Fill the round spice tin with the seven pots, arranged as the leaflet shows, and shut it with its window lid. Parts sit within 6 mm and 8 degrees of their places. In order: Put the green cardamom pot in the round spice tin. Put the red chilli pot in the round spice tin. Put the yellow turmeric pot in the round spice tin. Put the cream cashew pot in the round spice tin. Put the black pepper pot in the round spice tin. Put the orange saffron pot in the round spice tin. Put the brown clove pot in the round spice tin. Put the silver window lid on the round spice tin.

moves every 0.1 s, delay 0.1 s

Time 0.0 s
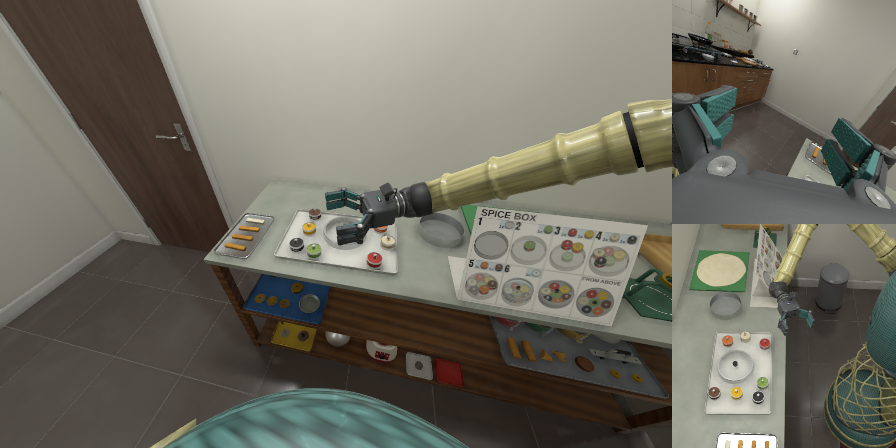C540 R496580355403507478477494597112e618503299 E522540

hold
B500500504
B500500513
B500500526
R498500501 B500500540
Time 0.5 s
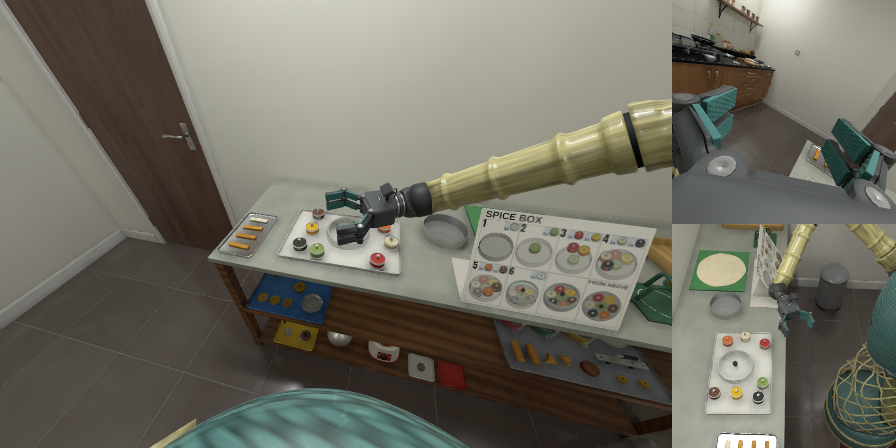C540 R496580355403507478477494597112e619503298 E522540

B500500552
R498500500 B500500561
B500500568
B500500573
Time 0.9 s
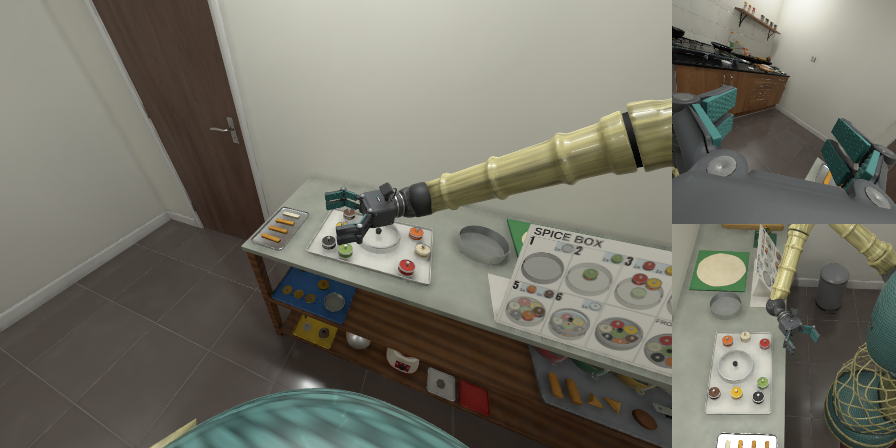C540 R496580355403507477477494597112e620503296 E522540

R499500500 B500500575
B500500575
B500500573
B500500568
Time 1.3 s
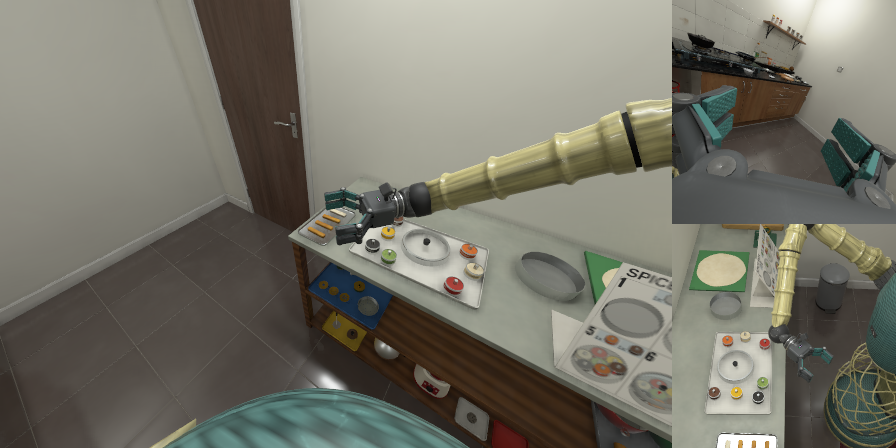C540 R496580355403507477477494597112e618503299 E522540

B500500559
B500500550
B500500539
B500500526
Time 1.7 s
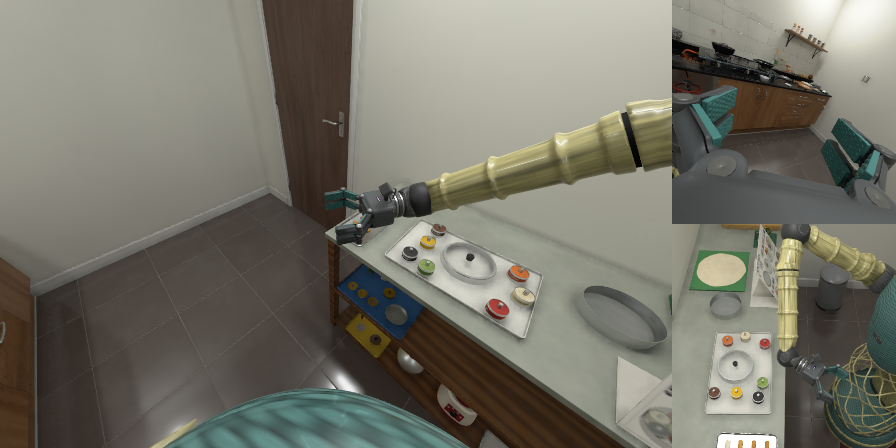C540 R496580355403507477477494597112e619503297 E522540

R501500499 B500500512
R502500499
hold
hold
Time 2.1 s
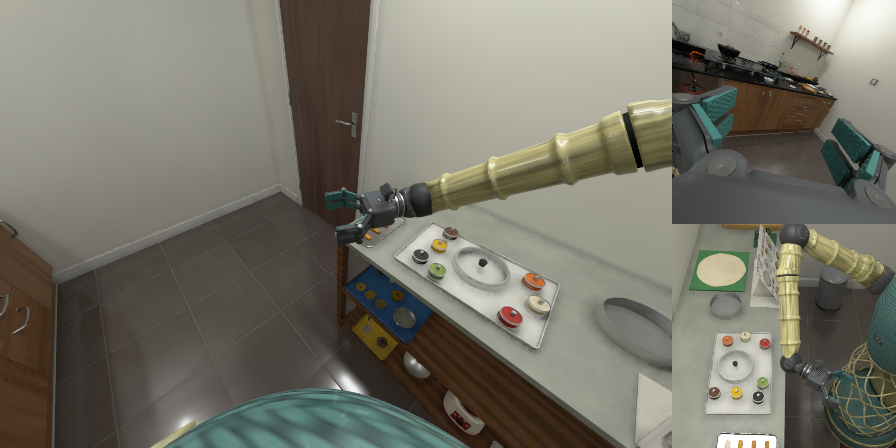C540 R496580355403507477477494597112e618503299 E522540

hold
hold
hold
E495500
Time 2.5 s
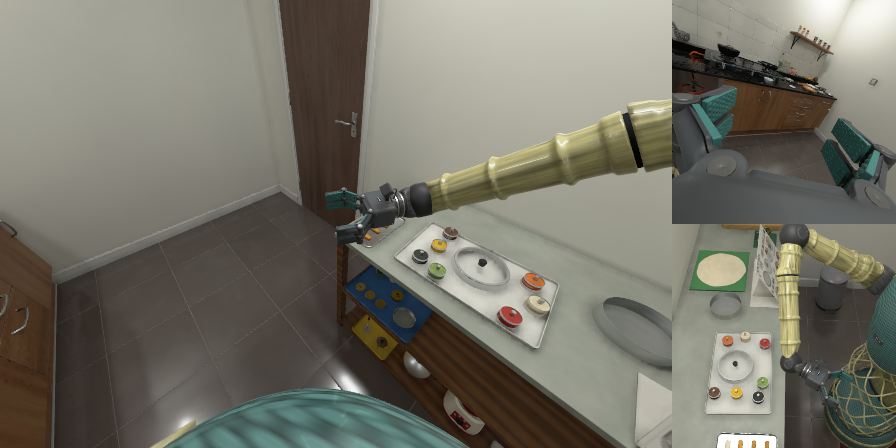C540 R496580355403507478477494597112e618503299 E522540

E475501
E443502
E409504
E383505
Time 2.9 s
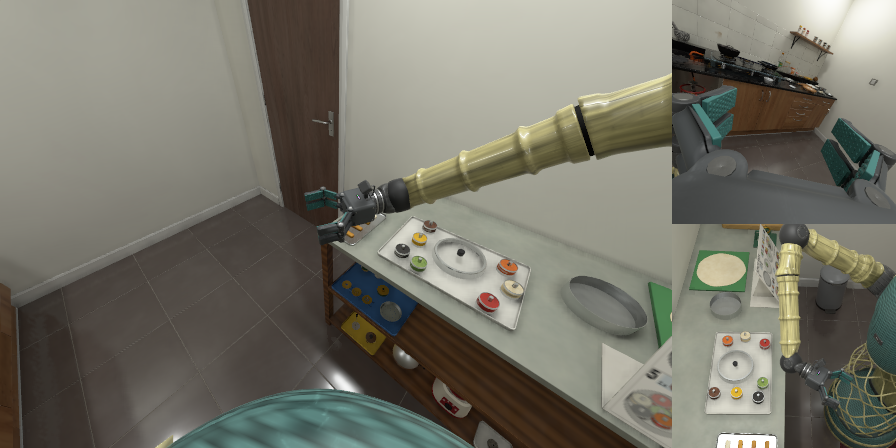C541 R479580353407507465464494593112e607503315 E515540

E372506
E378505
E400504
E435503
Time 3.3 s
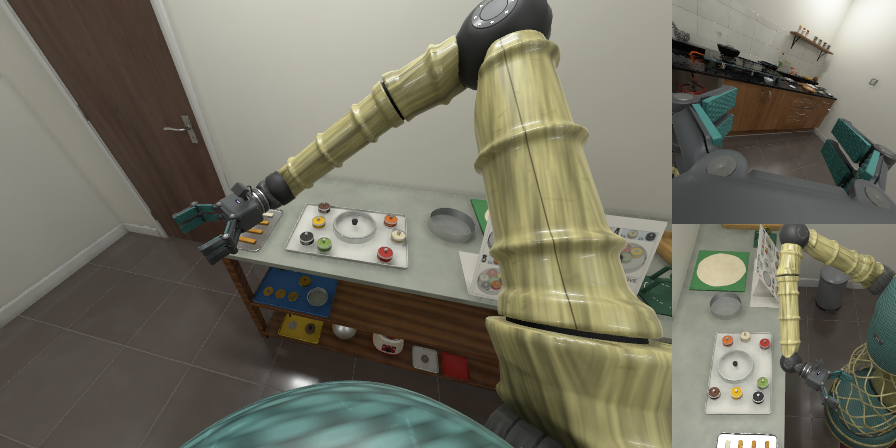C542 R419580326437507423422494563112e549503357 E485542

hold
hold
hold
hold
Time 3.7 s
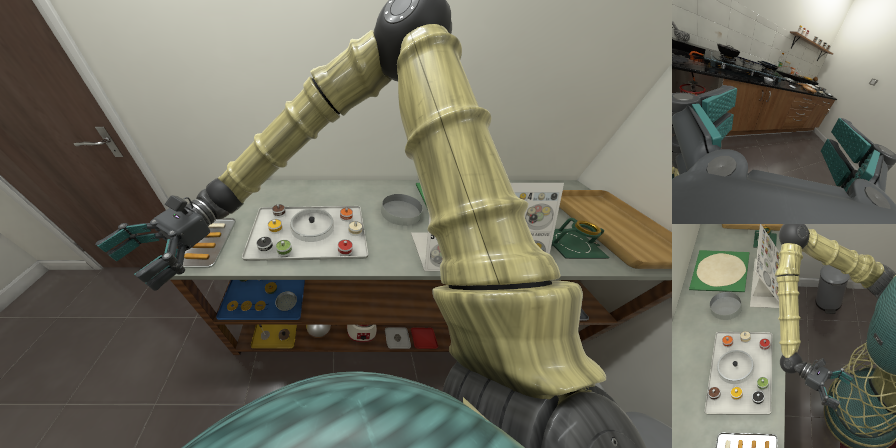C542 R404580312451507413413494549112e527503364 E475542

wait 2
R505504506500501500460
R511510514500502499460
R517515523500507496460
R520518527500512493460
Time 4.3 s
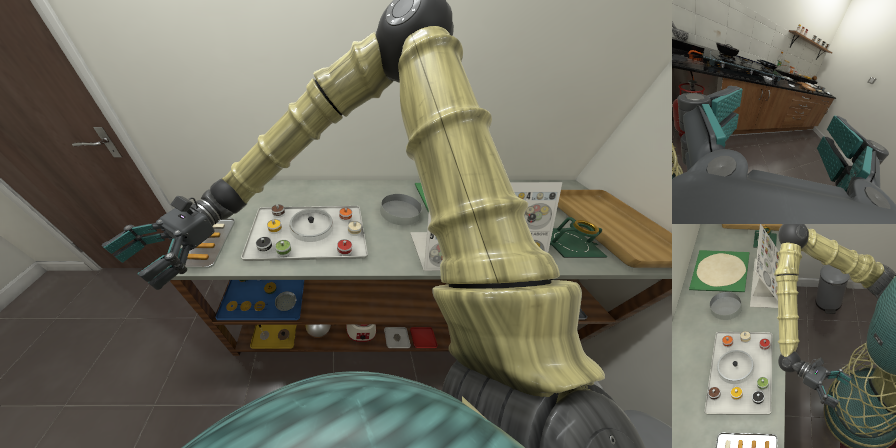C542 R406582315450507414414494550094e530504365 E475542

R519517526501515492476
R515515522501516491500
R512514519501516491500
R513513518500516491500
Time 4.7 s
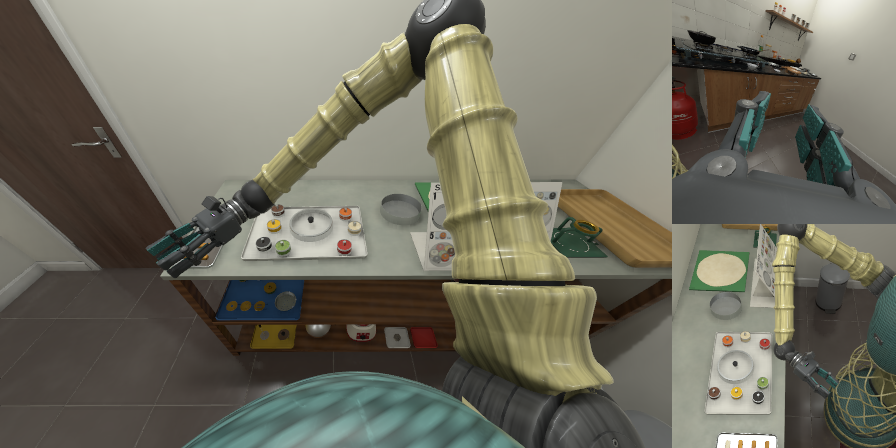C542 R413589325434514426426503567046e542502365 E475542

R514512518500517491500
R513512519501517490500e524491493
R513512519501516490500e522491492
R512513518501516491500e522495494
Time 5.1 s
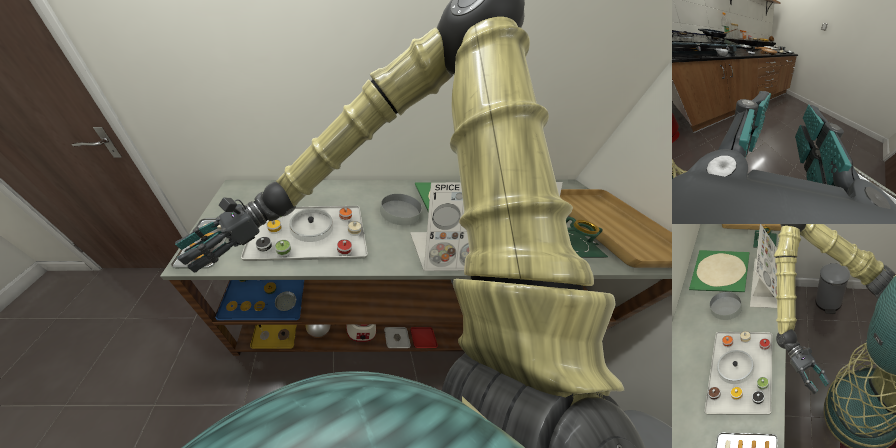C542 R420595335419525447448513585046e556499363 E475542

R512513518501517491500
R513512518501517491500
R513512519501517491500
R513512519500517491500
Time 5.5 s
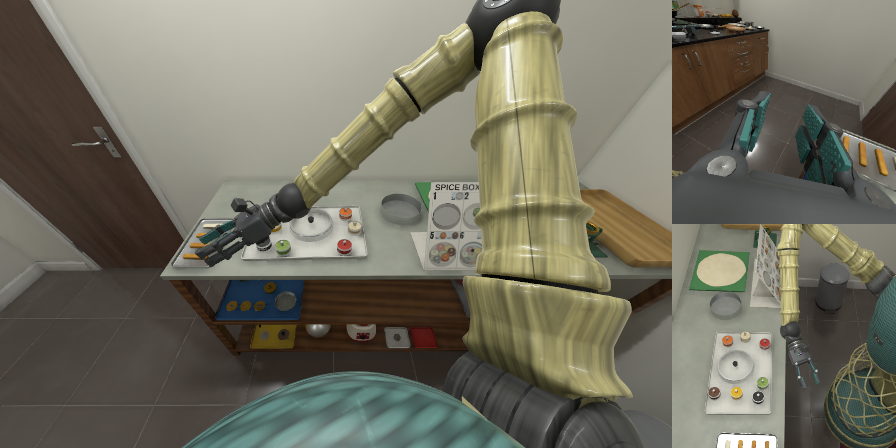C542 R425601343413537468473517595046e568501363 E475542

R512511516500515491500e523510502
R511510513500512492500e499485490
R509509513500512493500e472457475
R509510515501515492500e454444465
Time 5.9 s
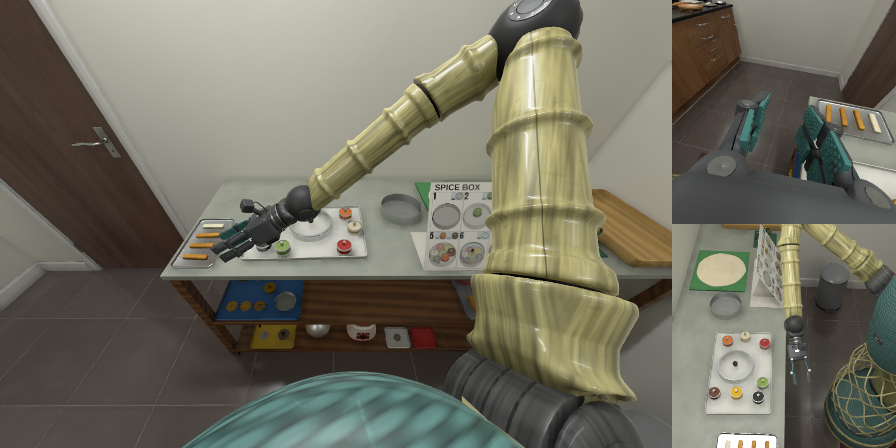C542 R430605349413546484493519598046e572502362 E475542

R511511518502517491500e446443459
R514512520501517490500e442449458
R514512521501517490500e441457458
R513512520501518491500e440464458
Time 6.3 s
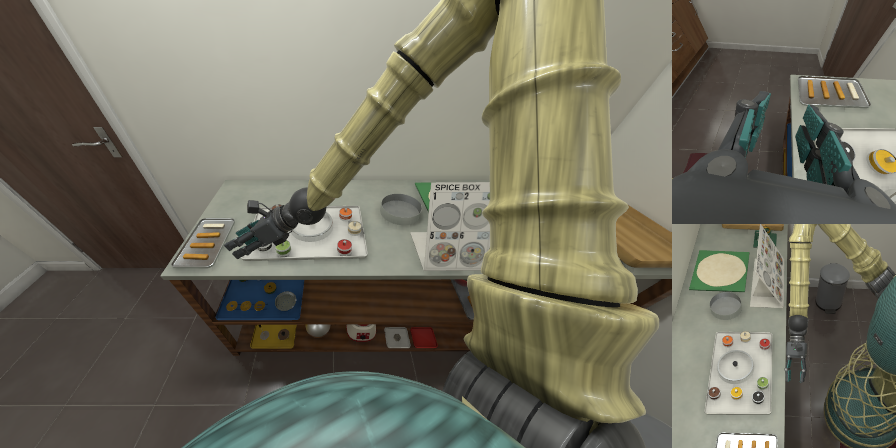C542 R436611357419558506521518596046e548477343 E475542

R513512519501518491500e440472459
R514511520501517490500e441477460
R514511520501517490500e440482461
R513512519501518490500e439489462
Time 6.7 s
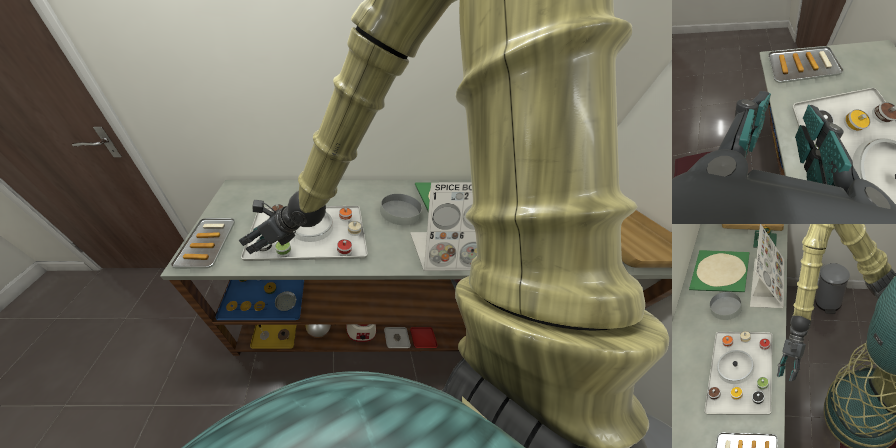C542 R442616365430567523543514589046e531469332 E475542

R513514520502517491500e436495462
R514516522502517491500e429502460
R516520526501516491500e427510466
R516525531501513493500e439520486
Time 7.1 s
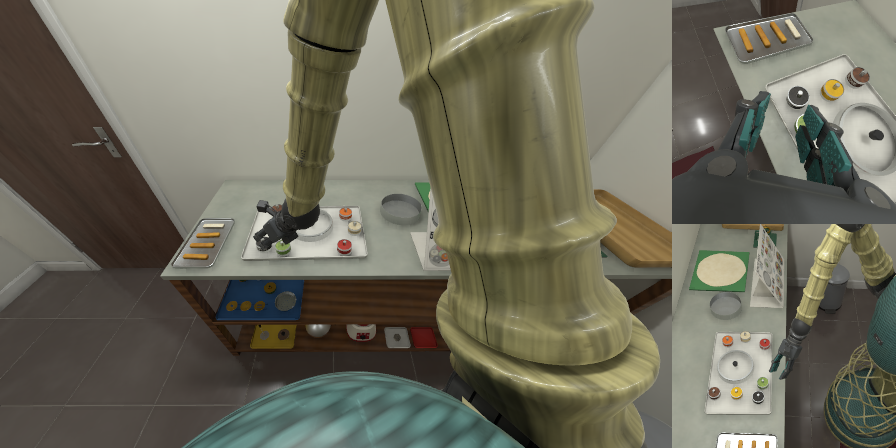C542 R448622374447575540565506576046e506466317 E475542

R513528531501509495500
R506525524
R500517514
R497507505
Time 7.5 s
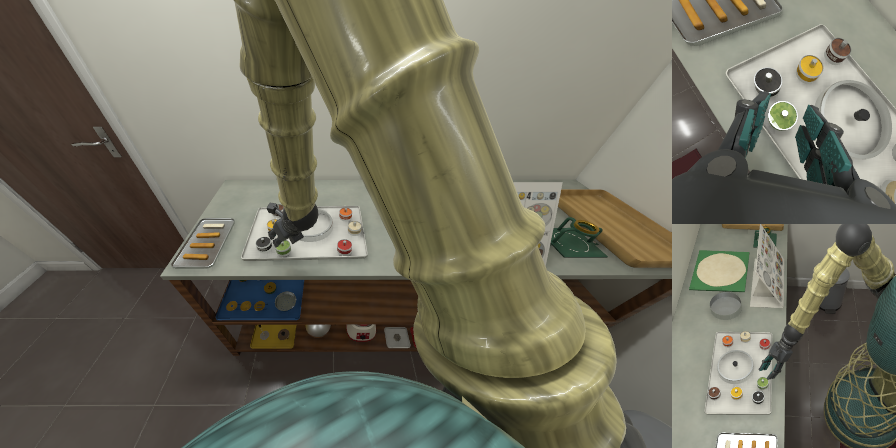C542 R453633385459579546575501566046e489475318 E475542

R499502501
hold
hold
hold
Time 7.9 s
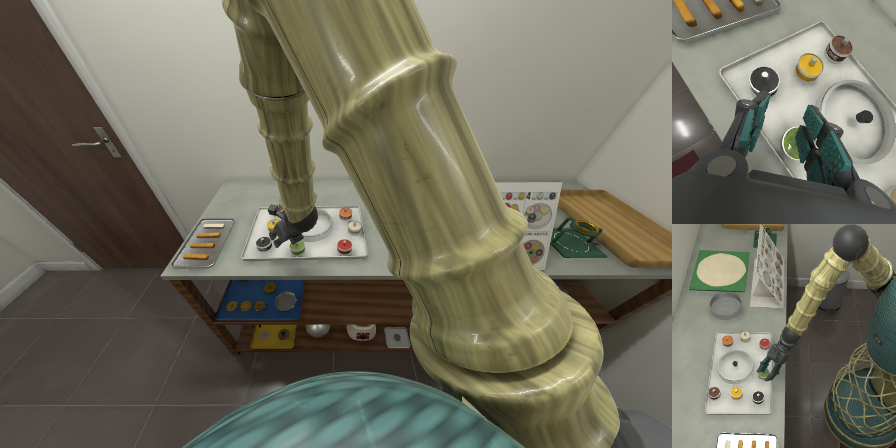C542 R453635387459578546575500566046e487477319 E475542

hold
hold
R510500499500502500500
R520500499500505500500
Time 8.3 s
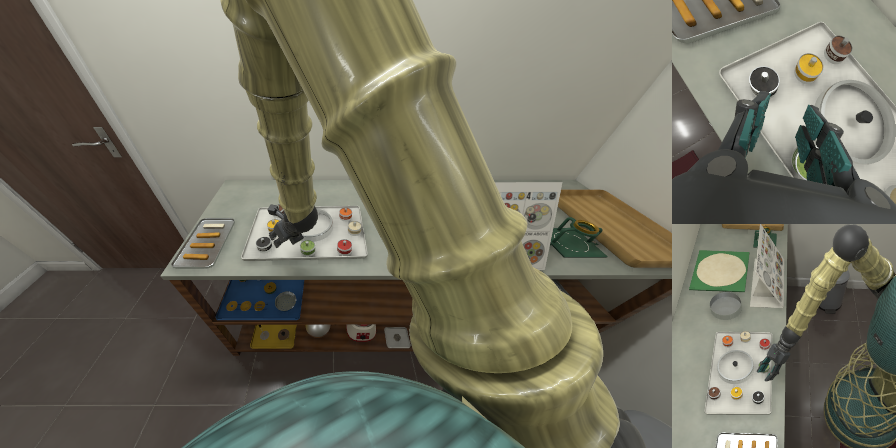C542 R453635387459578547575500566046e487477319 E475542

R532499499500510500500
R538499499499513499500
R534500498499511499500
R525501498500507500500
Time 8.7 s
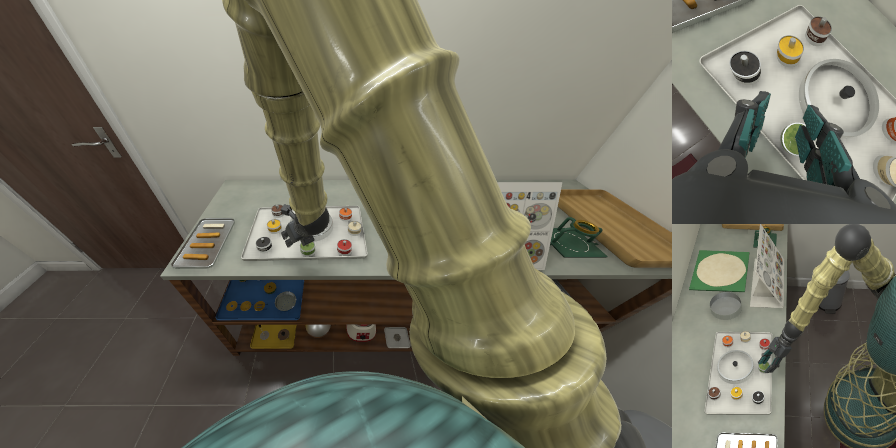C542 R467635387467579551584500554046e486476317 E475542

R513501500
R504500500500501499500
hold
hold
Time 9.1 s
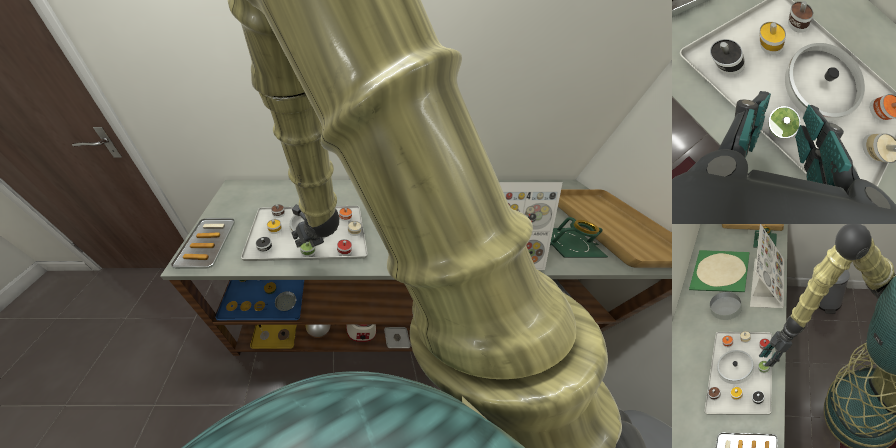C542 R472635386469579553586500551046e486476317 E475542

hold
hold
R501503503
R502507507500500500486
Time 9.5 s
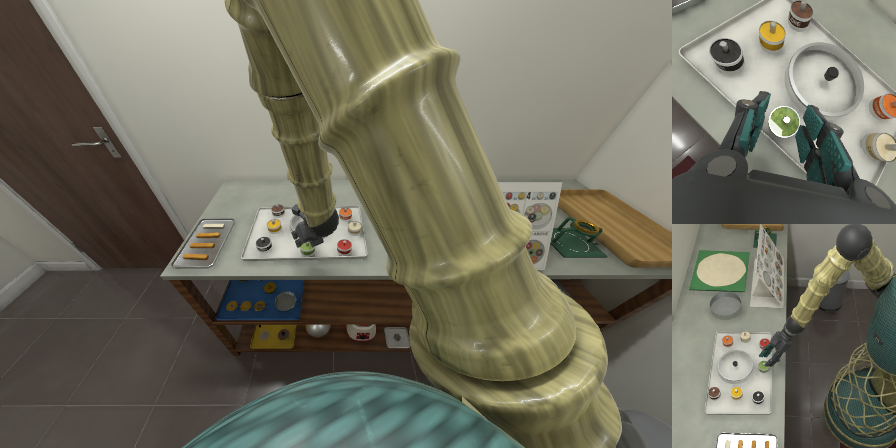C542 R472635387469579553586500551046e486476316 E475542

R501513511e501511517
R498516513
R497514511
R496510507
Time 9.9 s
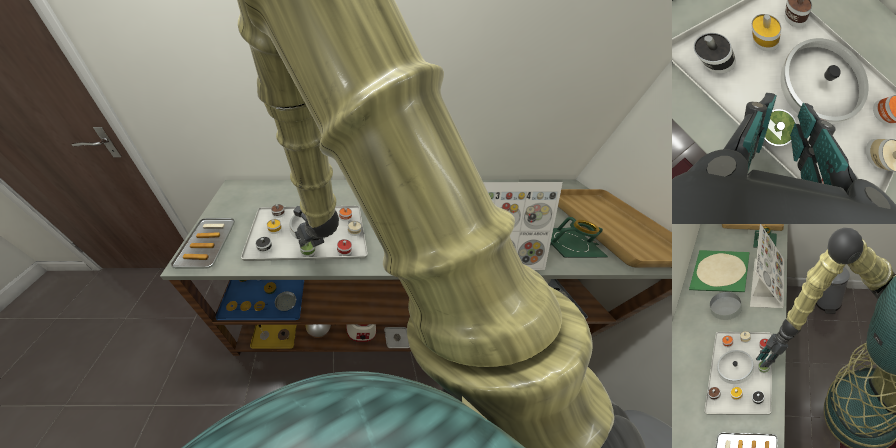C542 R472641391469579553586500551032e486480322 E475542

hold
hold
hold
R500500500500500500468
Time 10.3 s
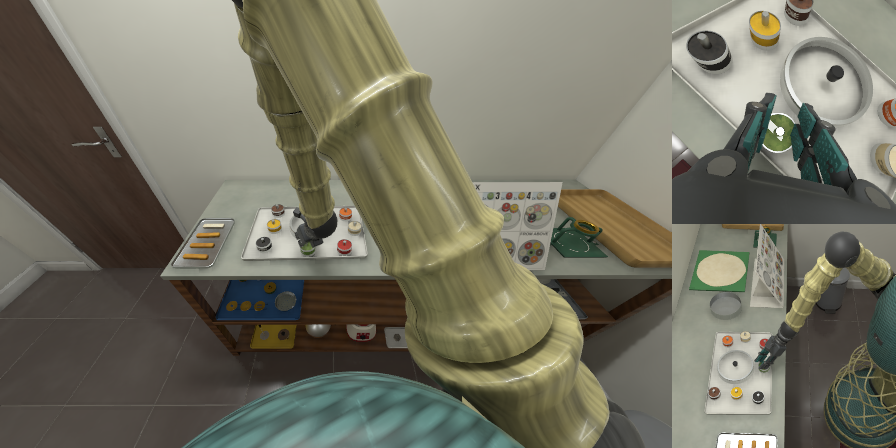C542 R471643393469579553586500550032e484483325 E475542

hold
hold
hold
hold
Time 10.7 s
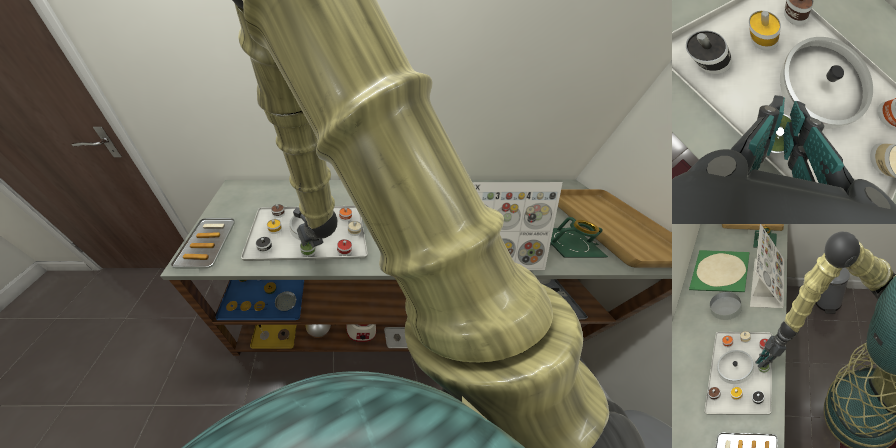C542 R471643393469579553586500550012e484483325 E475542

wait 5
R499499499
hold
hold
hold
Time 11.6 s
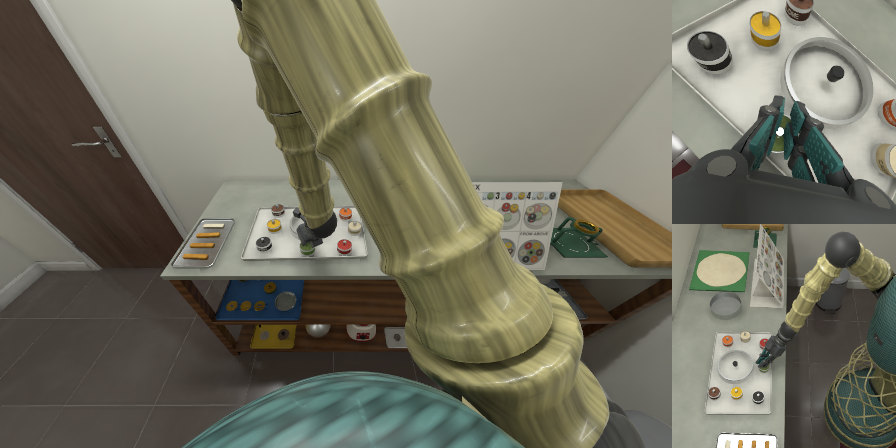C542 R471643393469579553586500550012e484483325 E475542

R500491500
R501480500
R505466502500501500500e513476478
R511459506500502500500e519472474
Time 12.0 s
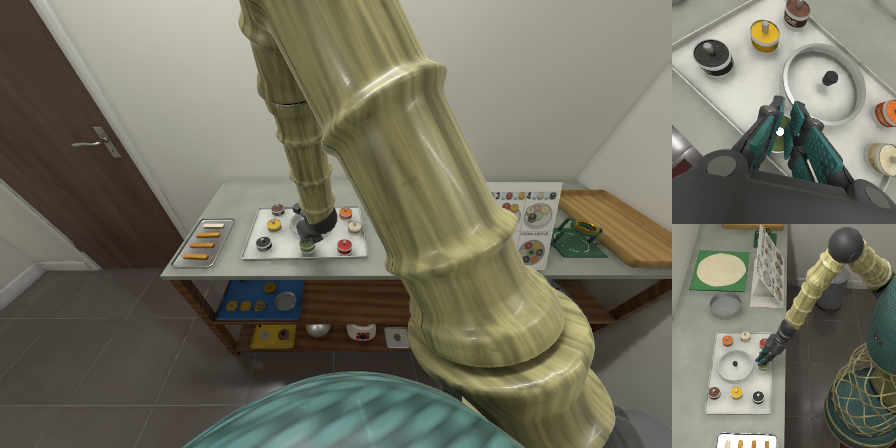C542 R472635393469579553587500550012e487477319 E475542

R522462513500504500500e522476480
R535472521500507500500e525483492
R543484526500511500500e516493502
R546494528500514500500e503502507
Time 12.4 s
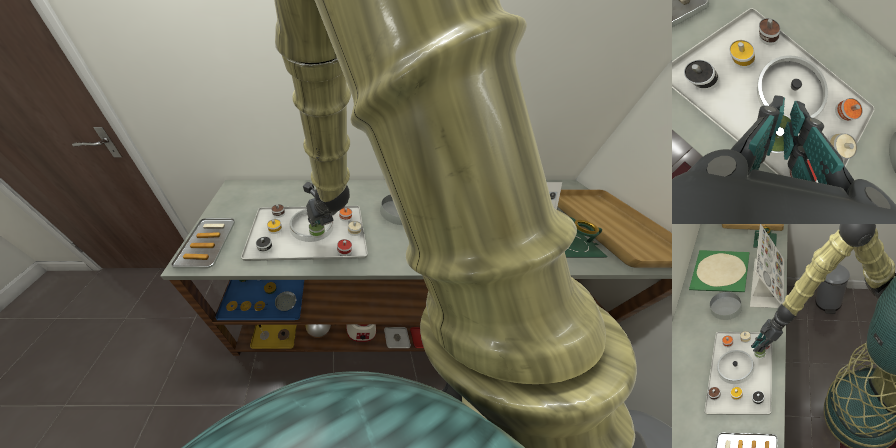C542 R485622401475579556591500541012e497469315 E475542

R547499528500515500500e498507510
R547500527501515499500e493510511
R548500527501516499500e495510513
R547499527501516499500e496510513
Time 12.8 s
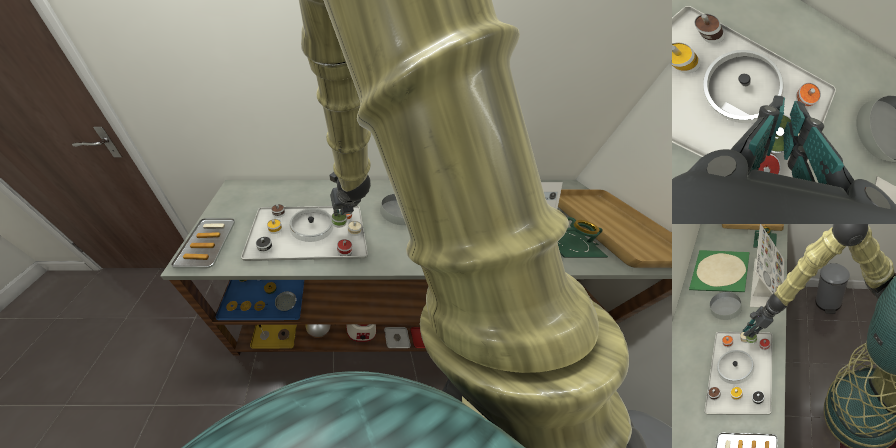C542 R503622412486579559597500523012e498471319 E475542

R547500527500515500500e497512515
R547500528500515500500e496513516
R547500527500516499500e499513518
R547500527501516499500e500514518
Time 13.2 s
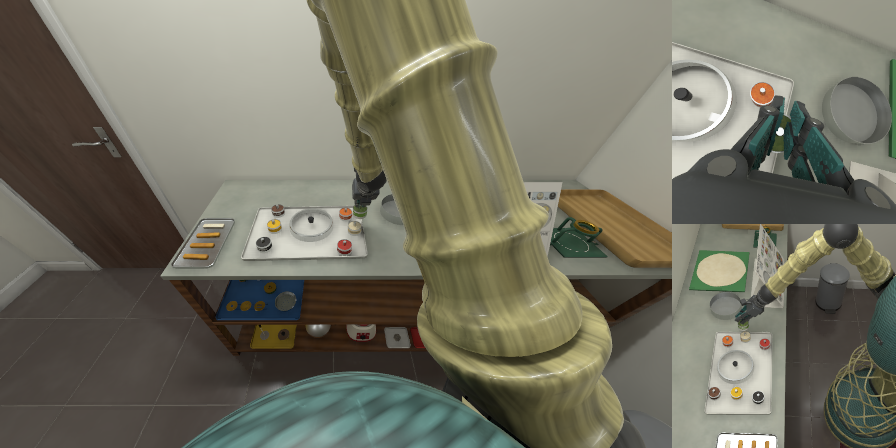C542 R524622424499580561600501501012e499475327 E475542

R547499527501515499500e503514519
R547499527501515499500e509513520
R547500527500515499500e511513521
R547501527500514500500
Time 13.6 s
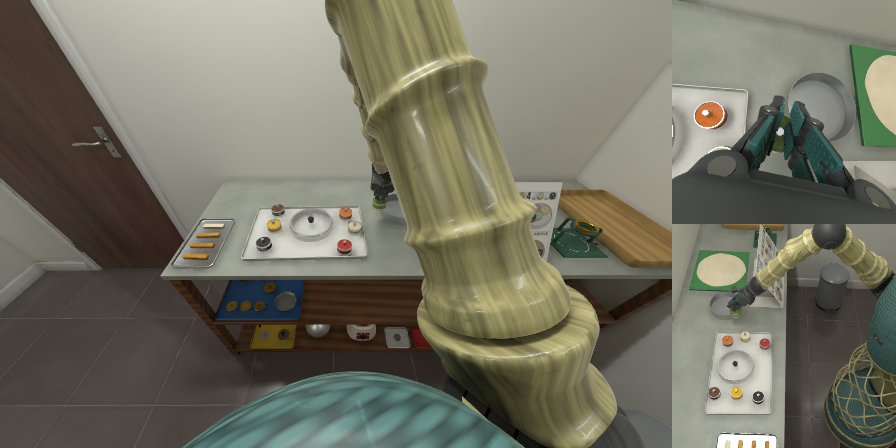C542 R547622437515579559597500476012e505481338 E475542

R546502526501512500500
R545504525501509499500
R539507523500506499500
R533510520
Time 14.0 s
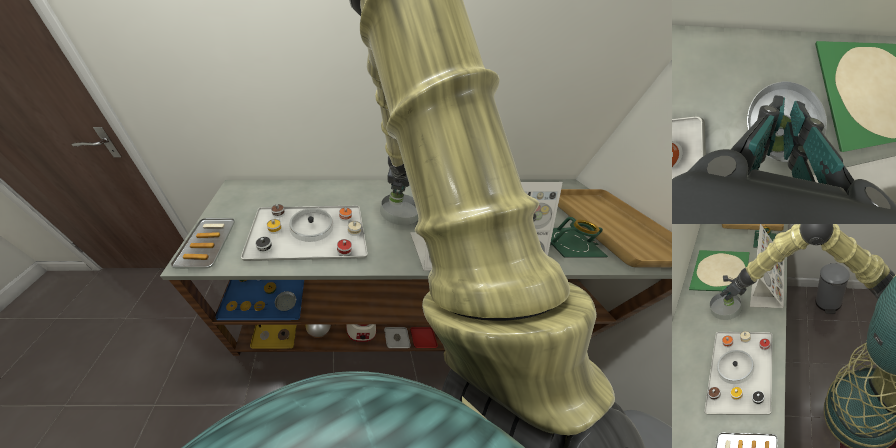C542 R564623447522579557593500463012e514484345 E475542

R525512514
R517511509501500500500
R508508505
R503505502
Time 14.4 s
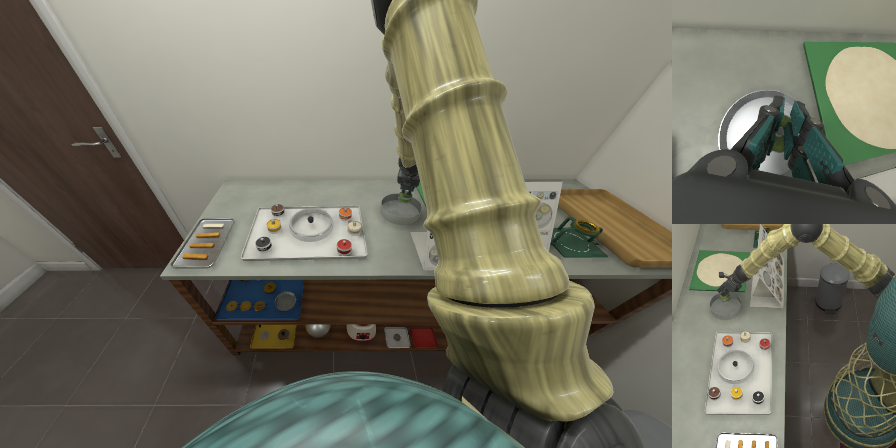C542 R574628453523579556592500462012e524489352 E475542

hold
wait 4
R499500500
hold
hold
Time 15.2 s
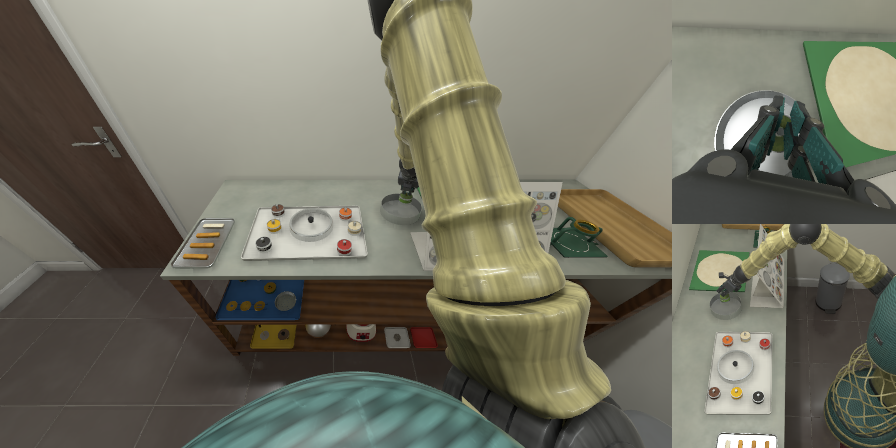C542 R574630453523579557592500462012e523491354 E475542

hold
R495499499
R491501498
R491507498
R494513499
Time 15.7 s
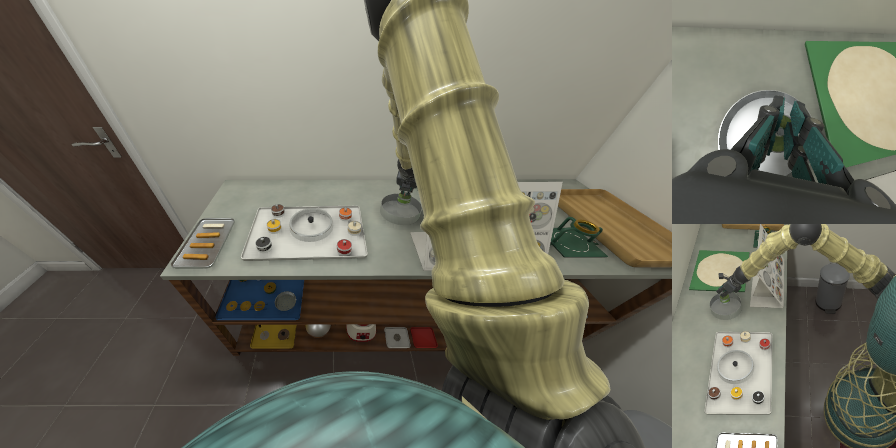C542 R572630453523579557592500462012e520492354 E475542

R498518500
R499520500
R500519499
R500516499
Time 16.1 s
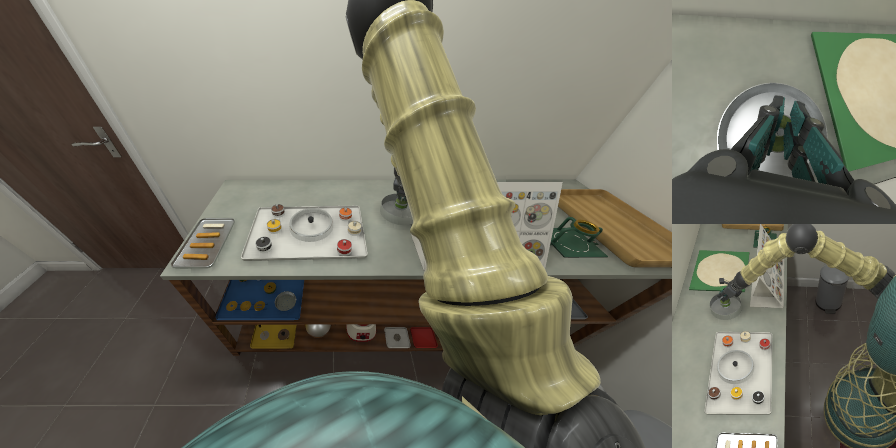C542 R571637453523579557593500462012e516498357 E475542

R500510499
R500506499
hold
hold
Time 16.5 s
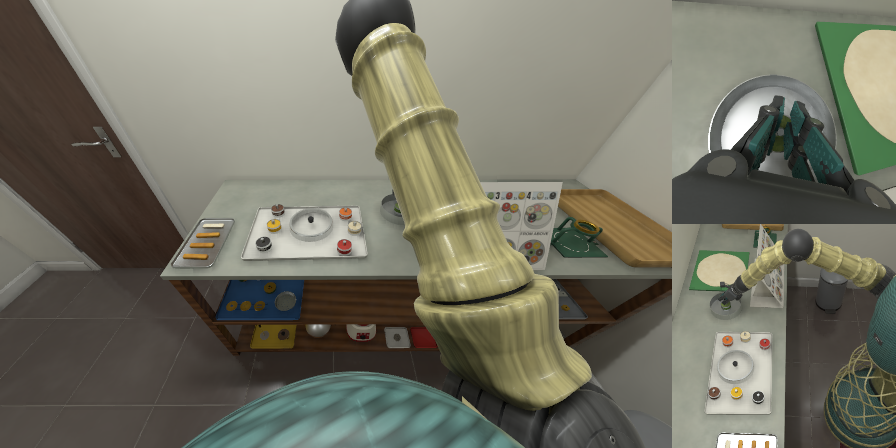C542 R571643453523579557592500462012e513503360 E475542

hold
R499500500500500500511
hold
hold
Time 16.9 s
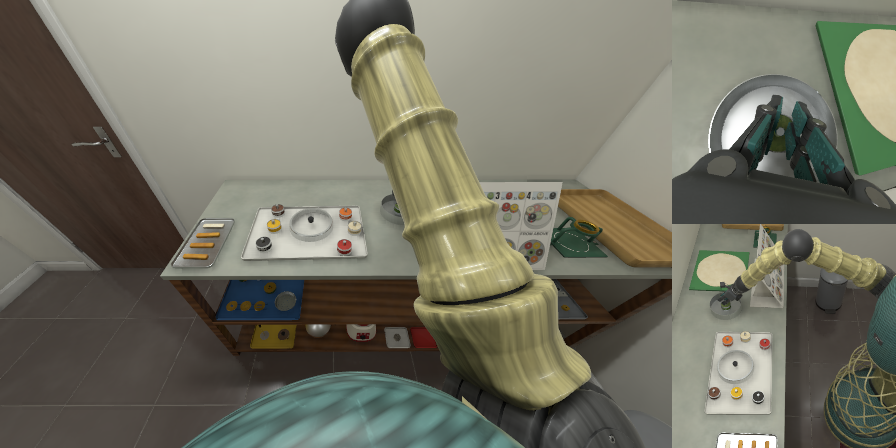C542 R571643453523579557592500462023e513503360 E475542

R500499500
R500498500
R499490499
R498481496500500500523
R493470489500499500500
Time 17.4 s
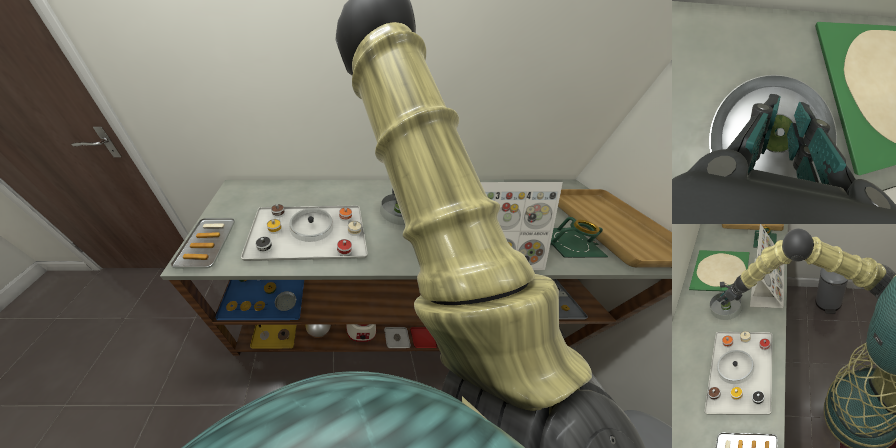C542 R571641453523579557592500462023e514501359 E475542

R486464481500496500500
R477469473500490500500
R472480467500485500500e493473473
R470491465500483500500e490480477
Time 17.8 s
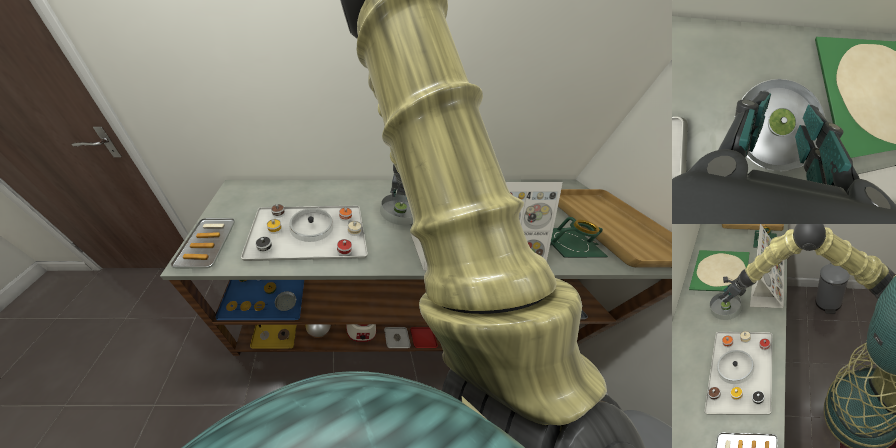C542 R563627443517579559596500472046e512486346 E475542

R470497466499482500500e490486482
R470499466499481500500e490489484
R470500466500481500500e492490485
R470500466500482501500e494491486
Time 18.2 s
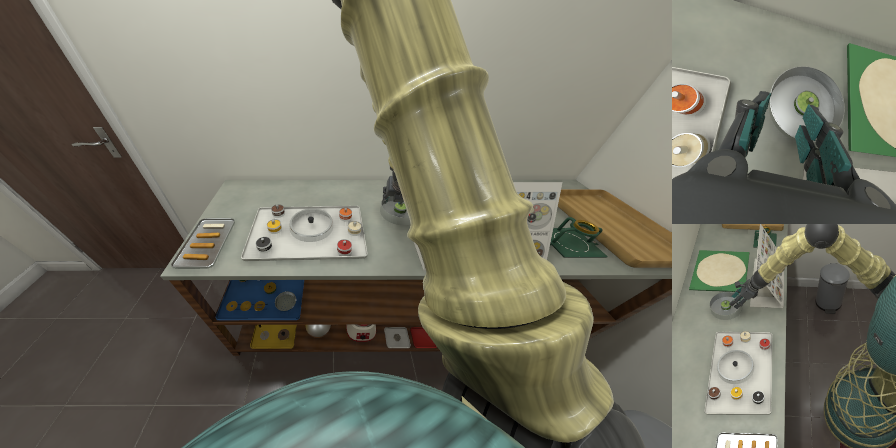C542 R551626428502579562600499498046e506481338 E475542

R470500466499482501500
R470500466499481500500
R470500465500481500500
R470500465500481501500
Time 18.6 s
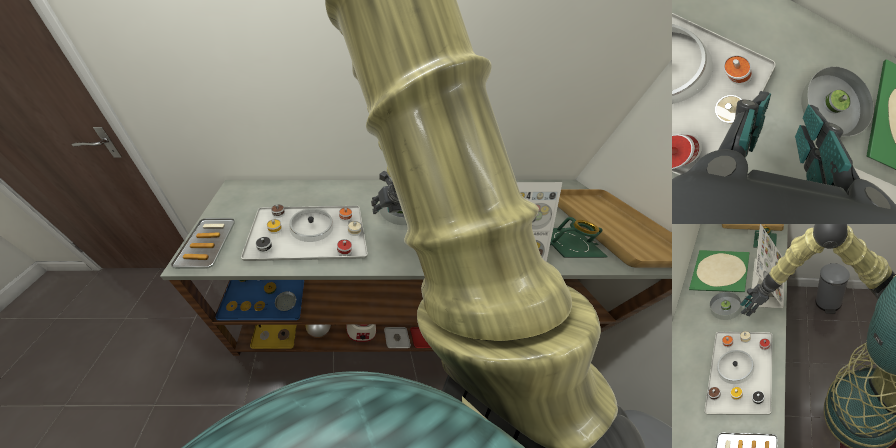C542 R540625416487579560598499521046e503478333 E475542

R469501465499481501500
R468501465499481501500
R466503464499482500500e489497488
R465507465500487500500e478502488
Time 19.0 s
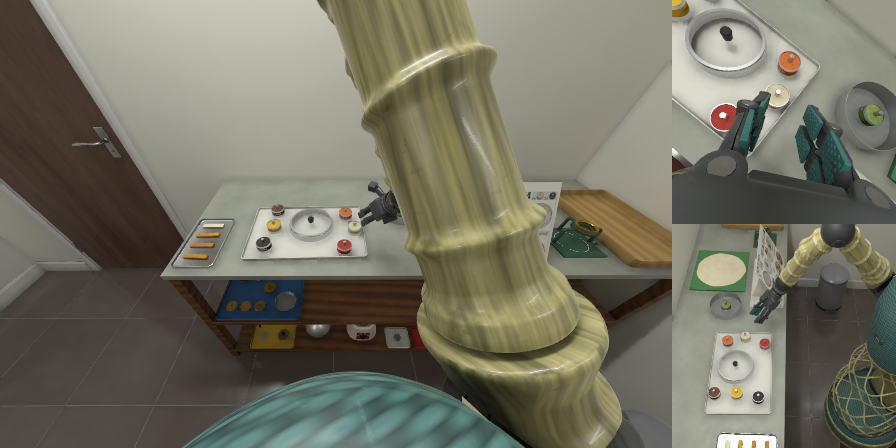C542 R527625401471579555588500547046e501475328 E475542

R465511470500492501500e485502492
R473514482499496501500e500501501
R484515494e503504508
R493510499e501505508
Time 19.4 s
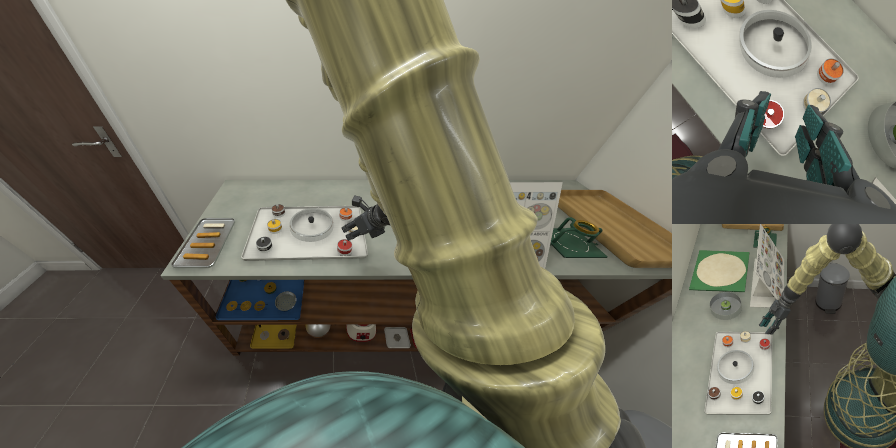C542 R513629389464579550581499558046e495476324 E475542

Re501502504
R499500499
R500500500
hold
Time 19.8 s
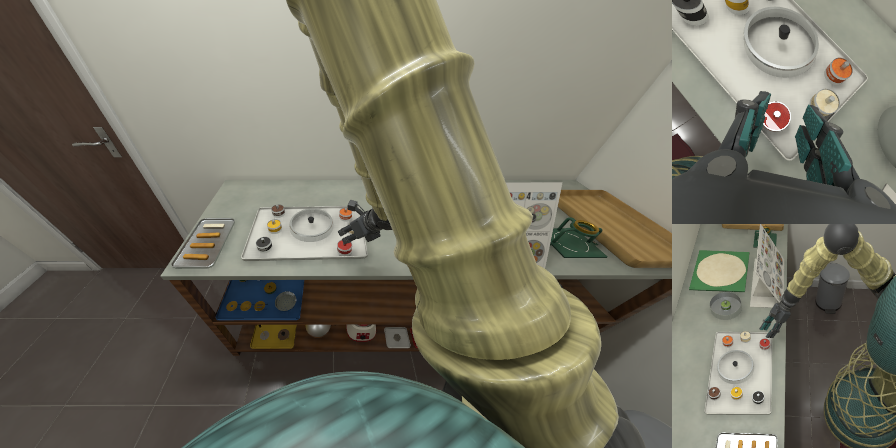C542 R511632388464579550581500559046e495478326 E475542

hold
R496505501
R491511503500500500486
R488518508
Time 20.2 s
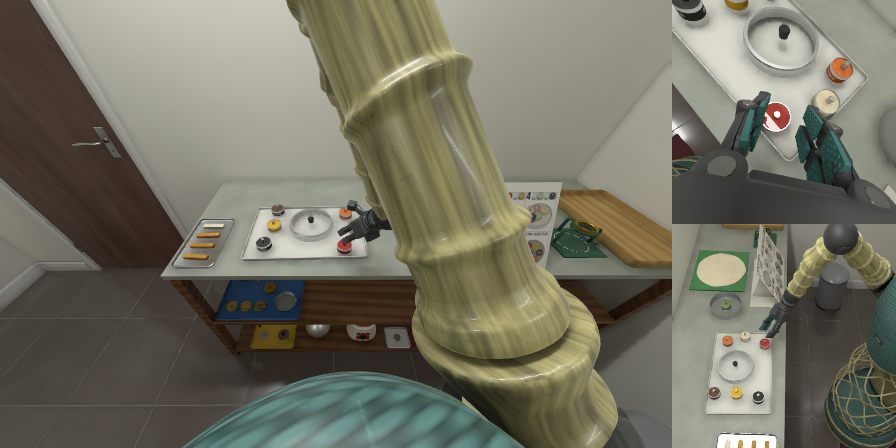C542 R510634389464579550581500558046e493480328 E475542

R487521511
R489519511
R493514508
R497507504
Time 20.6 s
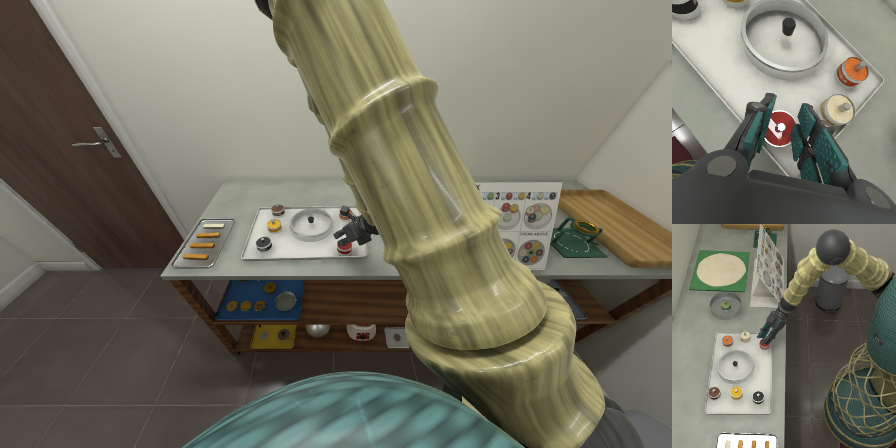C542 R506641393464579549581501559032e489486332 E475542

R499502501
hold
R500500500501500500468
R500500500
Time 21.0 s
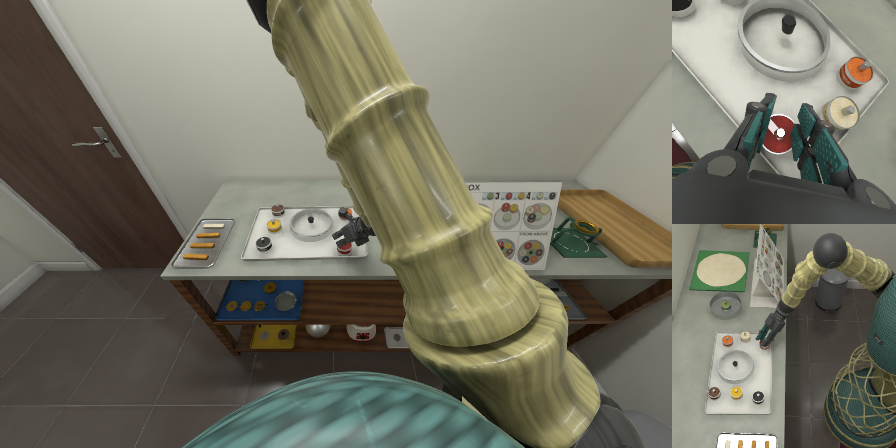C542 R505643394464579550581500559032e488488334 E475542

hold
hold
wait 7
R501499500
hold
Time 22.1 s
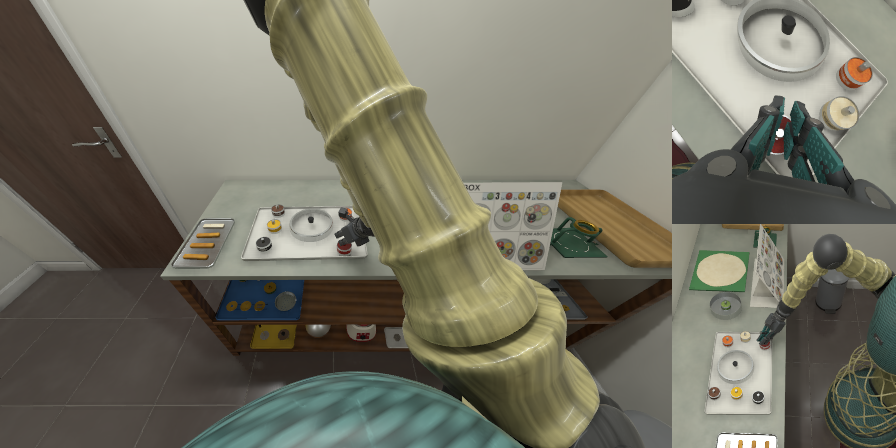C542 R505643394464579550581500559012e488488334 E475542

hold
hold
R499491499
R500481500
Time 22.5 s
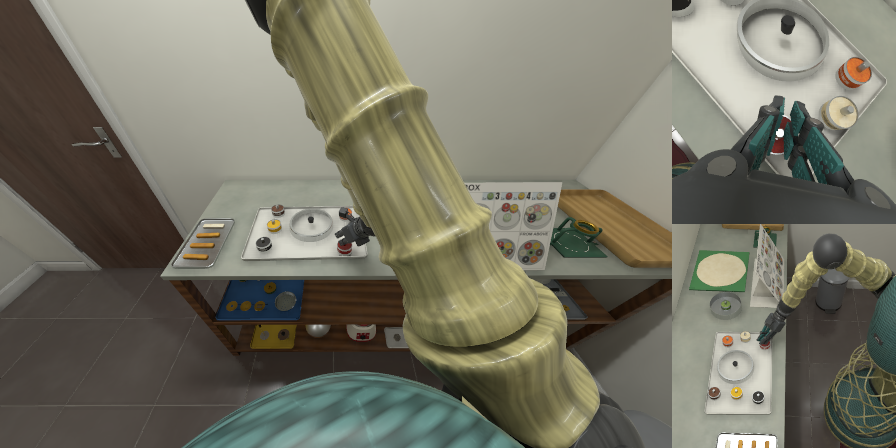C542 R505643394464579550581500559012e488488334 E475542

R503469503
R508462508499502500500
R517463519499505500500
R525471530500508500500
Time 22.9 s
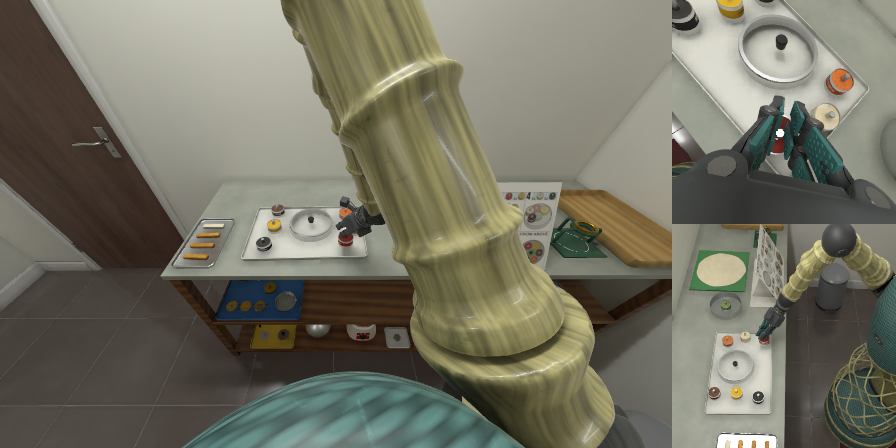C542 R506631396464579550582500558012e495477326 E475542

R530484537500512500500e522494505
R532495540500514500500e514503513
R533499540501515499500e512508517
R534499540501515499500e513508517
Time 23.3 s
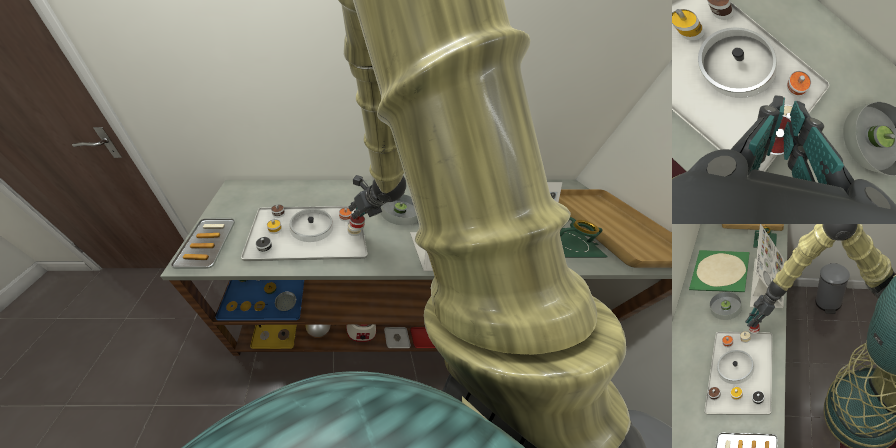C542 R520623413474579555591501542012e509473330 E475542

R534499540500515499500e513509518
R534500540500515500500e514510519
R534500540501515500500e514511519
R534500540501515499500
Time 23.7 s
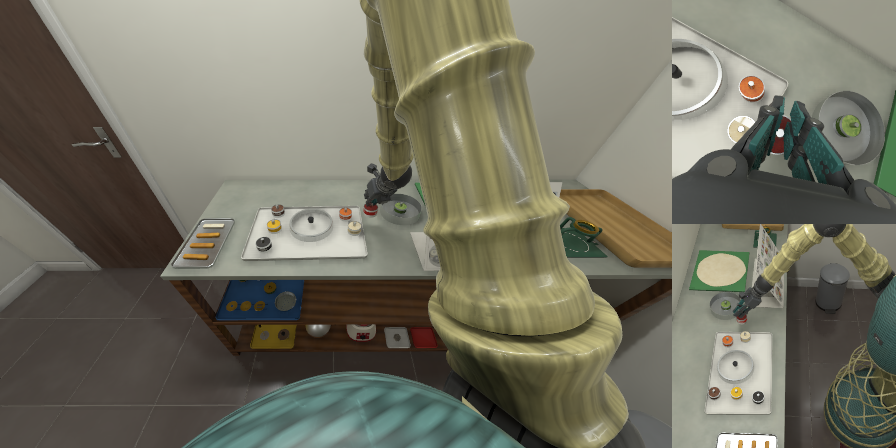C542 R533623428485579559597501524012e515476336 E475542

R533500540500515499500
R532500539500515500500
R532502538501513500500
R531505537501510499500
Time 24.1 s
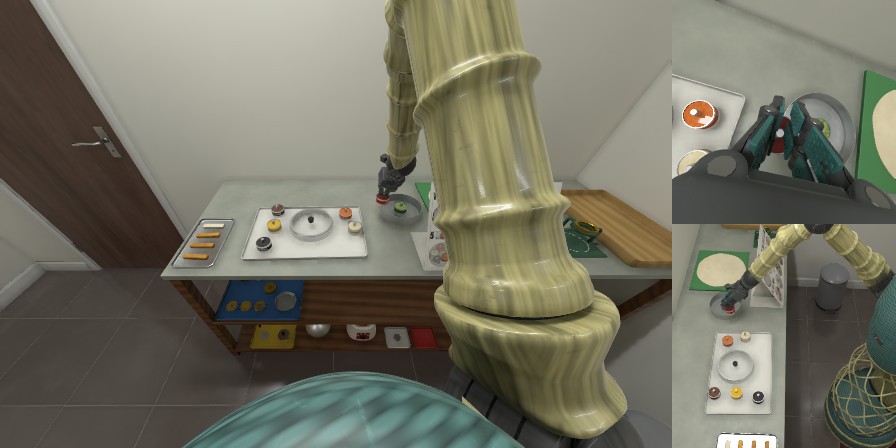C542 R550623447500579561600501499012e528482346 E475542

R527508534501506499500
R523511528501503500500
R518511520
R512511514500501500500
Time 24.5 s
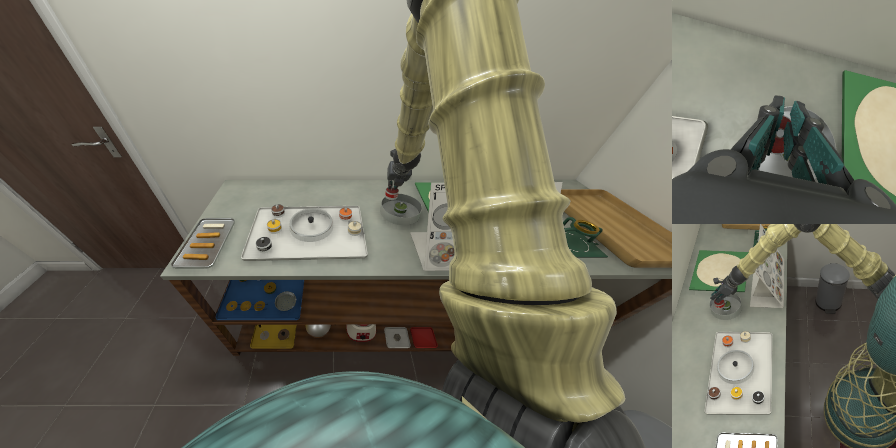C542 R560627460505579561600500491012e536487353 E475542

R505508508
R501505503
R500502500
hold
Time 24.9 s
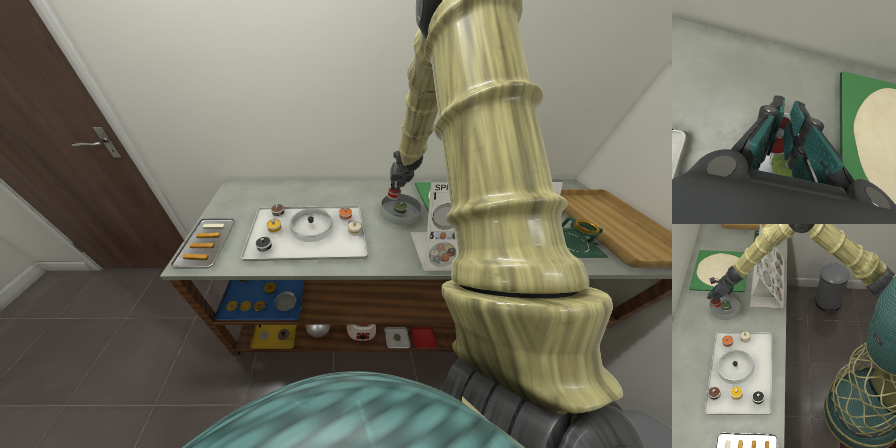C542 R563631464506579561600500490012e540491357 E475542

hold
hold
R500503500
R500506501
R499507502
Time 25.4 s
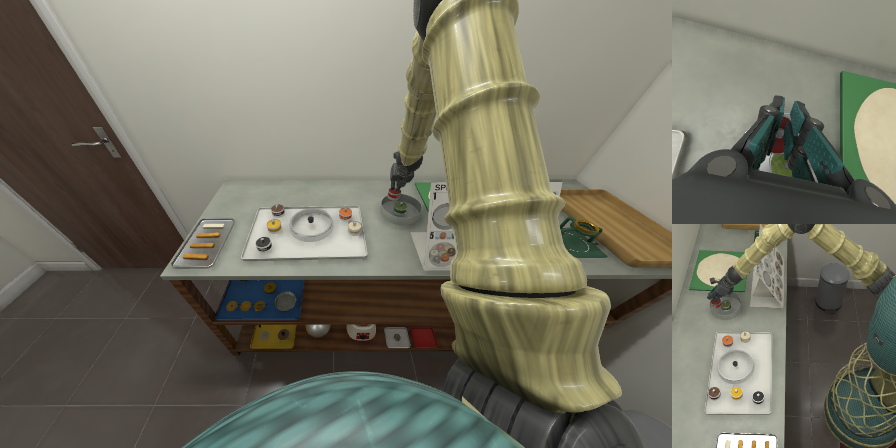C542 R564632465506579561600500490012e539493358 E475542

R498505503
R498504502
R498506502
R499510501
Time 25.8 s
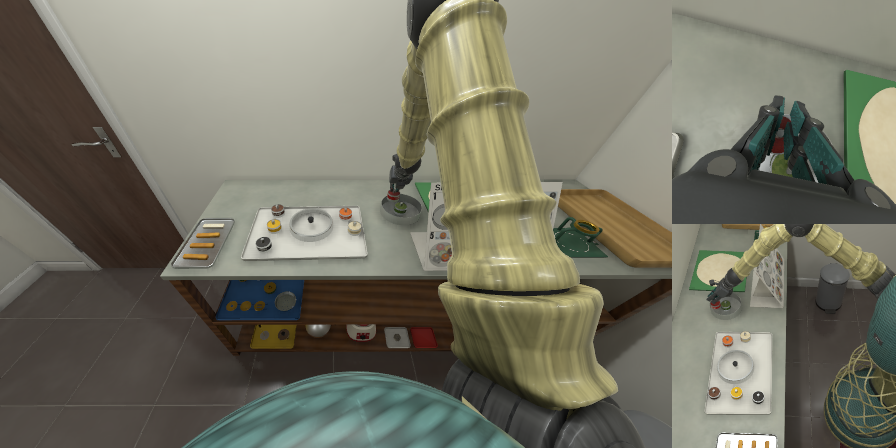C542 R563634466506579561600500490012e538494359 E475542

R500514500
R500515499
R500515498
R500510498
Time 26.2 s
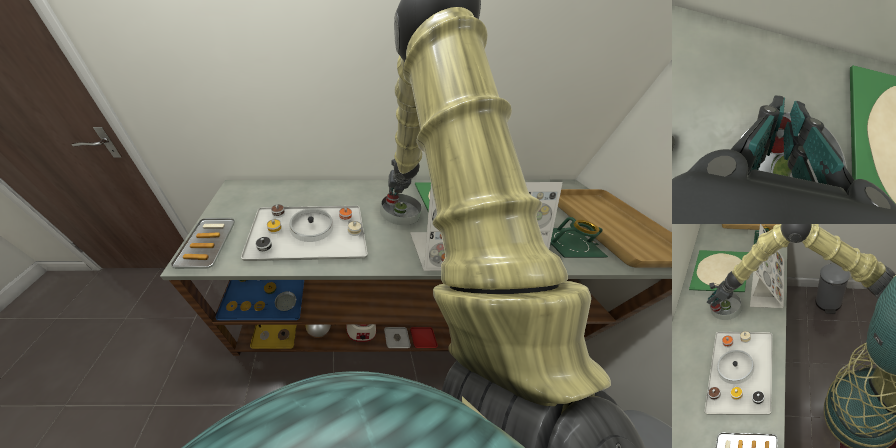C542 R563640466506579561600500490012e534499362 E475542

R499506499
hold
hold
hold
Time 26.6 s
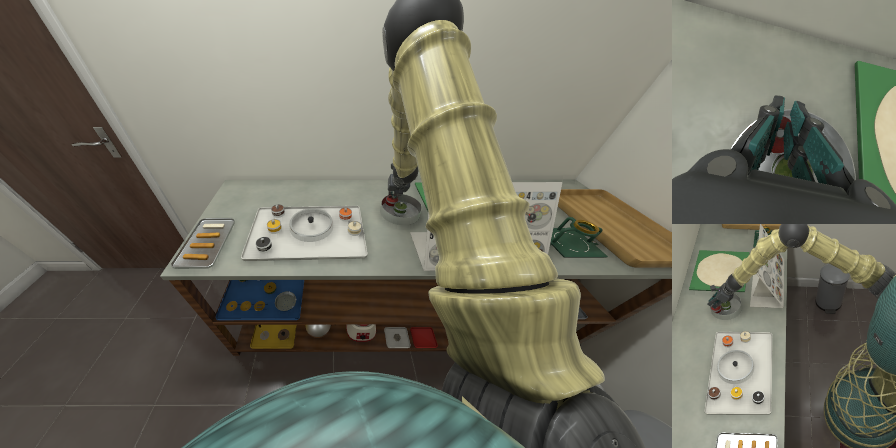C542 R563643466506579561600500490012e531502364 E475542

R500500500500500500511
hold
R500500500
hold
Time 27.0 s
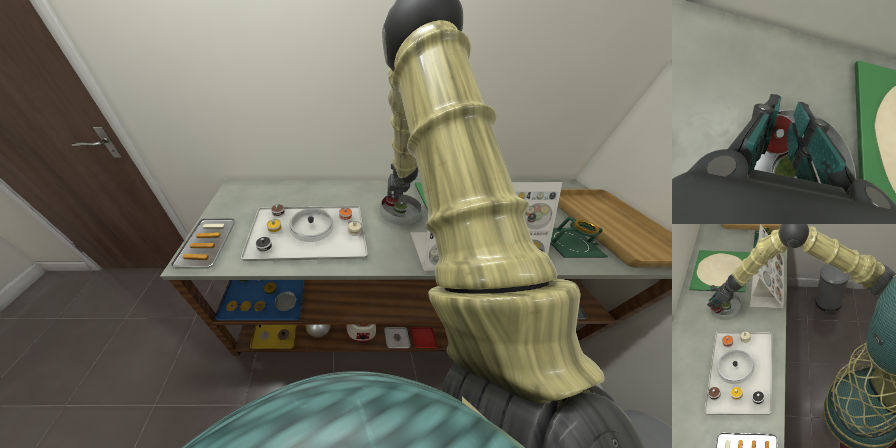C542 R563643466506579561600500490023e531502364 E475542

R500498499
R500491498
R498481497500500500523
R491470493500499500500
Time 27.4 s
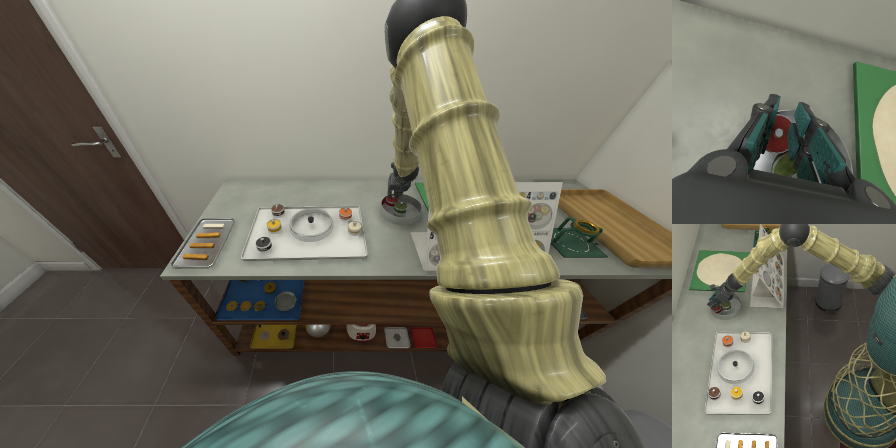C542 R563641465506579561600500490023e532501363 E475542

R482464488500498500500
R468469484500496500500
R457479481500493500500
R452490481500490500500e475486483
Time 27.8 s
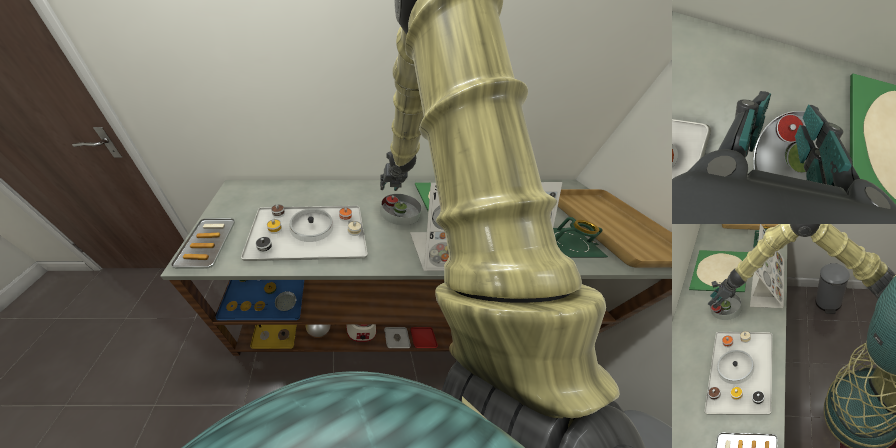C542 R553628460503579562600500495046e532489355 E475542

R450497481500488500500e475491486
R450500480501487500500e476494488
R450500480501487501500e478494488
R449499479500486501500e480494488
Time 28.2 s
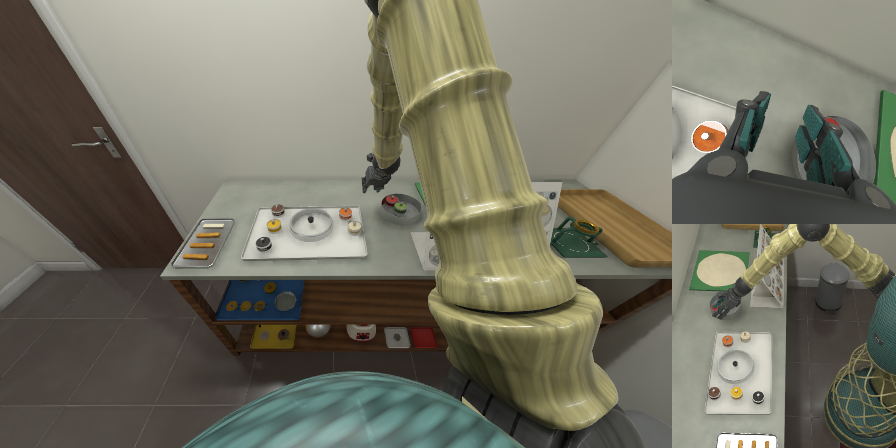C542 R530626450491578562599500515046e517484346 E475542

R449499480500486501500e482495488
R449499480500486501500
R449500480500486500500
R450499480500486500500
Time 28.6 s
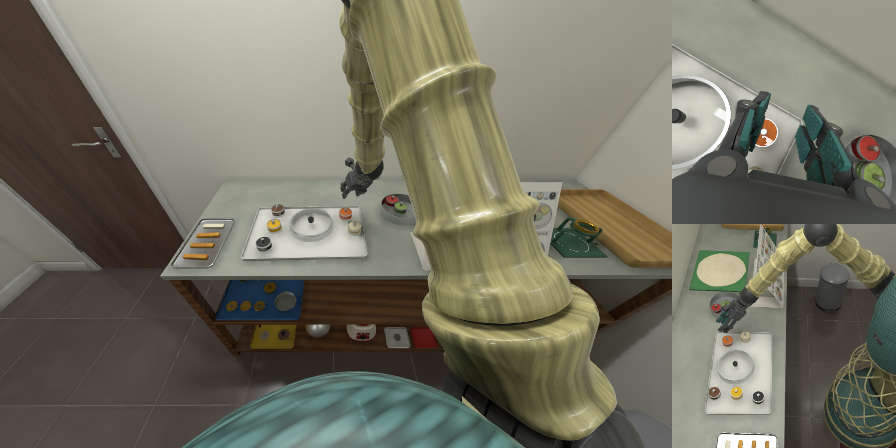C542 R507626441478578559594500535046e508482340 E475542

R450499480500486501500
R450499480501486501500
R450500480501486501500
R450500480500486500500
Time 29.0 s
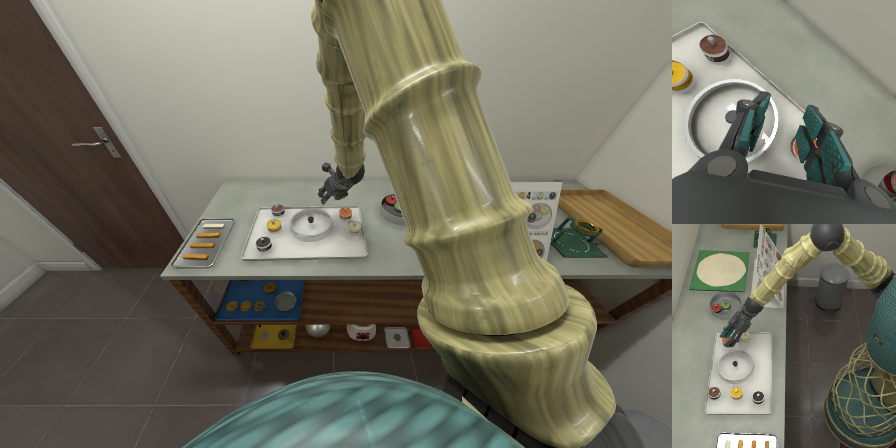C542 R486626433466577554585500553046e501481335 E475542

R450499479500486501500
R450499480500486501500
R450499480500487501500e488500492
R450500481500489501500
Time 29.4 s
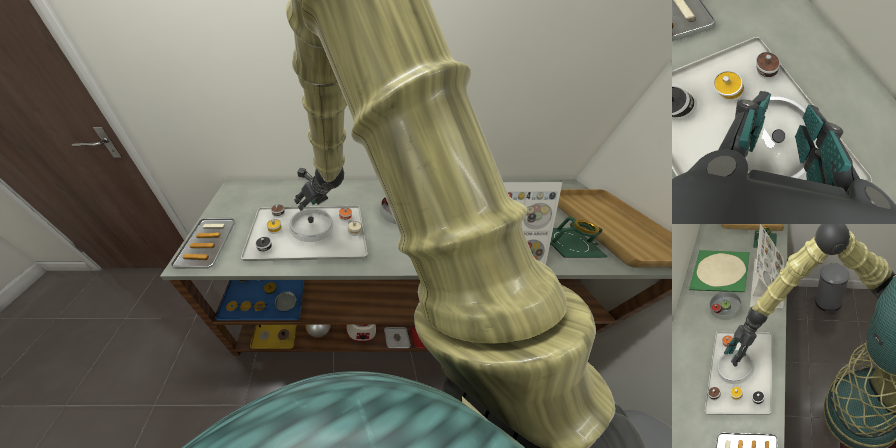C542 R467626425457577547574500567046e497481333 E475542

R450503482500491500500
R452507485500494500500
R456511489500496501500e480511498
R468514495e492511507
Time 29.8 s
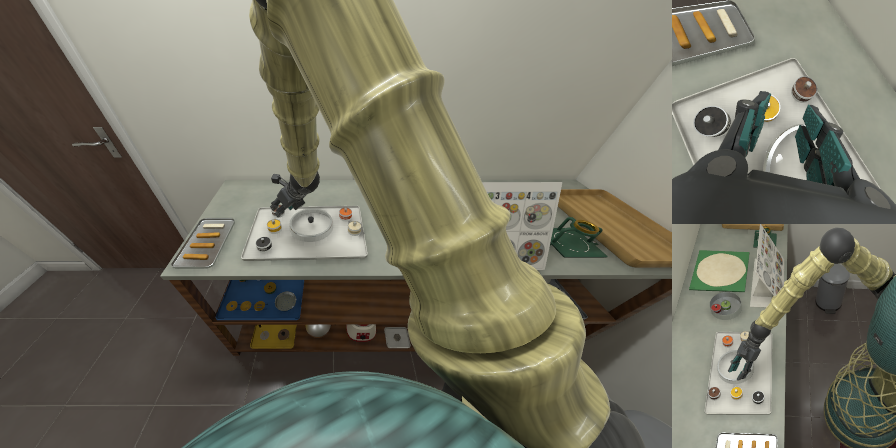C542 R446628418452577542566500575046e489483329 E475542

R482514500e496511510
R493508502e497506505
R497502500e498502501
Re499500500
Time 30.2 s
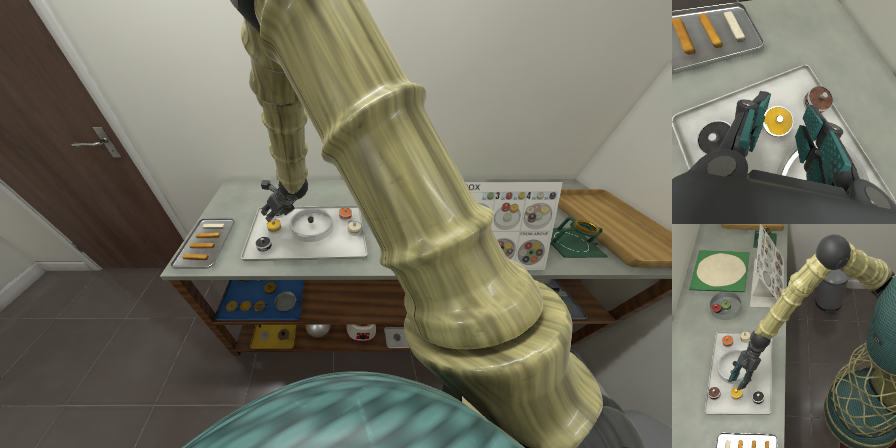C542 R439632417451576542565500576046e486487331 E475542

hold
hold
R501501500
R500501500500500500486
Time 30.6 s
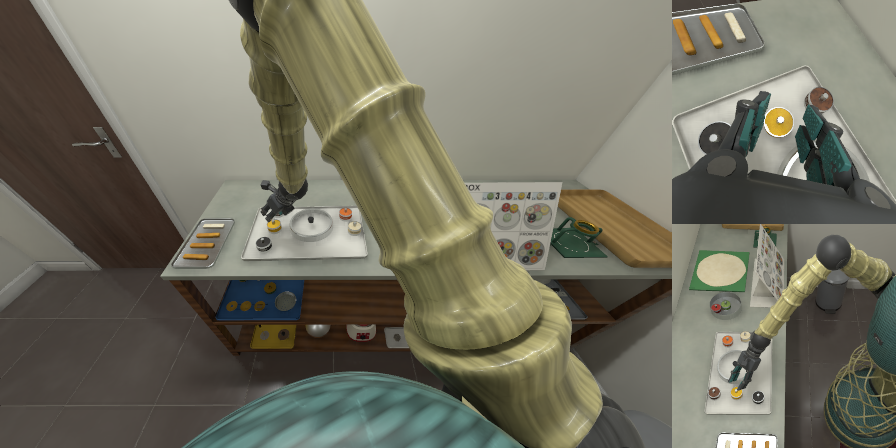C542 R439633417450576542565500576046e485487331 E475542

R498504502
R495510505
R492516507
R490519508
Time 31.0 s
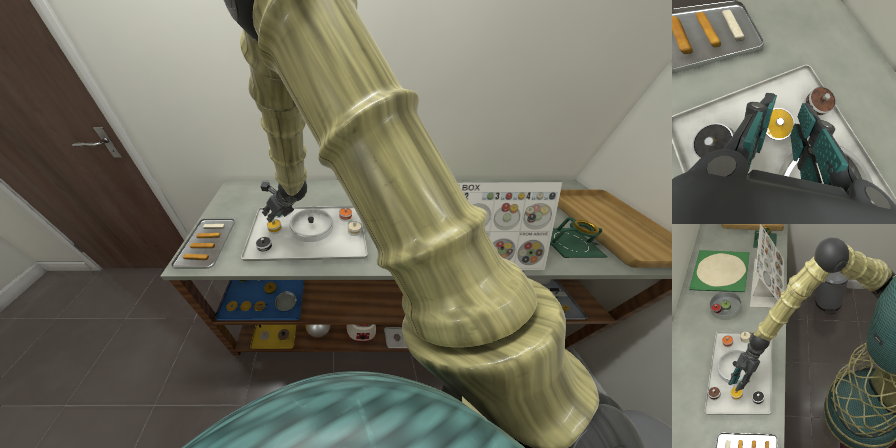C542 R437636419450576542565501576032e484489333 E475542

R491518507
R493513505
R496506502
hold
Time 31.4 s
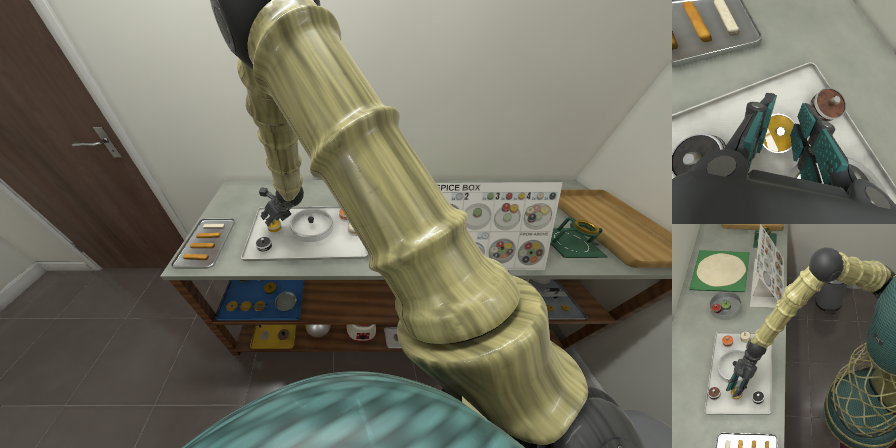C542 R434642421450576541565501576032e480496336 E475542

hold
R500500500501500500468
hold
R500500499
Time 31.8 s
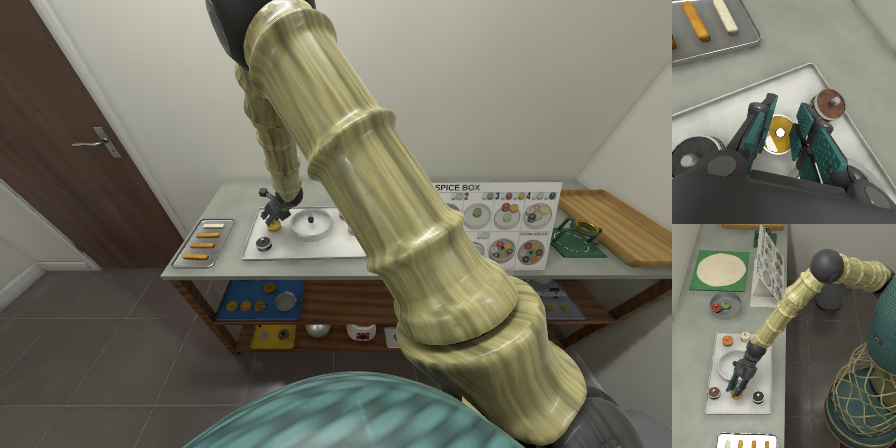C542 R434643421450576542565500576020e479497336 E475542

hold
hold
hold
R500490500
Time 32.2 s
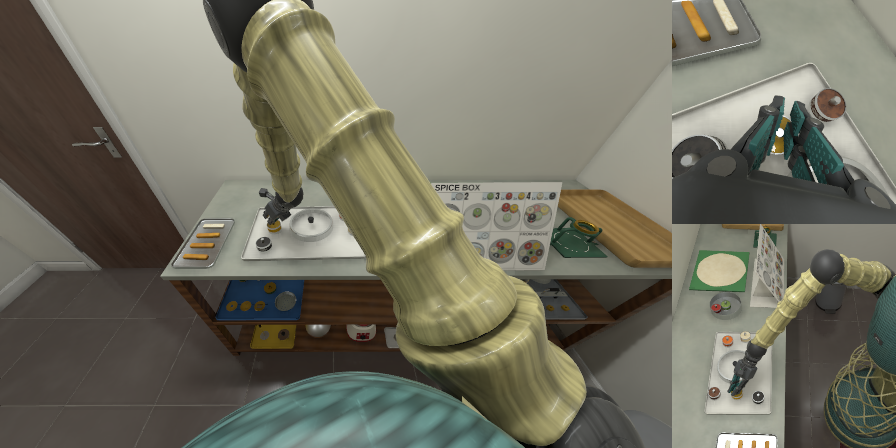C542 R434643421450576542565500576012e478497336 E475542

R501479501
R507466502499501500500
R516459504499502500500
R530464508500504500500
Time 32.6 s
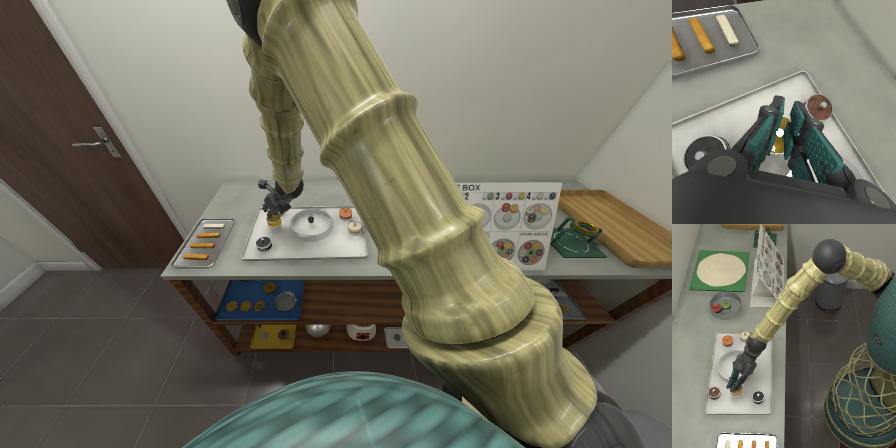C542 R436632422451576543566500575012e485491335 E475542

R543475512500506500500
R550488515500509500500
R553497516500511499500
R554500516500513499500
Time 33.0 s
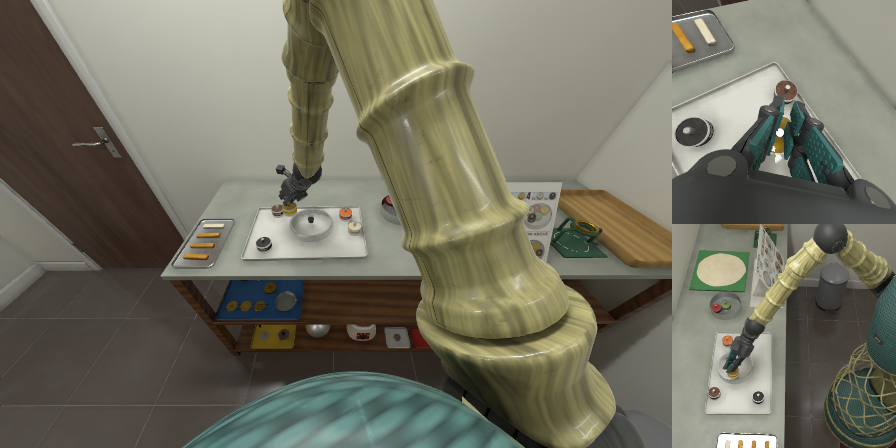C542 R457623428457576548575500566012e500481334 E475542

R554499516500515500500
R554499516500515500500
R554499516500515499500
R554500516500515499500
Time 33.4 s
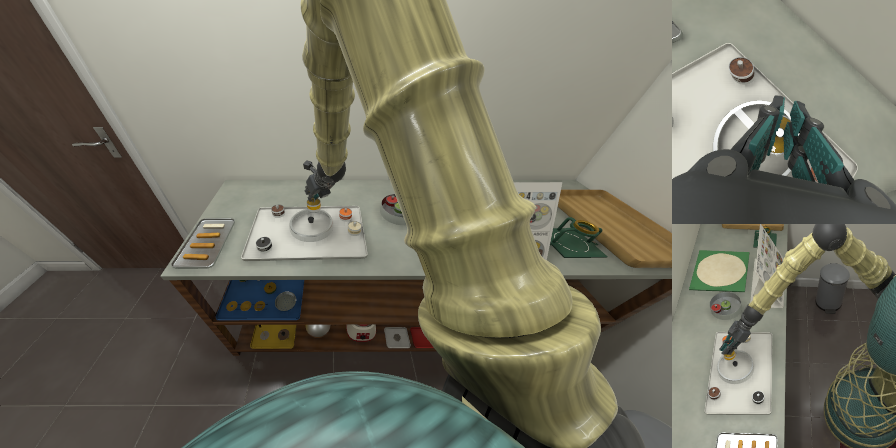C542 R481623436468576556587501549012e503480335 E475542

R554499516501515499500
R554499516501515500500
R554499515500515500500
R554500515500515499500
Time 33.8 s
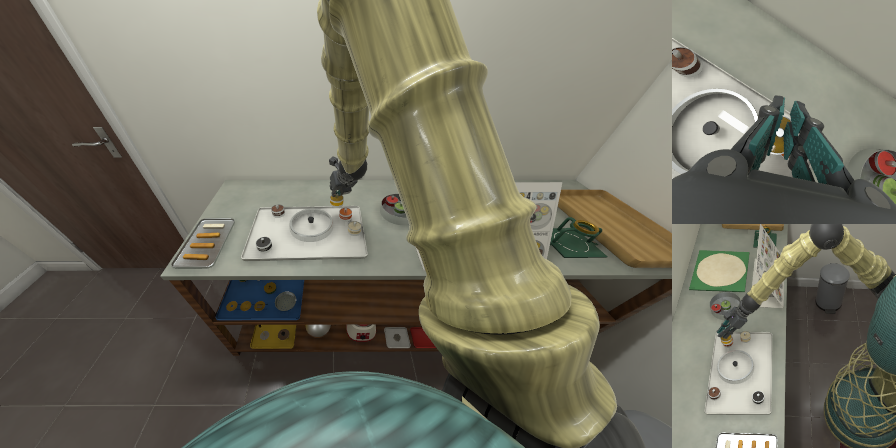C542 R501623442479576561595501531012e505481337 E475542

R554500516500515499500
R553499516500515499500
R554499515500515499500
R555500515501515500500
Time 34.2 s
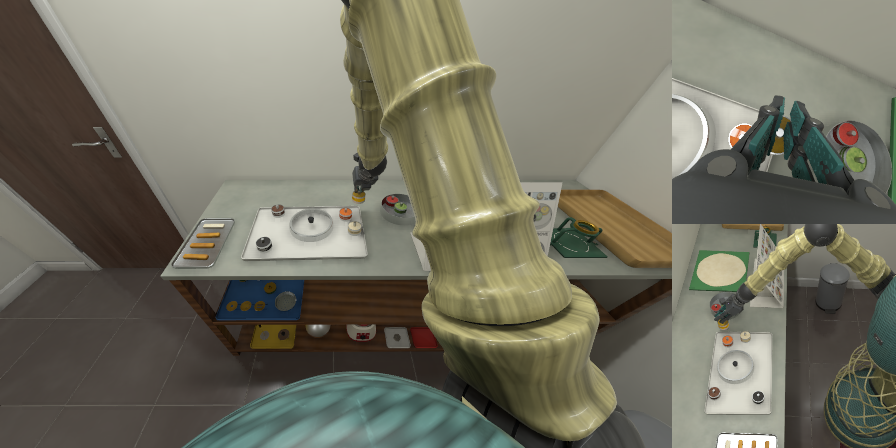C542 R525623449494577564600500510012e511482342 E475542

R553499515501514500500
R553499515500514499500
R554500515500513499500
R554502515500511499500
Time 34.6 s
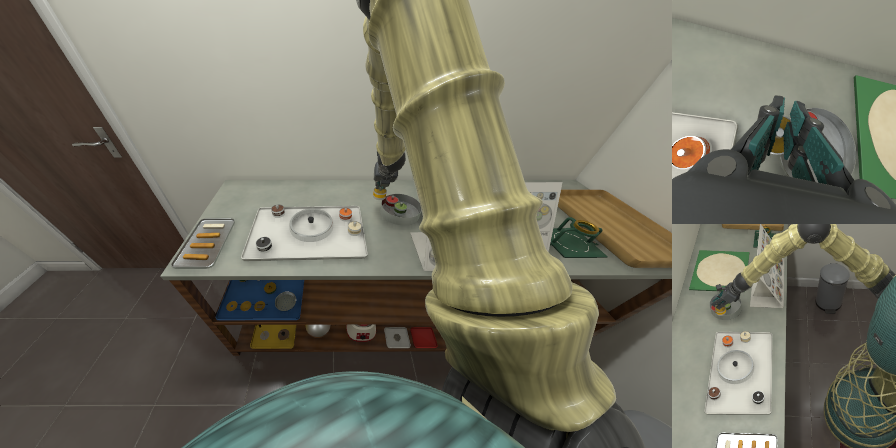C542 R548623455507577564599500489012e517485347 E475542

R551504515501508500500
R545507513501504500500
R538510511500502500500
R529511507
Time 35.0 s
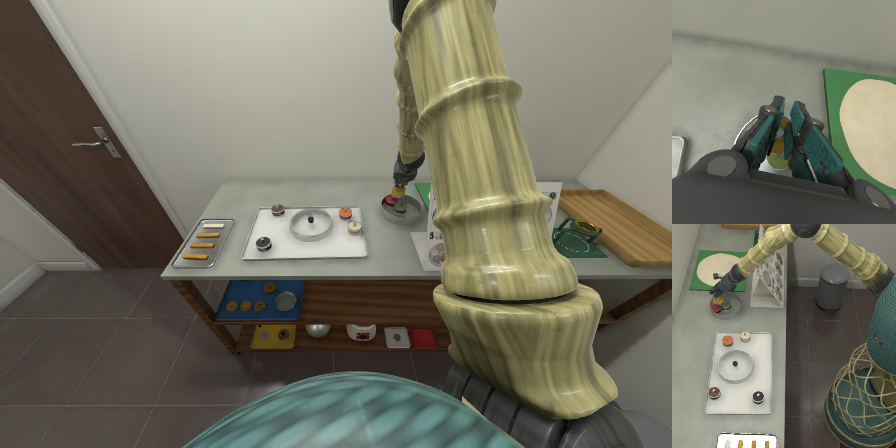C542 R569626462513576563598500479012e530489354 E475542

R520510505e514510509
R511507503e505508507
R504504501e501505504
R501502499e499503502
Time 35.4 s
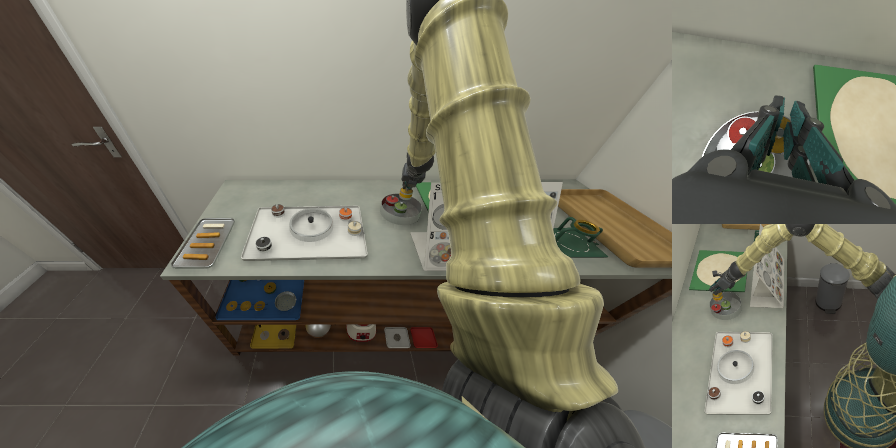C542 R577630464513577563598500479012e538493358 E475542

R500501499e499502501
Re500500500
Re500500500
Re500500500
Re500500500
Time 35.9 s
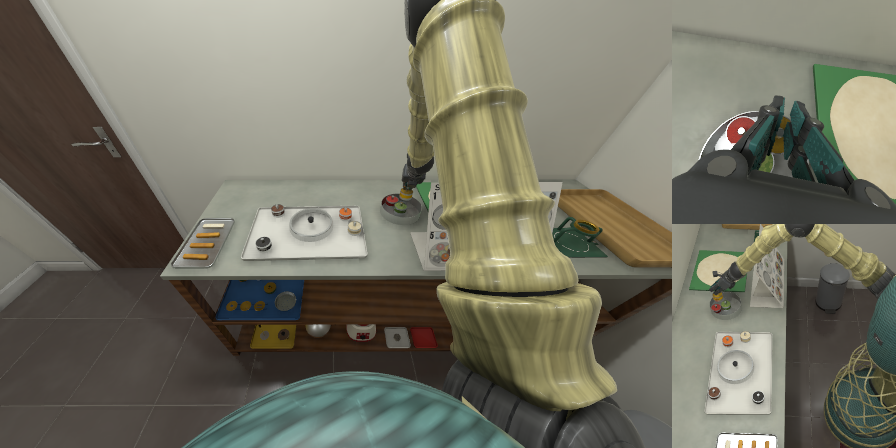C542 R577631464513576563598500479012e537493358 E475542

Re500500500
R498500500e500500500
R499499499
R500499499
R501500500
R501503501
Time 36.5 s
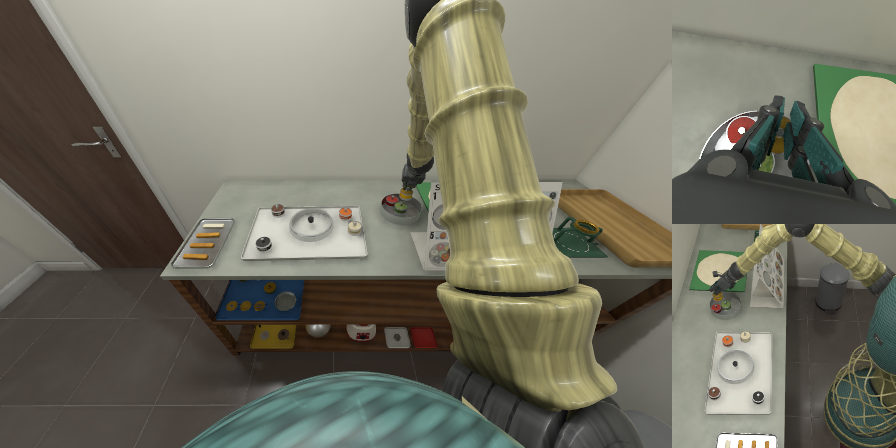C542 R577631464513576563598500479012e538494359 E475542

R501505502
R501506502
R502505502
R502504502
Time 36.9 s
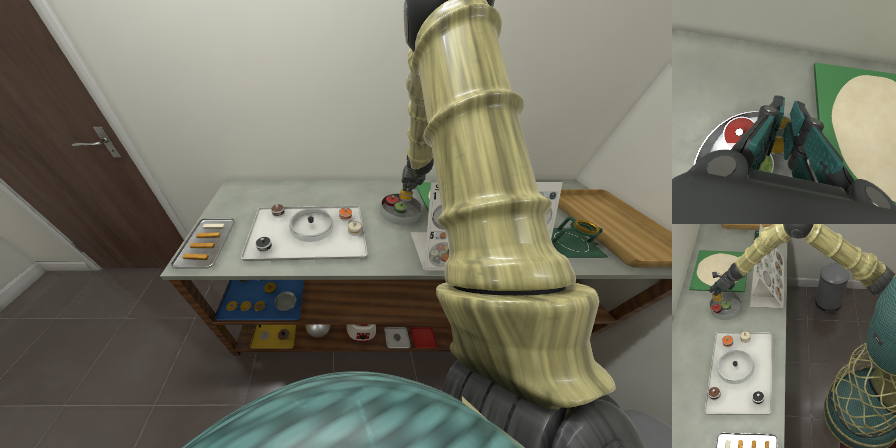C542 R578633465513577563598500479012e538495360 E475542

R501507502
R499512500e492511507
R498515499e489513509
R498516499e490514509
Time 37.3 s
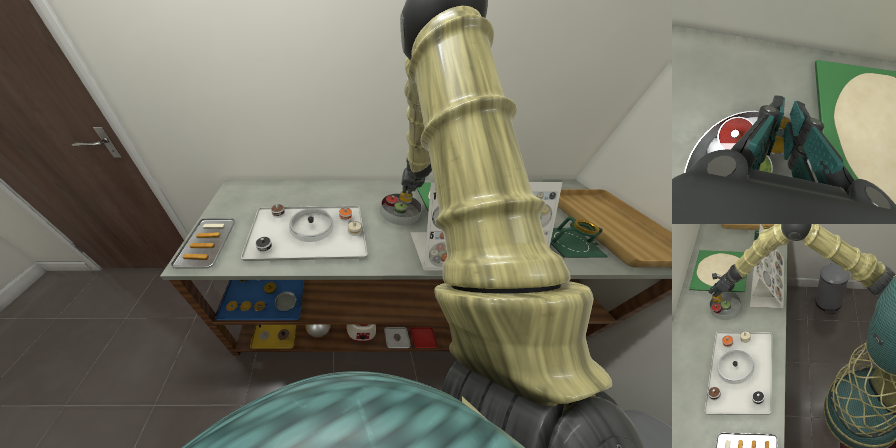C542 R578637466513577563598500479012e536499362 E475542

R500513499e493512507
R500508499e495508504
R500503499e498503502
Re499501501
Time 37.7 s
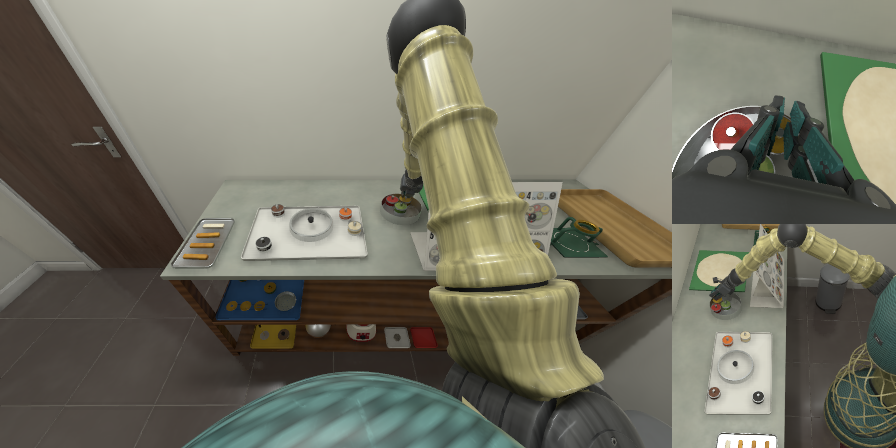C542 R578643465513576563598500479012e533503365 E475542

Re501500500
R499500500e501500500
Re501500500
Re501500500
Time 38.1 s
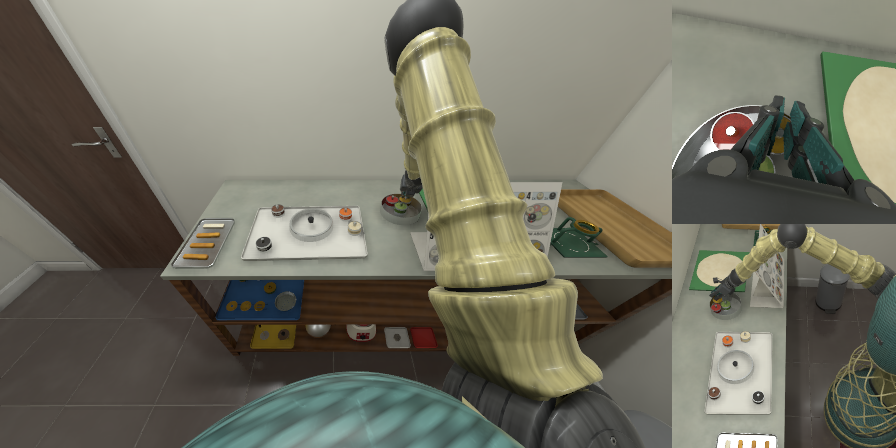C542 R578643465513576563598500479012e533504365 E475542

Re502500500
R500500500500500500511e502500500
Re502500500
hold
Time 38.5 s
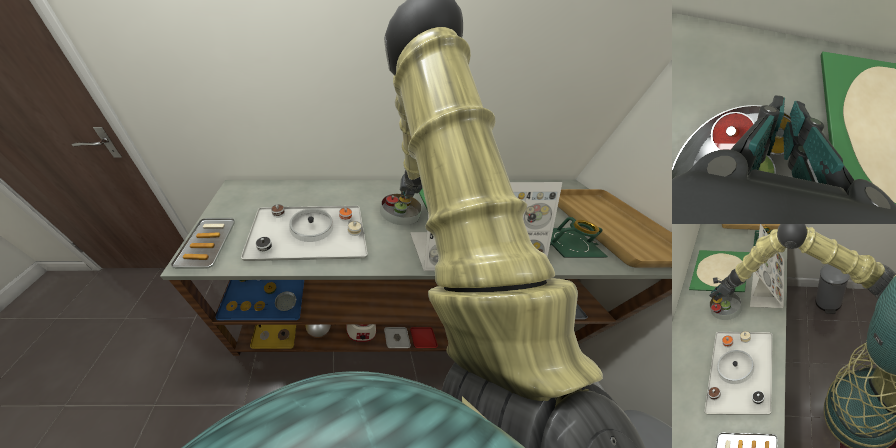C542 R578643465514576563598500479013e533504365 E475542

hold
R499494499
R499485498
R495474493500500500523
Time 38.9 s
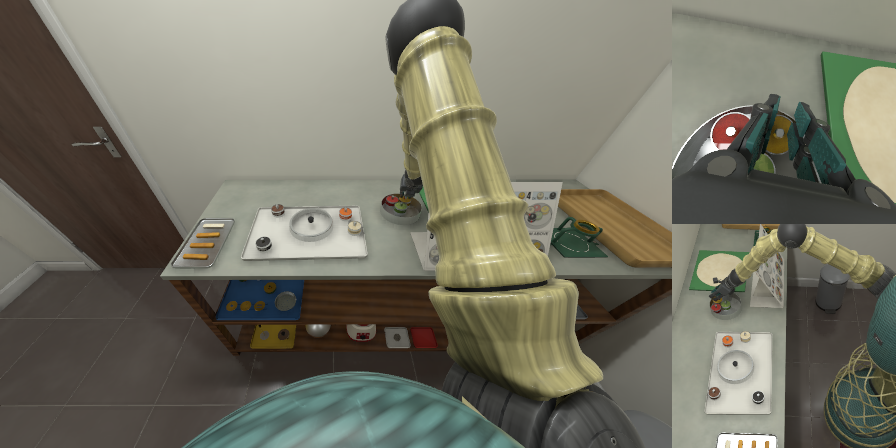C542 R578642465514576563598500479023e533503365 E475542

R488465485500499500500
R478465477500496500500
R468474469499493500500e487469473
R461486464499491500500e479476475
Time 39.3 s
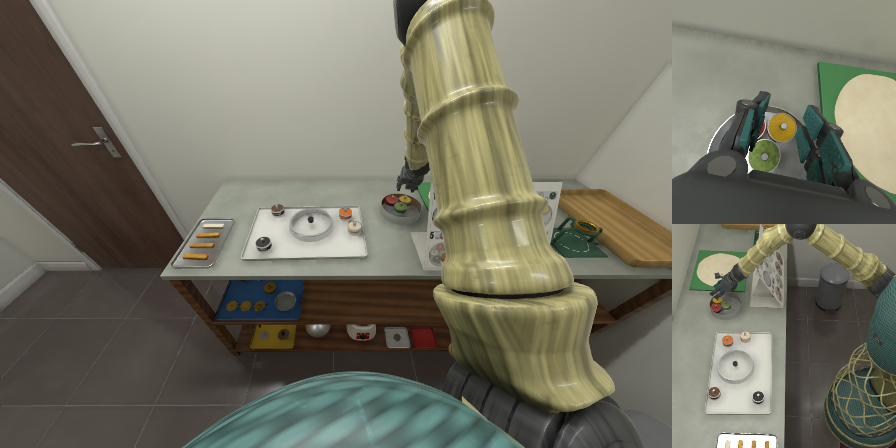C542 R573629460512576564598500481046e532491356 E475542

R458495463499491500500e474482478
R457499462499490500500
R457500462498490500500
R457500462498490500500
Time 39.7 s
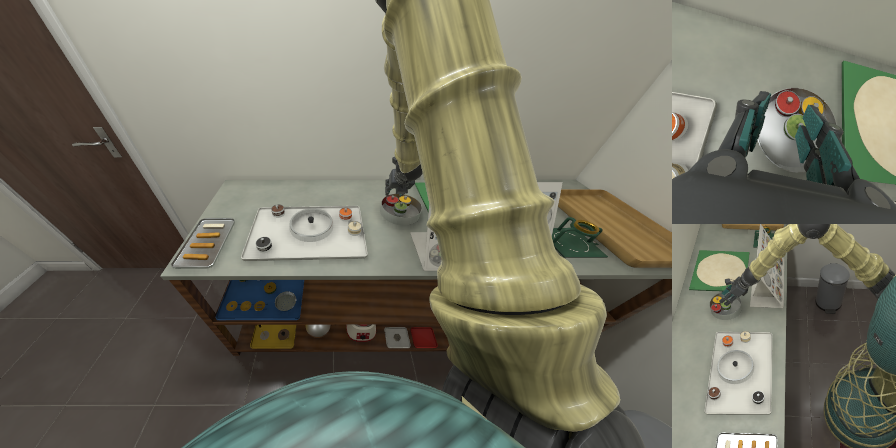C542 R556626444503577564600500495046e521483346 E475542

R457500462499490500500
R457500462499490500500
R456501462498490500500
R457504464498491501500
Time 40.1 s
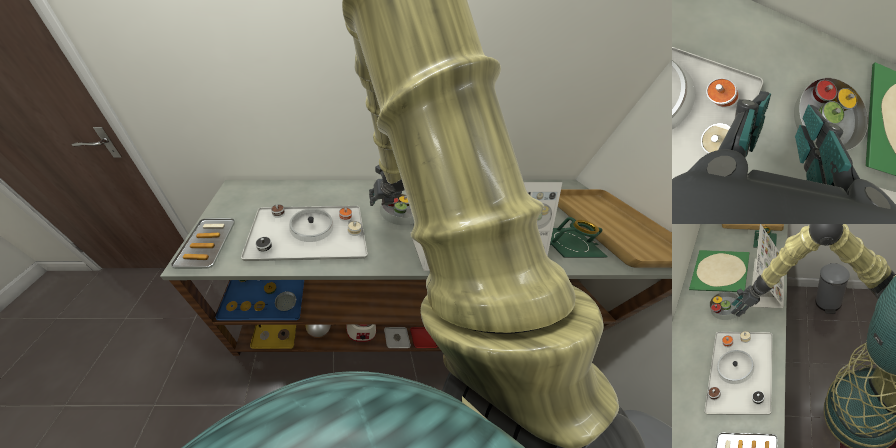C542 R538625427495578563600499509046e507479336 E475542

R458509468499494501500
R465513478
R476516490499498500500
R489514499
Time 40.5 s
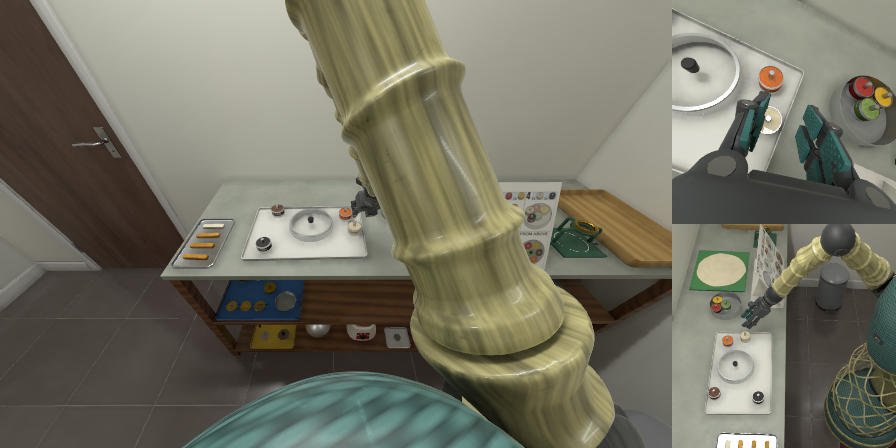C542 R521628414489578561598500518046e492480328 E475542

R497508502
R498502501
hold
hold
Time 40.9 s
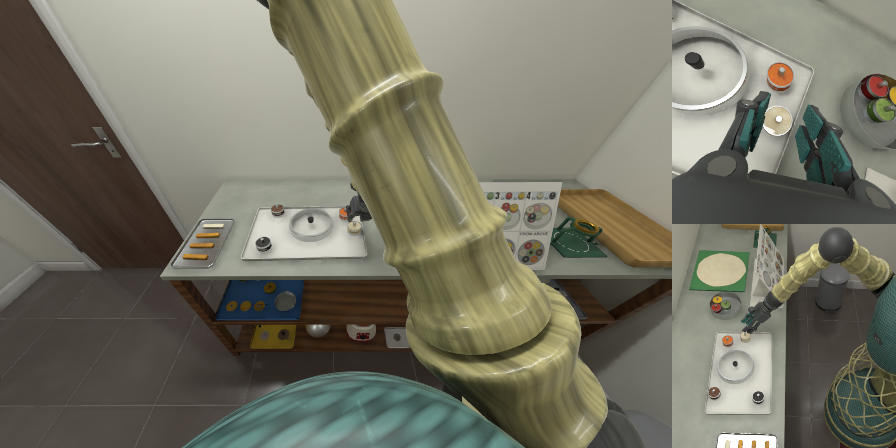C542 R518632414488579560598500519046e489483329 E475542

hold
R501500500
hold
R500502501500500500486
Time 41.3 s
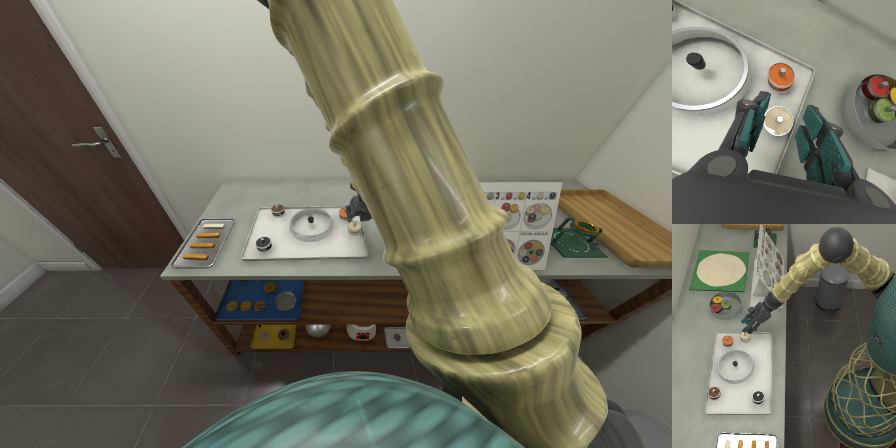C542 R518632414488579560598500519046e490483330 E475542

R499508504
R498515508
R497520511
R497520512
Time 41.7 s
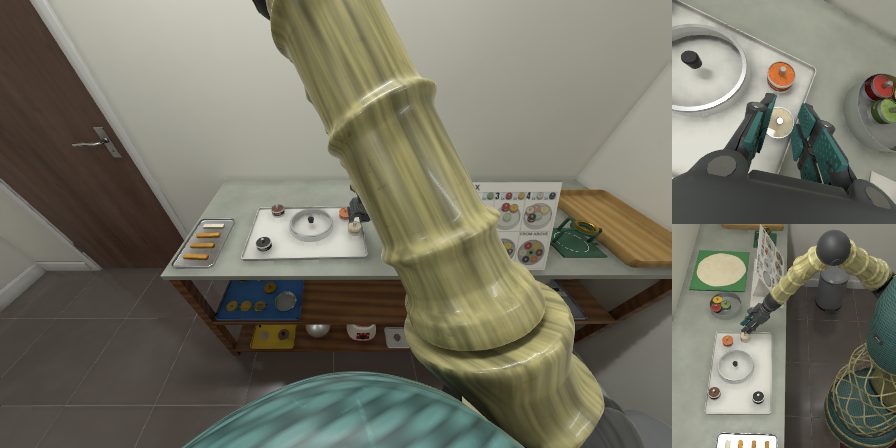C542 R518635416488579560598500519032e489486333 E475542

R498517510
R499510506
R499504502
hold
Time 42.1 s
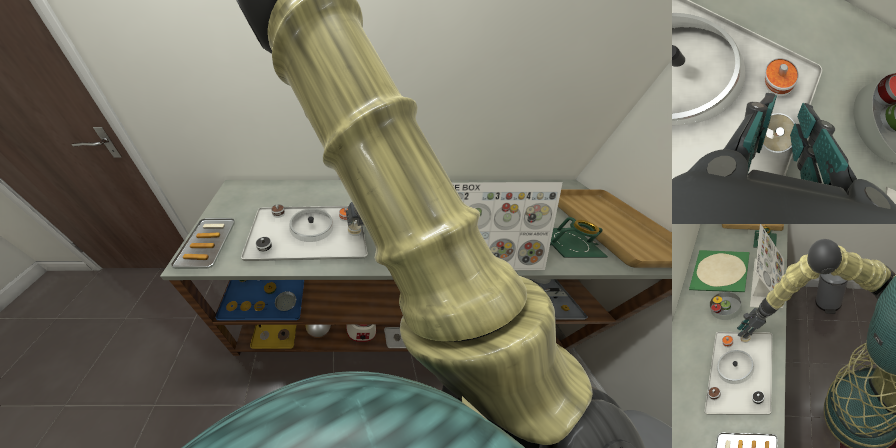C542 R517643420488579560598500519032e486493338 E475542

hold
R500500499501500500468
hold
R499499499500500500500
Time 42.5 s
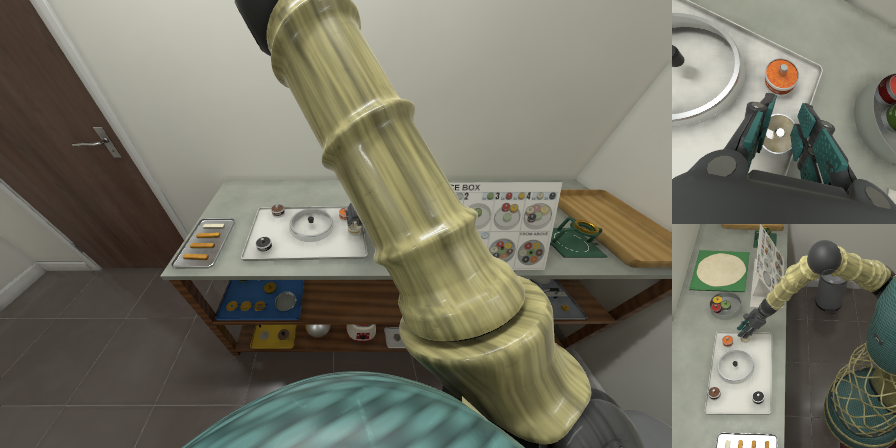C542 R517643420488578561598500519020e485494338 E475542

R500499500
hold
hold
hold
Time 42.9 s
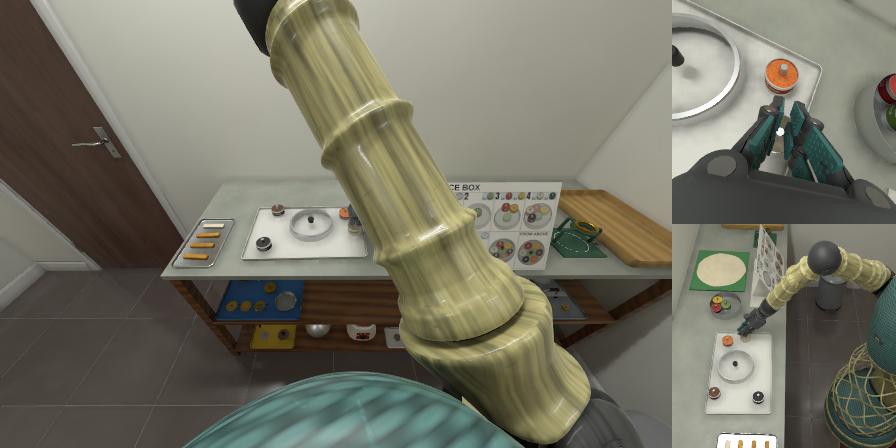C542 R517643420488579561598500519012e486494338 E475542

hold
R500490500
R501479500
R505466503500501500500
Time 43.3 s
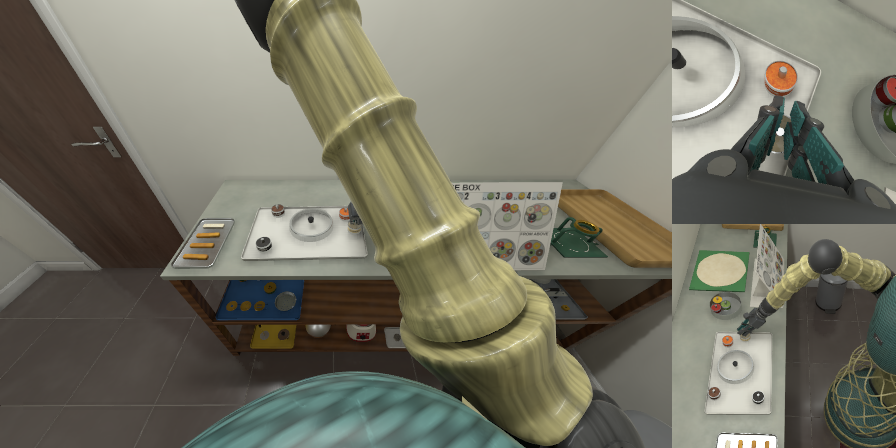C542 R517640420488578561598500519012e486492337 E475542

R512459509500503500500
R524464520500506500500
R536475528500509500500
R542488533500510500500
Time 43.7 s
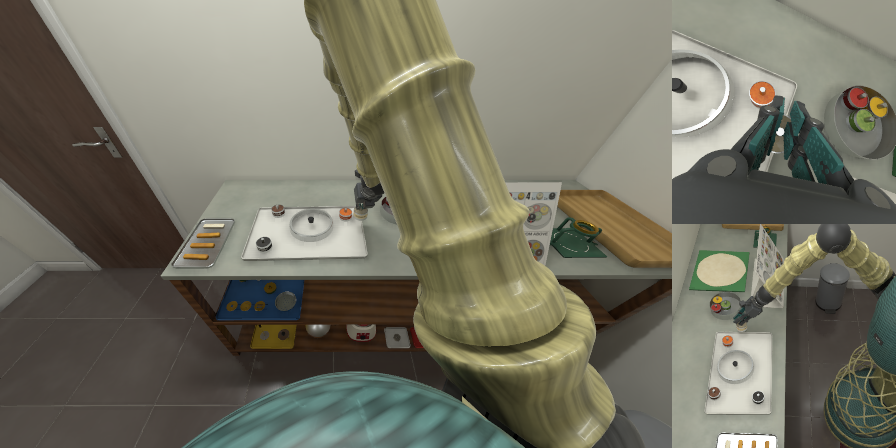C542 R526624428493578562599500511012e503478333 E475542

R543497535500510500500
R543502534500510500500
R542504533500509500500e530511523
R538507529501507500500e527513522
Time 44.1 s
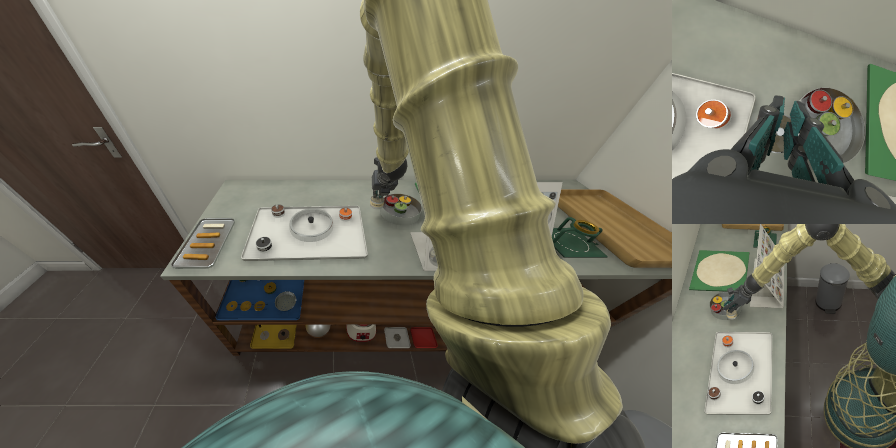C542 R543624441501579561600500498012e515480340 E475542

R532509525501505499500
R523511519
R515511513
R509508506
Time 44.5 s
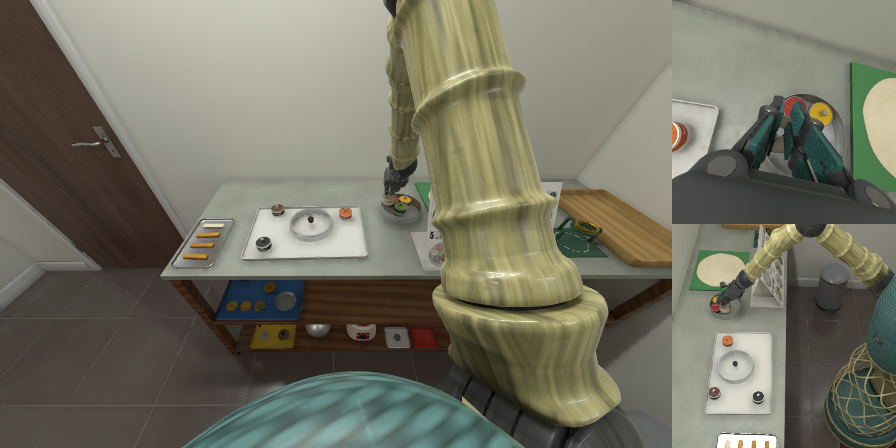C542 R555628451505579561600500492012e526485349 E475542

R504505502
R501502500
hold
R500500500
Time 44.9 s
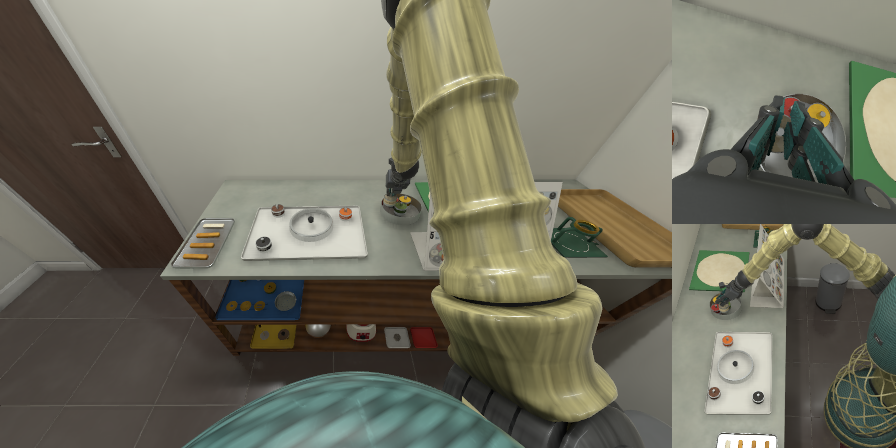C542 R557631453505579562600500492012e527488352 E475542

hold
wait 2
R499499499
hold
hold
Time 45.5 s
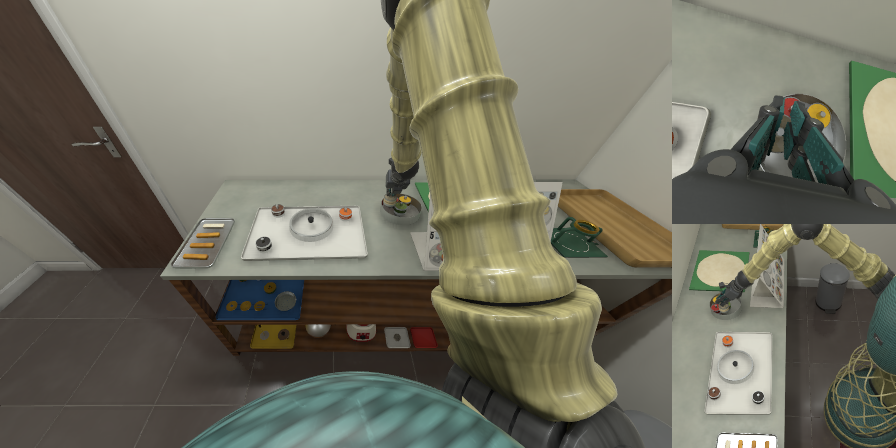C542 R557631453505579562600500492012e527488352 E475542

R499499499
hold
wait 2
R500500500503500500500
R501501500506500500500
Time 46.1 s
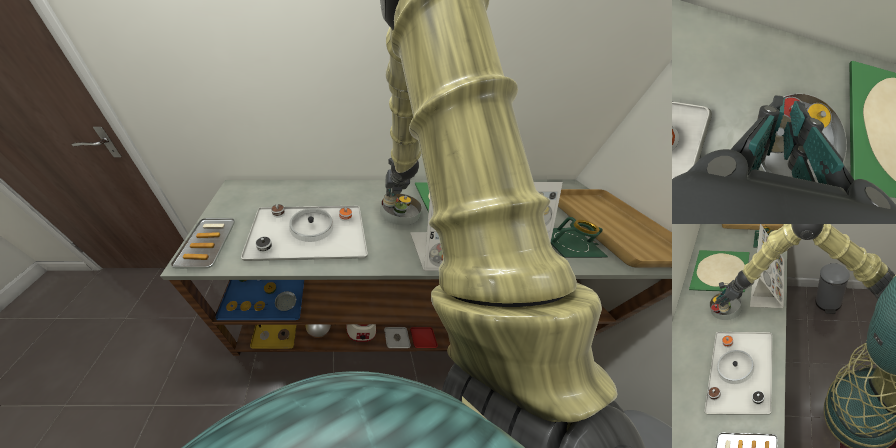C542 R557631453505578562600500492012e526488352 E475542

R500503500505500499500
R500504500
R499506499
R498506499
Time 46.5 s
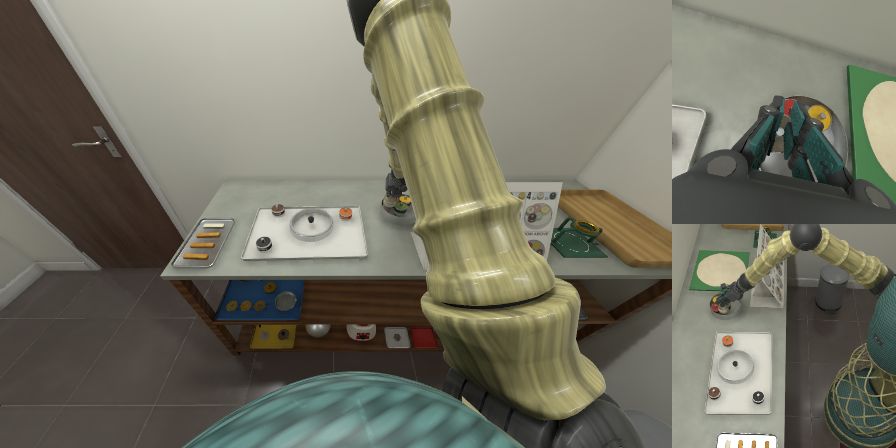C542 R557633453506575566600500492012e517492353 E475542

R496506499
R496506499
R498510500
R501514500
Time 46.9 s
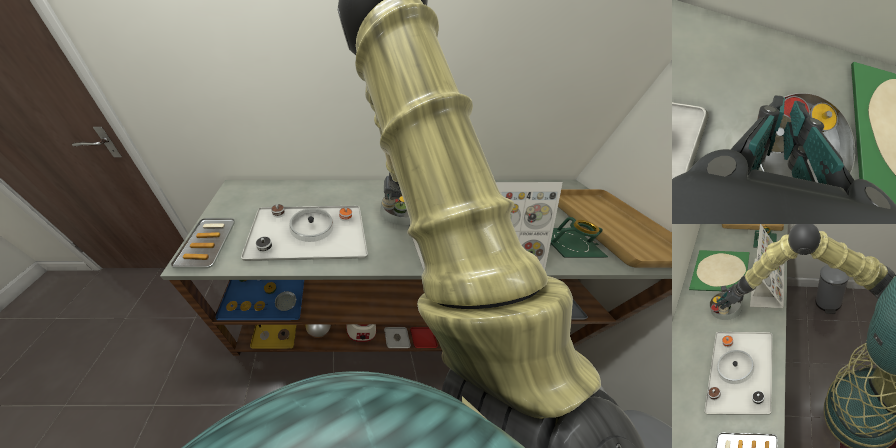C542 R556636453506575566600499492012e514495355 E475542

R501516500
R501514500
R500509500
R500506500
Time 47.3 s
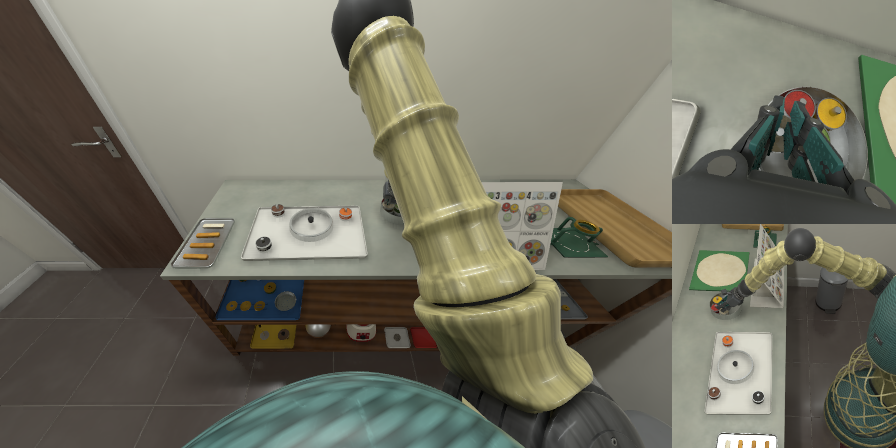C542 R556642453506575566600500492012e512500358 E475542

hold
hold
R500502499500500501511
hold
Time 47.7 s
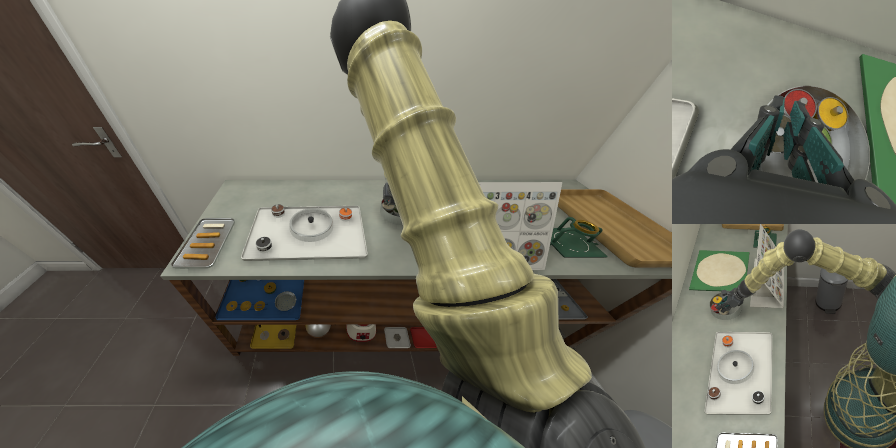C542 R556643453505575566600500492012e511502359 E475542

R500501500
hold
R499495500
R499487498
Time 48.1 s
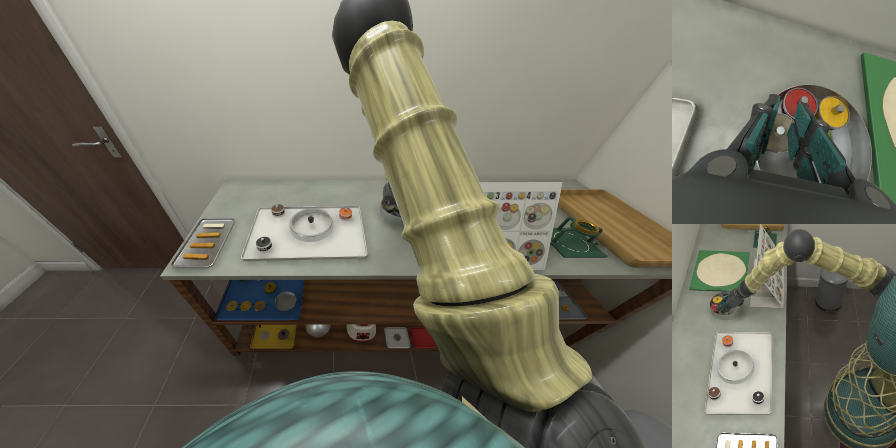C542 R556643453505575566600500492023e512502359 E475542

R495475495500499500523
R488465489
R477464484500497499500
R464474479500493499500
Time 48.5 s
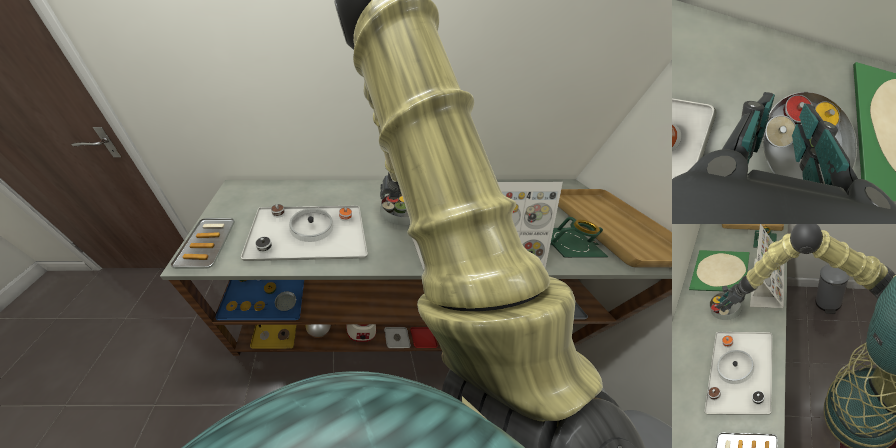C542 R553632450504575566600500493046e513493353 E475542

R455485477499489500500
R452494477499486500500
R451499476499484500500
R450500475499483500500
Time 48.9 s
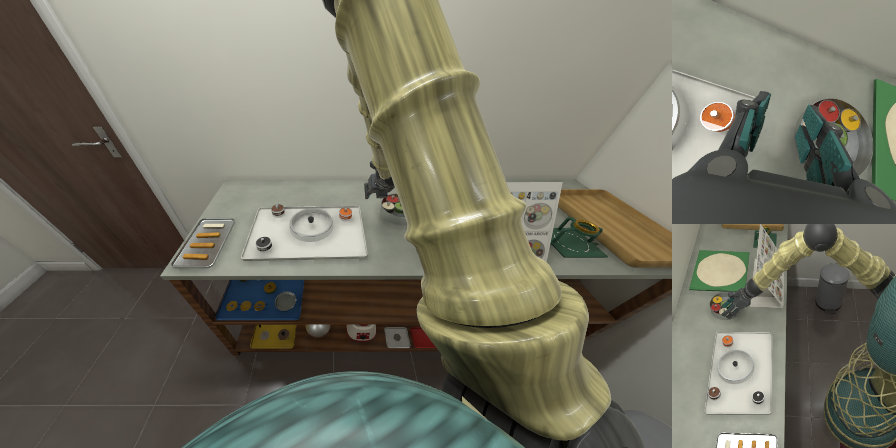C542 R534626440494575566599499511046e506484342 E475542

R449500475499482500500
R450499475499482500500
R450500476499482500500
R449500475499482500500
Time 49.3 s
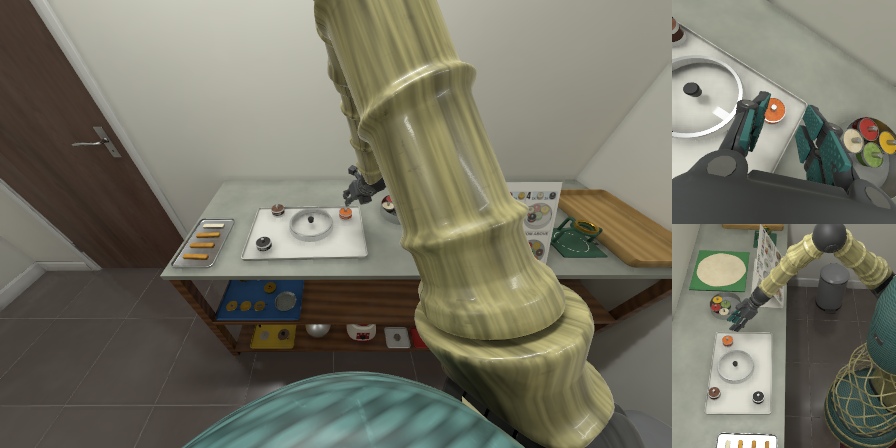C542 R513626429478576561594499535046e501481335 E475542

R450500475498482500500
R450500475498482500500
R451500475499481500500
R450500476499481500500
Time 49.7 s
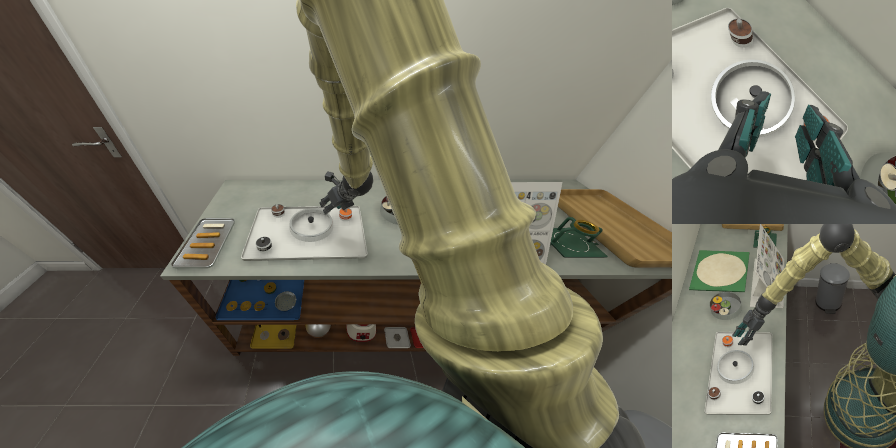C542 R491626418464577553581498558046e497478329 E475542

R450500475499482500500
R450500475498482501500
R450500475498482501500e498497495
R450499475499483500500
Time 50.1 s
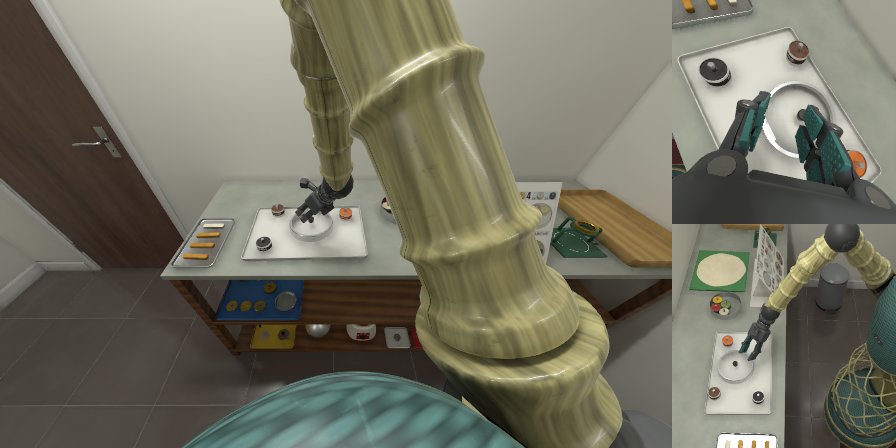C542 R470625408452578540563499578046e496476326 E475542

R449500475499484500500
R449501476499487500500
R452506479499490501500e501502505
R454510482499494501500e497506507
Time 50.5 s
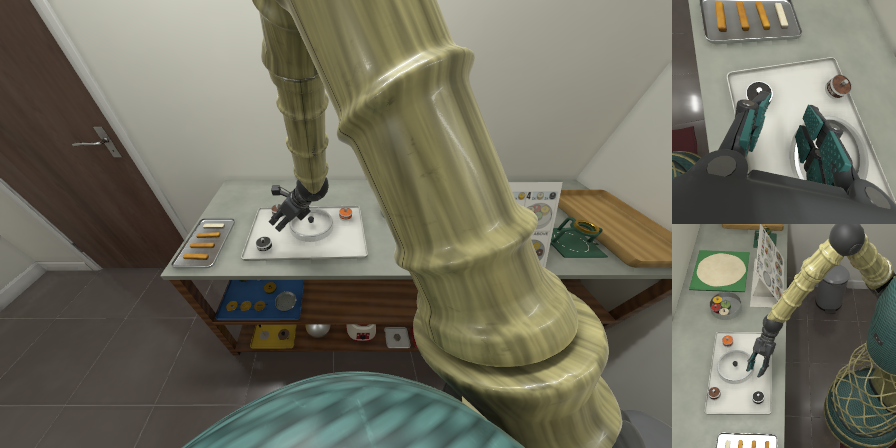C542 R449626397445579529546499589046e492476322 E475542

R462512489500497501500e492509507
R474514494e497510512
R486511498e503508514
R495505501e504504508
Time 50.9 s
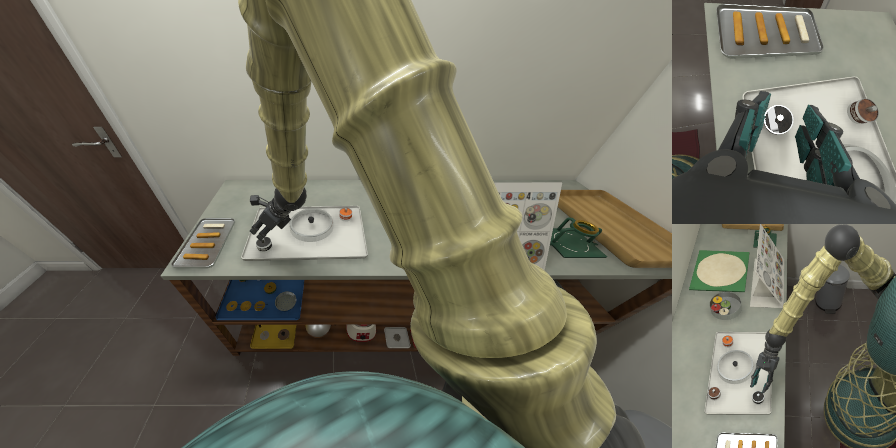C542 R435632393444578526542499591046e490480326 E475542

Re502501503
hold
R500500499
hold
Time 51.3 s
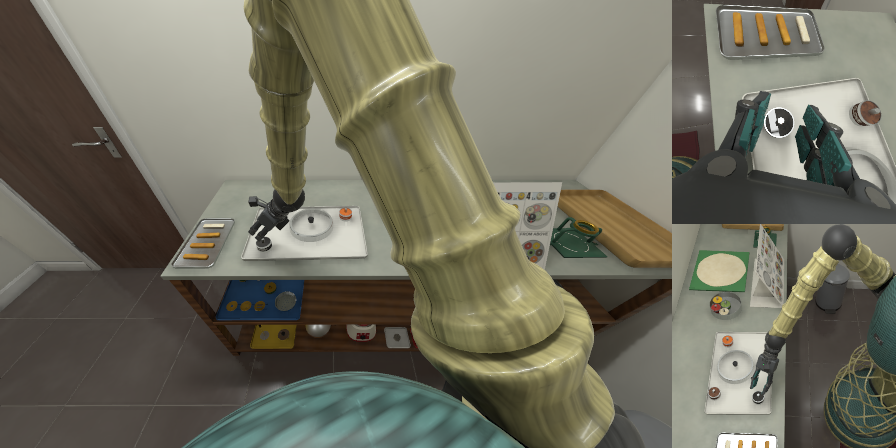C542 R434632393443578526542500591046e491481328 E475542

hold
hold
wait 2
R501500500
hold
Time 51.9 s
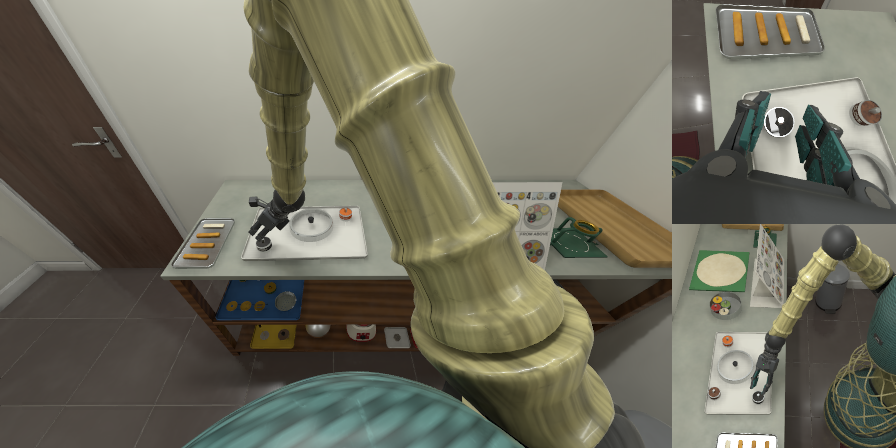C542 R434632393443578526542500591046e491481328 E475542

hold
hold
R497505501500500500486
R494511503
R491517505
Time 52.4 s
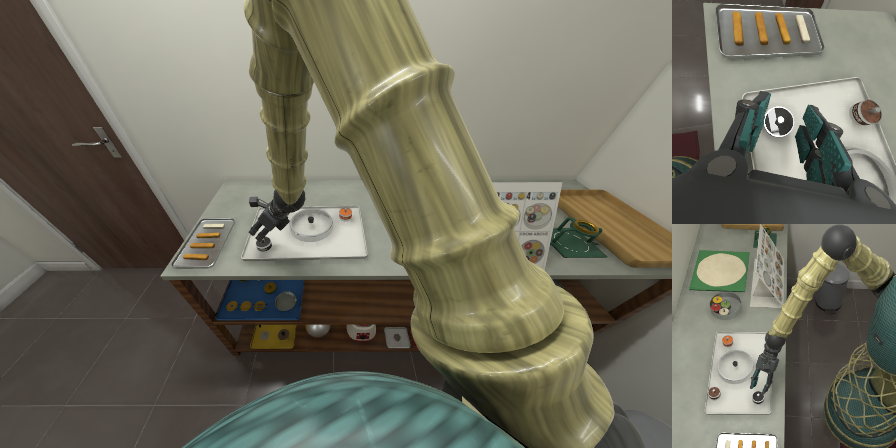C542 R434633393443578526542500591046e490481328 E475542

R489519506
R491518505500500500500
R493513503
R496506502
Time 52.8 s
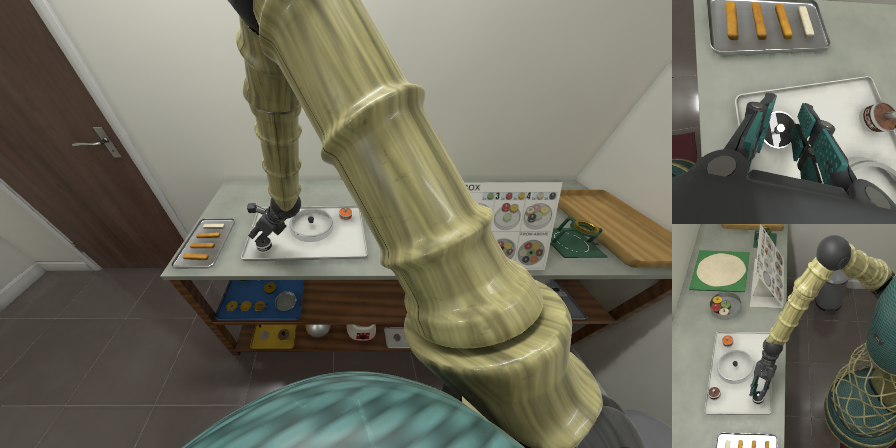C542 R430641395444578526542500591032e485488332 E475542

R499502500
hold
R500500499500500500468
hold
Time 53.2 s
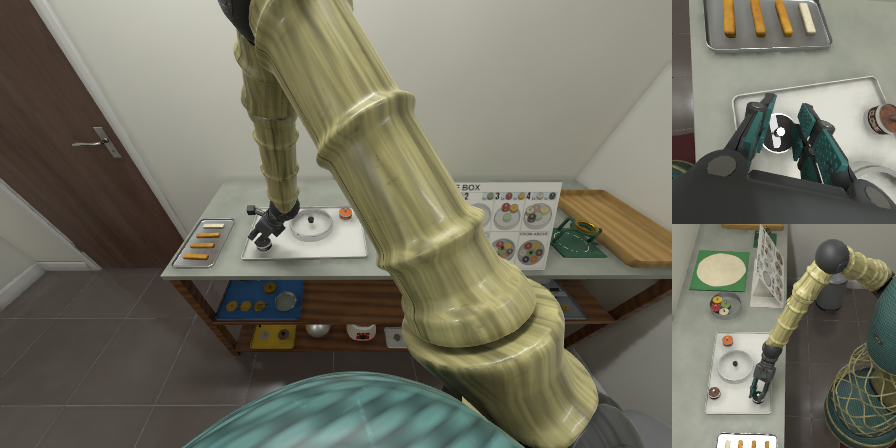C542 R429643396443578526542500591032e483490332 E475542

hold
hold
hold
hold
R500490500e504493496
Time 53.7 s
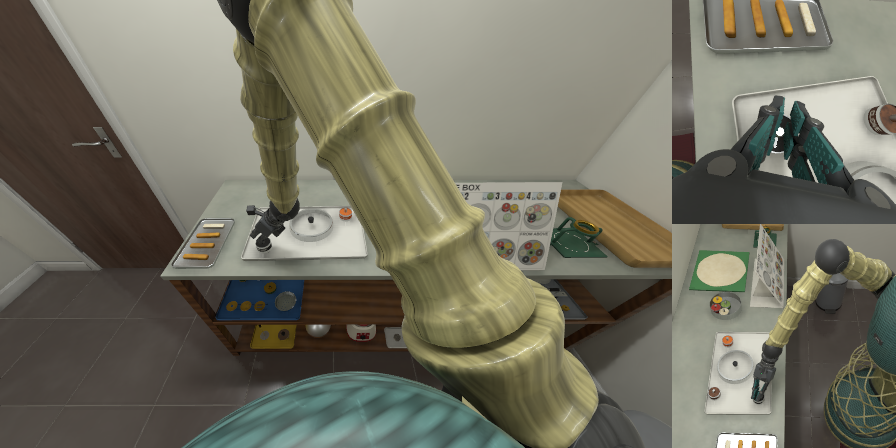C542 R429643395443578526542500591012e483490332 E475542

R501479501e513485493
R507466502500501500500
R515459504500502500500
R529464510500505500500
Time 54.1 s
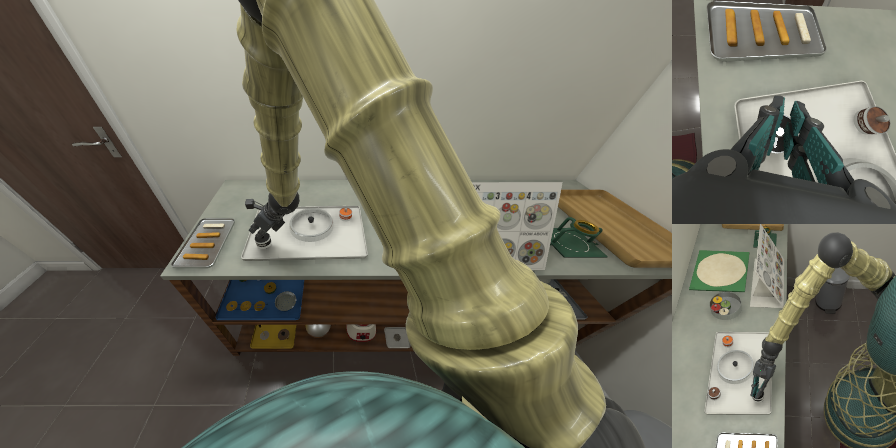C542 R430635396444578527542500591012e489484330 E475542

R541476514500509500500
R548488516500513500500
R550496517500516500500
R551499517500518500500
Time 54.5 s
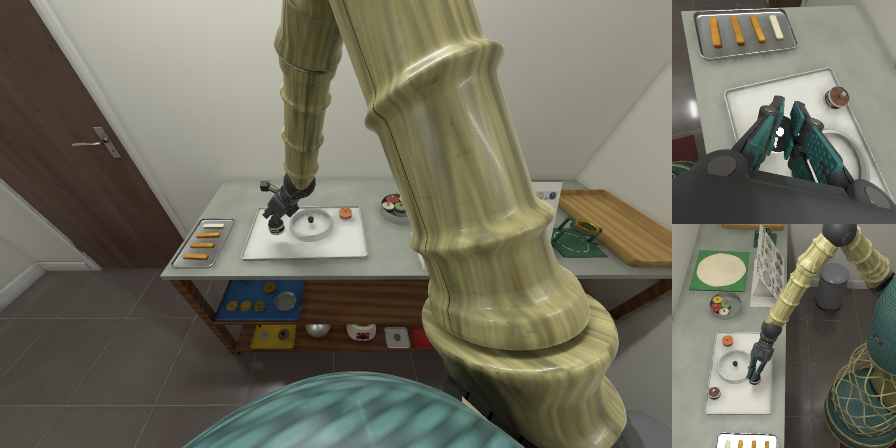C542 R446623401447578533553500585012e501474327 E475542

R550500517500518499500e490498492
R550500517500519499500e489500492
R550500517500519499500e490501494
R550499517500519499500e492502497
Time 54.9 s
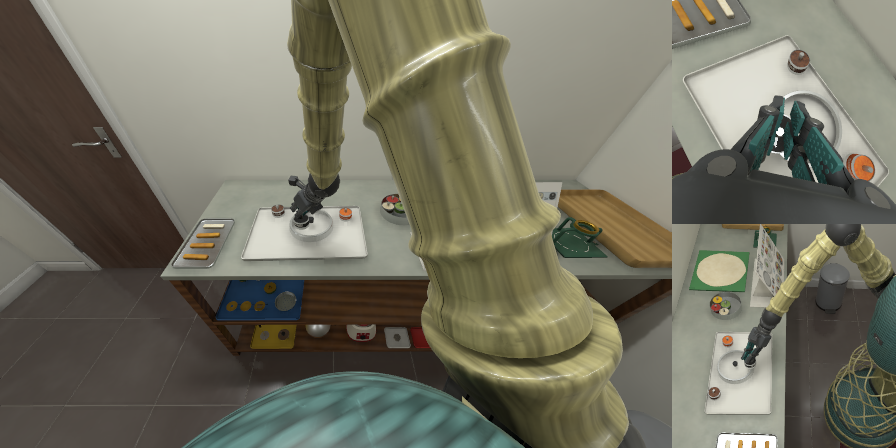C542 R468623409458578545574501568012e500473324 E475542

R550499517500519499500e493502499
R550500517501519499500e493504501
R550500517501520499500
R550500516500520500500
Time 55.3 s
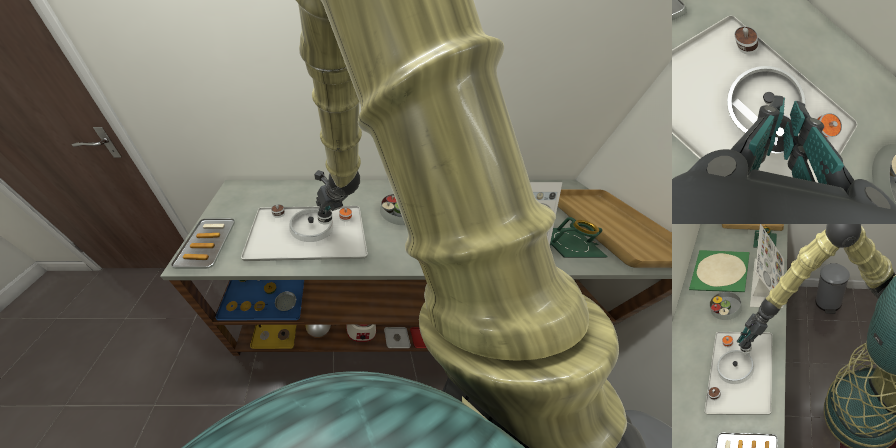C542 R490623416472579555589500545012e499474325 E475542

R550500516500519500500
R551500517501519499500
R550499517501519499500
R549499517500519499500
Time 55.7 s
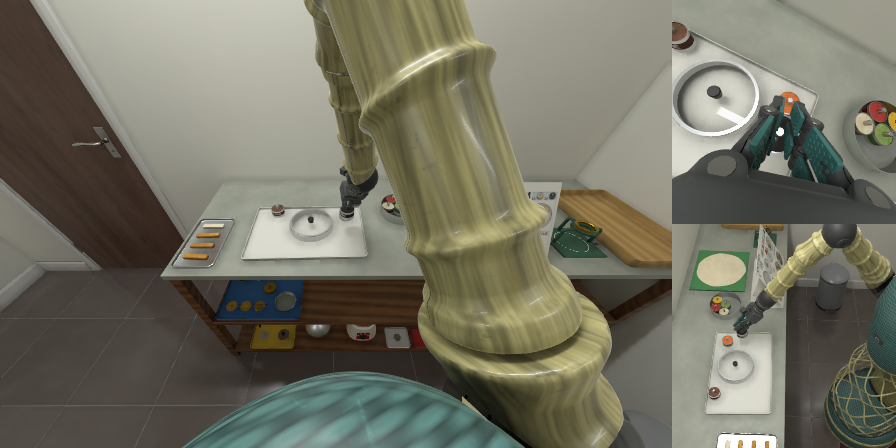C542 R514623424490578561599501515012e500477329 E475542

R550500516500519499500e495511511
R551501516500519499500e493514512
R551500517501518499500e495515514
R551501517501515499500e504513518
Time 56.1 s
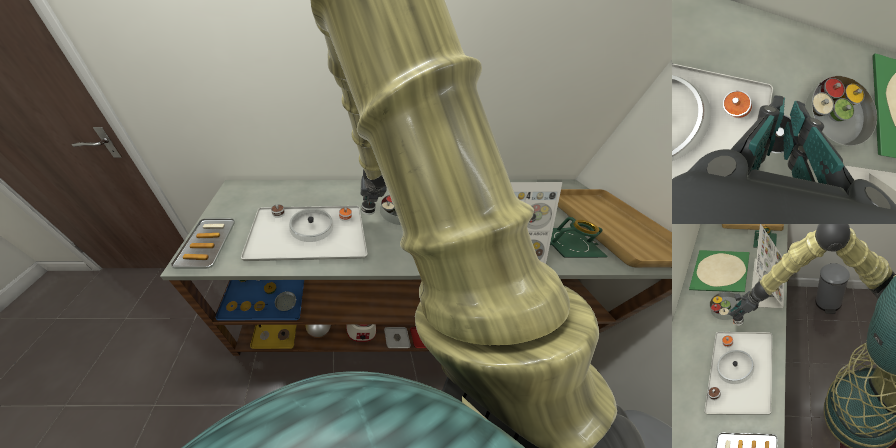C542 R536623432508579561599500487012e501481335 E475542

R550503517500511500500e514511521
R545508514500507500500e520511522
R538510512
R528511509
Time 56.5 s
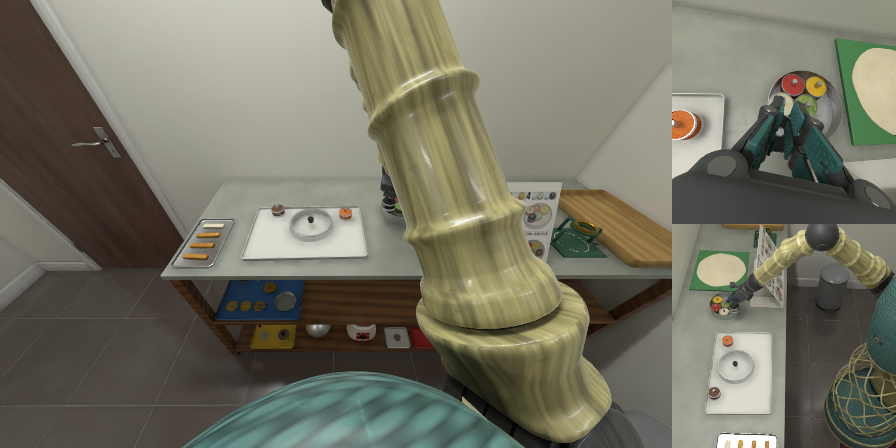C542 R554625438516579560597501474012e507484342 E475542

R520510507500501499500
R511508503
R504506501
R501502500
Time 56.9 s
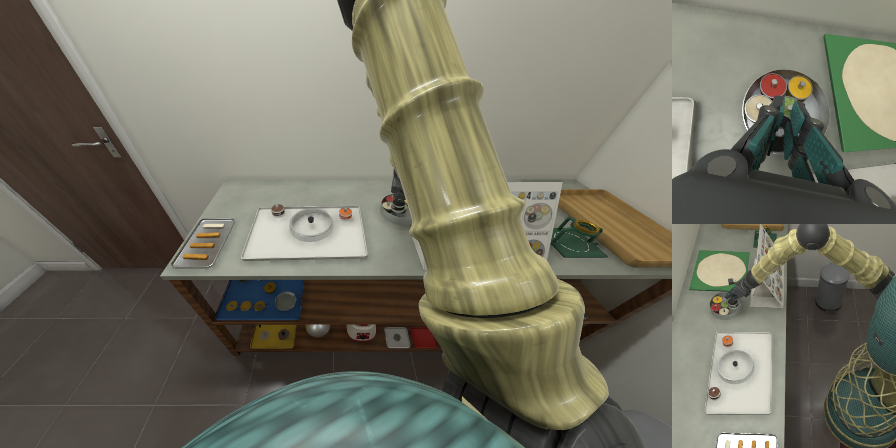C542 R564630441517579559596500473012e512488348 E475542

hold
hold
hold
R500503500
R501506500
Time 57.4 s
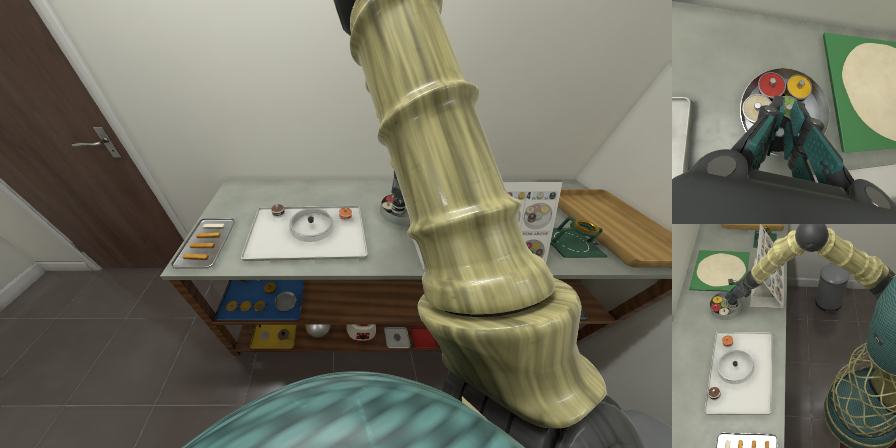C542 R564631441517579560596500473012e511489349 E475542

R501507499
R499506498
R498505497
R498506497
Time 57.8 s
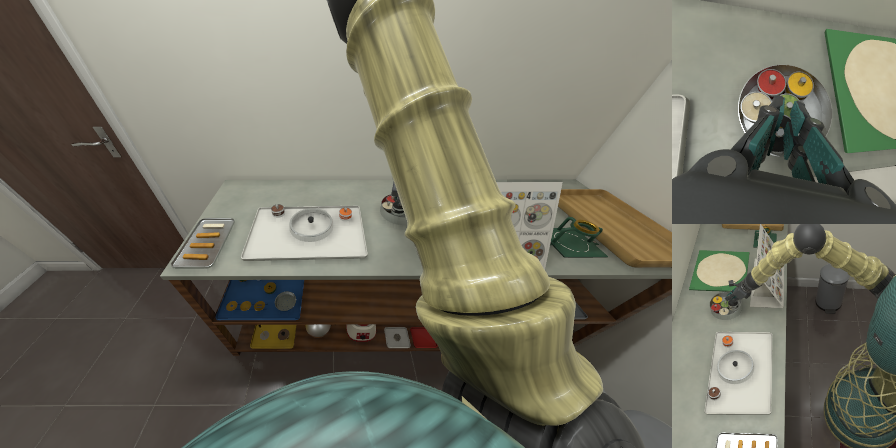C542 R564634441517579559596500473012e510492350 E475542

R499510498
R500514500
R500516501
R499515501
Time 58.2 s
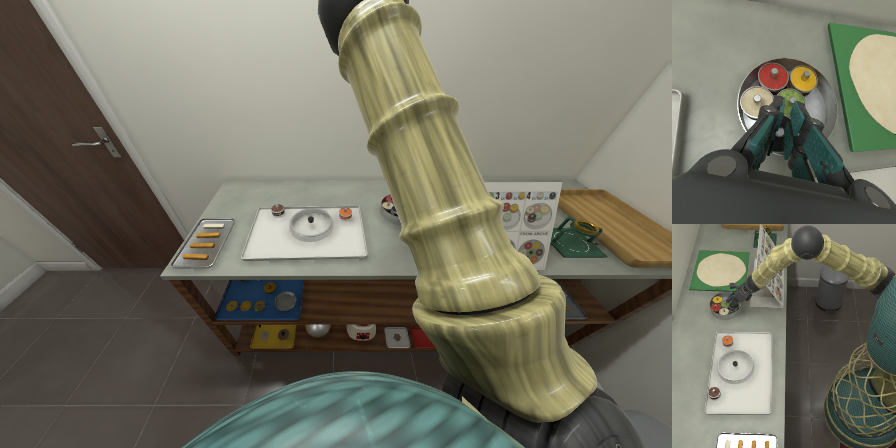C542 R564638440517579559596500472012e507496353 E475542

R499511500
R500506499
hold
R500502499
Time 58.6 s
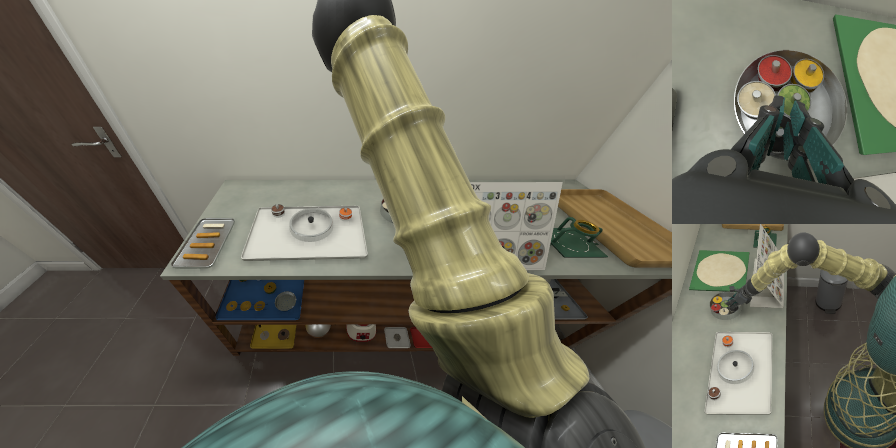C542 R564643441517578560596500473012e505500355 E475542

hold
hold
R500502500500500500511
hold
hold
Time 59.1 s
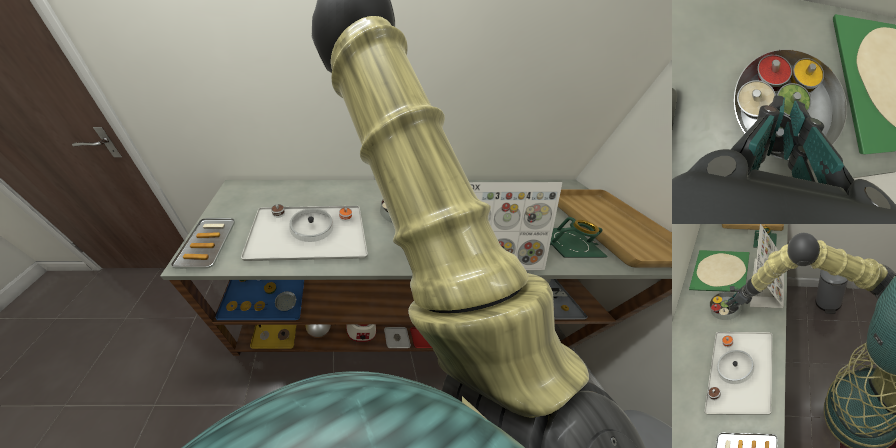C542 R564643441517578560596500473012e505501356 E475542

hold
R499495499
R499486498
R494474496500498500523
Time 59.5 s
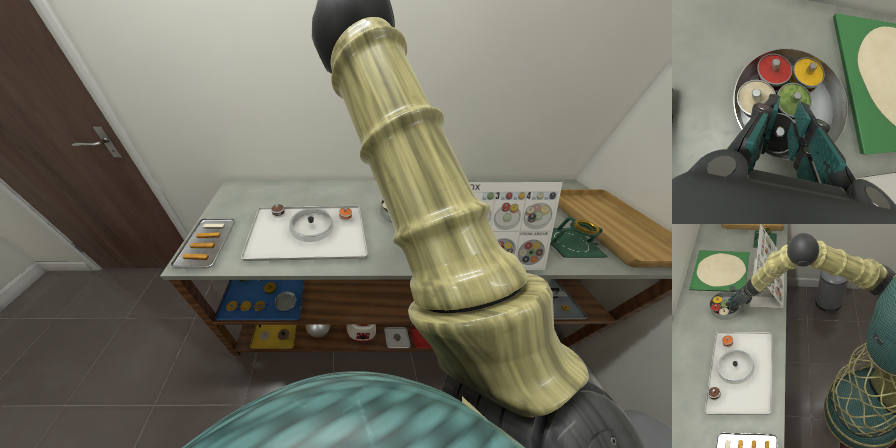C542 R564642440517578560596500473023e505498354 E475542

R485463493500496500500
R471463492500492500500
R457473492500487500500
R448486493500484500500
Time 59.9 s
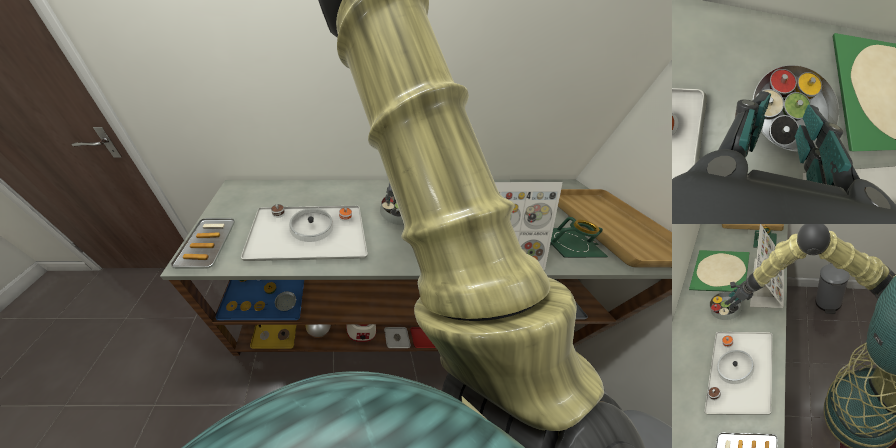C542 R557630438513578561598500479046e507488346 E475542

R445495493500483500500
R444499493500483500500e491493488
R443500494500483500500e493494490
R445503496500485501500e489499493
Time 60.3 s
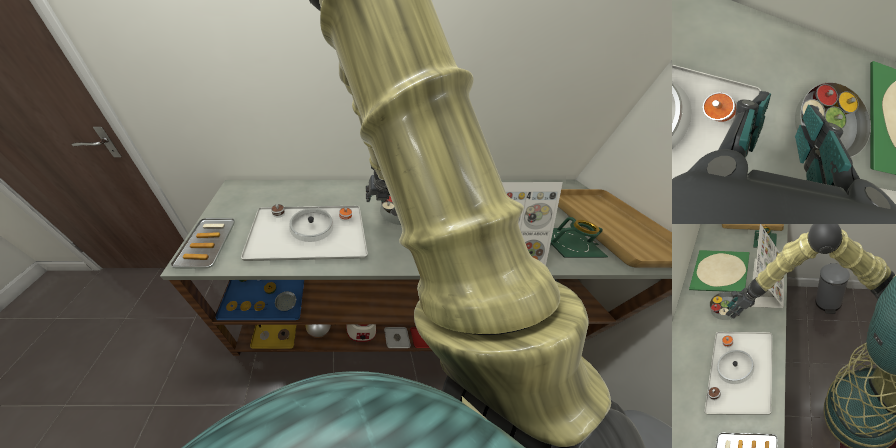C542 R535626435499578563600499503046e502483338 E475542

R448508499500488501500e482506496
R458513503500493501500
R473515506
R488512506500499500500
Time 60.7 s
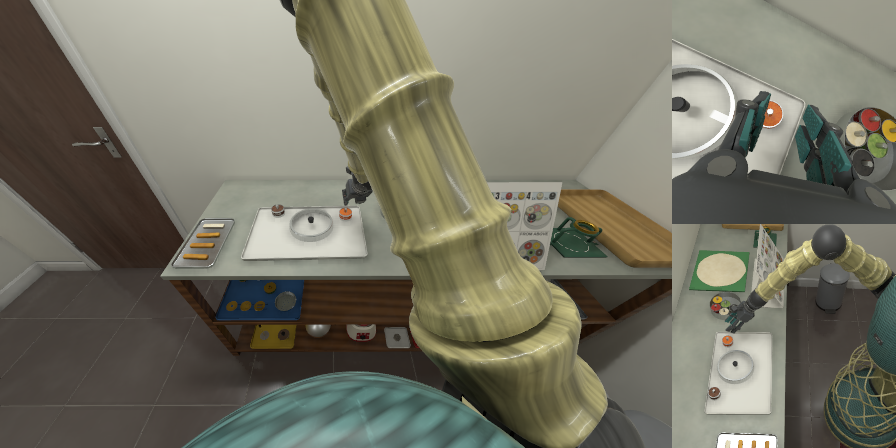C542 R513629434488578562598500520046e494485335 E475542

R496506503
R498501500
hold
hold
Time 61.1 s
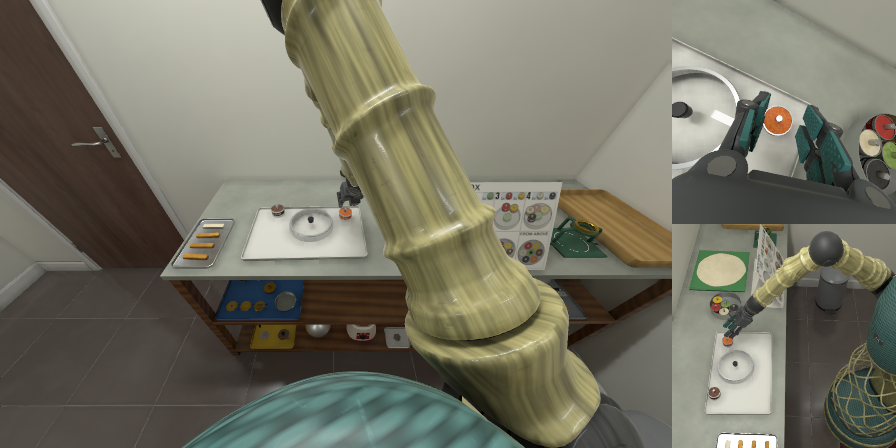C542 R509632436487578561598500520046e491488337 E475542

hold
R501500500
hold
hold
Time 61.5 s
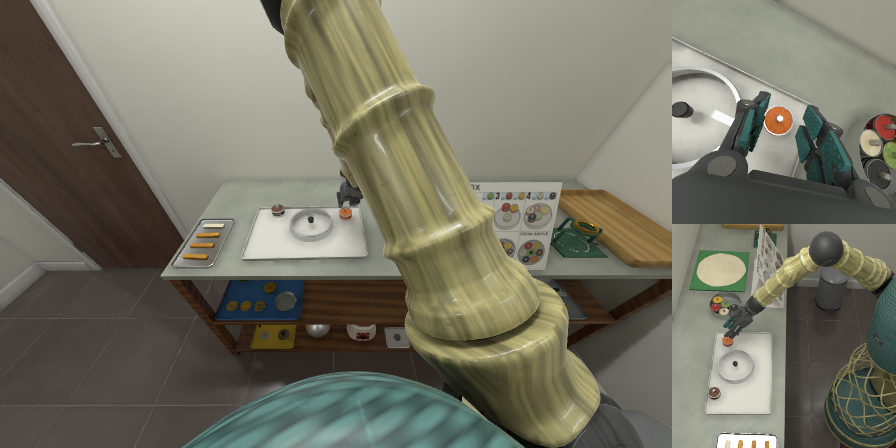C542 R510632436487578561598500521046e491488337 E475542

R501499500
hold
R500500500
hold
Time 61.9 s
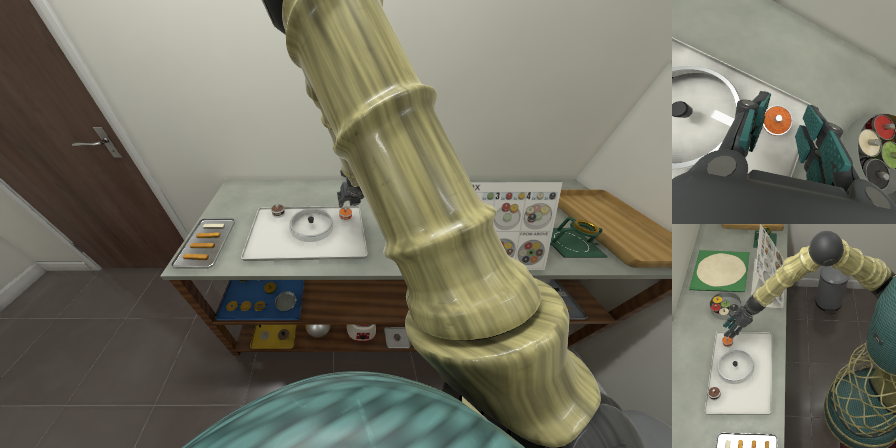C542 R510632436487578561598500521046e492488337 E475542

hold
R499505503500500500486
R499511507
R498517510
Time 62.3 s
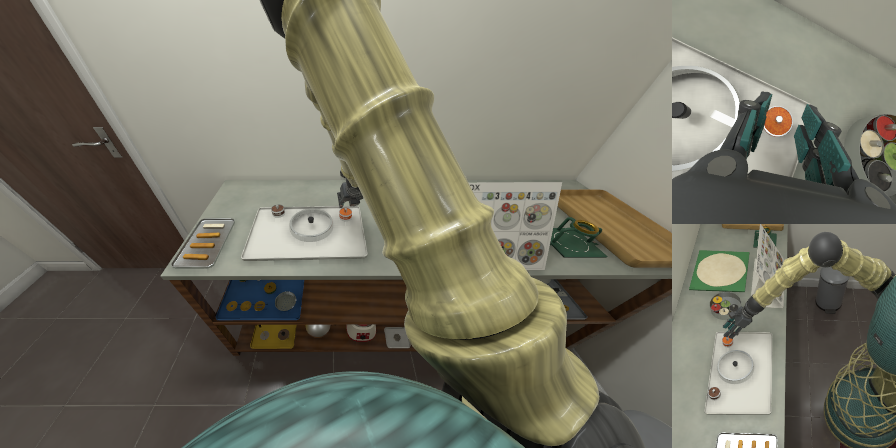C542 R510634437487578561598500521034e491489338 E475542

R497520512
R497518511
R498513508
R499506504
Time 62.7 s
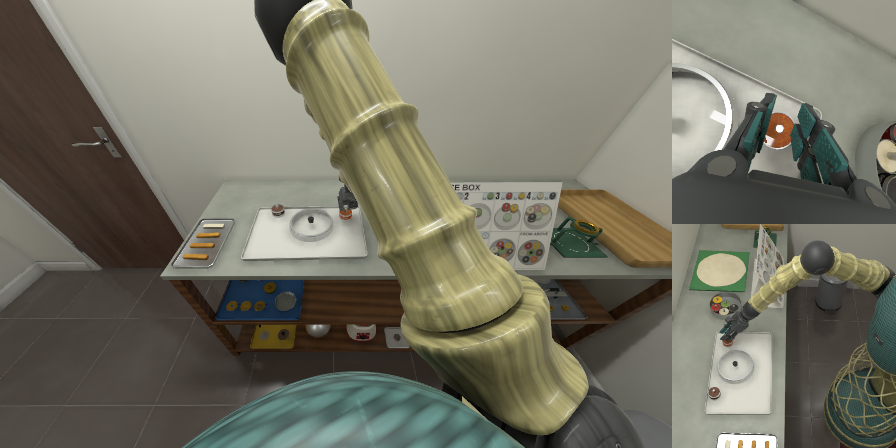C542 R509642441487578561598500521032e489496343 E475542

hold
R500500499
R500500499500500500468
hold
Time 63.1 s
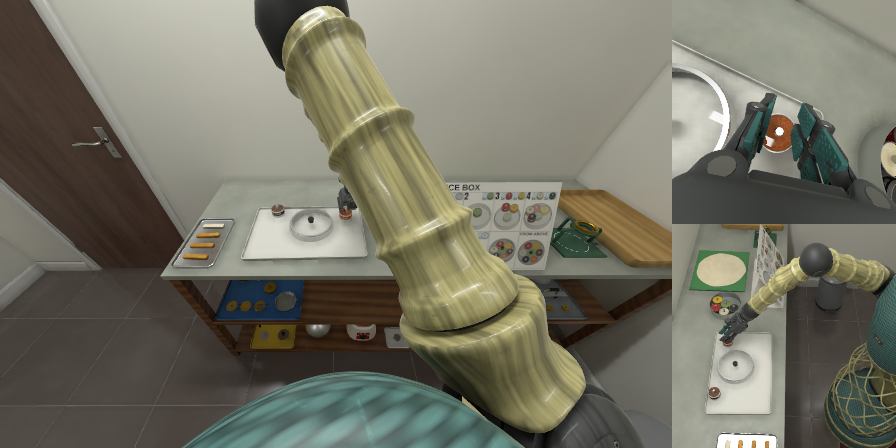C542 R508643442487578561598500521031e489498345 E475542

hold
hold
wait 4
R499499500
hold
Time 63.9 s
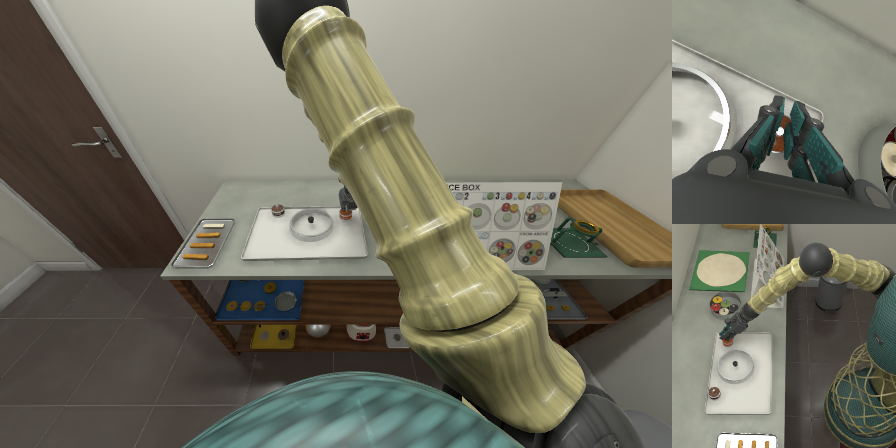C542 R508643442487578561598500521012e489498345 E475542

hold
hold
R500491500
R501480500
R506467499500502500500
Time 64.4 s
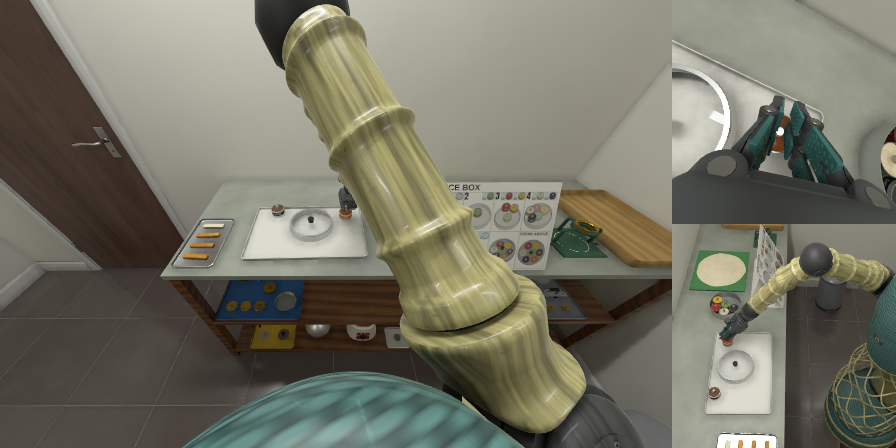C542 R508641442487578561598500521012e489497344 E475542

R514460499500504500500
R525465499500509500500
R535476500500515500500
R540488500500518500500
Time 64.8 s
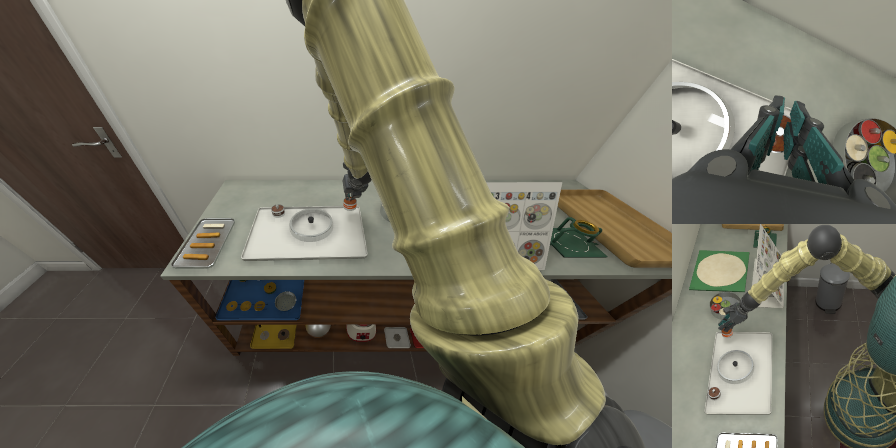C542 R514627442492578562599500513012e498485338 E475542

R542495499500518500500
R541498499500518500500
R541499499500519499500
R541500499500519499500e490510504
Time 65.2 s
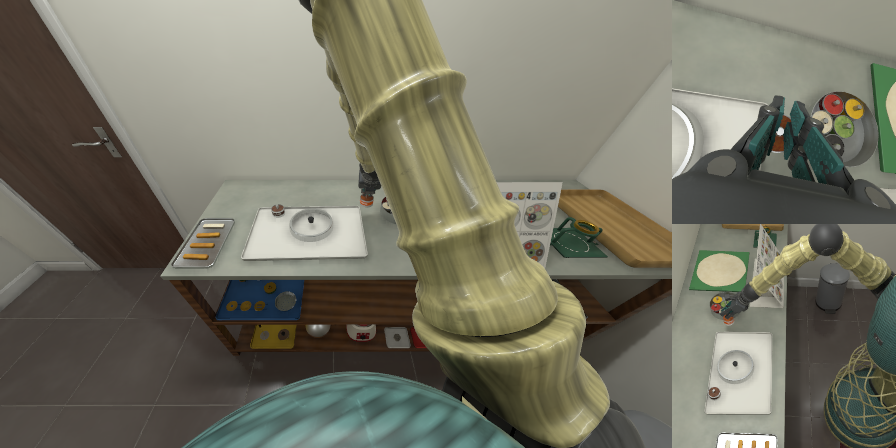C542 R532624442507578562599501487012e500484338 E475542

R541500499500519499500e491511506
R542500500500518499500e496510508
R543500499500518500500e502508510
R544502498500518500500
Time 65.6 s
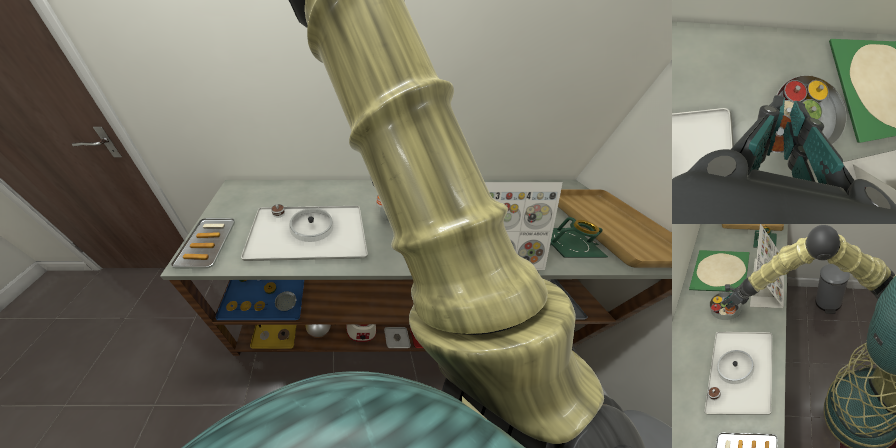C542 R550623442525578557592500461012e498487340 E475542

R544504499501517499500
R540507500501512499500
R535510499500507499500
R528511499
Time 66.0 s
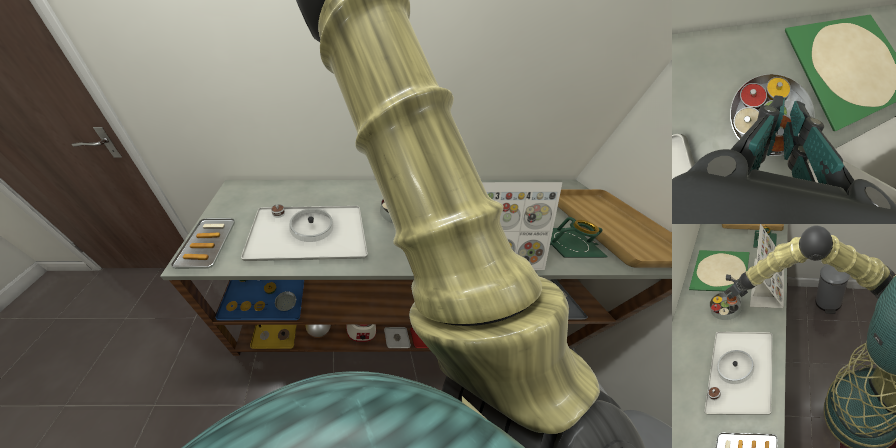C542 R569626441537578551581500441012e502491346 E475542

R520510499500501500500
R510508499
R504505500
R501502500
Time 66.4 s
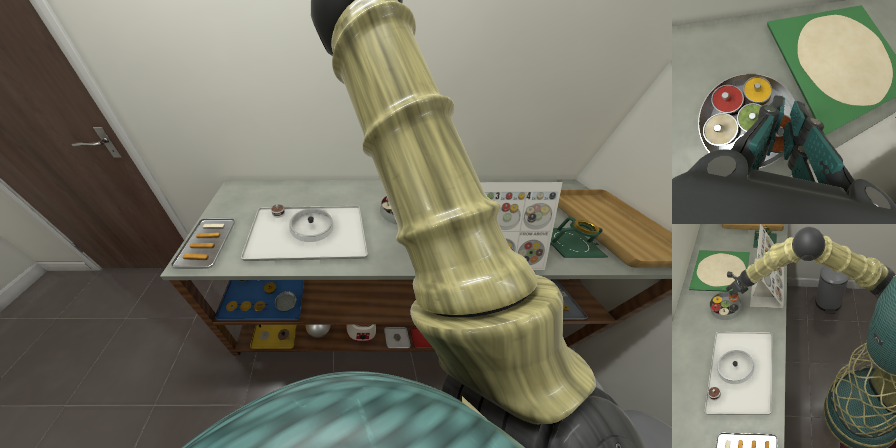C542 R578630441538578549579500439012e505495351 E475542

hold
R500500499
hold
hold
hold
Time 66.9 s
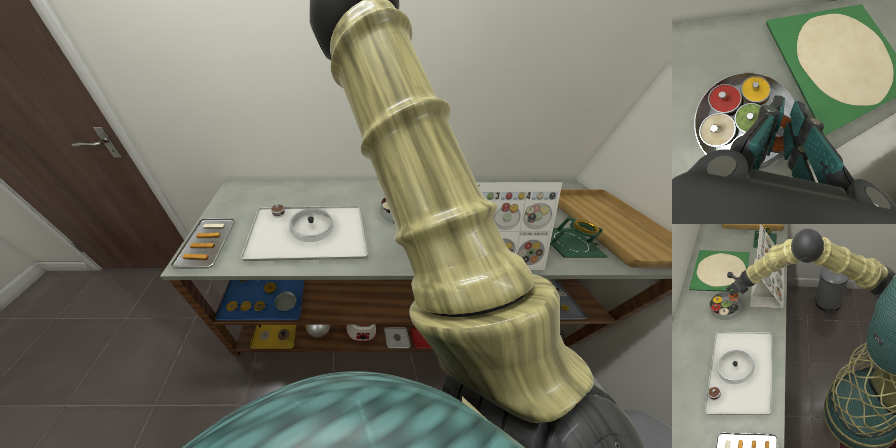C542 R578631441538578549579500439012e505496352 E475542

R500502500
R501504499
R502505498
R502505497
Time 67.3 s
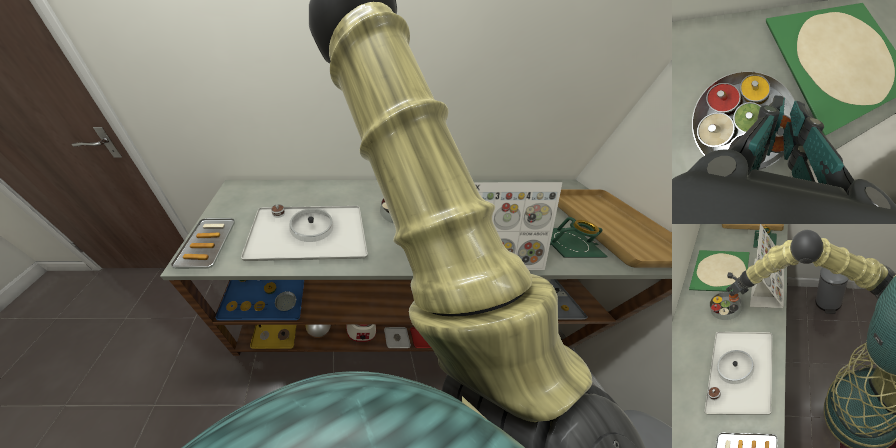C542 R579633441538578549579500439012e504497352 E475542

R501505497
R500506497
R500510498
R499515499
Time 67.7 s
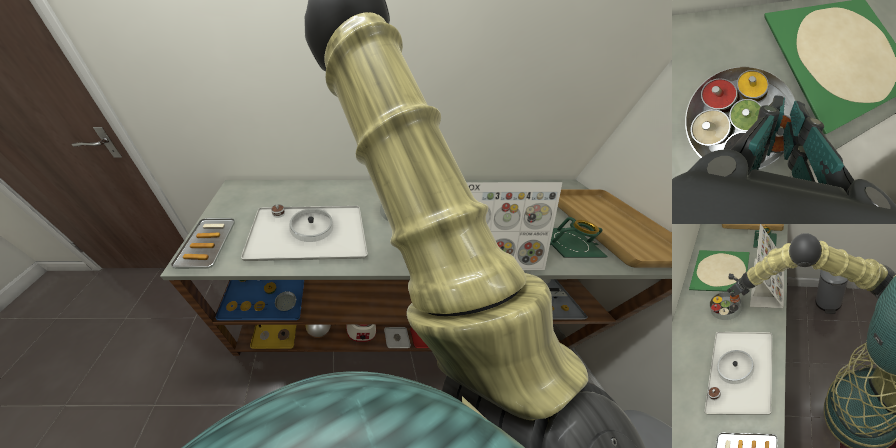C542 R579635440538578549579500439012e503500354 E475542

R499516500
R499515500
R499510500e490515505
R500506500
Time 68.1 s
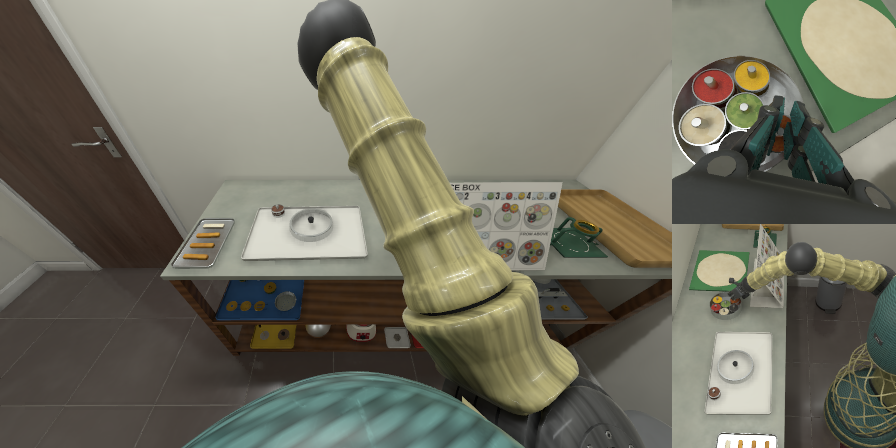C542 R579642440538578549579500439012e499506357 E475542

hold
hold
R500501500500500500511
hold
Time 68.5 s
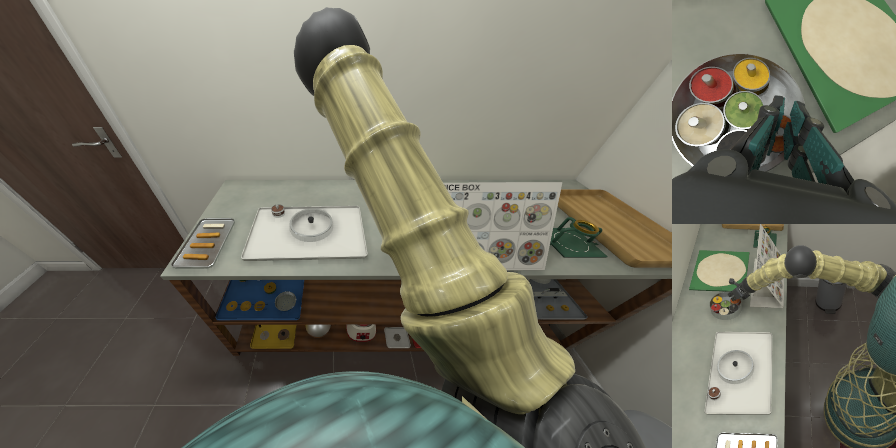C542 R579643440538578549579500439012e497509358 E475542

hold
R499500500
R499495499
R498486498
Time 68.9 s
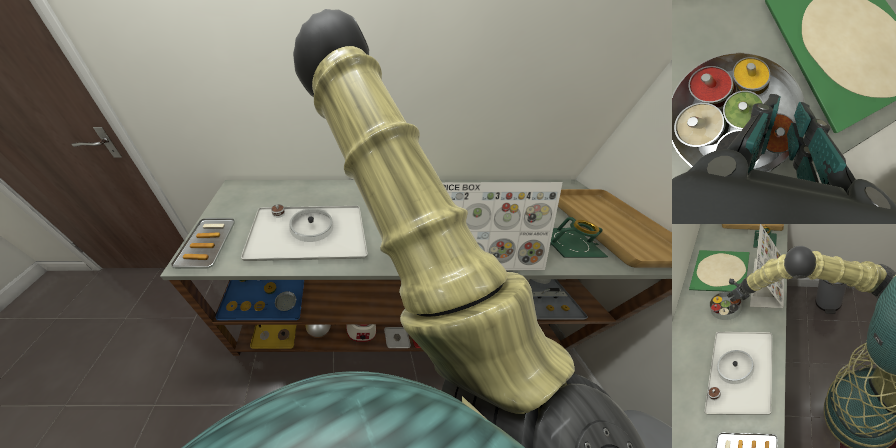C542 R579643440538578549579500439023e497509358 E475542

R493475497500499500523
R485465497500498500500
R473465497500495500500
R460474499500490500500
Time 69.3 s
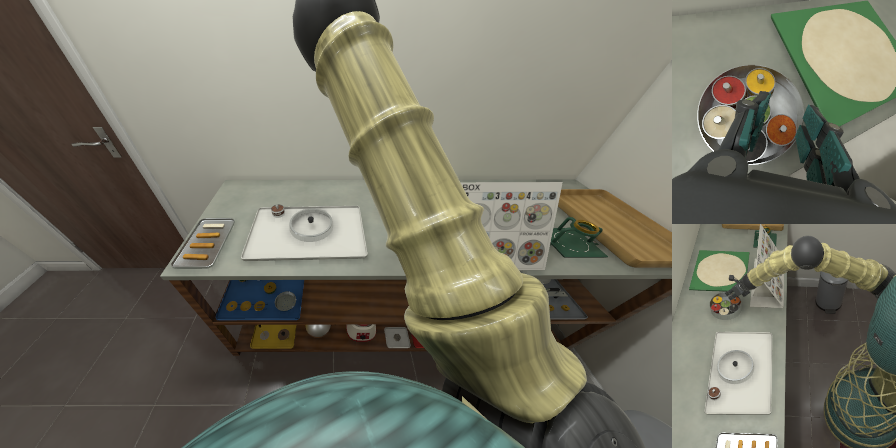C542 R574632439537578551580500440046e499499352 E475542

R453485501500486500500
R454494502500484500500
R458499502500483500500
R461500502500482501500
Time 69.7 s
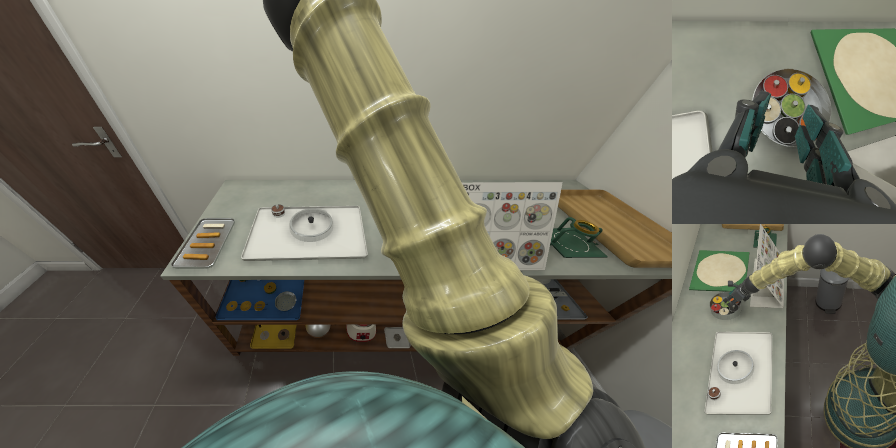C542 R555626439526578557591500459046e493492342 E475542

R462500502500481501500
R463499502501481501500
R462499501501482501500
R461500501500482500500
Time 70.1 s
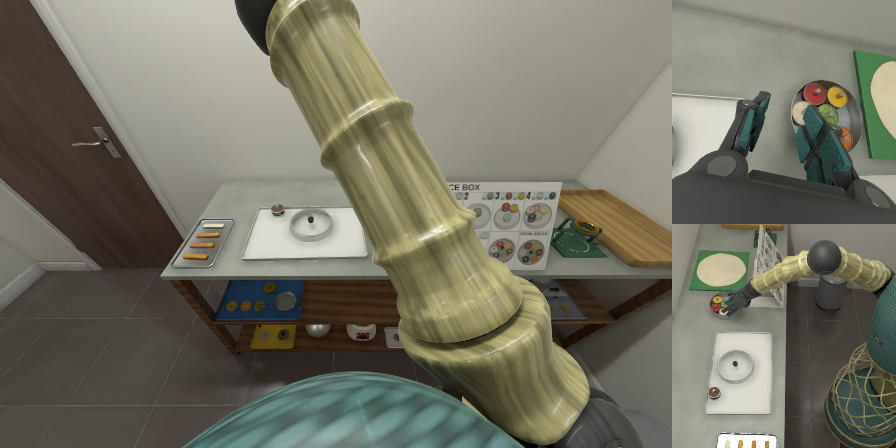C542 R539626440509577563599501485046e486493338 E475542

R462500502500482500500
R463500502500482501500e508493499
R463499501500482501500e516488500
R464498501501481501500e513491501
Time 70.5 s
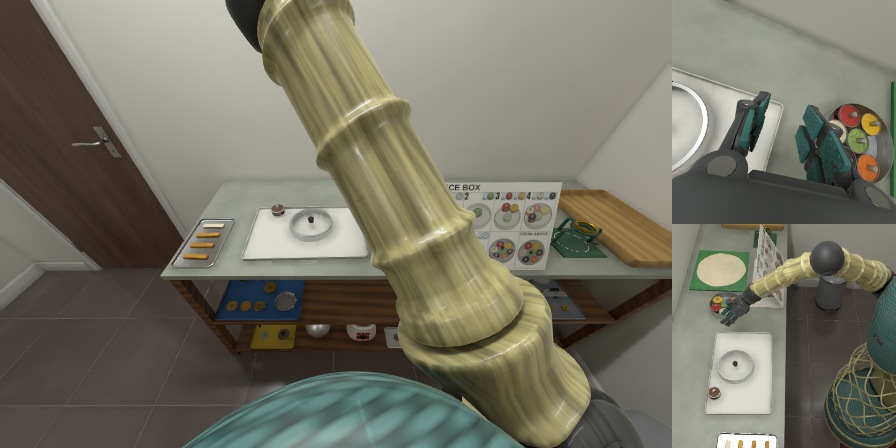C542 R522626441492577563599500511046e484492336 E475542

R463499501501481501500e507496501
R462500502500482501500e504499502
R462500502500482500500
R463499501500481500500
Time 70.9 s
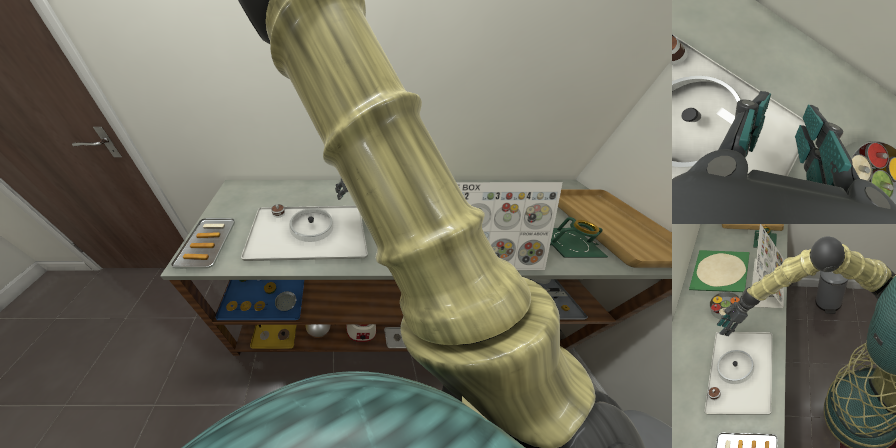C542 R504626441474577558591500541046e487490336 E475542

R463499500500481501500
R463499501500482501500e502502504
R462500501500482501500e499505504
R462500501500482501500e500505505
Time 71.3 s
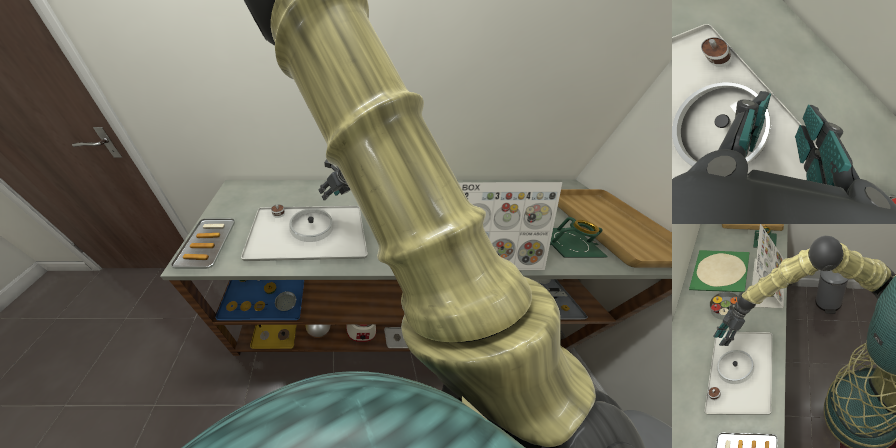C542 R489626442460577550579500562046e488491337 E475542

R463499501501482501500e500506506
R464499501501482501500e499507506
R462500500500482500500e498508506
R460500501500482500500e496510506
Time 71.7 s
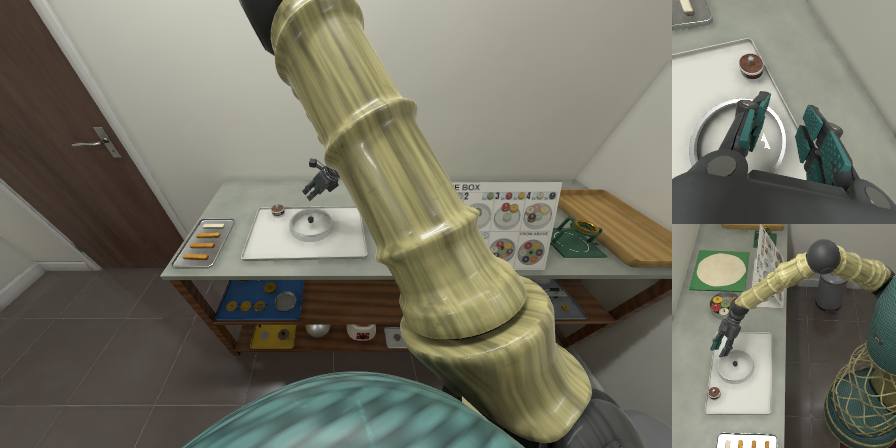C542 R473625442448576539559500580046e487493339 E475542

R457500501500482500500e492512506
R452503501500484501500e499511509
R449505503500488501500e504509511
R452509504500492501500e496514509
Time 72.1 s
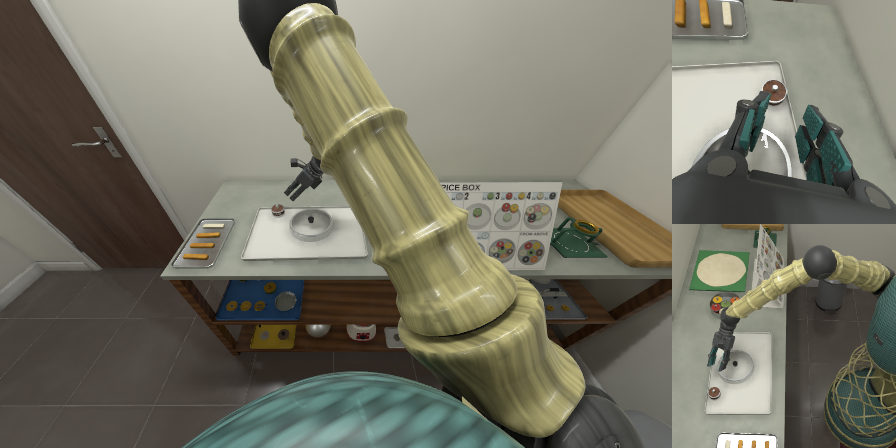C542 R454626442440576525538500593046e485498342 E475542

R461512503500496500500
R473514502
R486510502501500501500
R496504501501500501500
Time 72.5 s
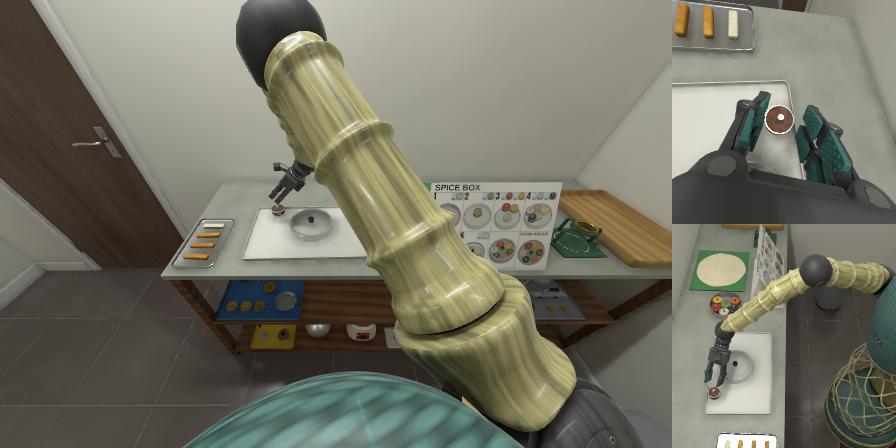C542 R439631444439576521533500595046e482504345 E475542

hold
R498500499
hold
hold
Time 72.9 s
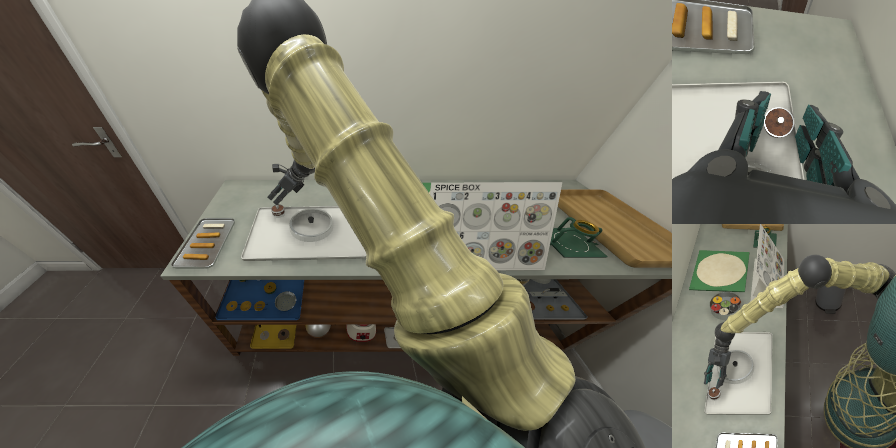C542 R438632444438576521533500595046e482505345 E475542

R501499501
R499502501500500500486
R495508501
R490515502
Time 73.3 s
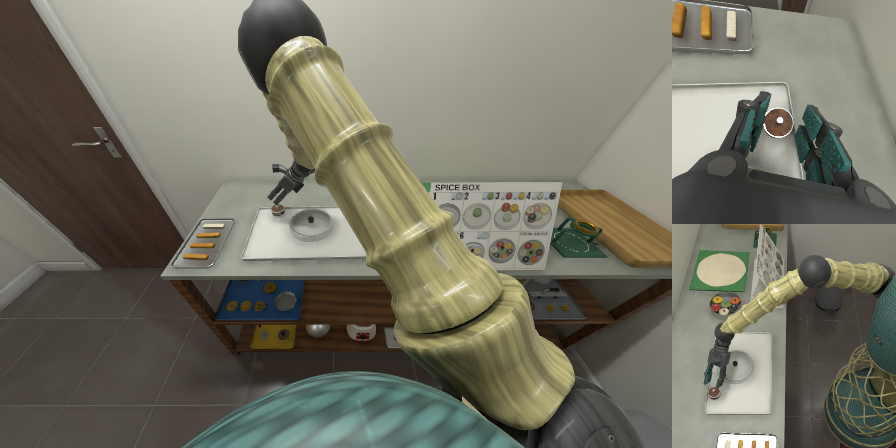C542 R438633444438576521533500595038e481506346 E475542

R487519504e492517506
R487519504
R489516503e499513508
R493510502e505506508
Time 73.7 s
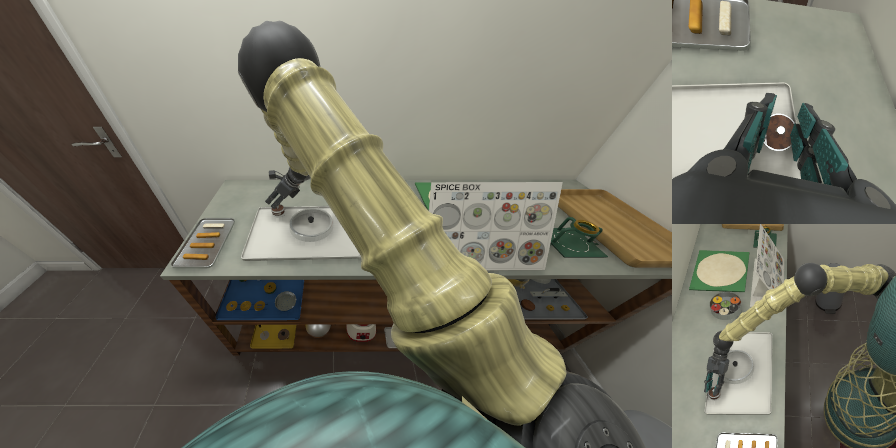C542 R432641446438576521532500595032e479513349 E475542

Re505502505
hold
hold
R500499499500500500468
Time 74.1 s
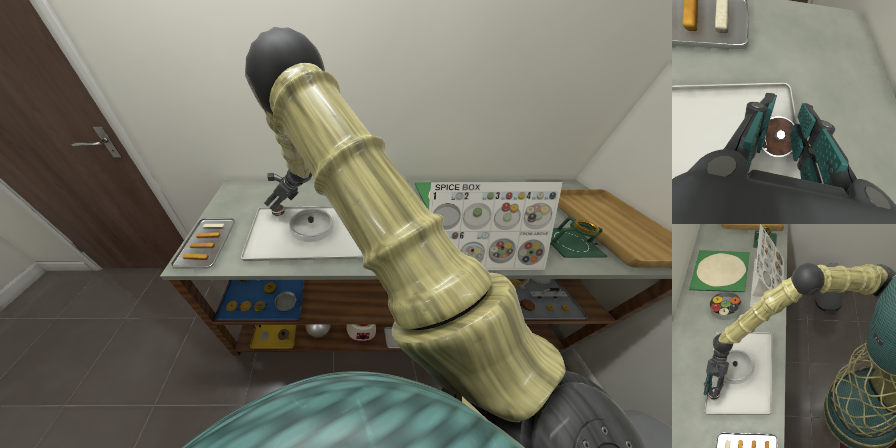C542 R431642446438576521533500595032e480514350 E475542

R500500500
hold
hold
hold
hold
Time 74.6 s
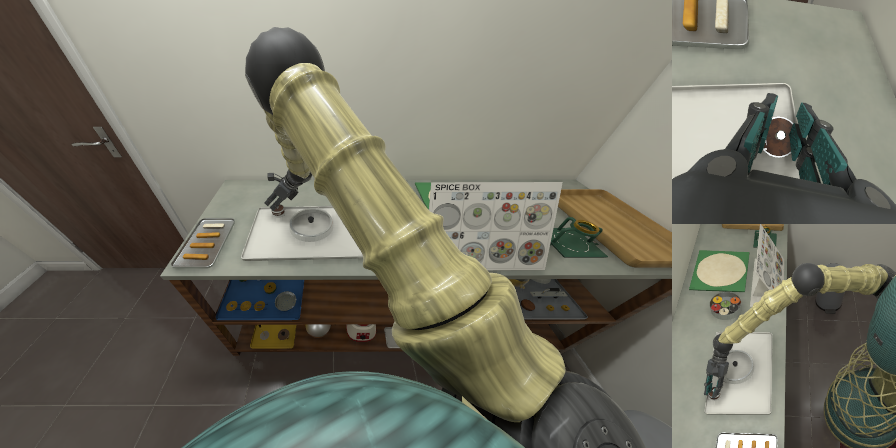C542 R431642446438576521533500595012e480514350 E475542

hold
hold
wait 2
R500490500
R501479500
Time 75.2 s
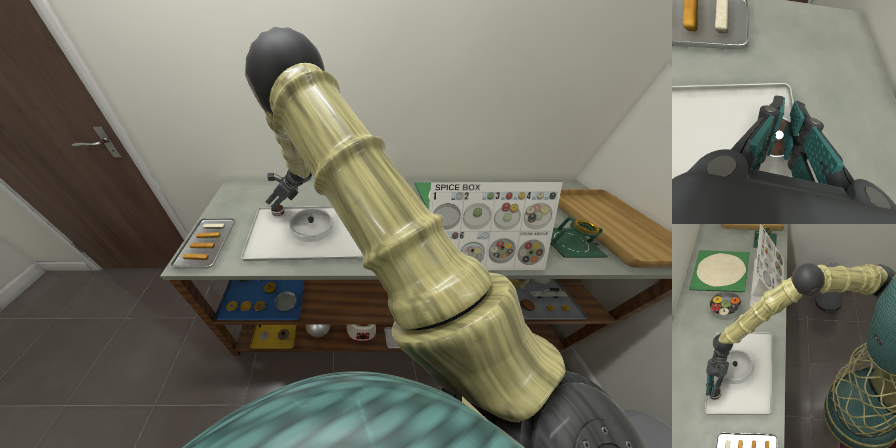C542 R431642446438576521533500595011e480513350 E475542

R508465500500501500500e502478487
R517459499500503500500e505473484
R531465500500506500500e512471486
R544477502500510500500e517474491
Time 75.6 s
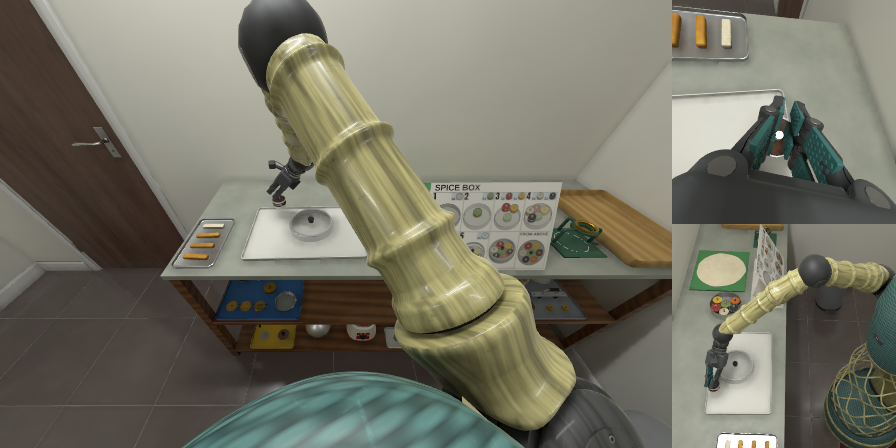C542 R436628446439575524536500593011e482505345 E475542

R550488503500515500500e517478494
R549496502500518500500e514483494
R545500501500518499500e510487494
R543500502500519499500e508489495
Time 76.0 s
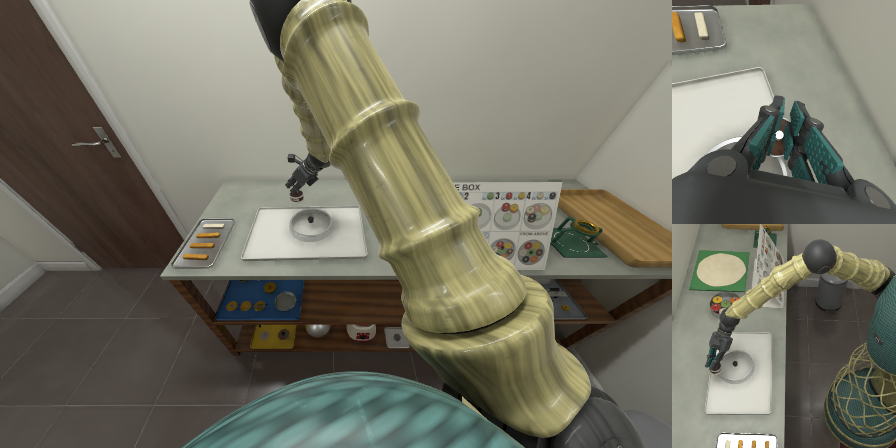C542 R457623447445575537556500583011e489495342 E475542

R543500502499519499500e506490495
R543500502500519500500e503492495
R542500502500519500500e501494495
R541500501500519499500e499496494
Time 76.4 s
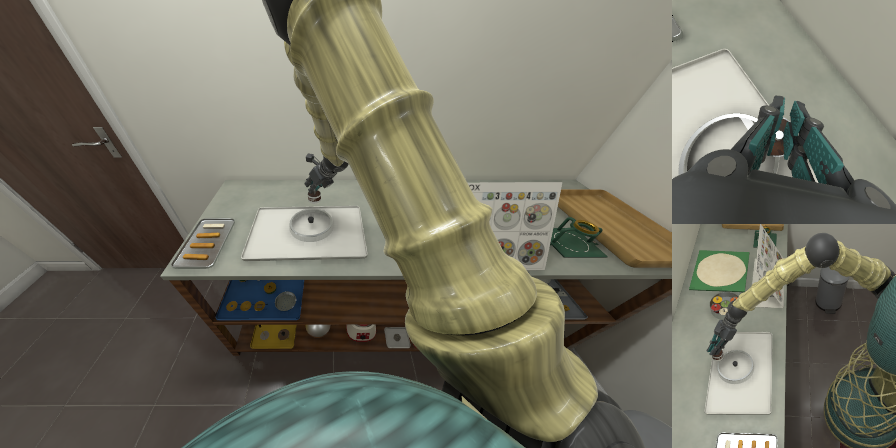C542 R476624448457575550577500564011e492491340 E475542

R541500501500519499500e497497494
R542499501500519499500e495499495
R542499502500519500500
R542500502500519500500
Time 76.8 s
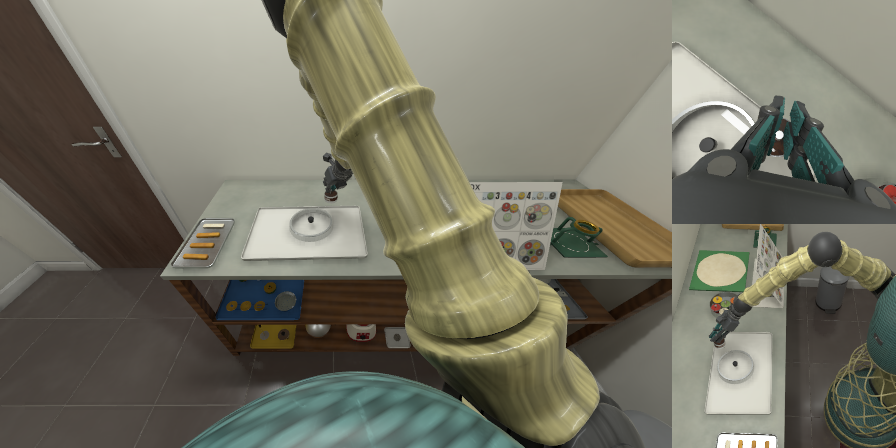C542 R494623449473576559591500541011e492489338 E475542

R542500502500520499500
R542500501500520499500
R541499501501519499500
R541499501501519499500
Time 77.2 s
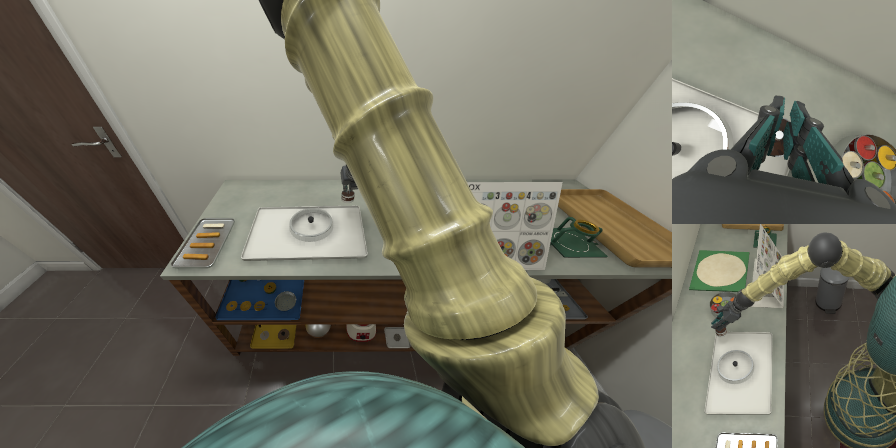C542 R513623450491576565599501513011e491489338 E475542

R542499501500519499500
R542500501500519500500
R542500501500519500500
R542500501500519499500
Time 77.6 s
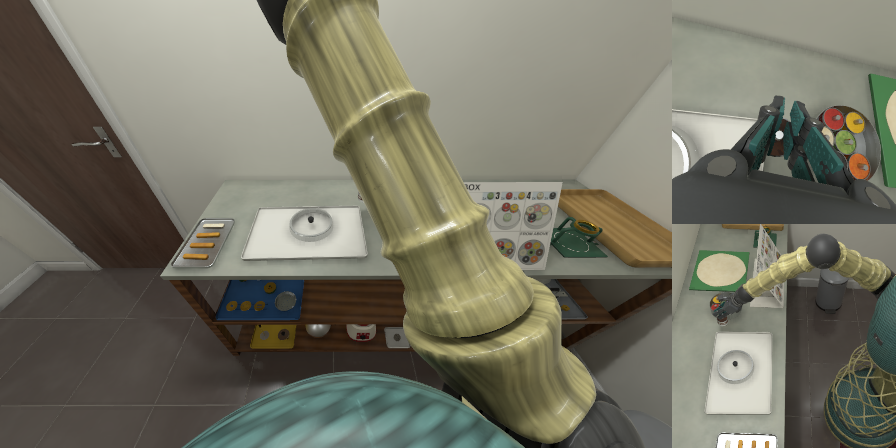C542 R533623451512576564598501481011e492491340 E475542

R542499501500519499500
R544499501500519499500
R546500502500519500500
R548500502500518500500
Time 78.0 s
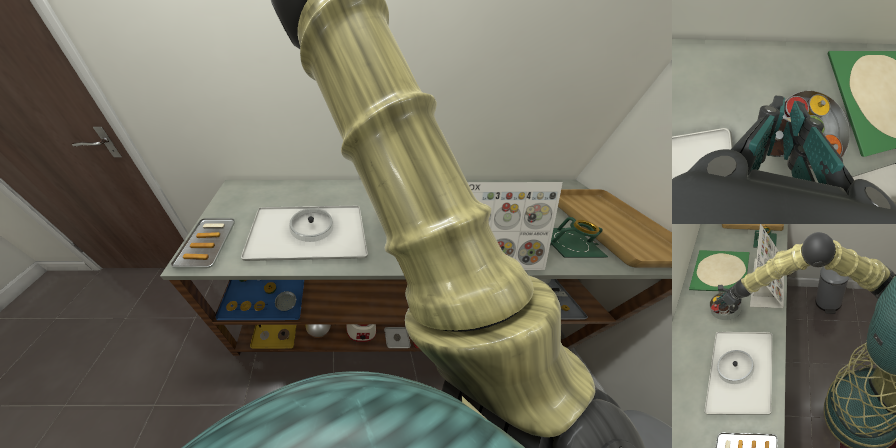C542 R552623451529576558589500455011e497492345 E475542

R550502501500516499500
R550504501500513499500
R546507501500508500500
R540510501500504500500
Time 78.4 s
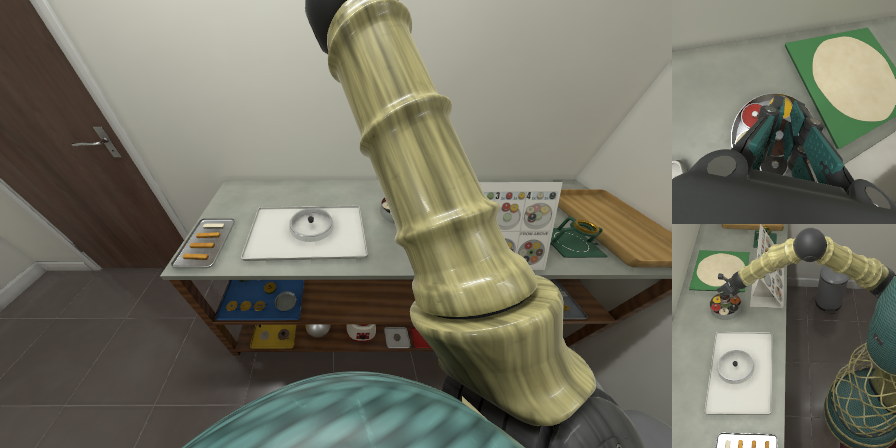C542 R571625452540576552580500439011e504494350 E475542

R531510500
R520510500
R511508499
R505505500
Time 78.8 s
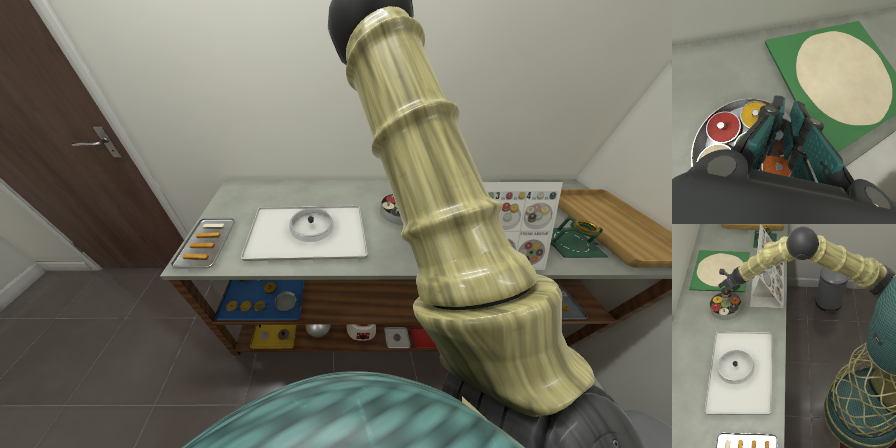C542 R583630452541576551578500438011e511498356 E475542

hold
R500501499
hold
hold
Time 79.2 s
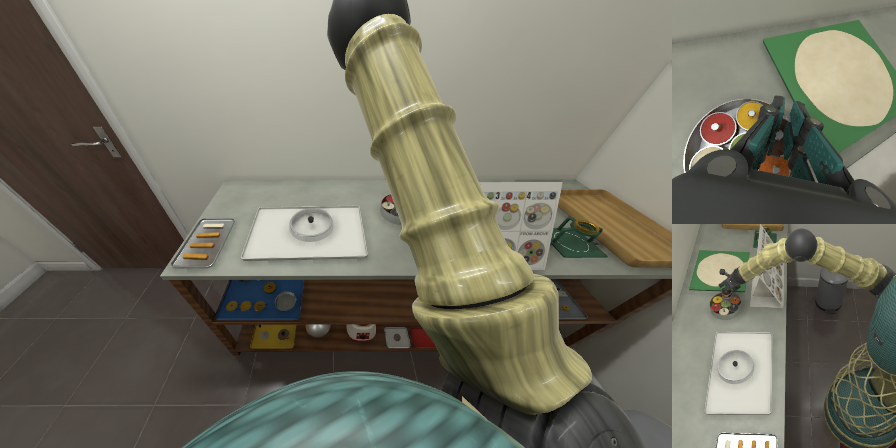C542 R584631452541576551578500438011e510500357 E475542

hold
R501499501
R502500502
R502502502
R502504501
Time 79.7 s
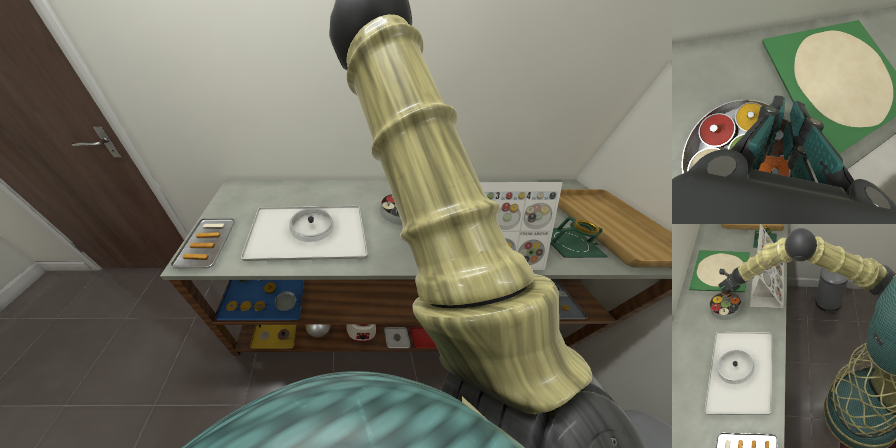C542 R585631453541576551578500438011e511500358 E475542

R502505501
R503505500
R503505500
R503506500
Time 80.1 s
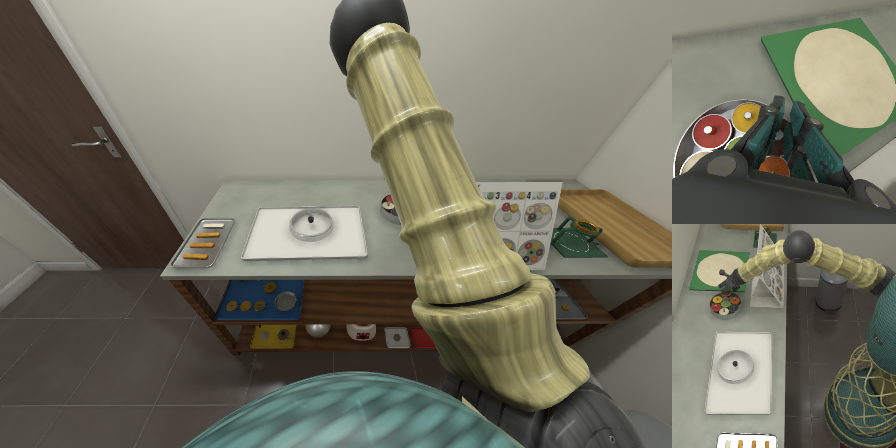C542 R586634453541576551578500438011e511502359 E475542

R501510499
R499514499
R499515500
R499515500
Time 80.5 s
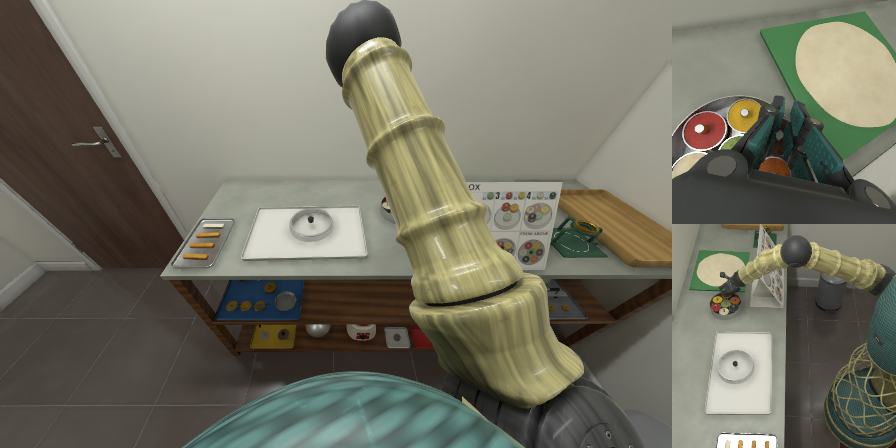C542 R586639453541576551578500438011e509507361 E475542

R499511499
R499506499
hold
hold
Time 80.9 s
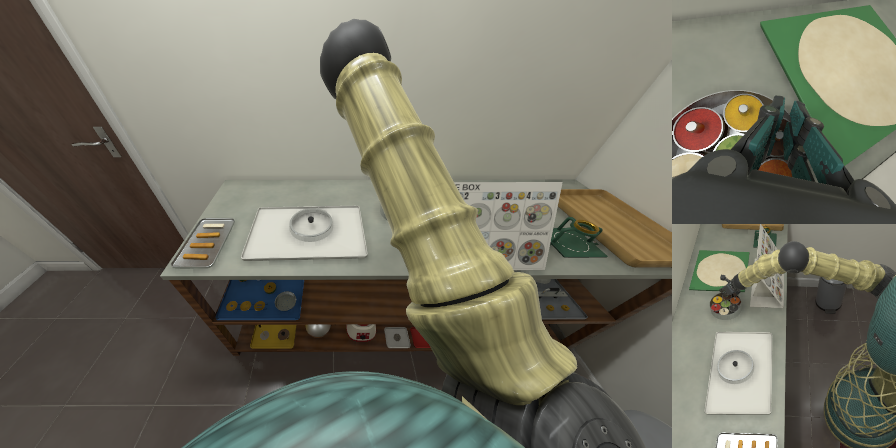C542 R586643453541576551578500438011e507512364 E475542

hold
R500501500500500500511
hold
hold
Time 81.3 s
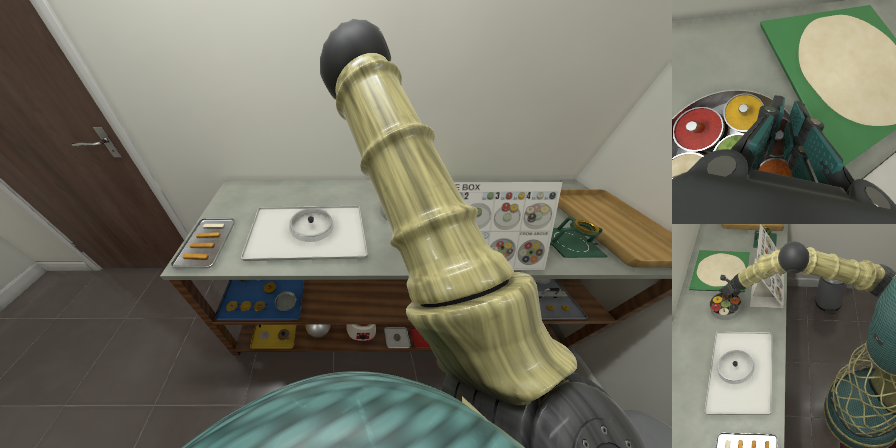C542 R586643453541576551578500438018e507512364 E475542

hold
R499495498
R498486498
R492476496501499500534
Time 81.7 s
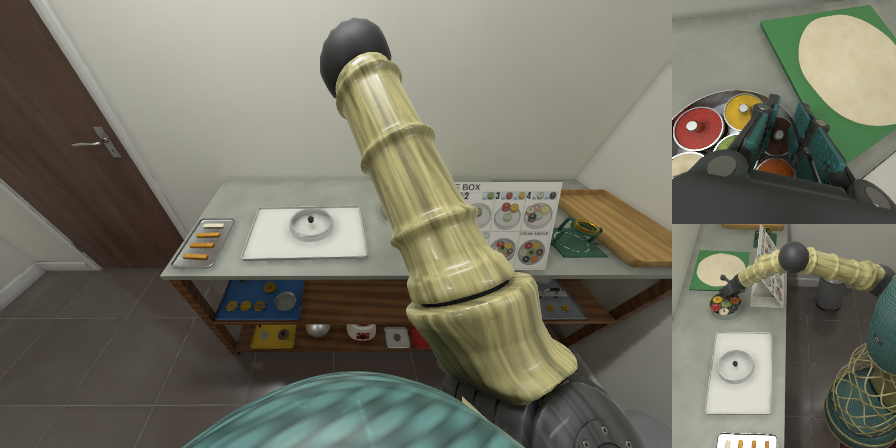C542 R586641453541576551578500438022e507509362 E475542

R483467492500498500500
R471468489500494500500
R461477488500488500500e479479475
R458489488499484500500e474489480
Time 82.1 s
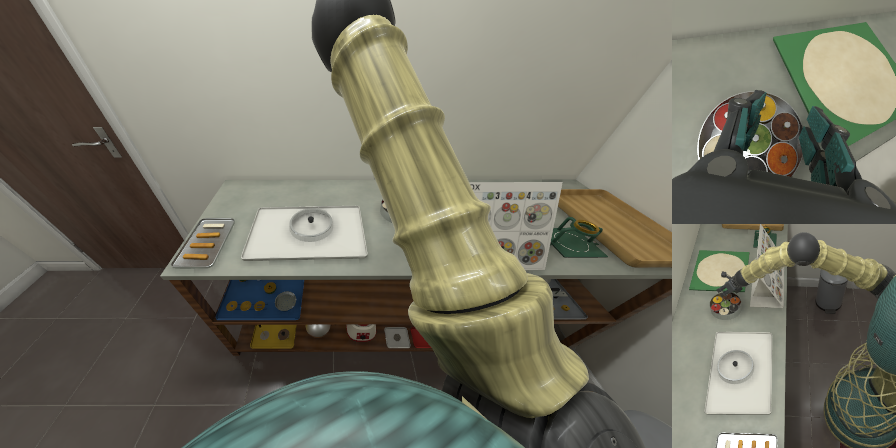C542 R577630450537575554582500443057e505500355 E475542

R461496490499482500500e476495484
R465499491499481500500e480498488
R466500491499481500500e484499489
R467500491500482500500e486498490
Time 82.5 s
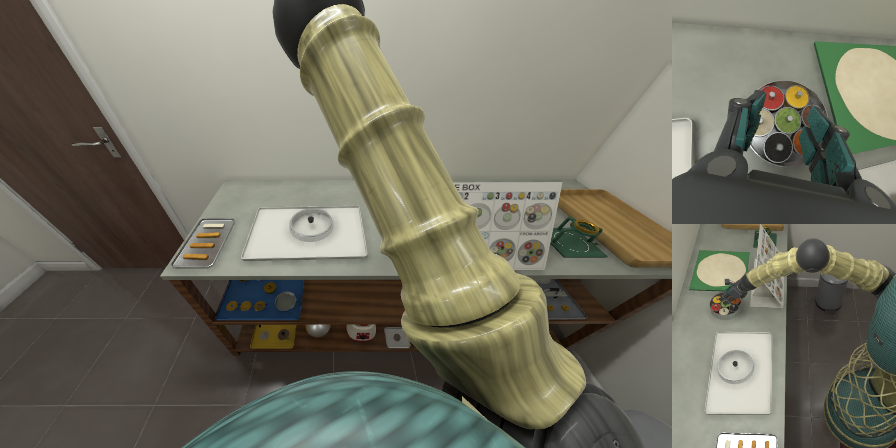C542 R561628445522576561594499467056e494498347 E475542

R467500491500482501500e489498491
R466499491499481501500
R466500491499481500500
R466500491500481500500
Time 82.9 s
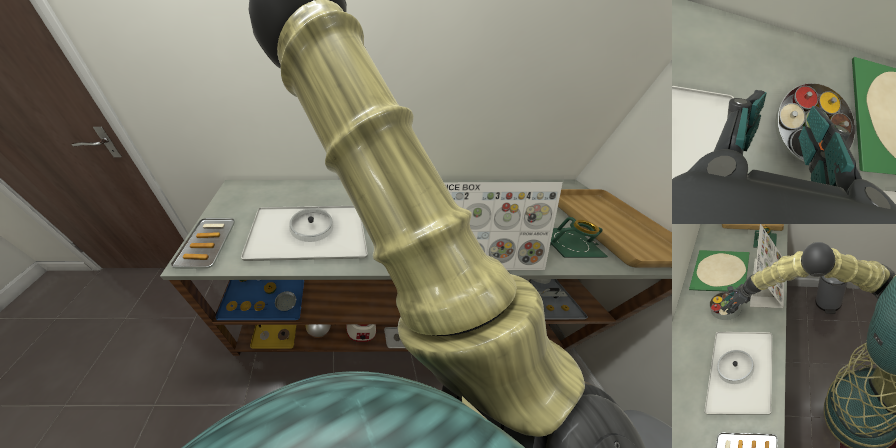C542 R546627441505576564600499494056e488497343 E475542

R467500491500481501500
R468500490499482501500
R468500490499482500500e510488496
R467499491499481500500e517485497
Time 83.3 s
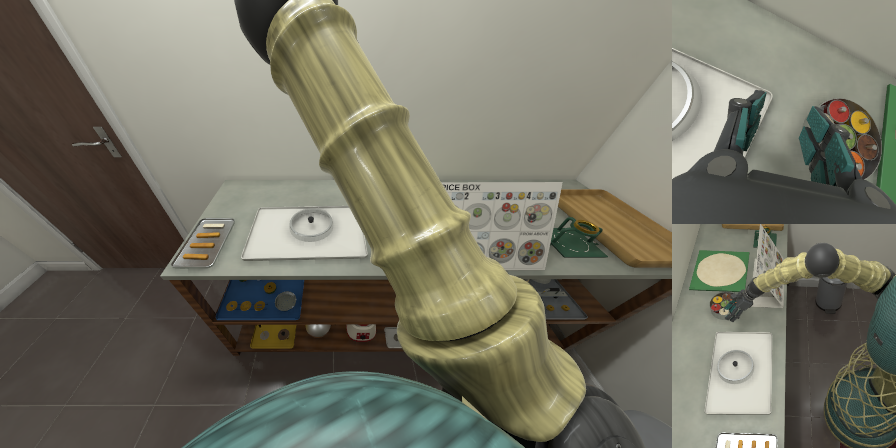C542 R532628437487577563598499521056e485496340 E475542

R467499491499481501500e513488498
R467500491499482501500
R466499491500482501500
R466499491500481500500
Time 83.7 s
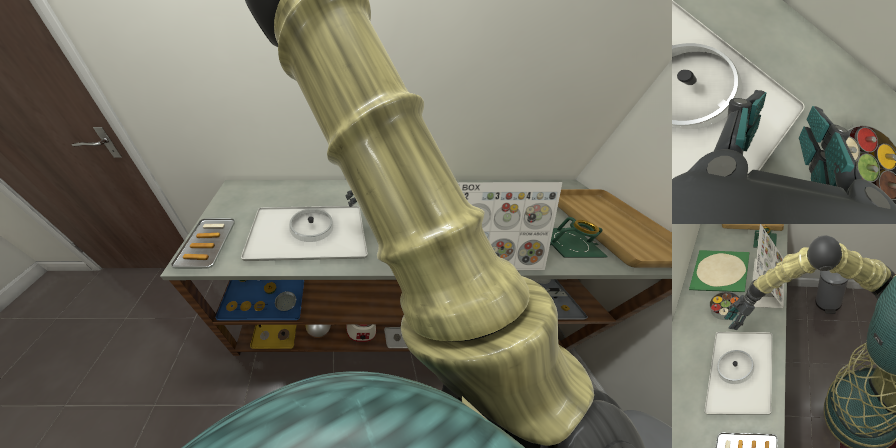C542 R518628433471577557589499546056e489491338 E475542

R468500491499481500500e500499498
R467500490499481501500e498500499
R466500490499481501500e503497500
R464500490500482500500e517490502
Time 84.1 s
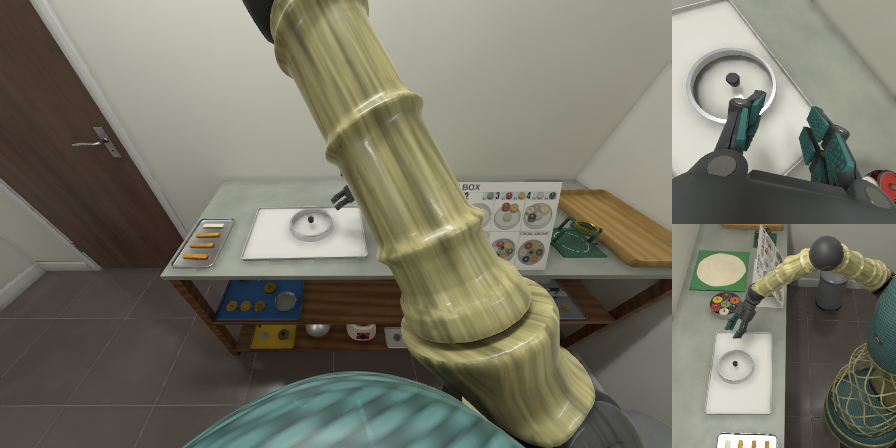C542 R503627428456577546572500569056e488491337 E475542

R459502489500482500500e514492501
R456504490499485501500e498500498
R453510491499490500500e497502500
R459513495500494500500e506501505
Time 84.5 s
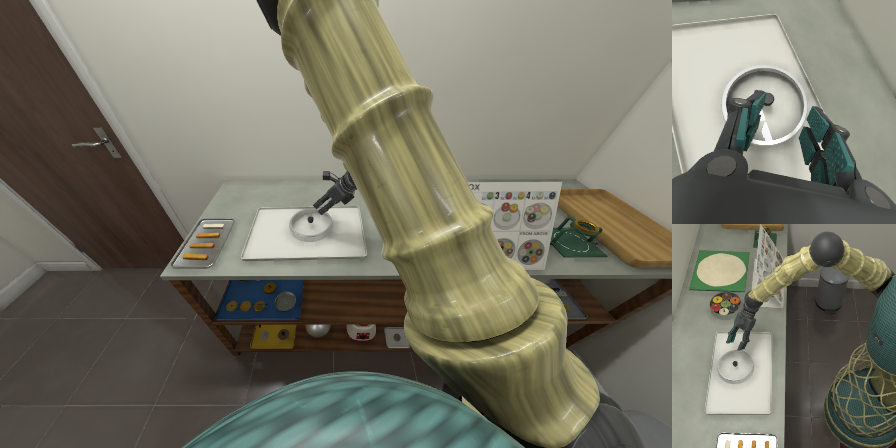C542 R483630424447578534553500585056e490489336 E475542

R474513499e504504507
R488510501
R495505501
hold
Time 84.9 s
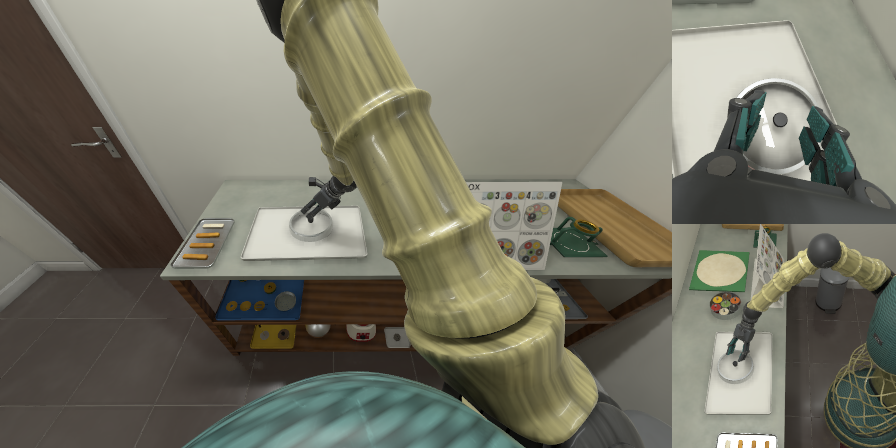C542 R475634424446578532551500586056e491490338 E475542

R499499499
hold
R500500500
hold
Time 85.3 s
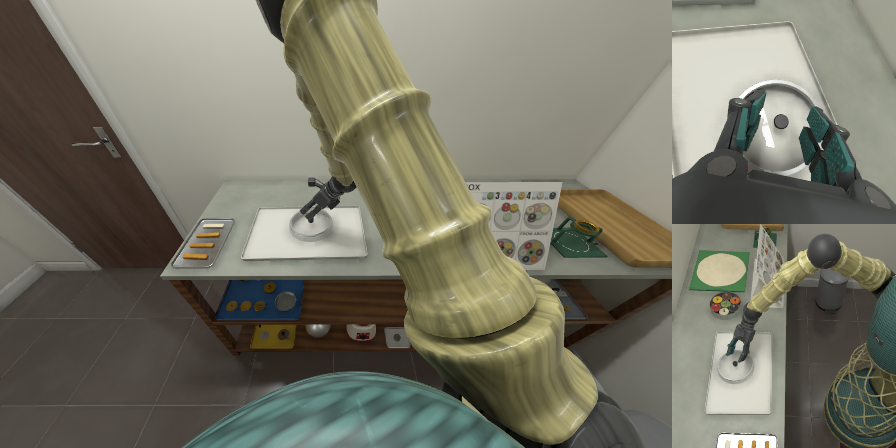C542 R475634424446577533551500586056e491490339 E475542

R499502501500500500487
R497507502
R493514504
R491520506
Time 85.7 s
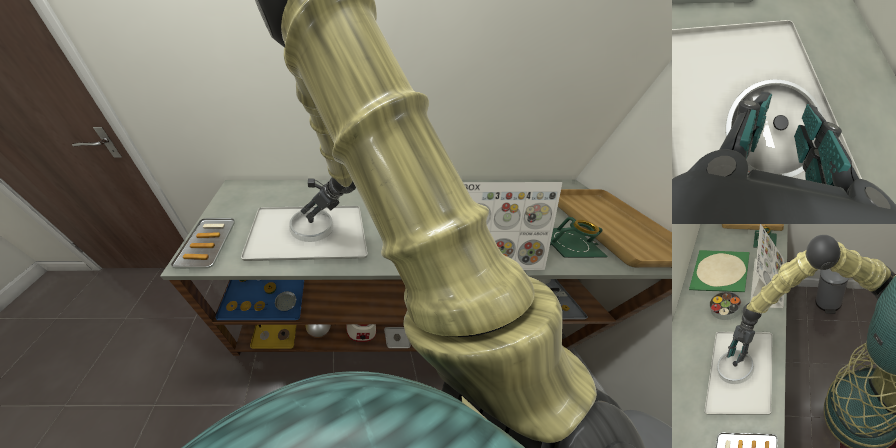C542 R474636424446577532551500586043e490491340 E475542

R491520506e492517510
R493516505e492514508
R495509503
R497503501
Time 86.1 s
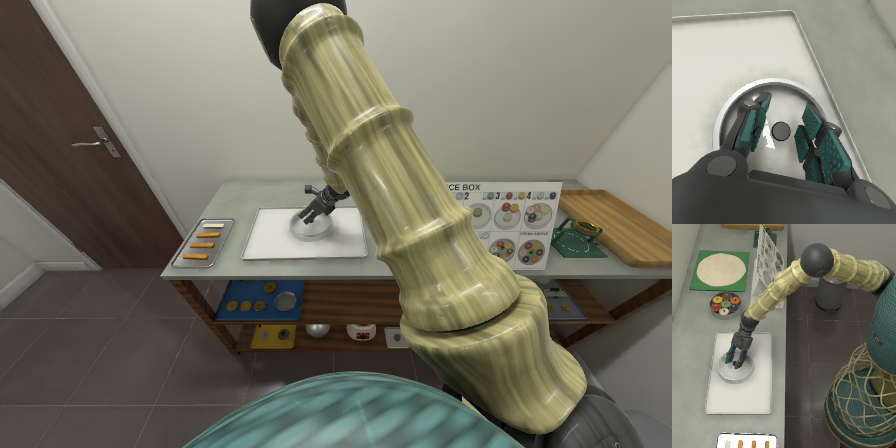C542 R471644427446578532551500586043e488498344 E475542

hold
hold
R500499500500500500460
R500500500500500500460
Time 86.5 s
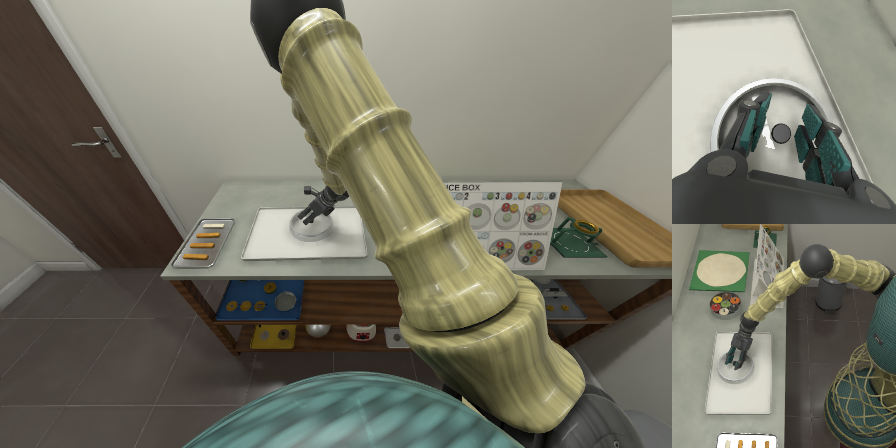C542 R470644427446577532551500586043e488499344 E475542

R500500500500500500460
R500500499500500500475
hold
R500500500
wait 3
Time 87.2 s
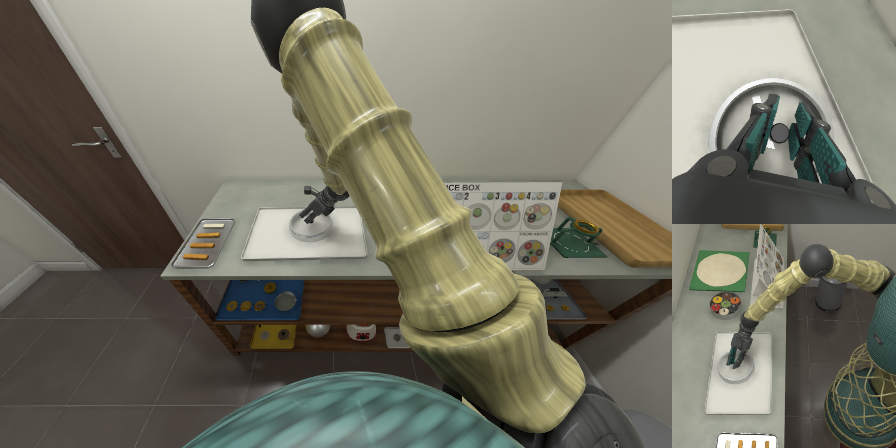C542 R470644427446577532551500586024e488499344 E475542

hold
R500491500
R501481500
R505468501500501500500e505479484
R511460502500503500500e507475480
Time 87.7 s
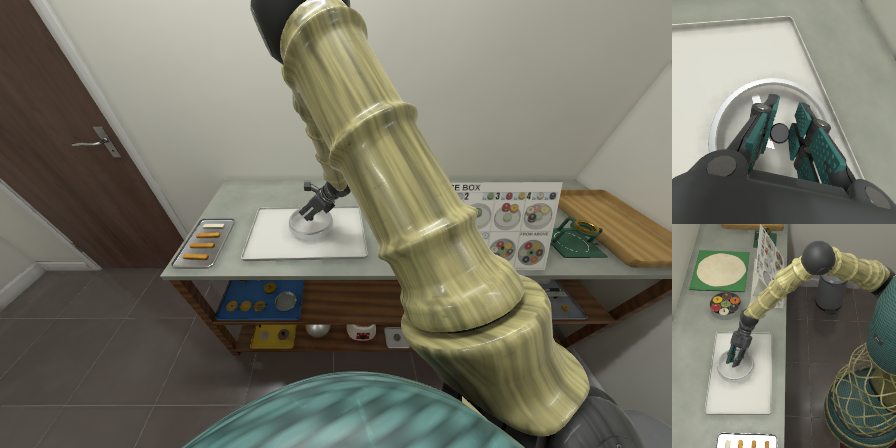C542 R471637427446577533552500586024e489494341 E475542

R524463506500508500500e511476483
R536471509500512500500e514480489
R540484511500515500500e512488495
R540494511500517500500e508494499
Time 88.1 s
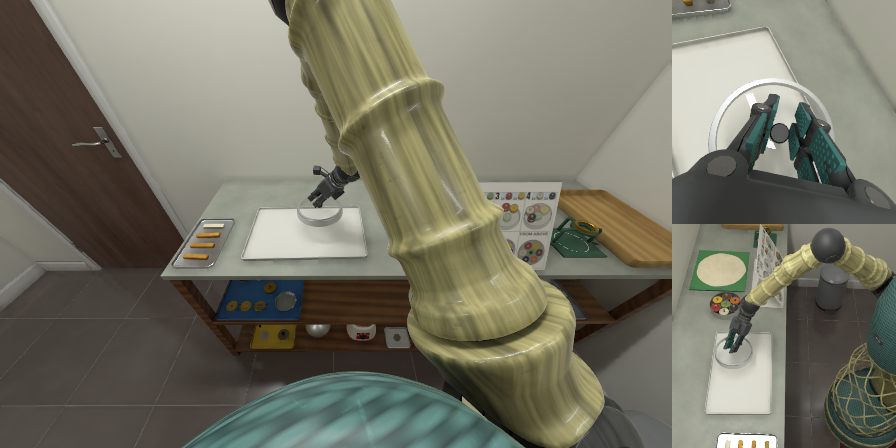C542 R482625430450577540562500578024e493486336 E475542

R538499510500518499500e505498501
R538499510500518499500e503499501
R538500509500518500500e502501501
R538500509500518500500e502502502
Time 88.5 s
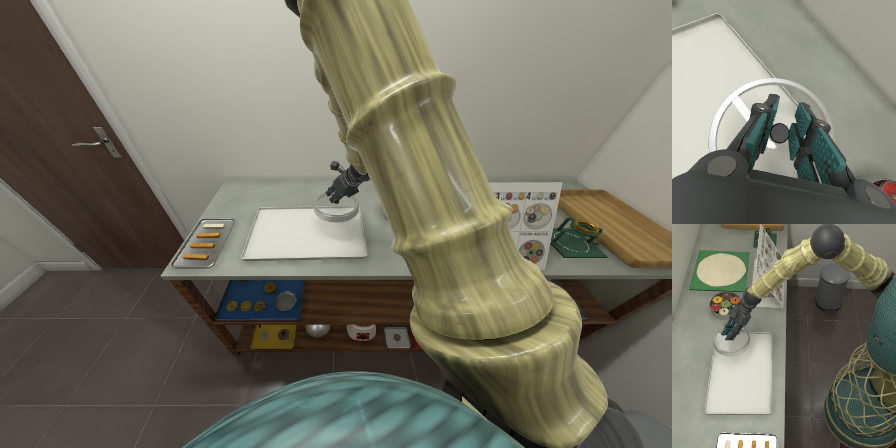C542 R499624435463578551581500559024e496484336 E475542

R538500509500518499500
R538499509500518499500
R538500509500518500500
R539500510500518500500
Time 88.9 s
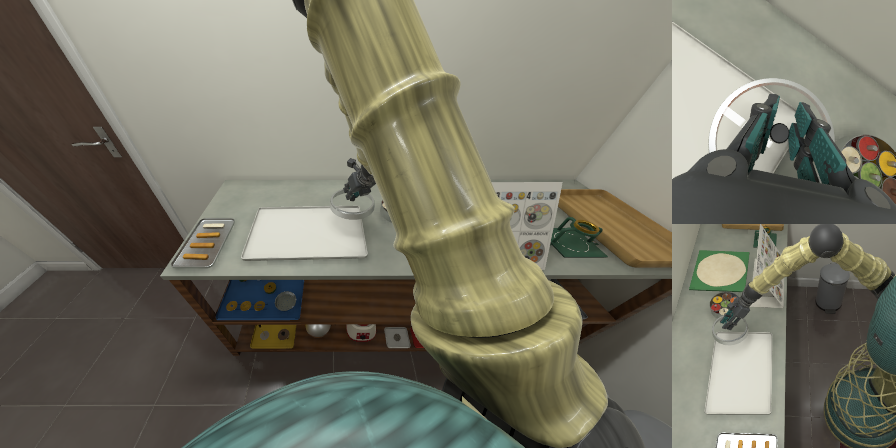C542 R518624440479578559595501532024e499485338 E475542

R538500510500518499500
R537499509501518499500
R538499509501518499500e498507506
R538499510500518499500e502506508
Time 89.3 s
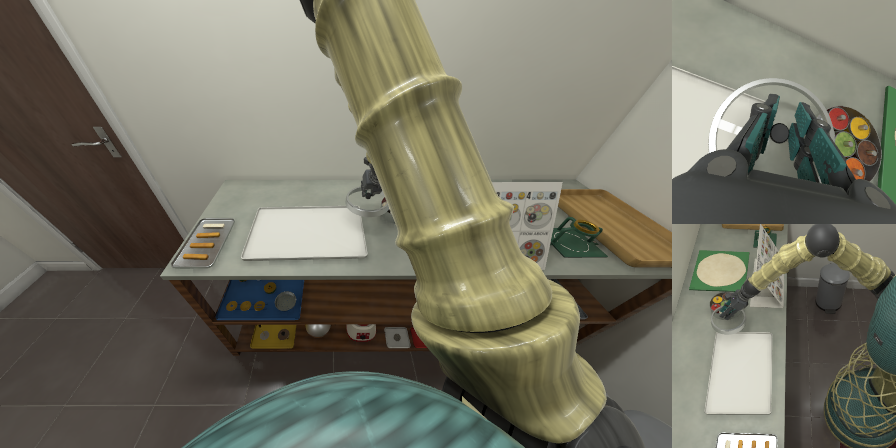C542 R533624443494577563600500510024e500486340 E475542

R540499510500518500500
R541500510500517500500
R543502510500516499500
R544504511500514499500
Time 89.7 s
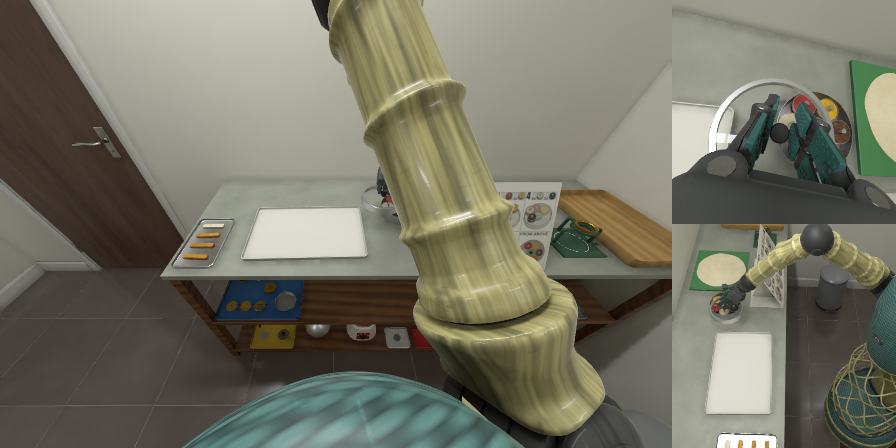C542 R550625448510578562599500484024e504488344 E475542

R540508510501510500500
R534511508501505500500
R526512506
R517510504
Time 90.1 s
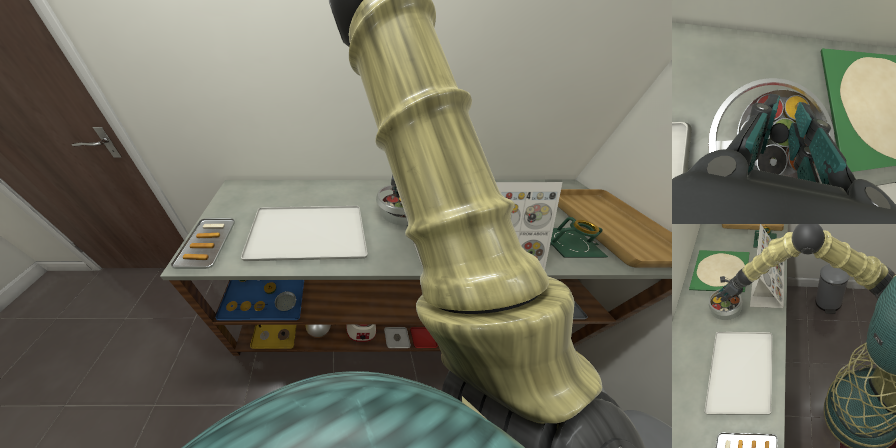C542 R568630452518577561596501472024e513494353 E475542

R510508501
R504505500
hold
R500500500
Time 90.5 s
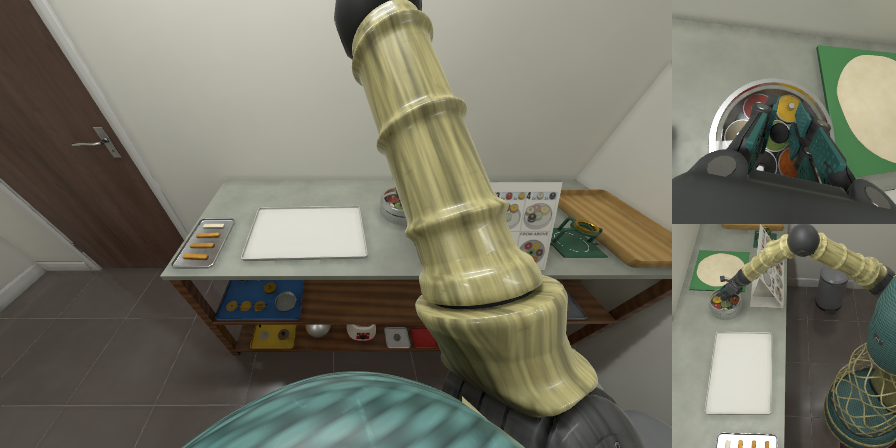C542 R571632453518577561596500472024e513496355 E475542

hold
hold
hold
R500502499
R500505500
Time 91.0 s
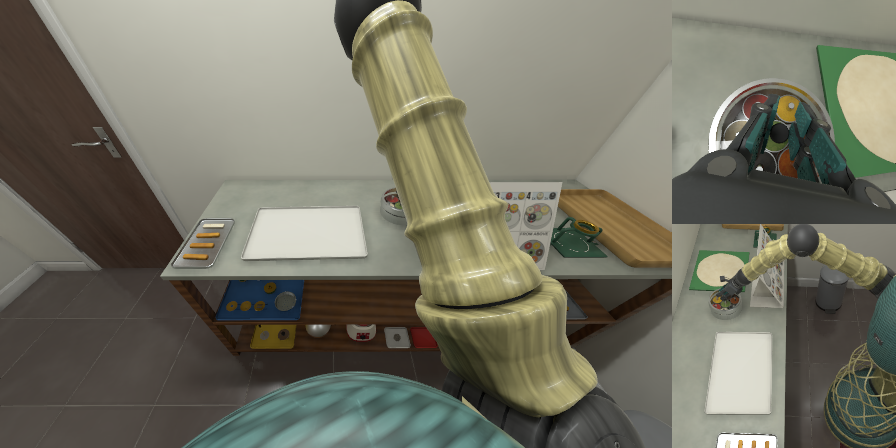C542 R571632453518577561596500472024e513497355 E475542

R500507500
R500507500
R500507499
R500506499
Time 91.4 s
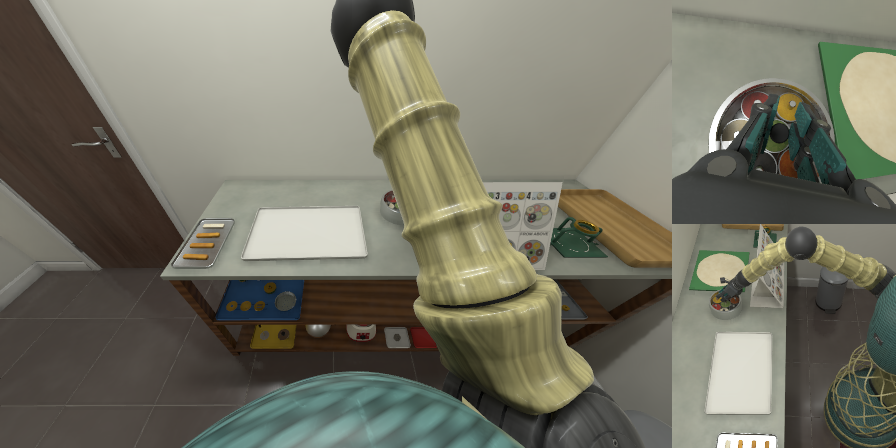C542 R571636453518577561596500472024e511500357 E475542

R499505500
R499504500
hold
hold
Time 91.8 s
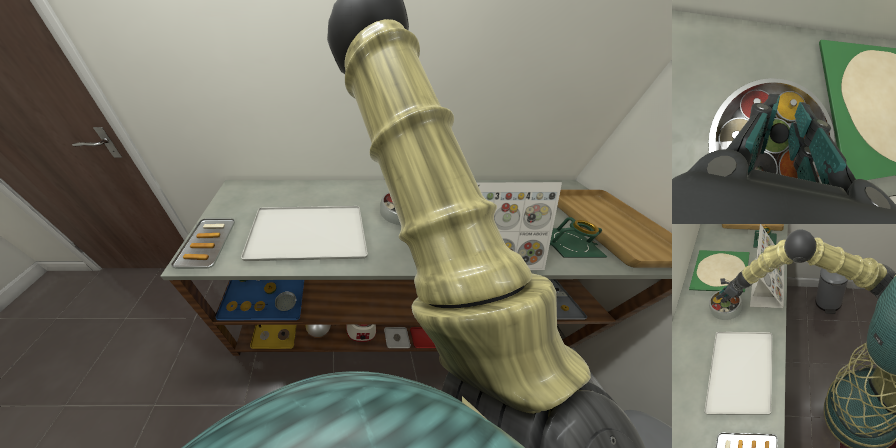C542 R571637453518577561596500472024e510501358 E475542

R499504500499500500517
R498502500
R499492499
R499481495500500500538
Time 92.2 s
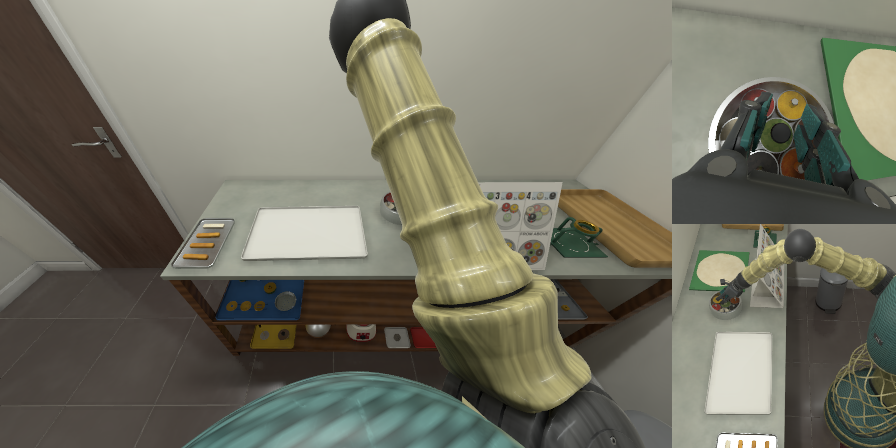C542 R571637453518578560596500472041e511500357 E475542

R498469489
R495460483
R493456477499500500500
R492457474498500501500
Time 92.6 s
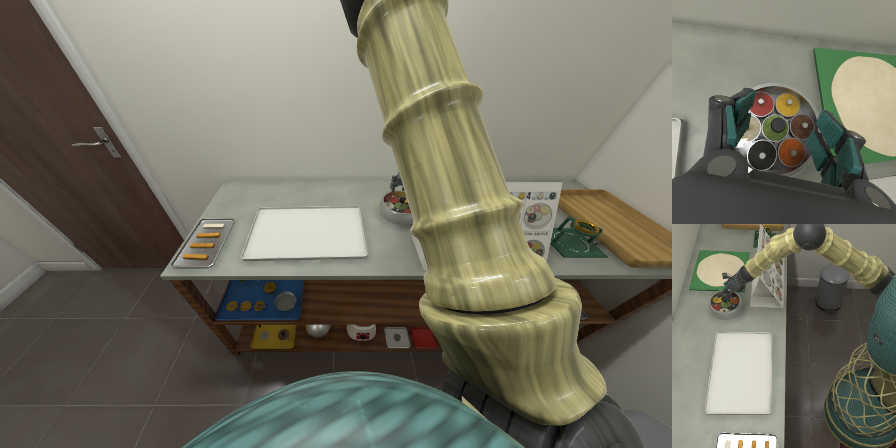C542 R569623448518578560596500472080e514490350 E475542

R492459473498500501500
R492463474498500501500
R493471479498500500500
R495481485
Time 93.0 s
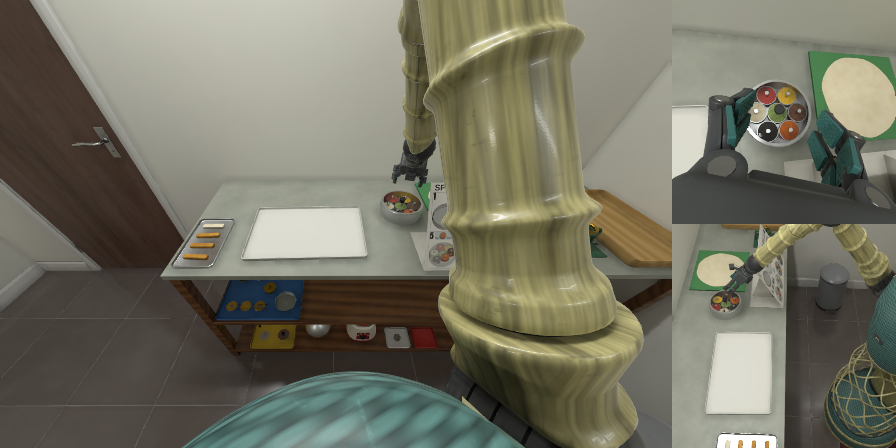C542 R566607437517579559596500472080e524471333 E475542

R498491493
hold
R499500500
hold
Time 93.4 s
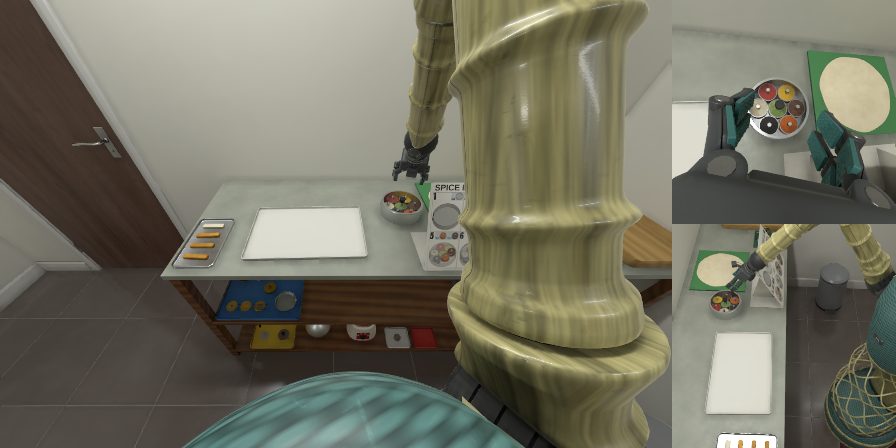C542 R565603434517580558596500472080e529466327 E475542

hold
hold
hold
hold
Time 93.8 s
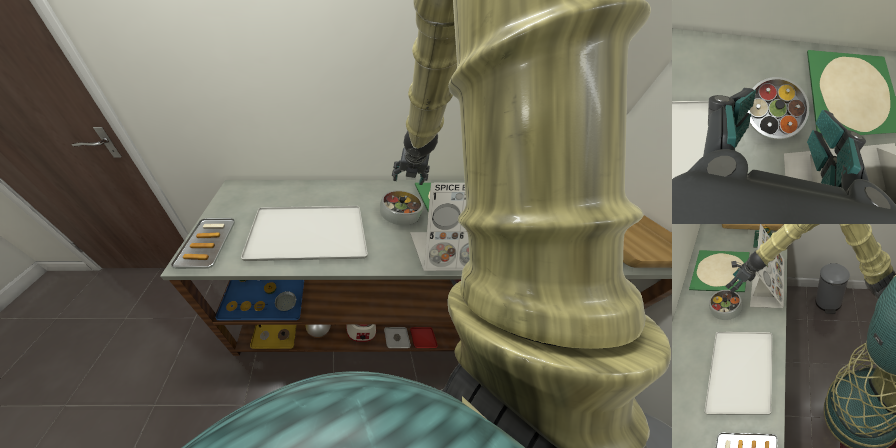C542 R565603434517580558596500472080e529466327 E475542

hold
hold
hold
hold
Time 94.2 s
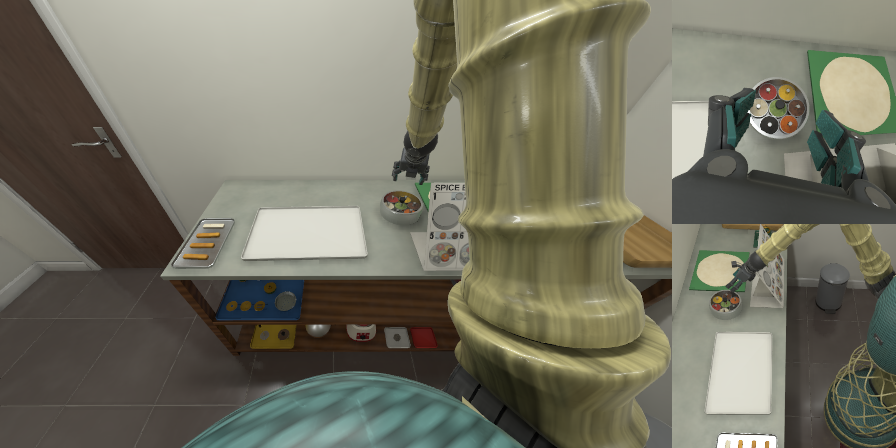C542 R565603434517580558596500472080e529466327 E475542

done
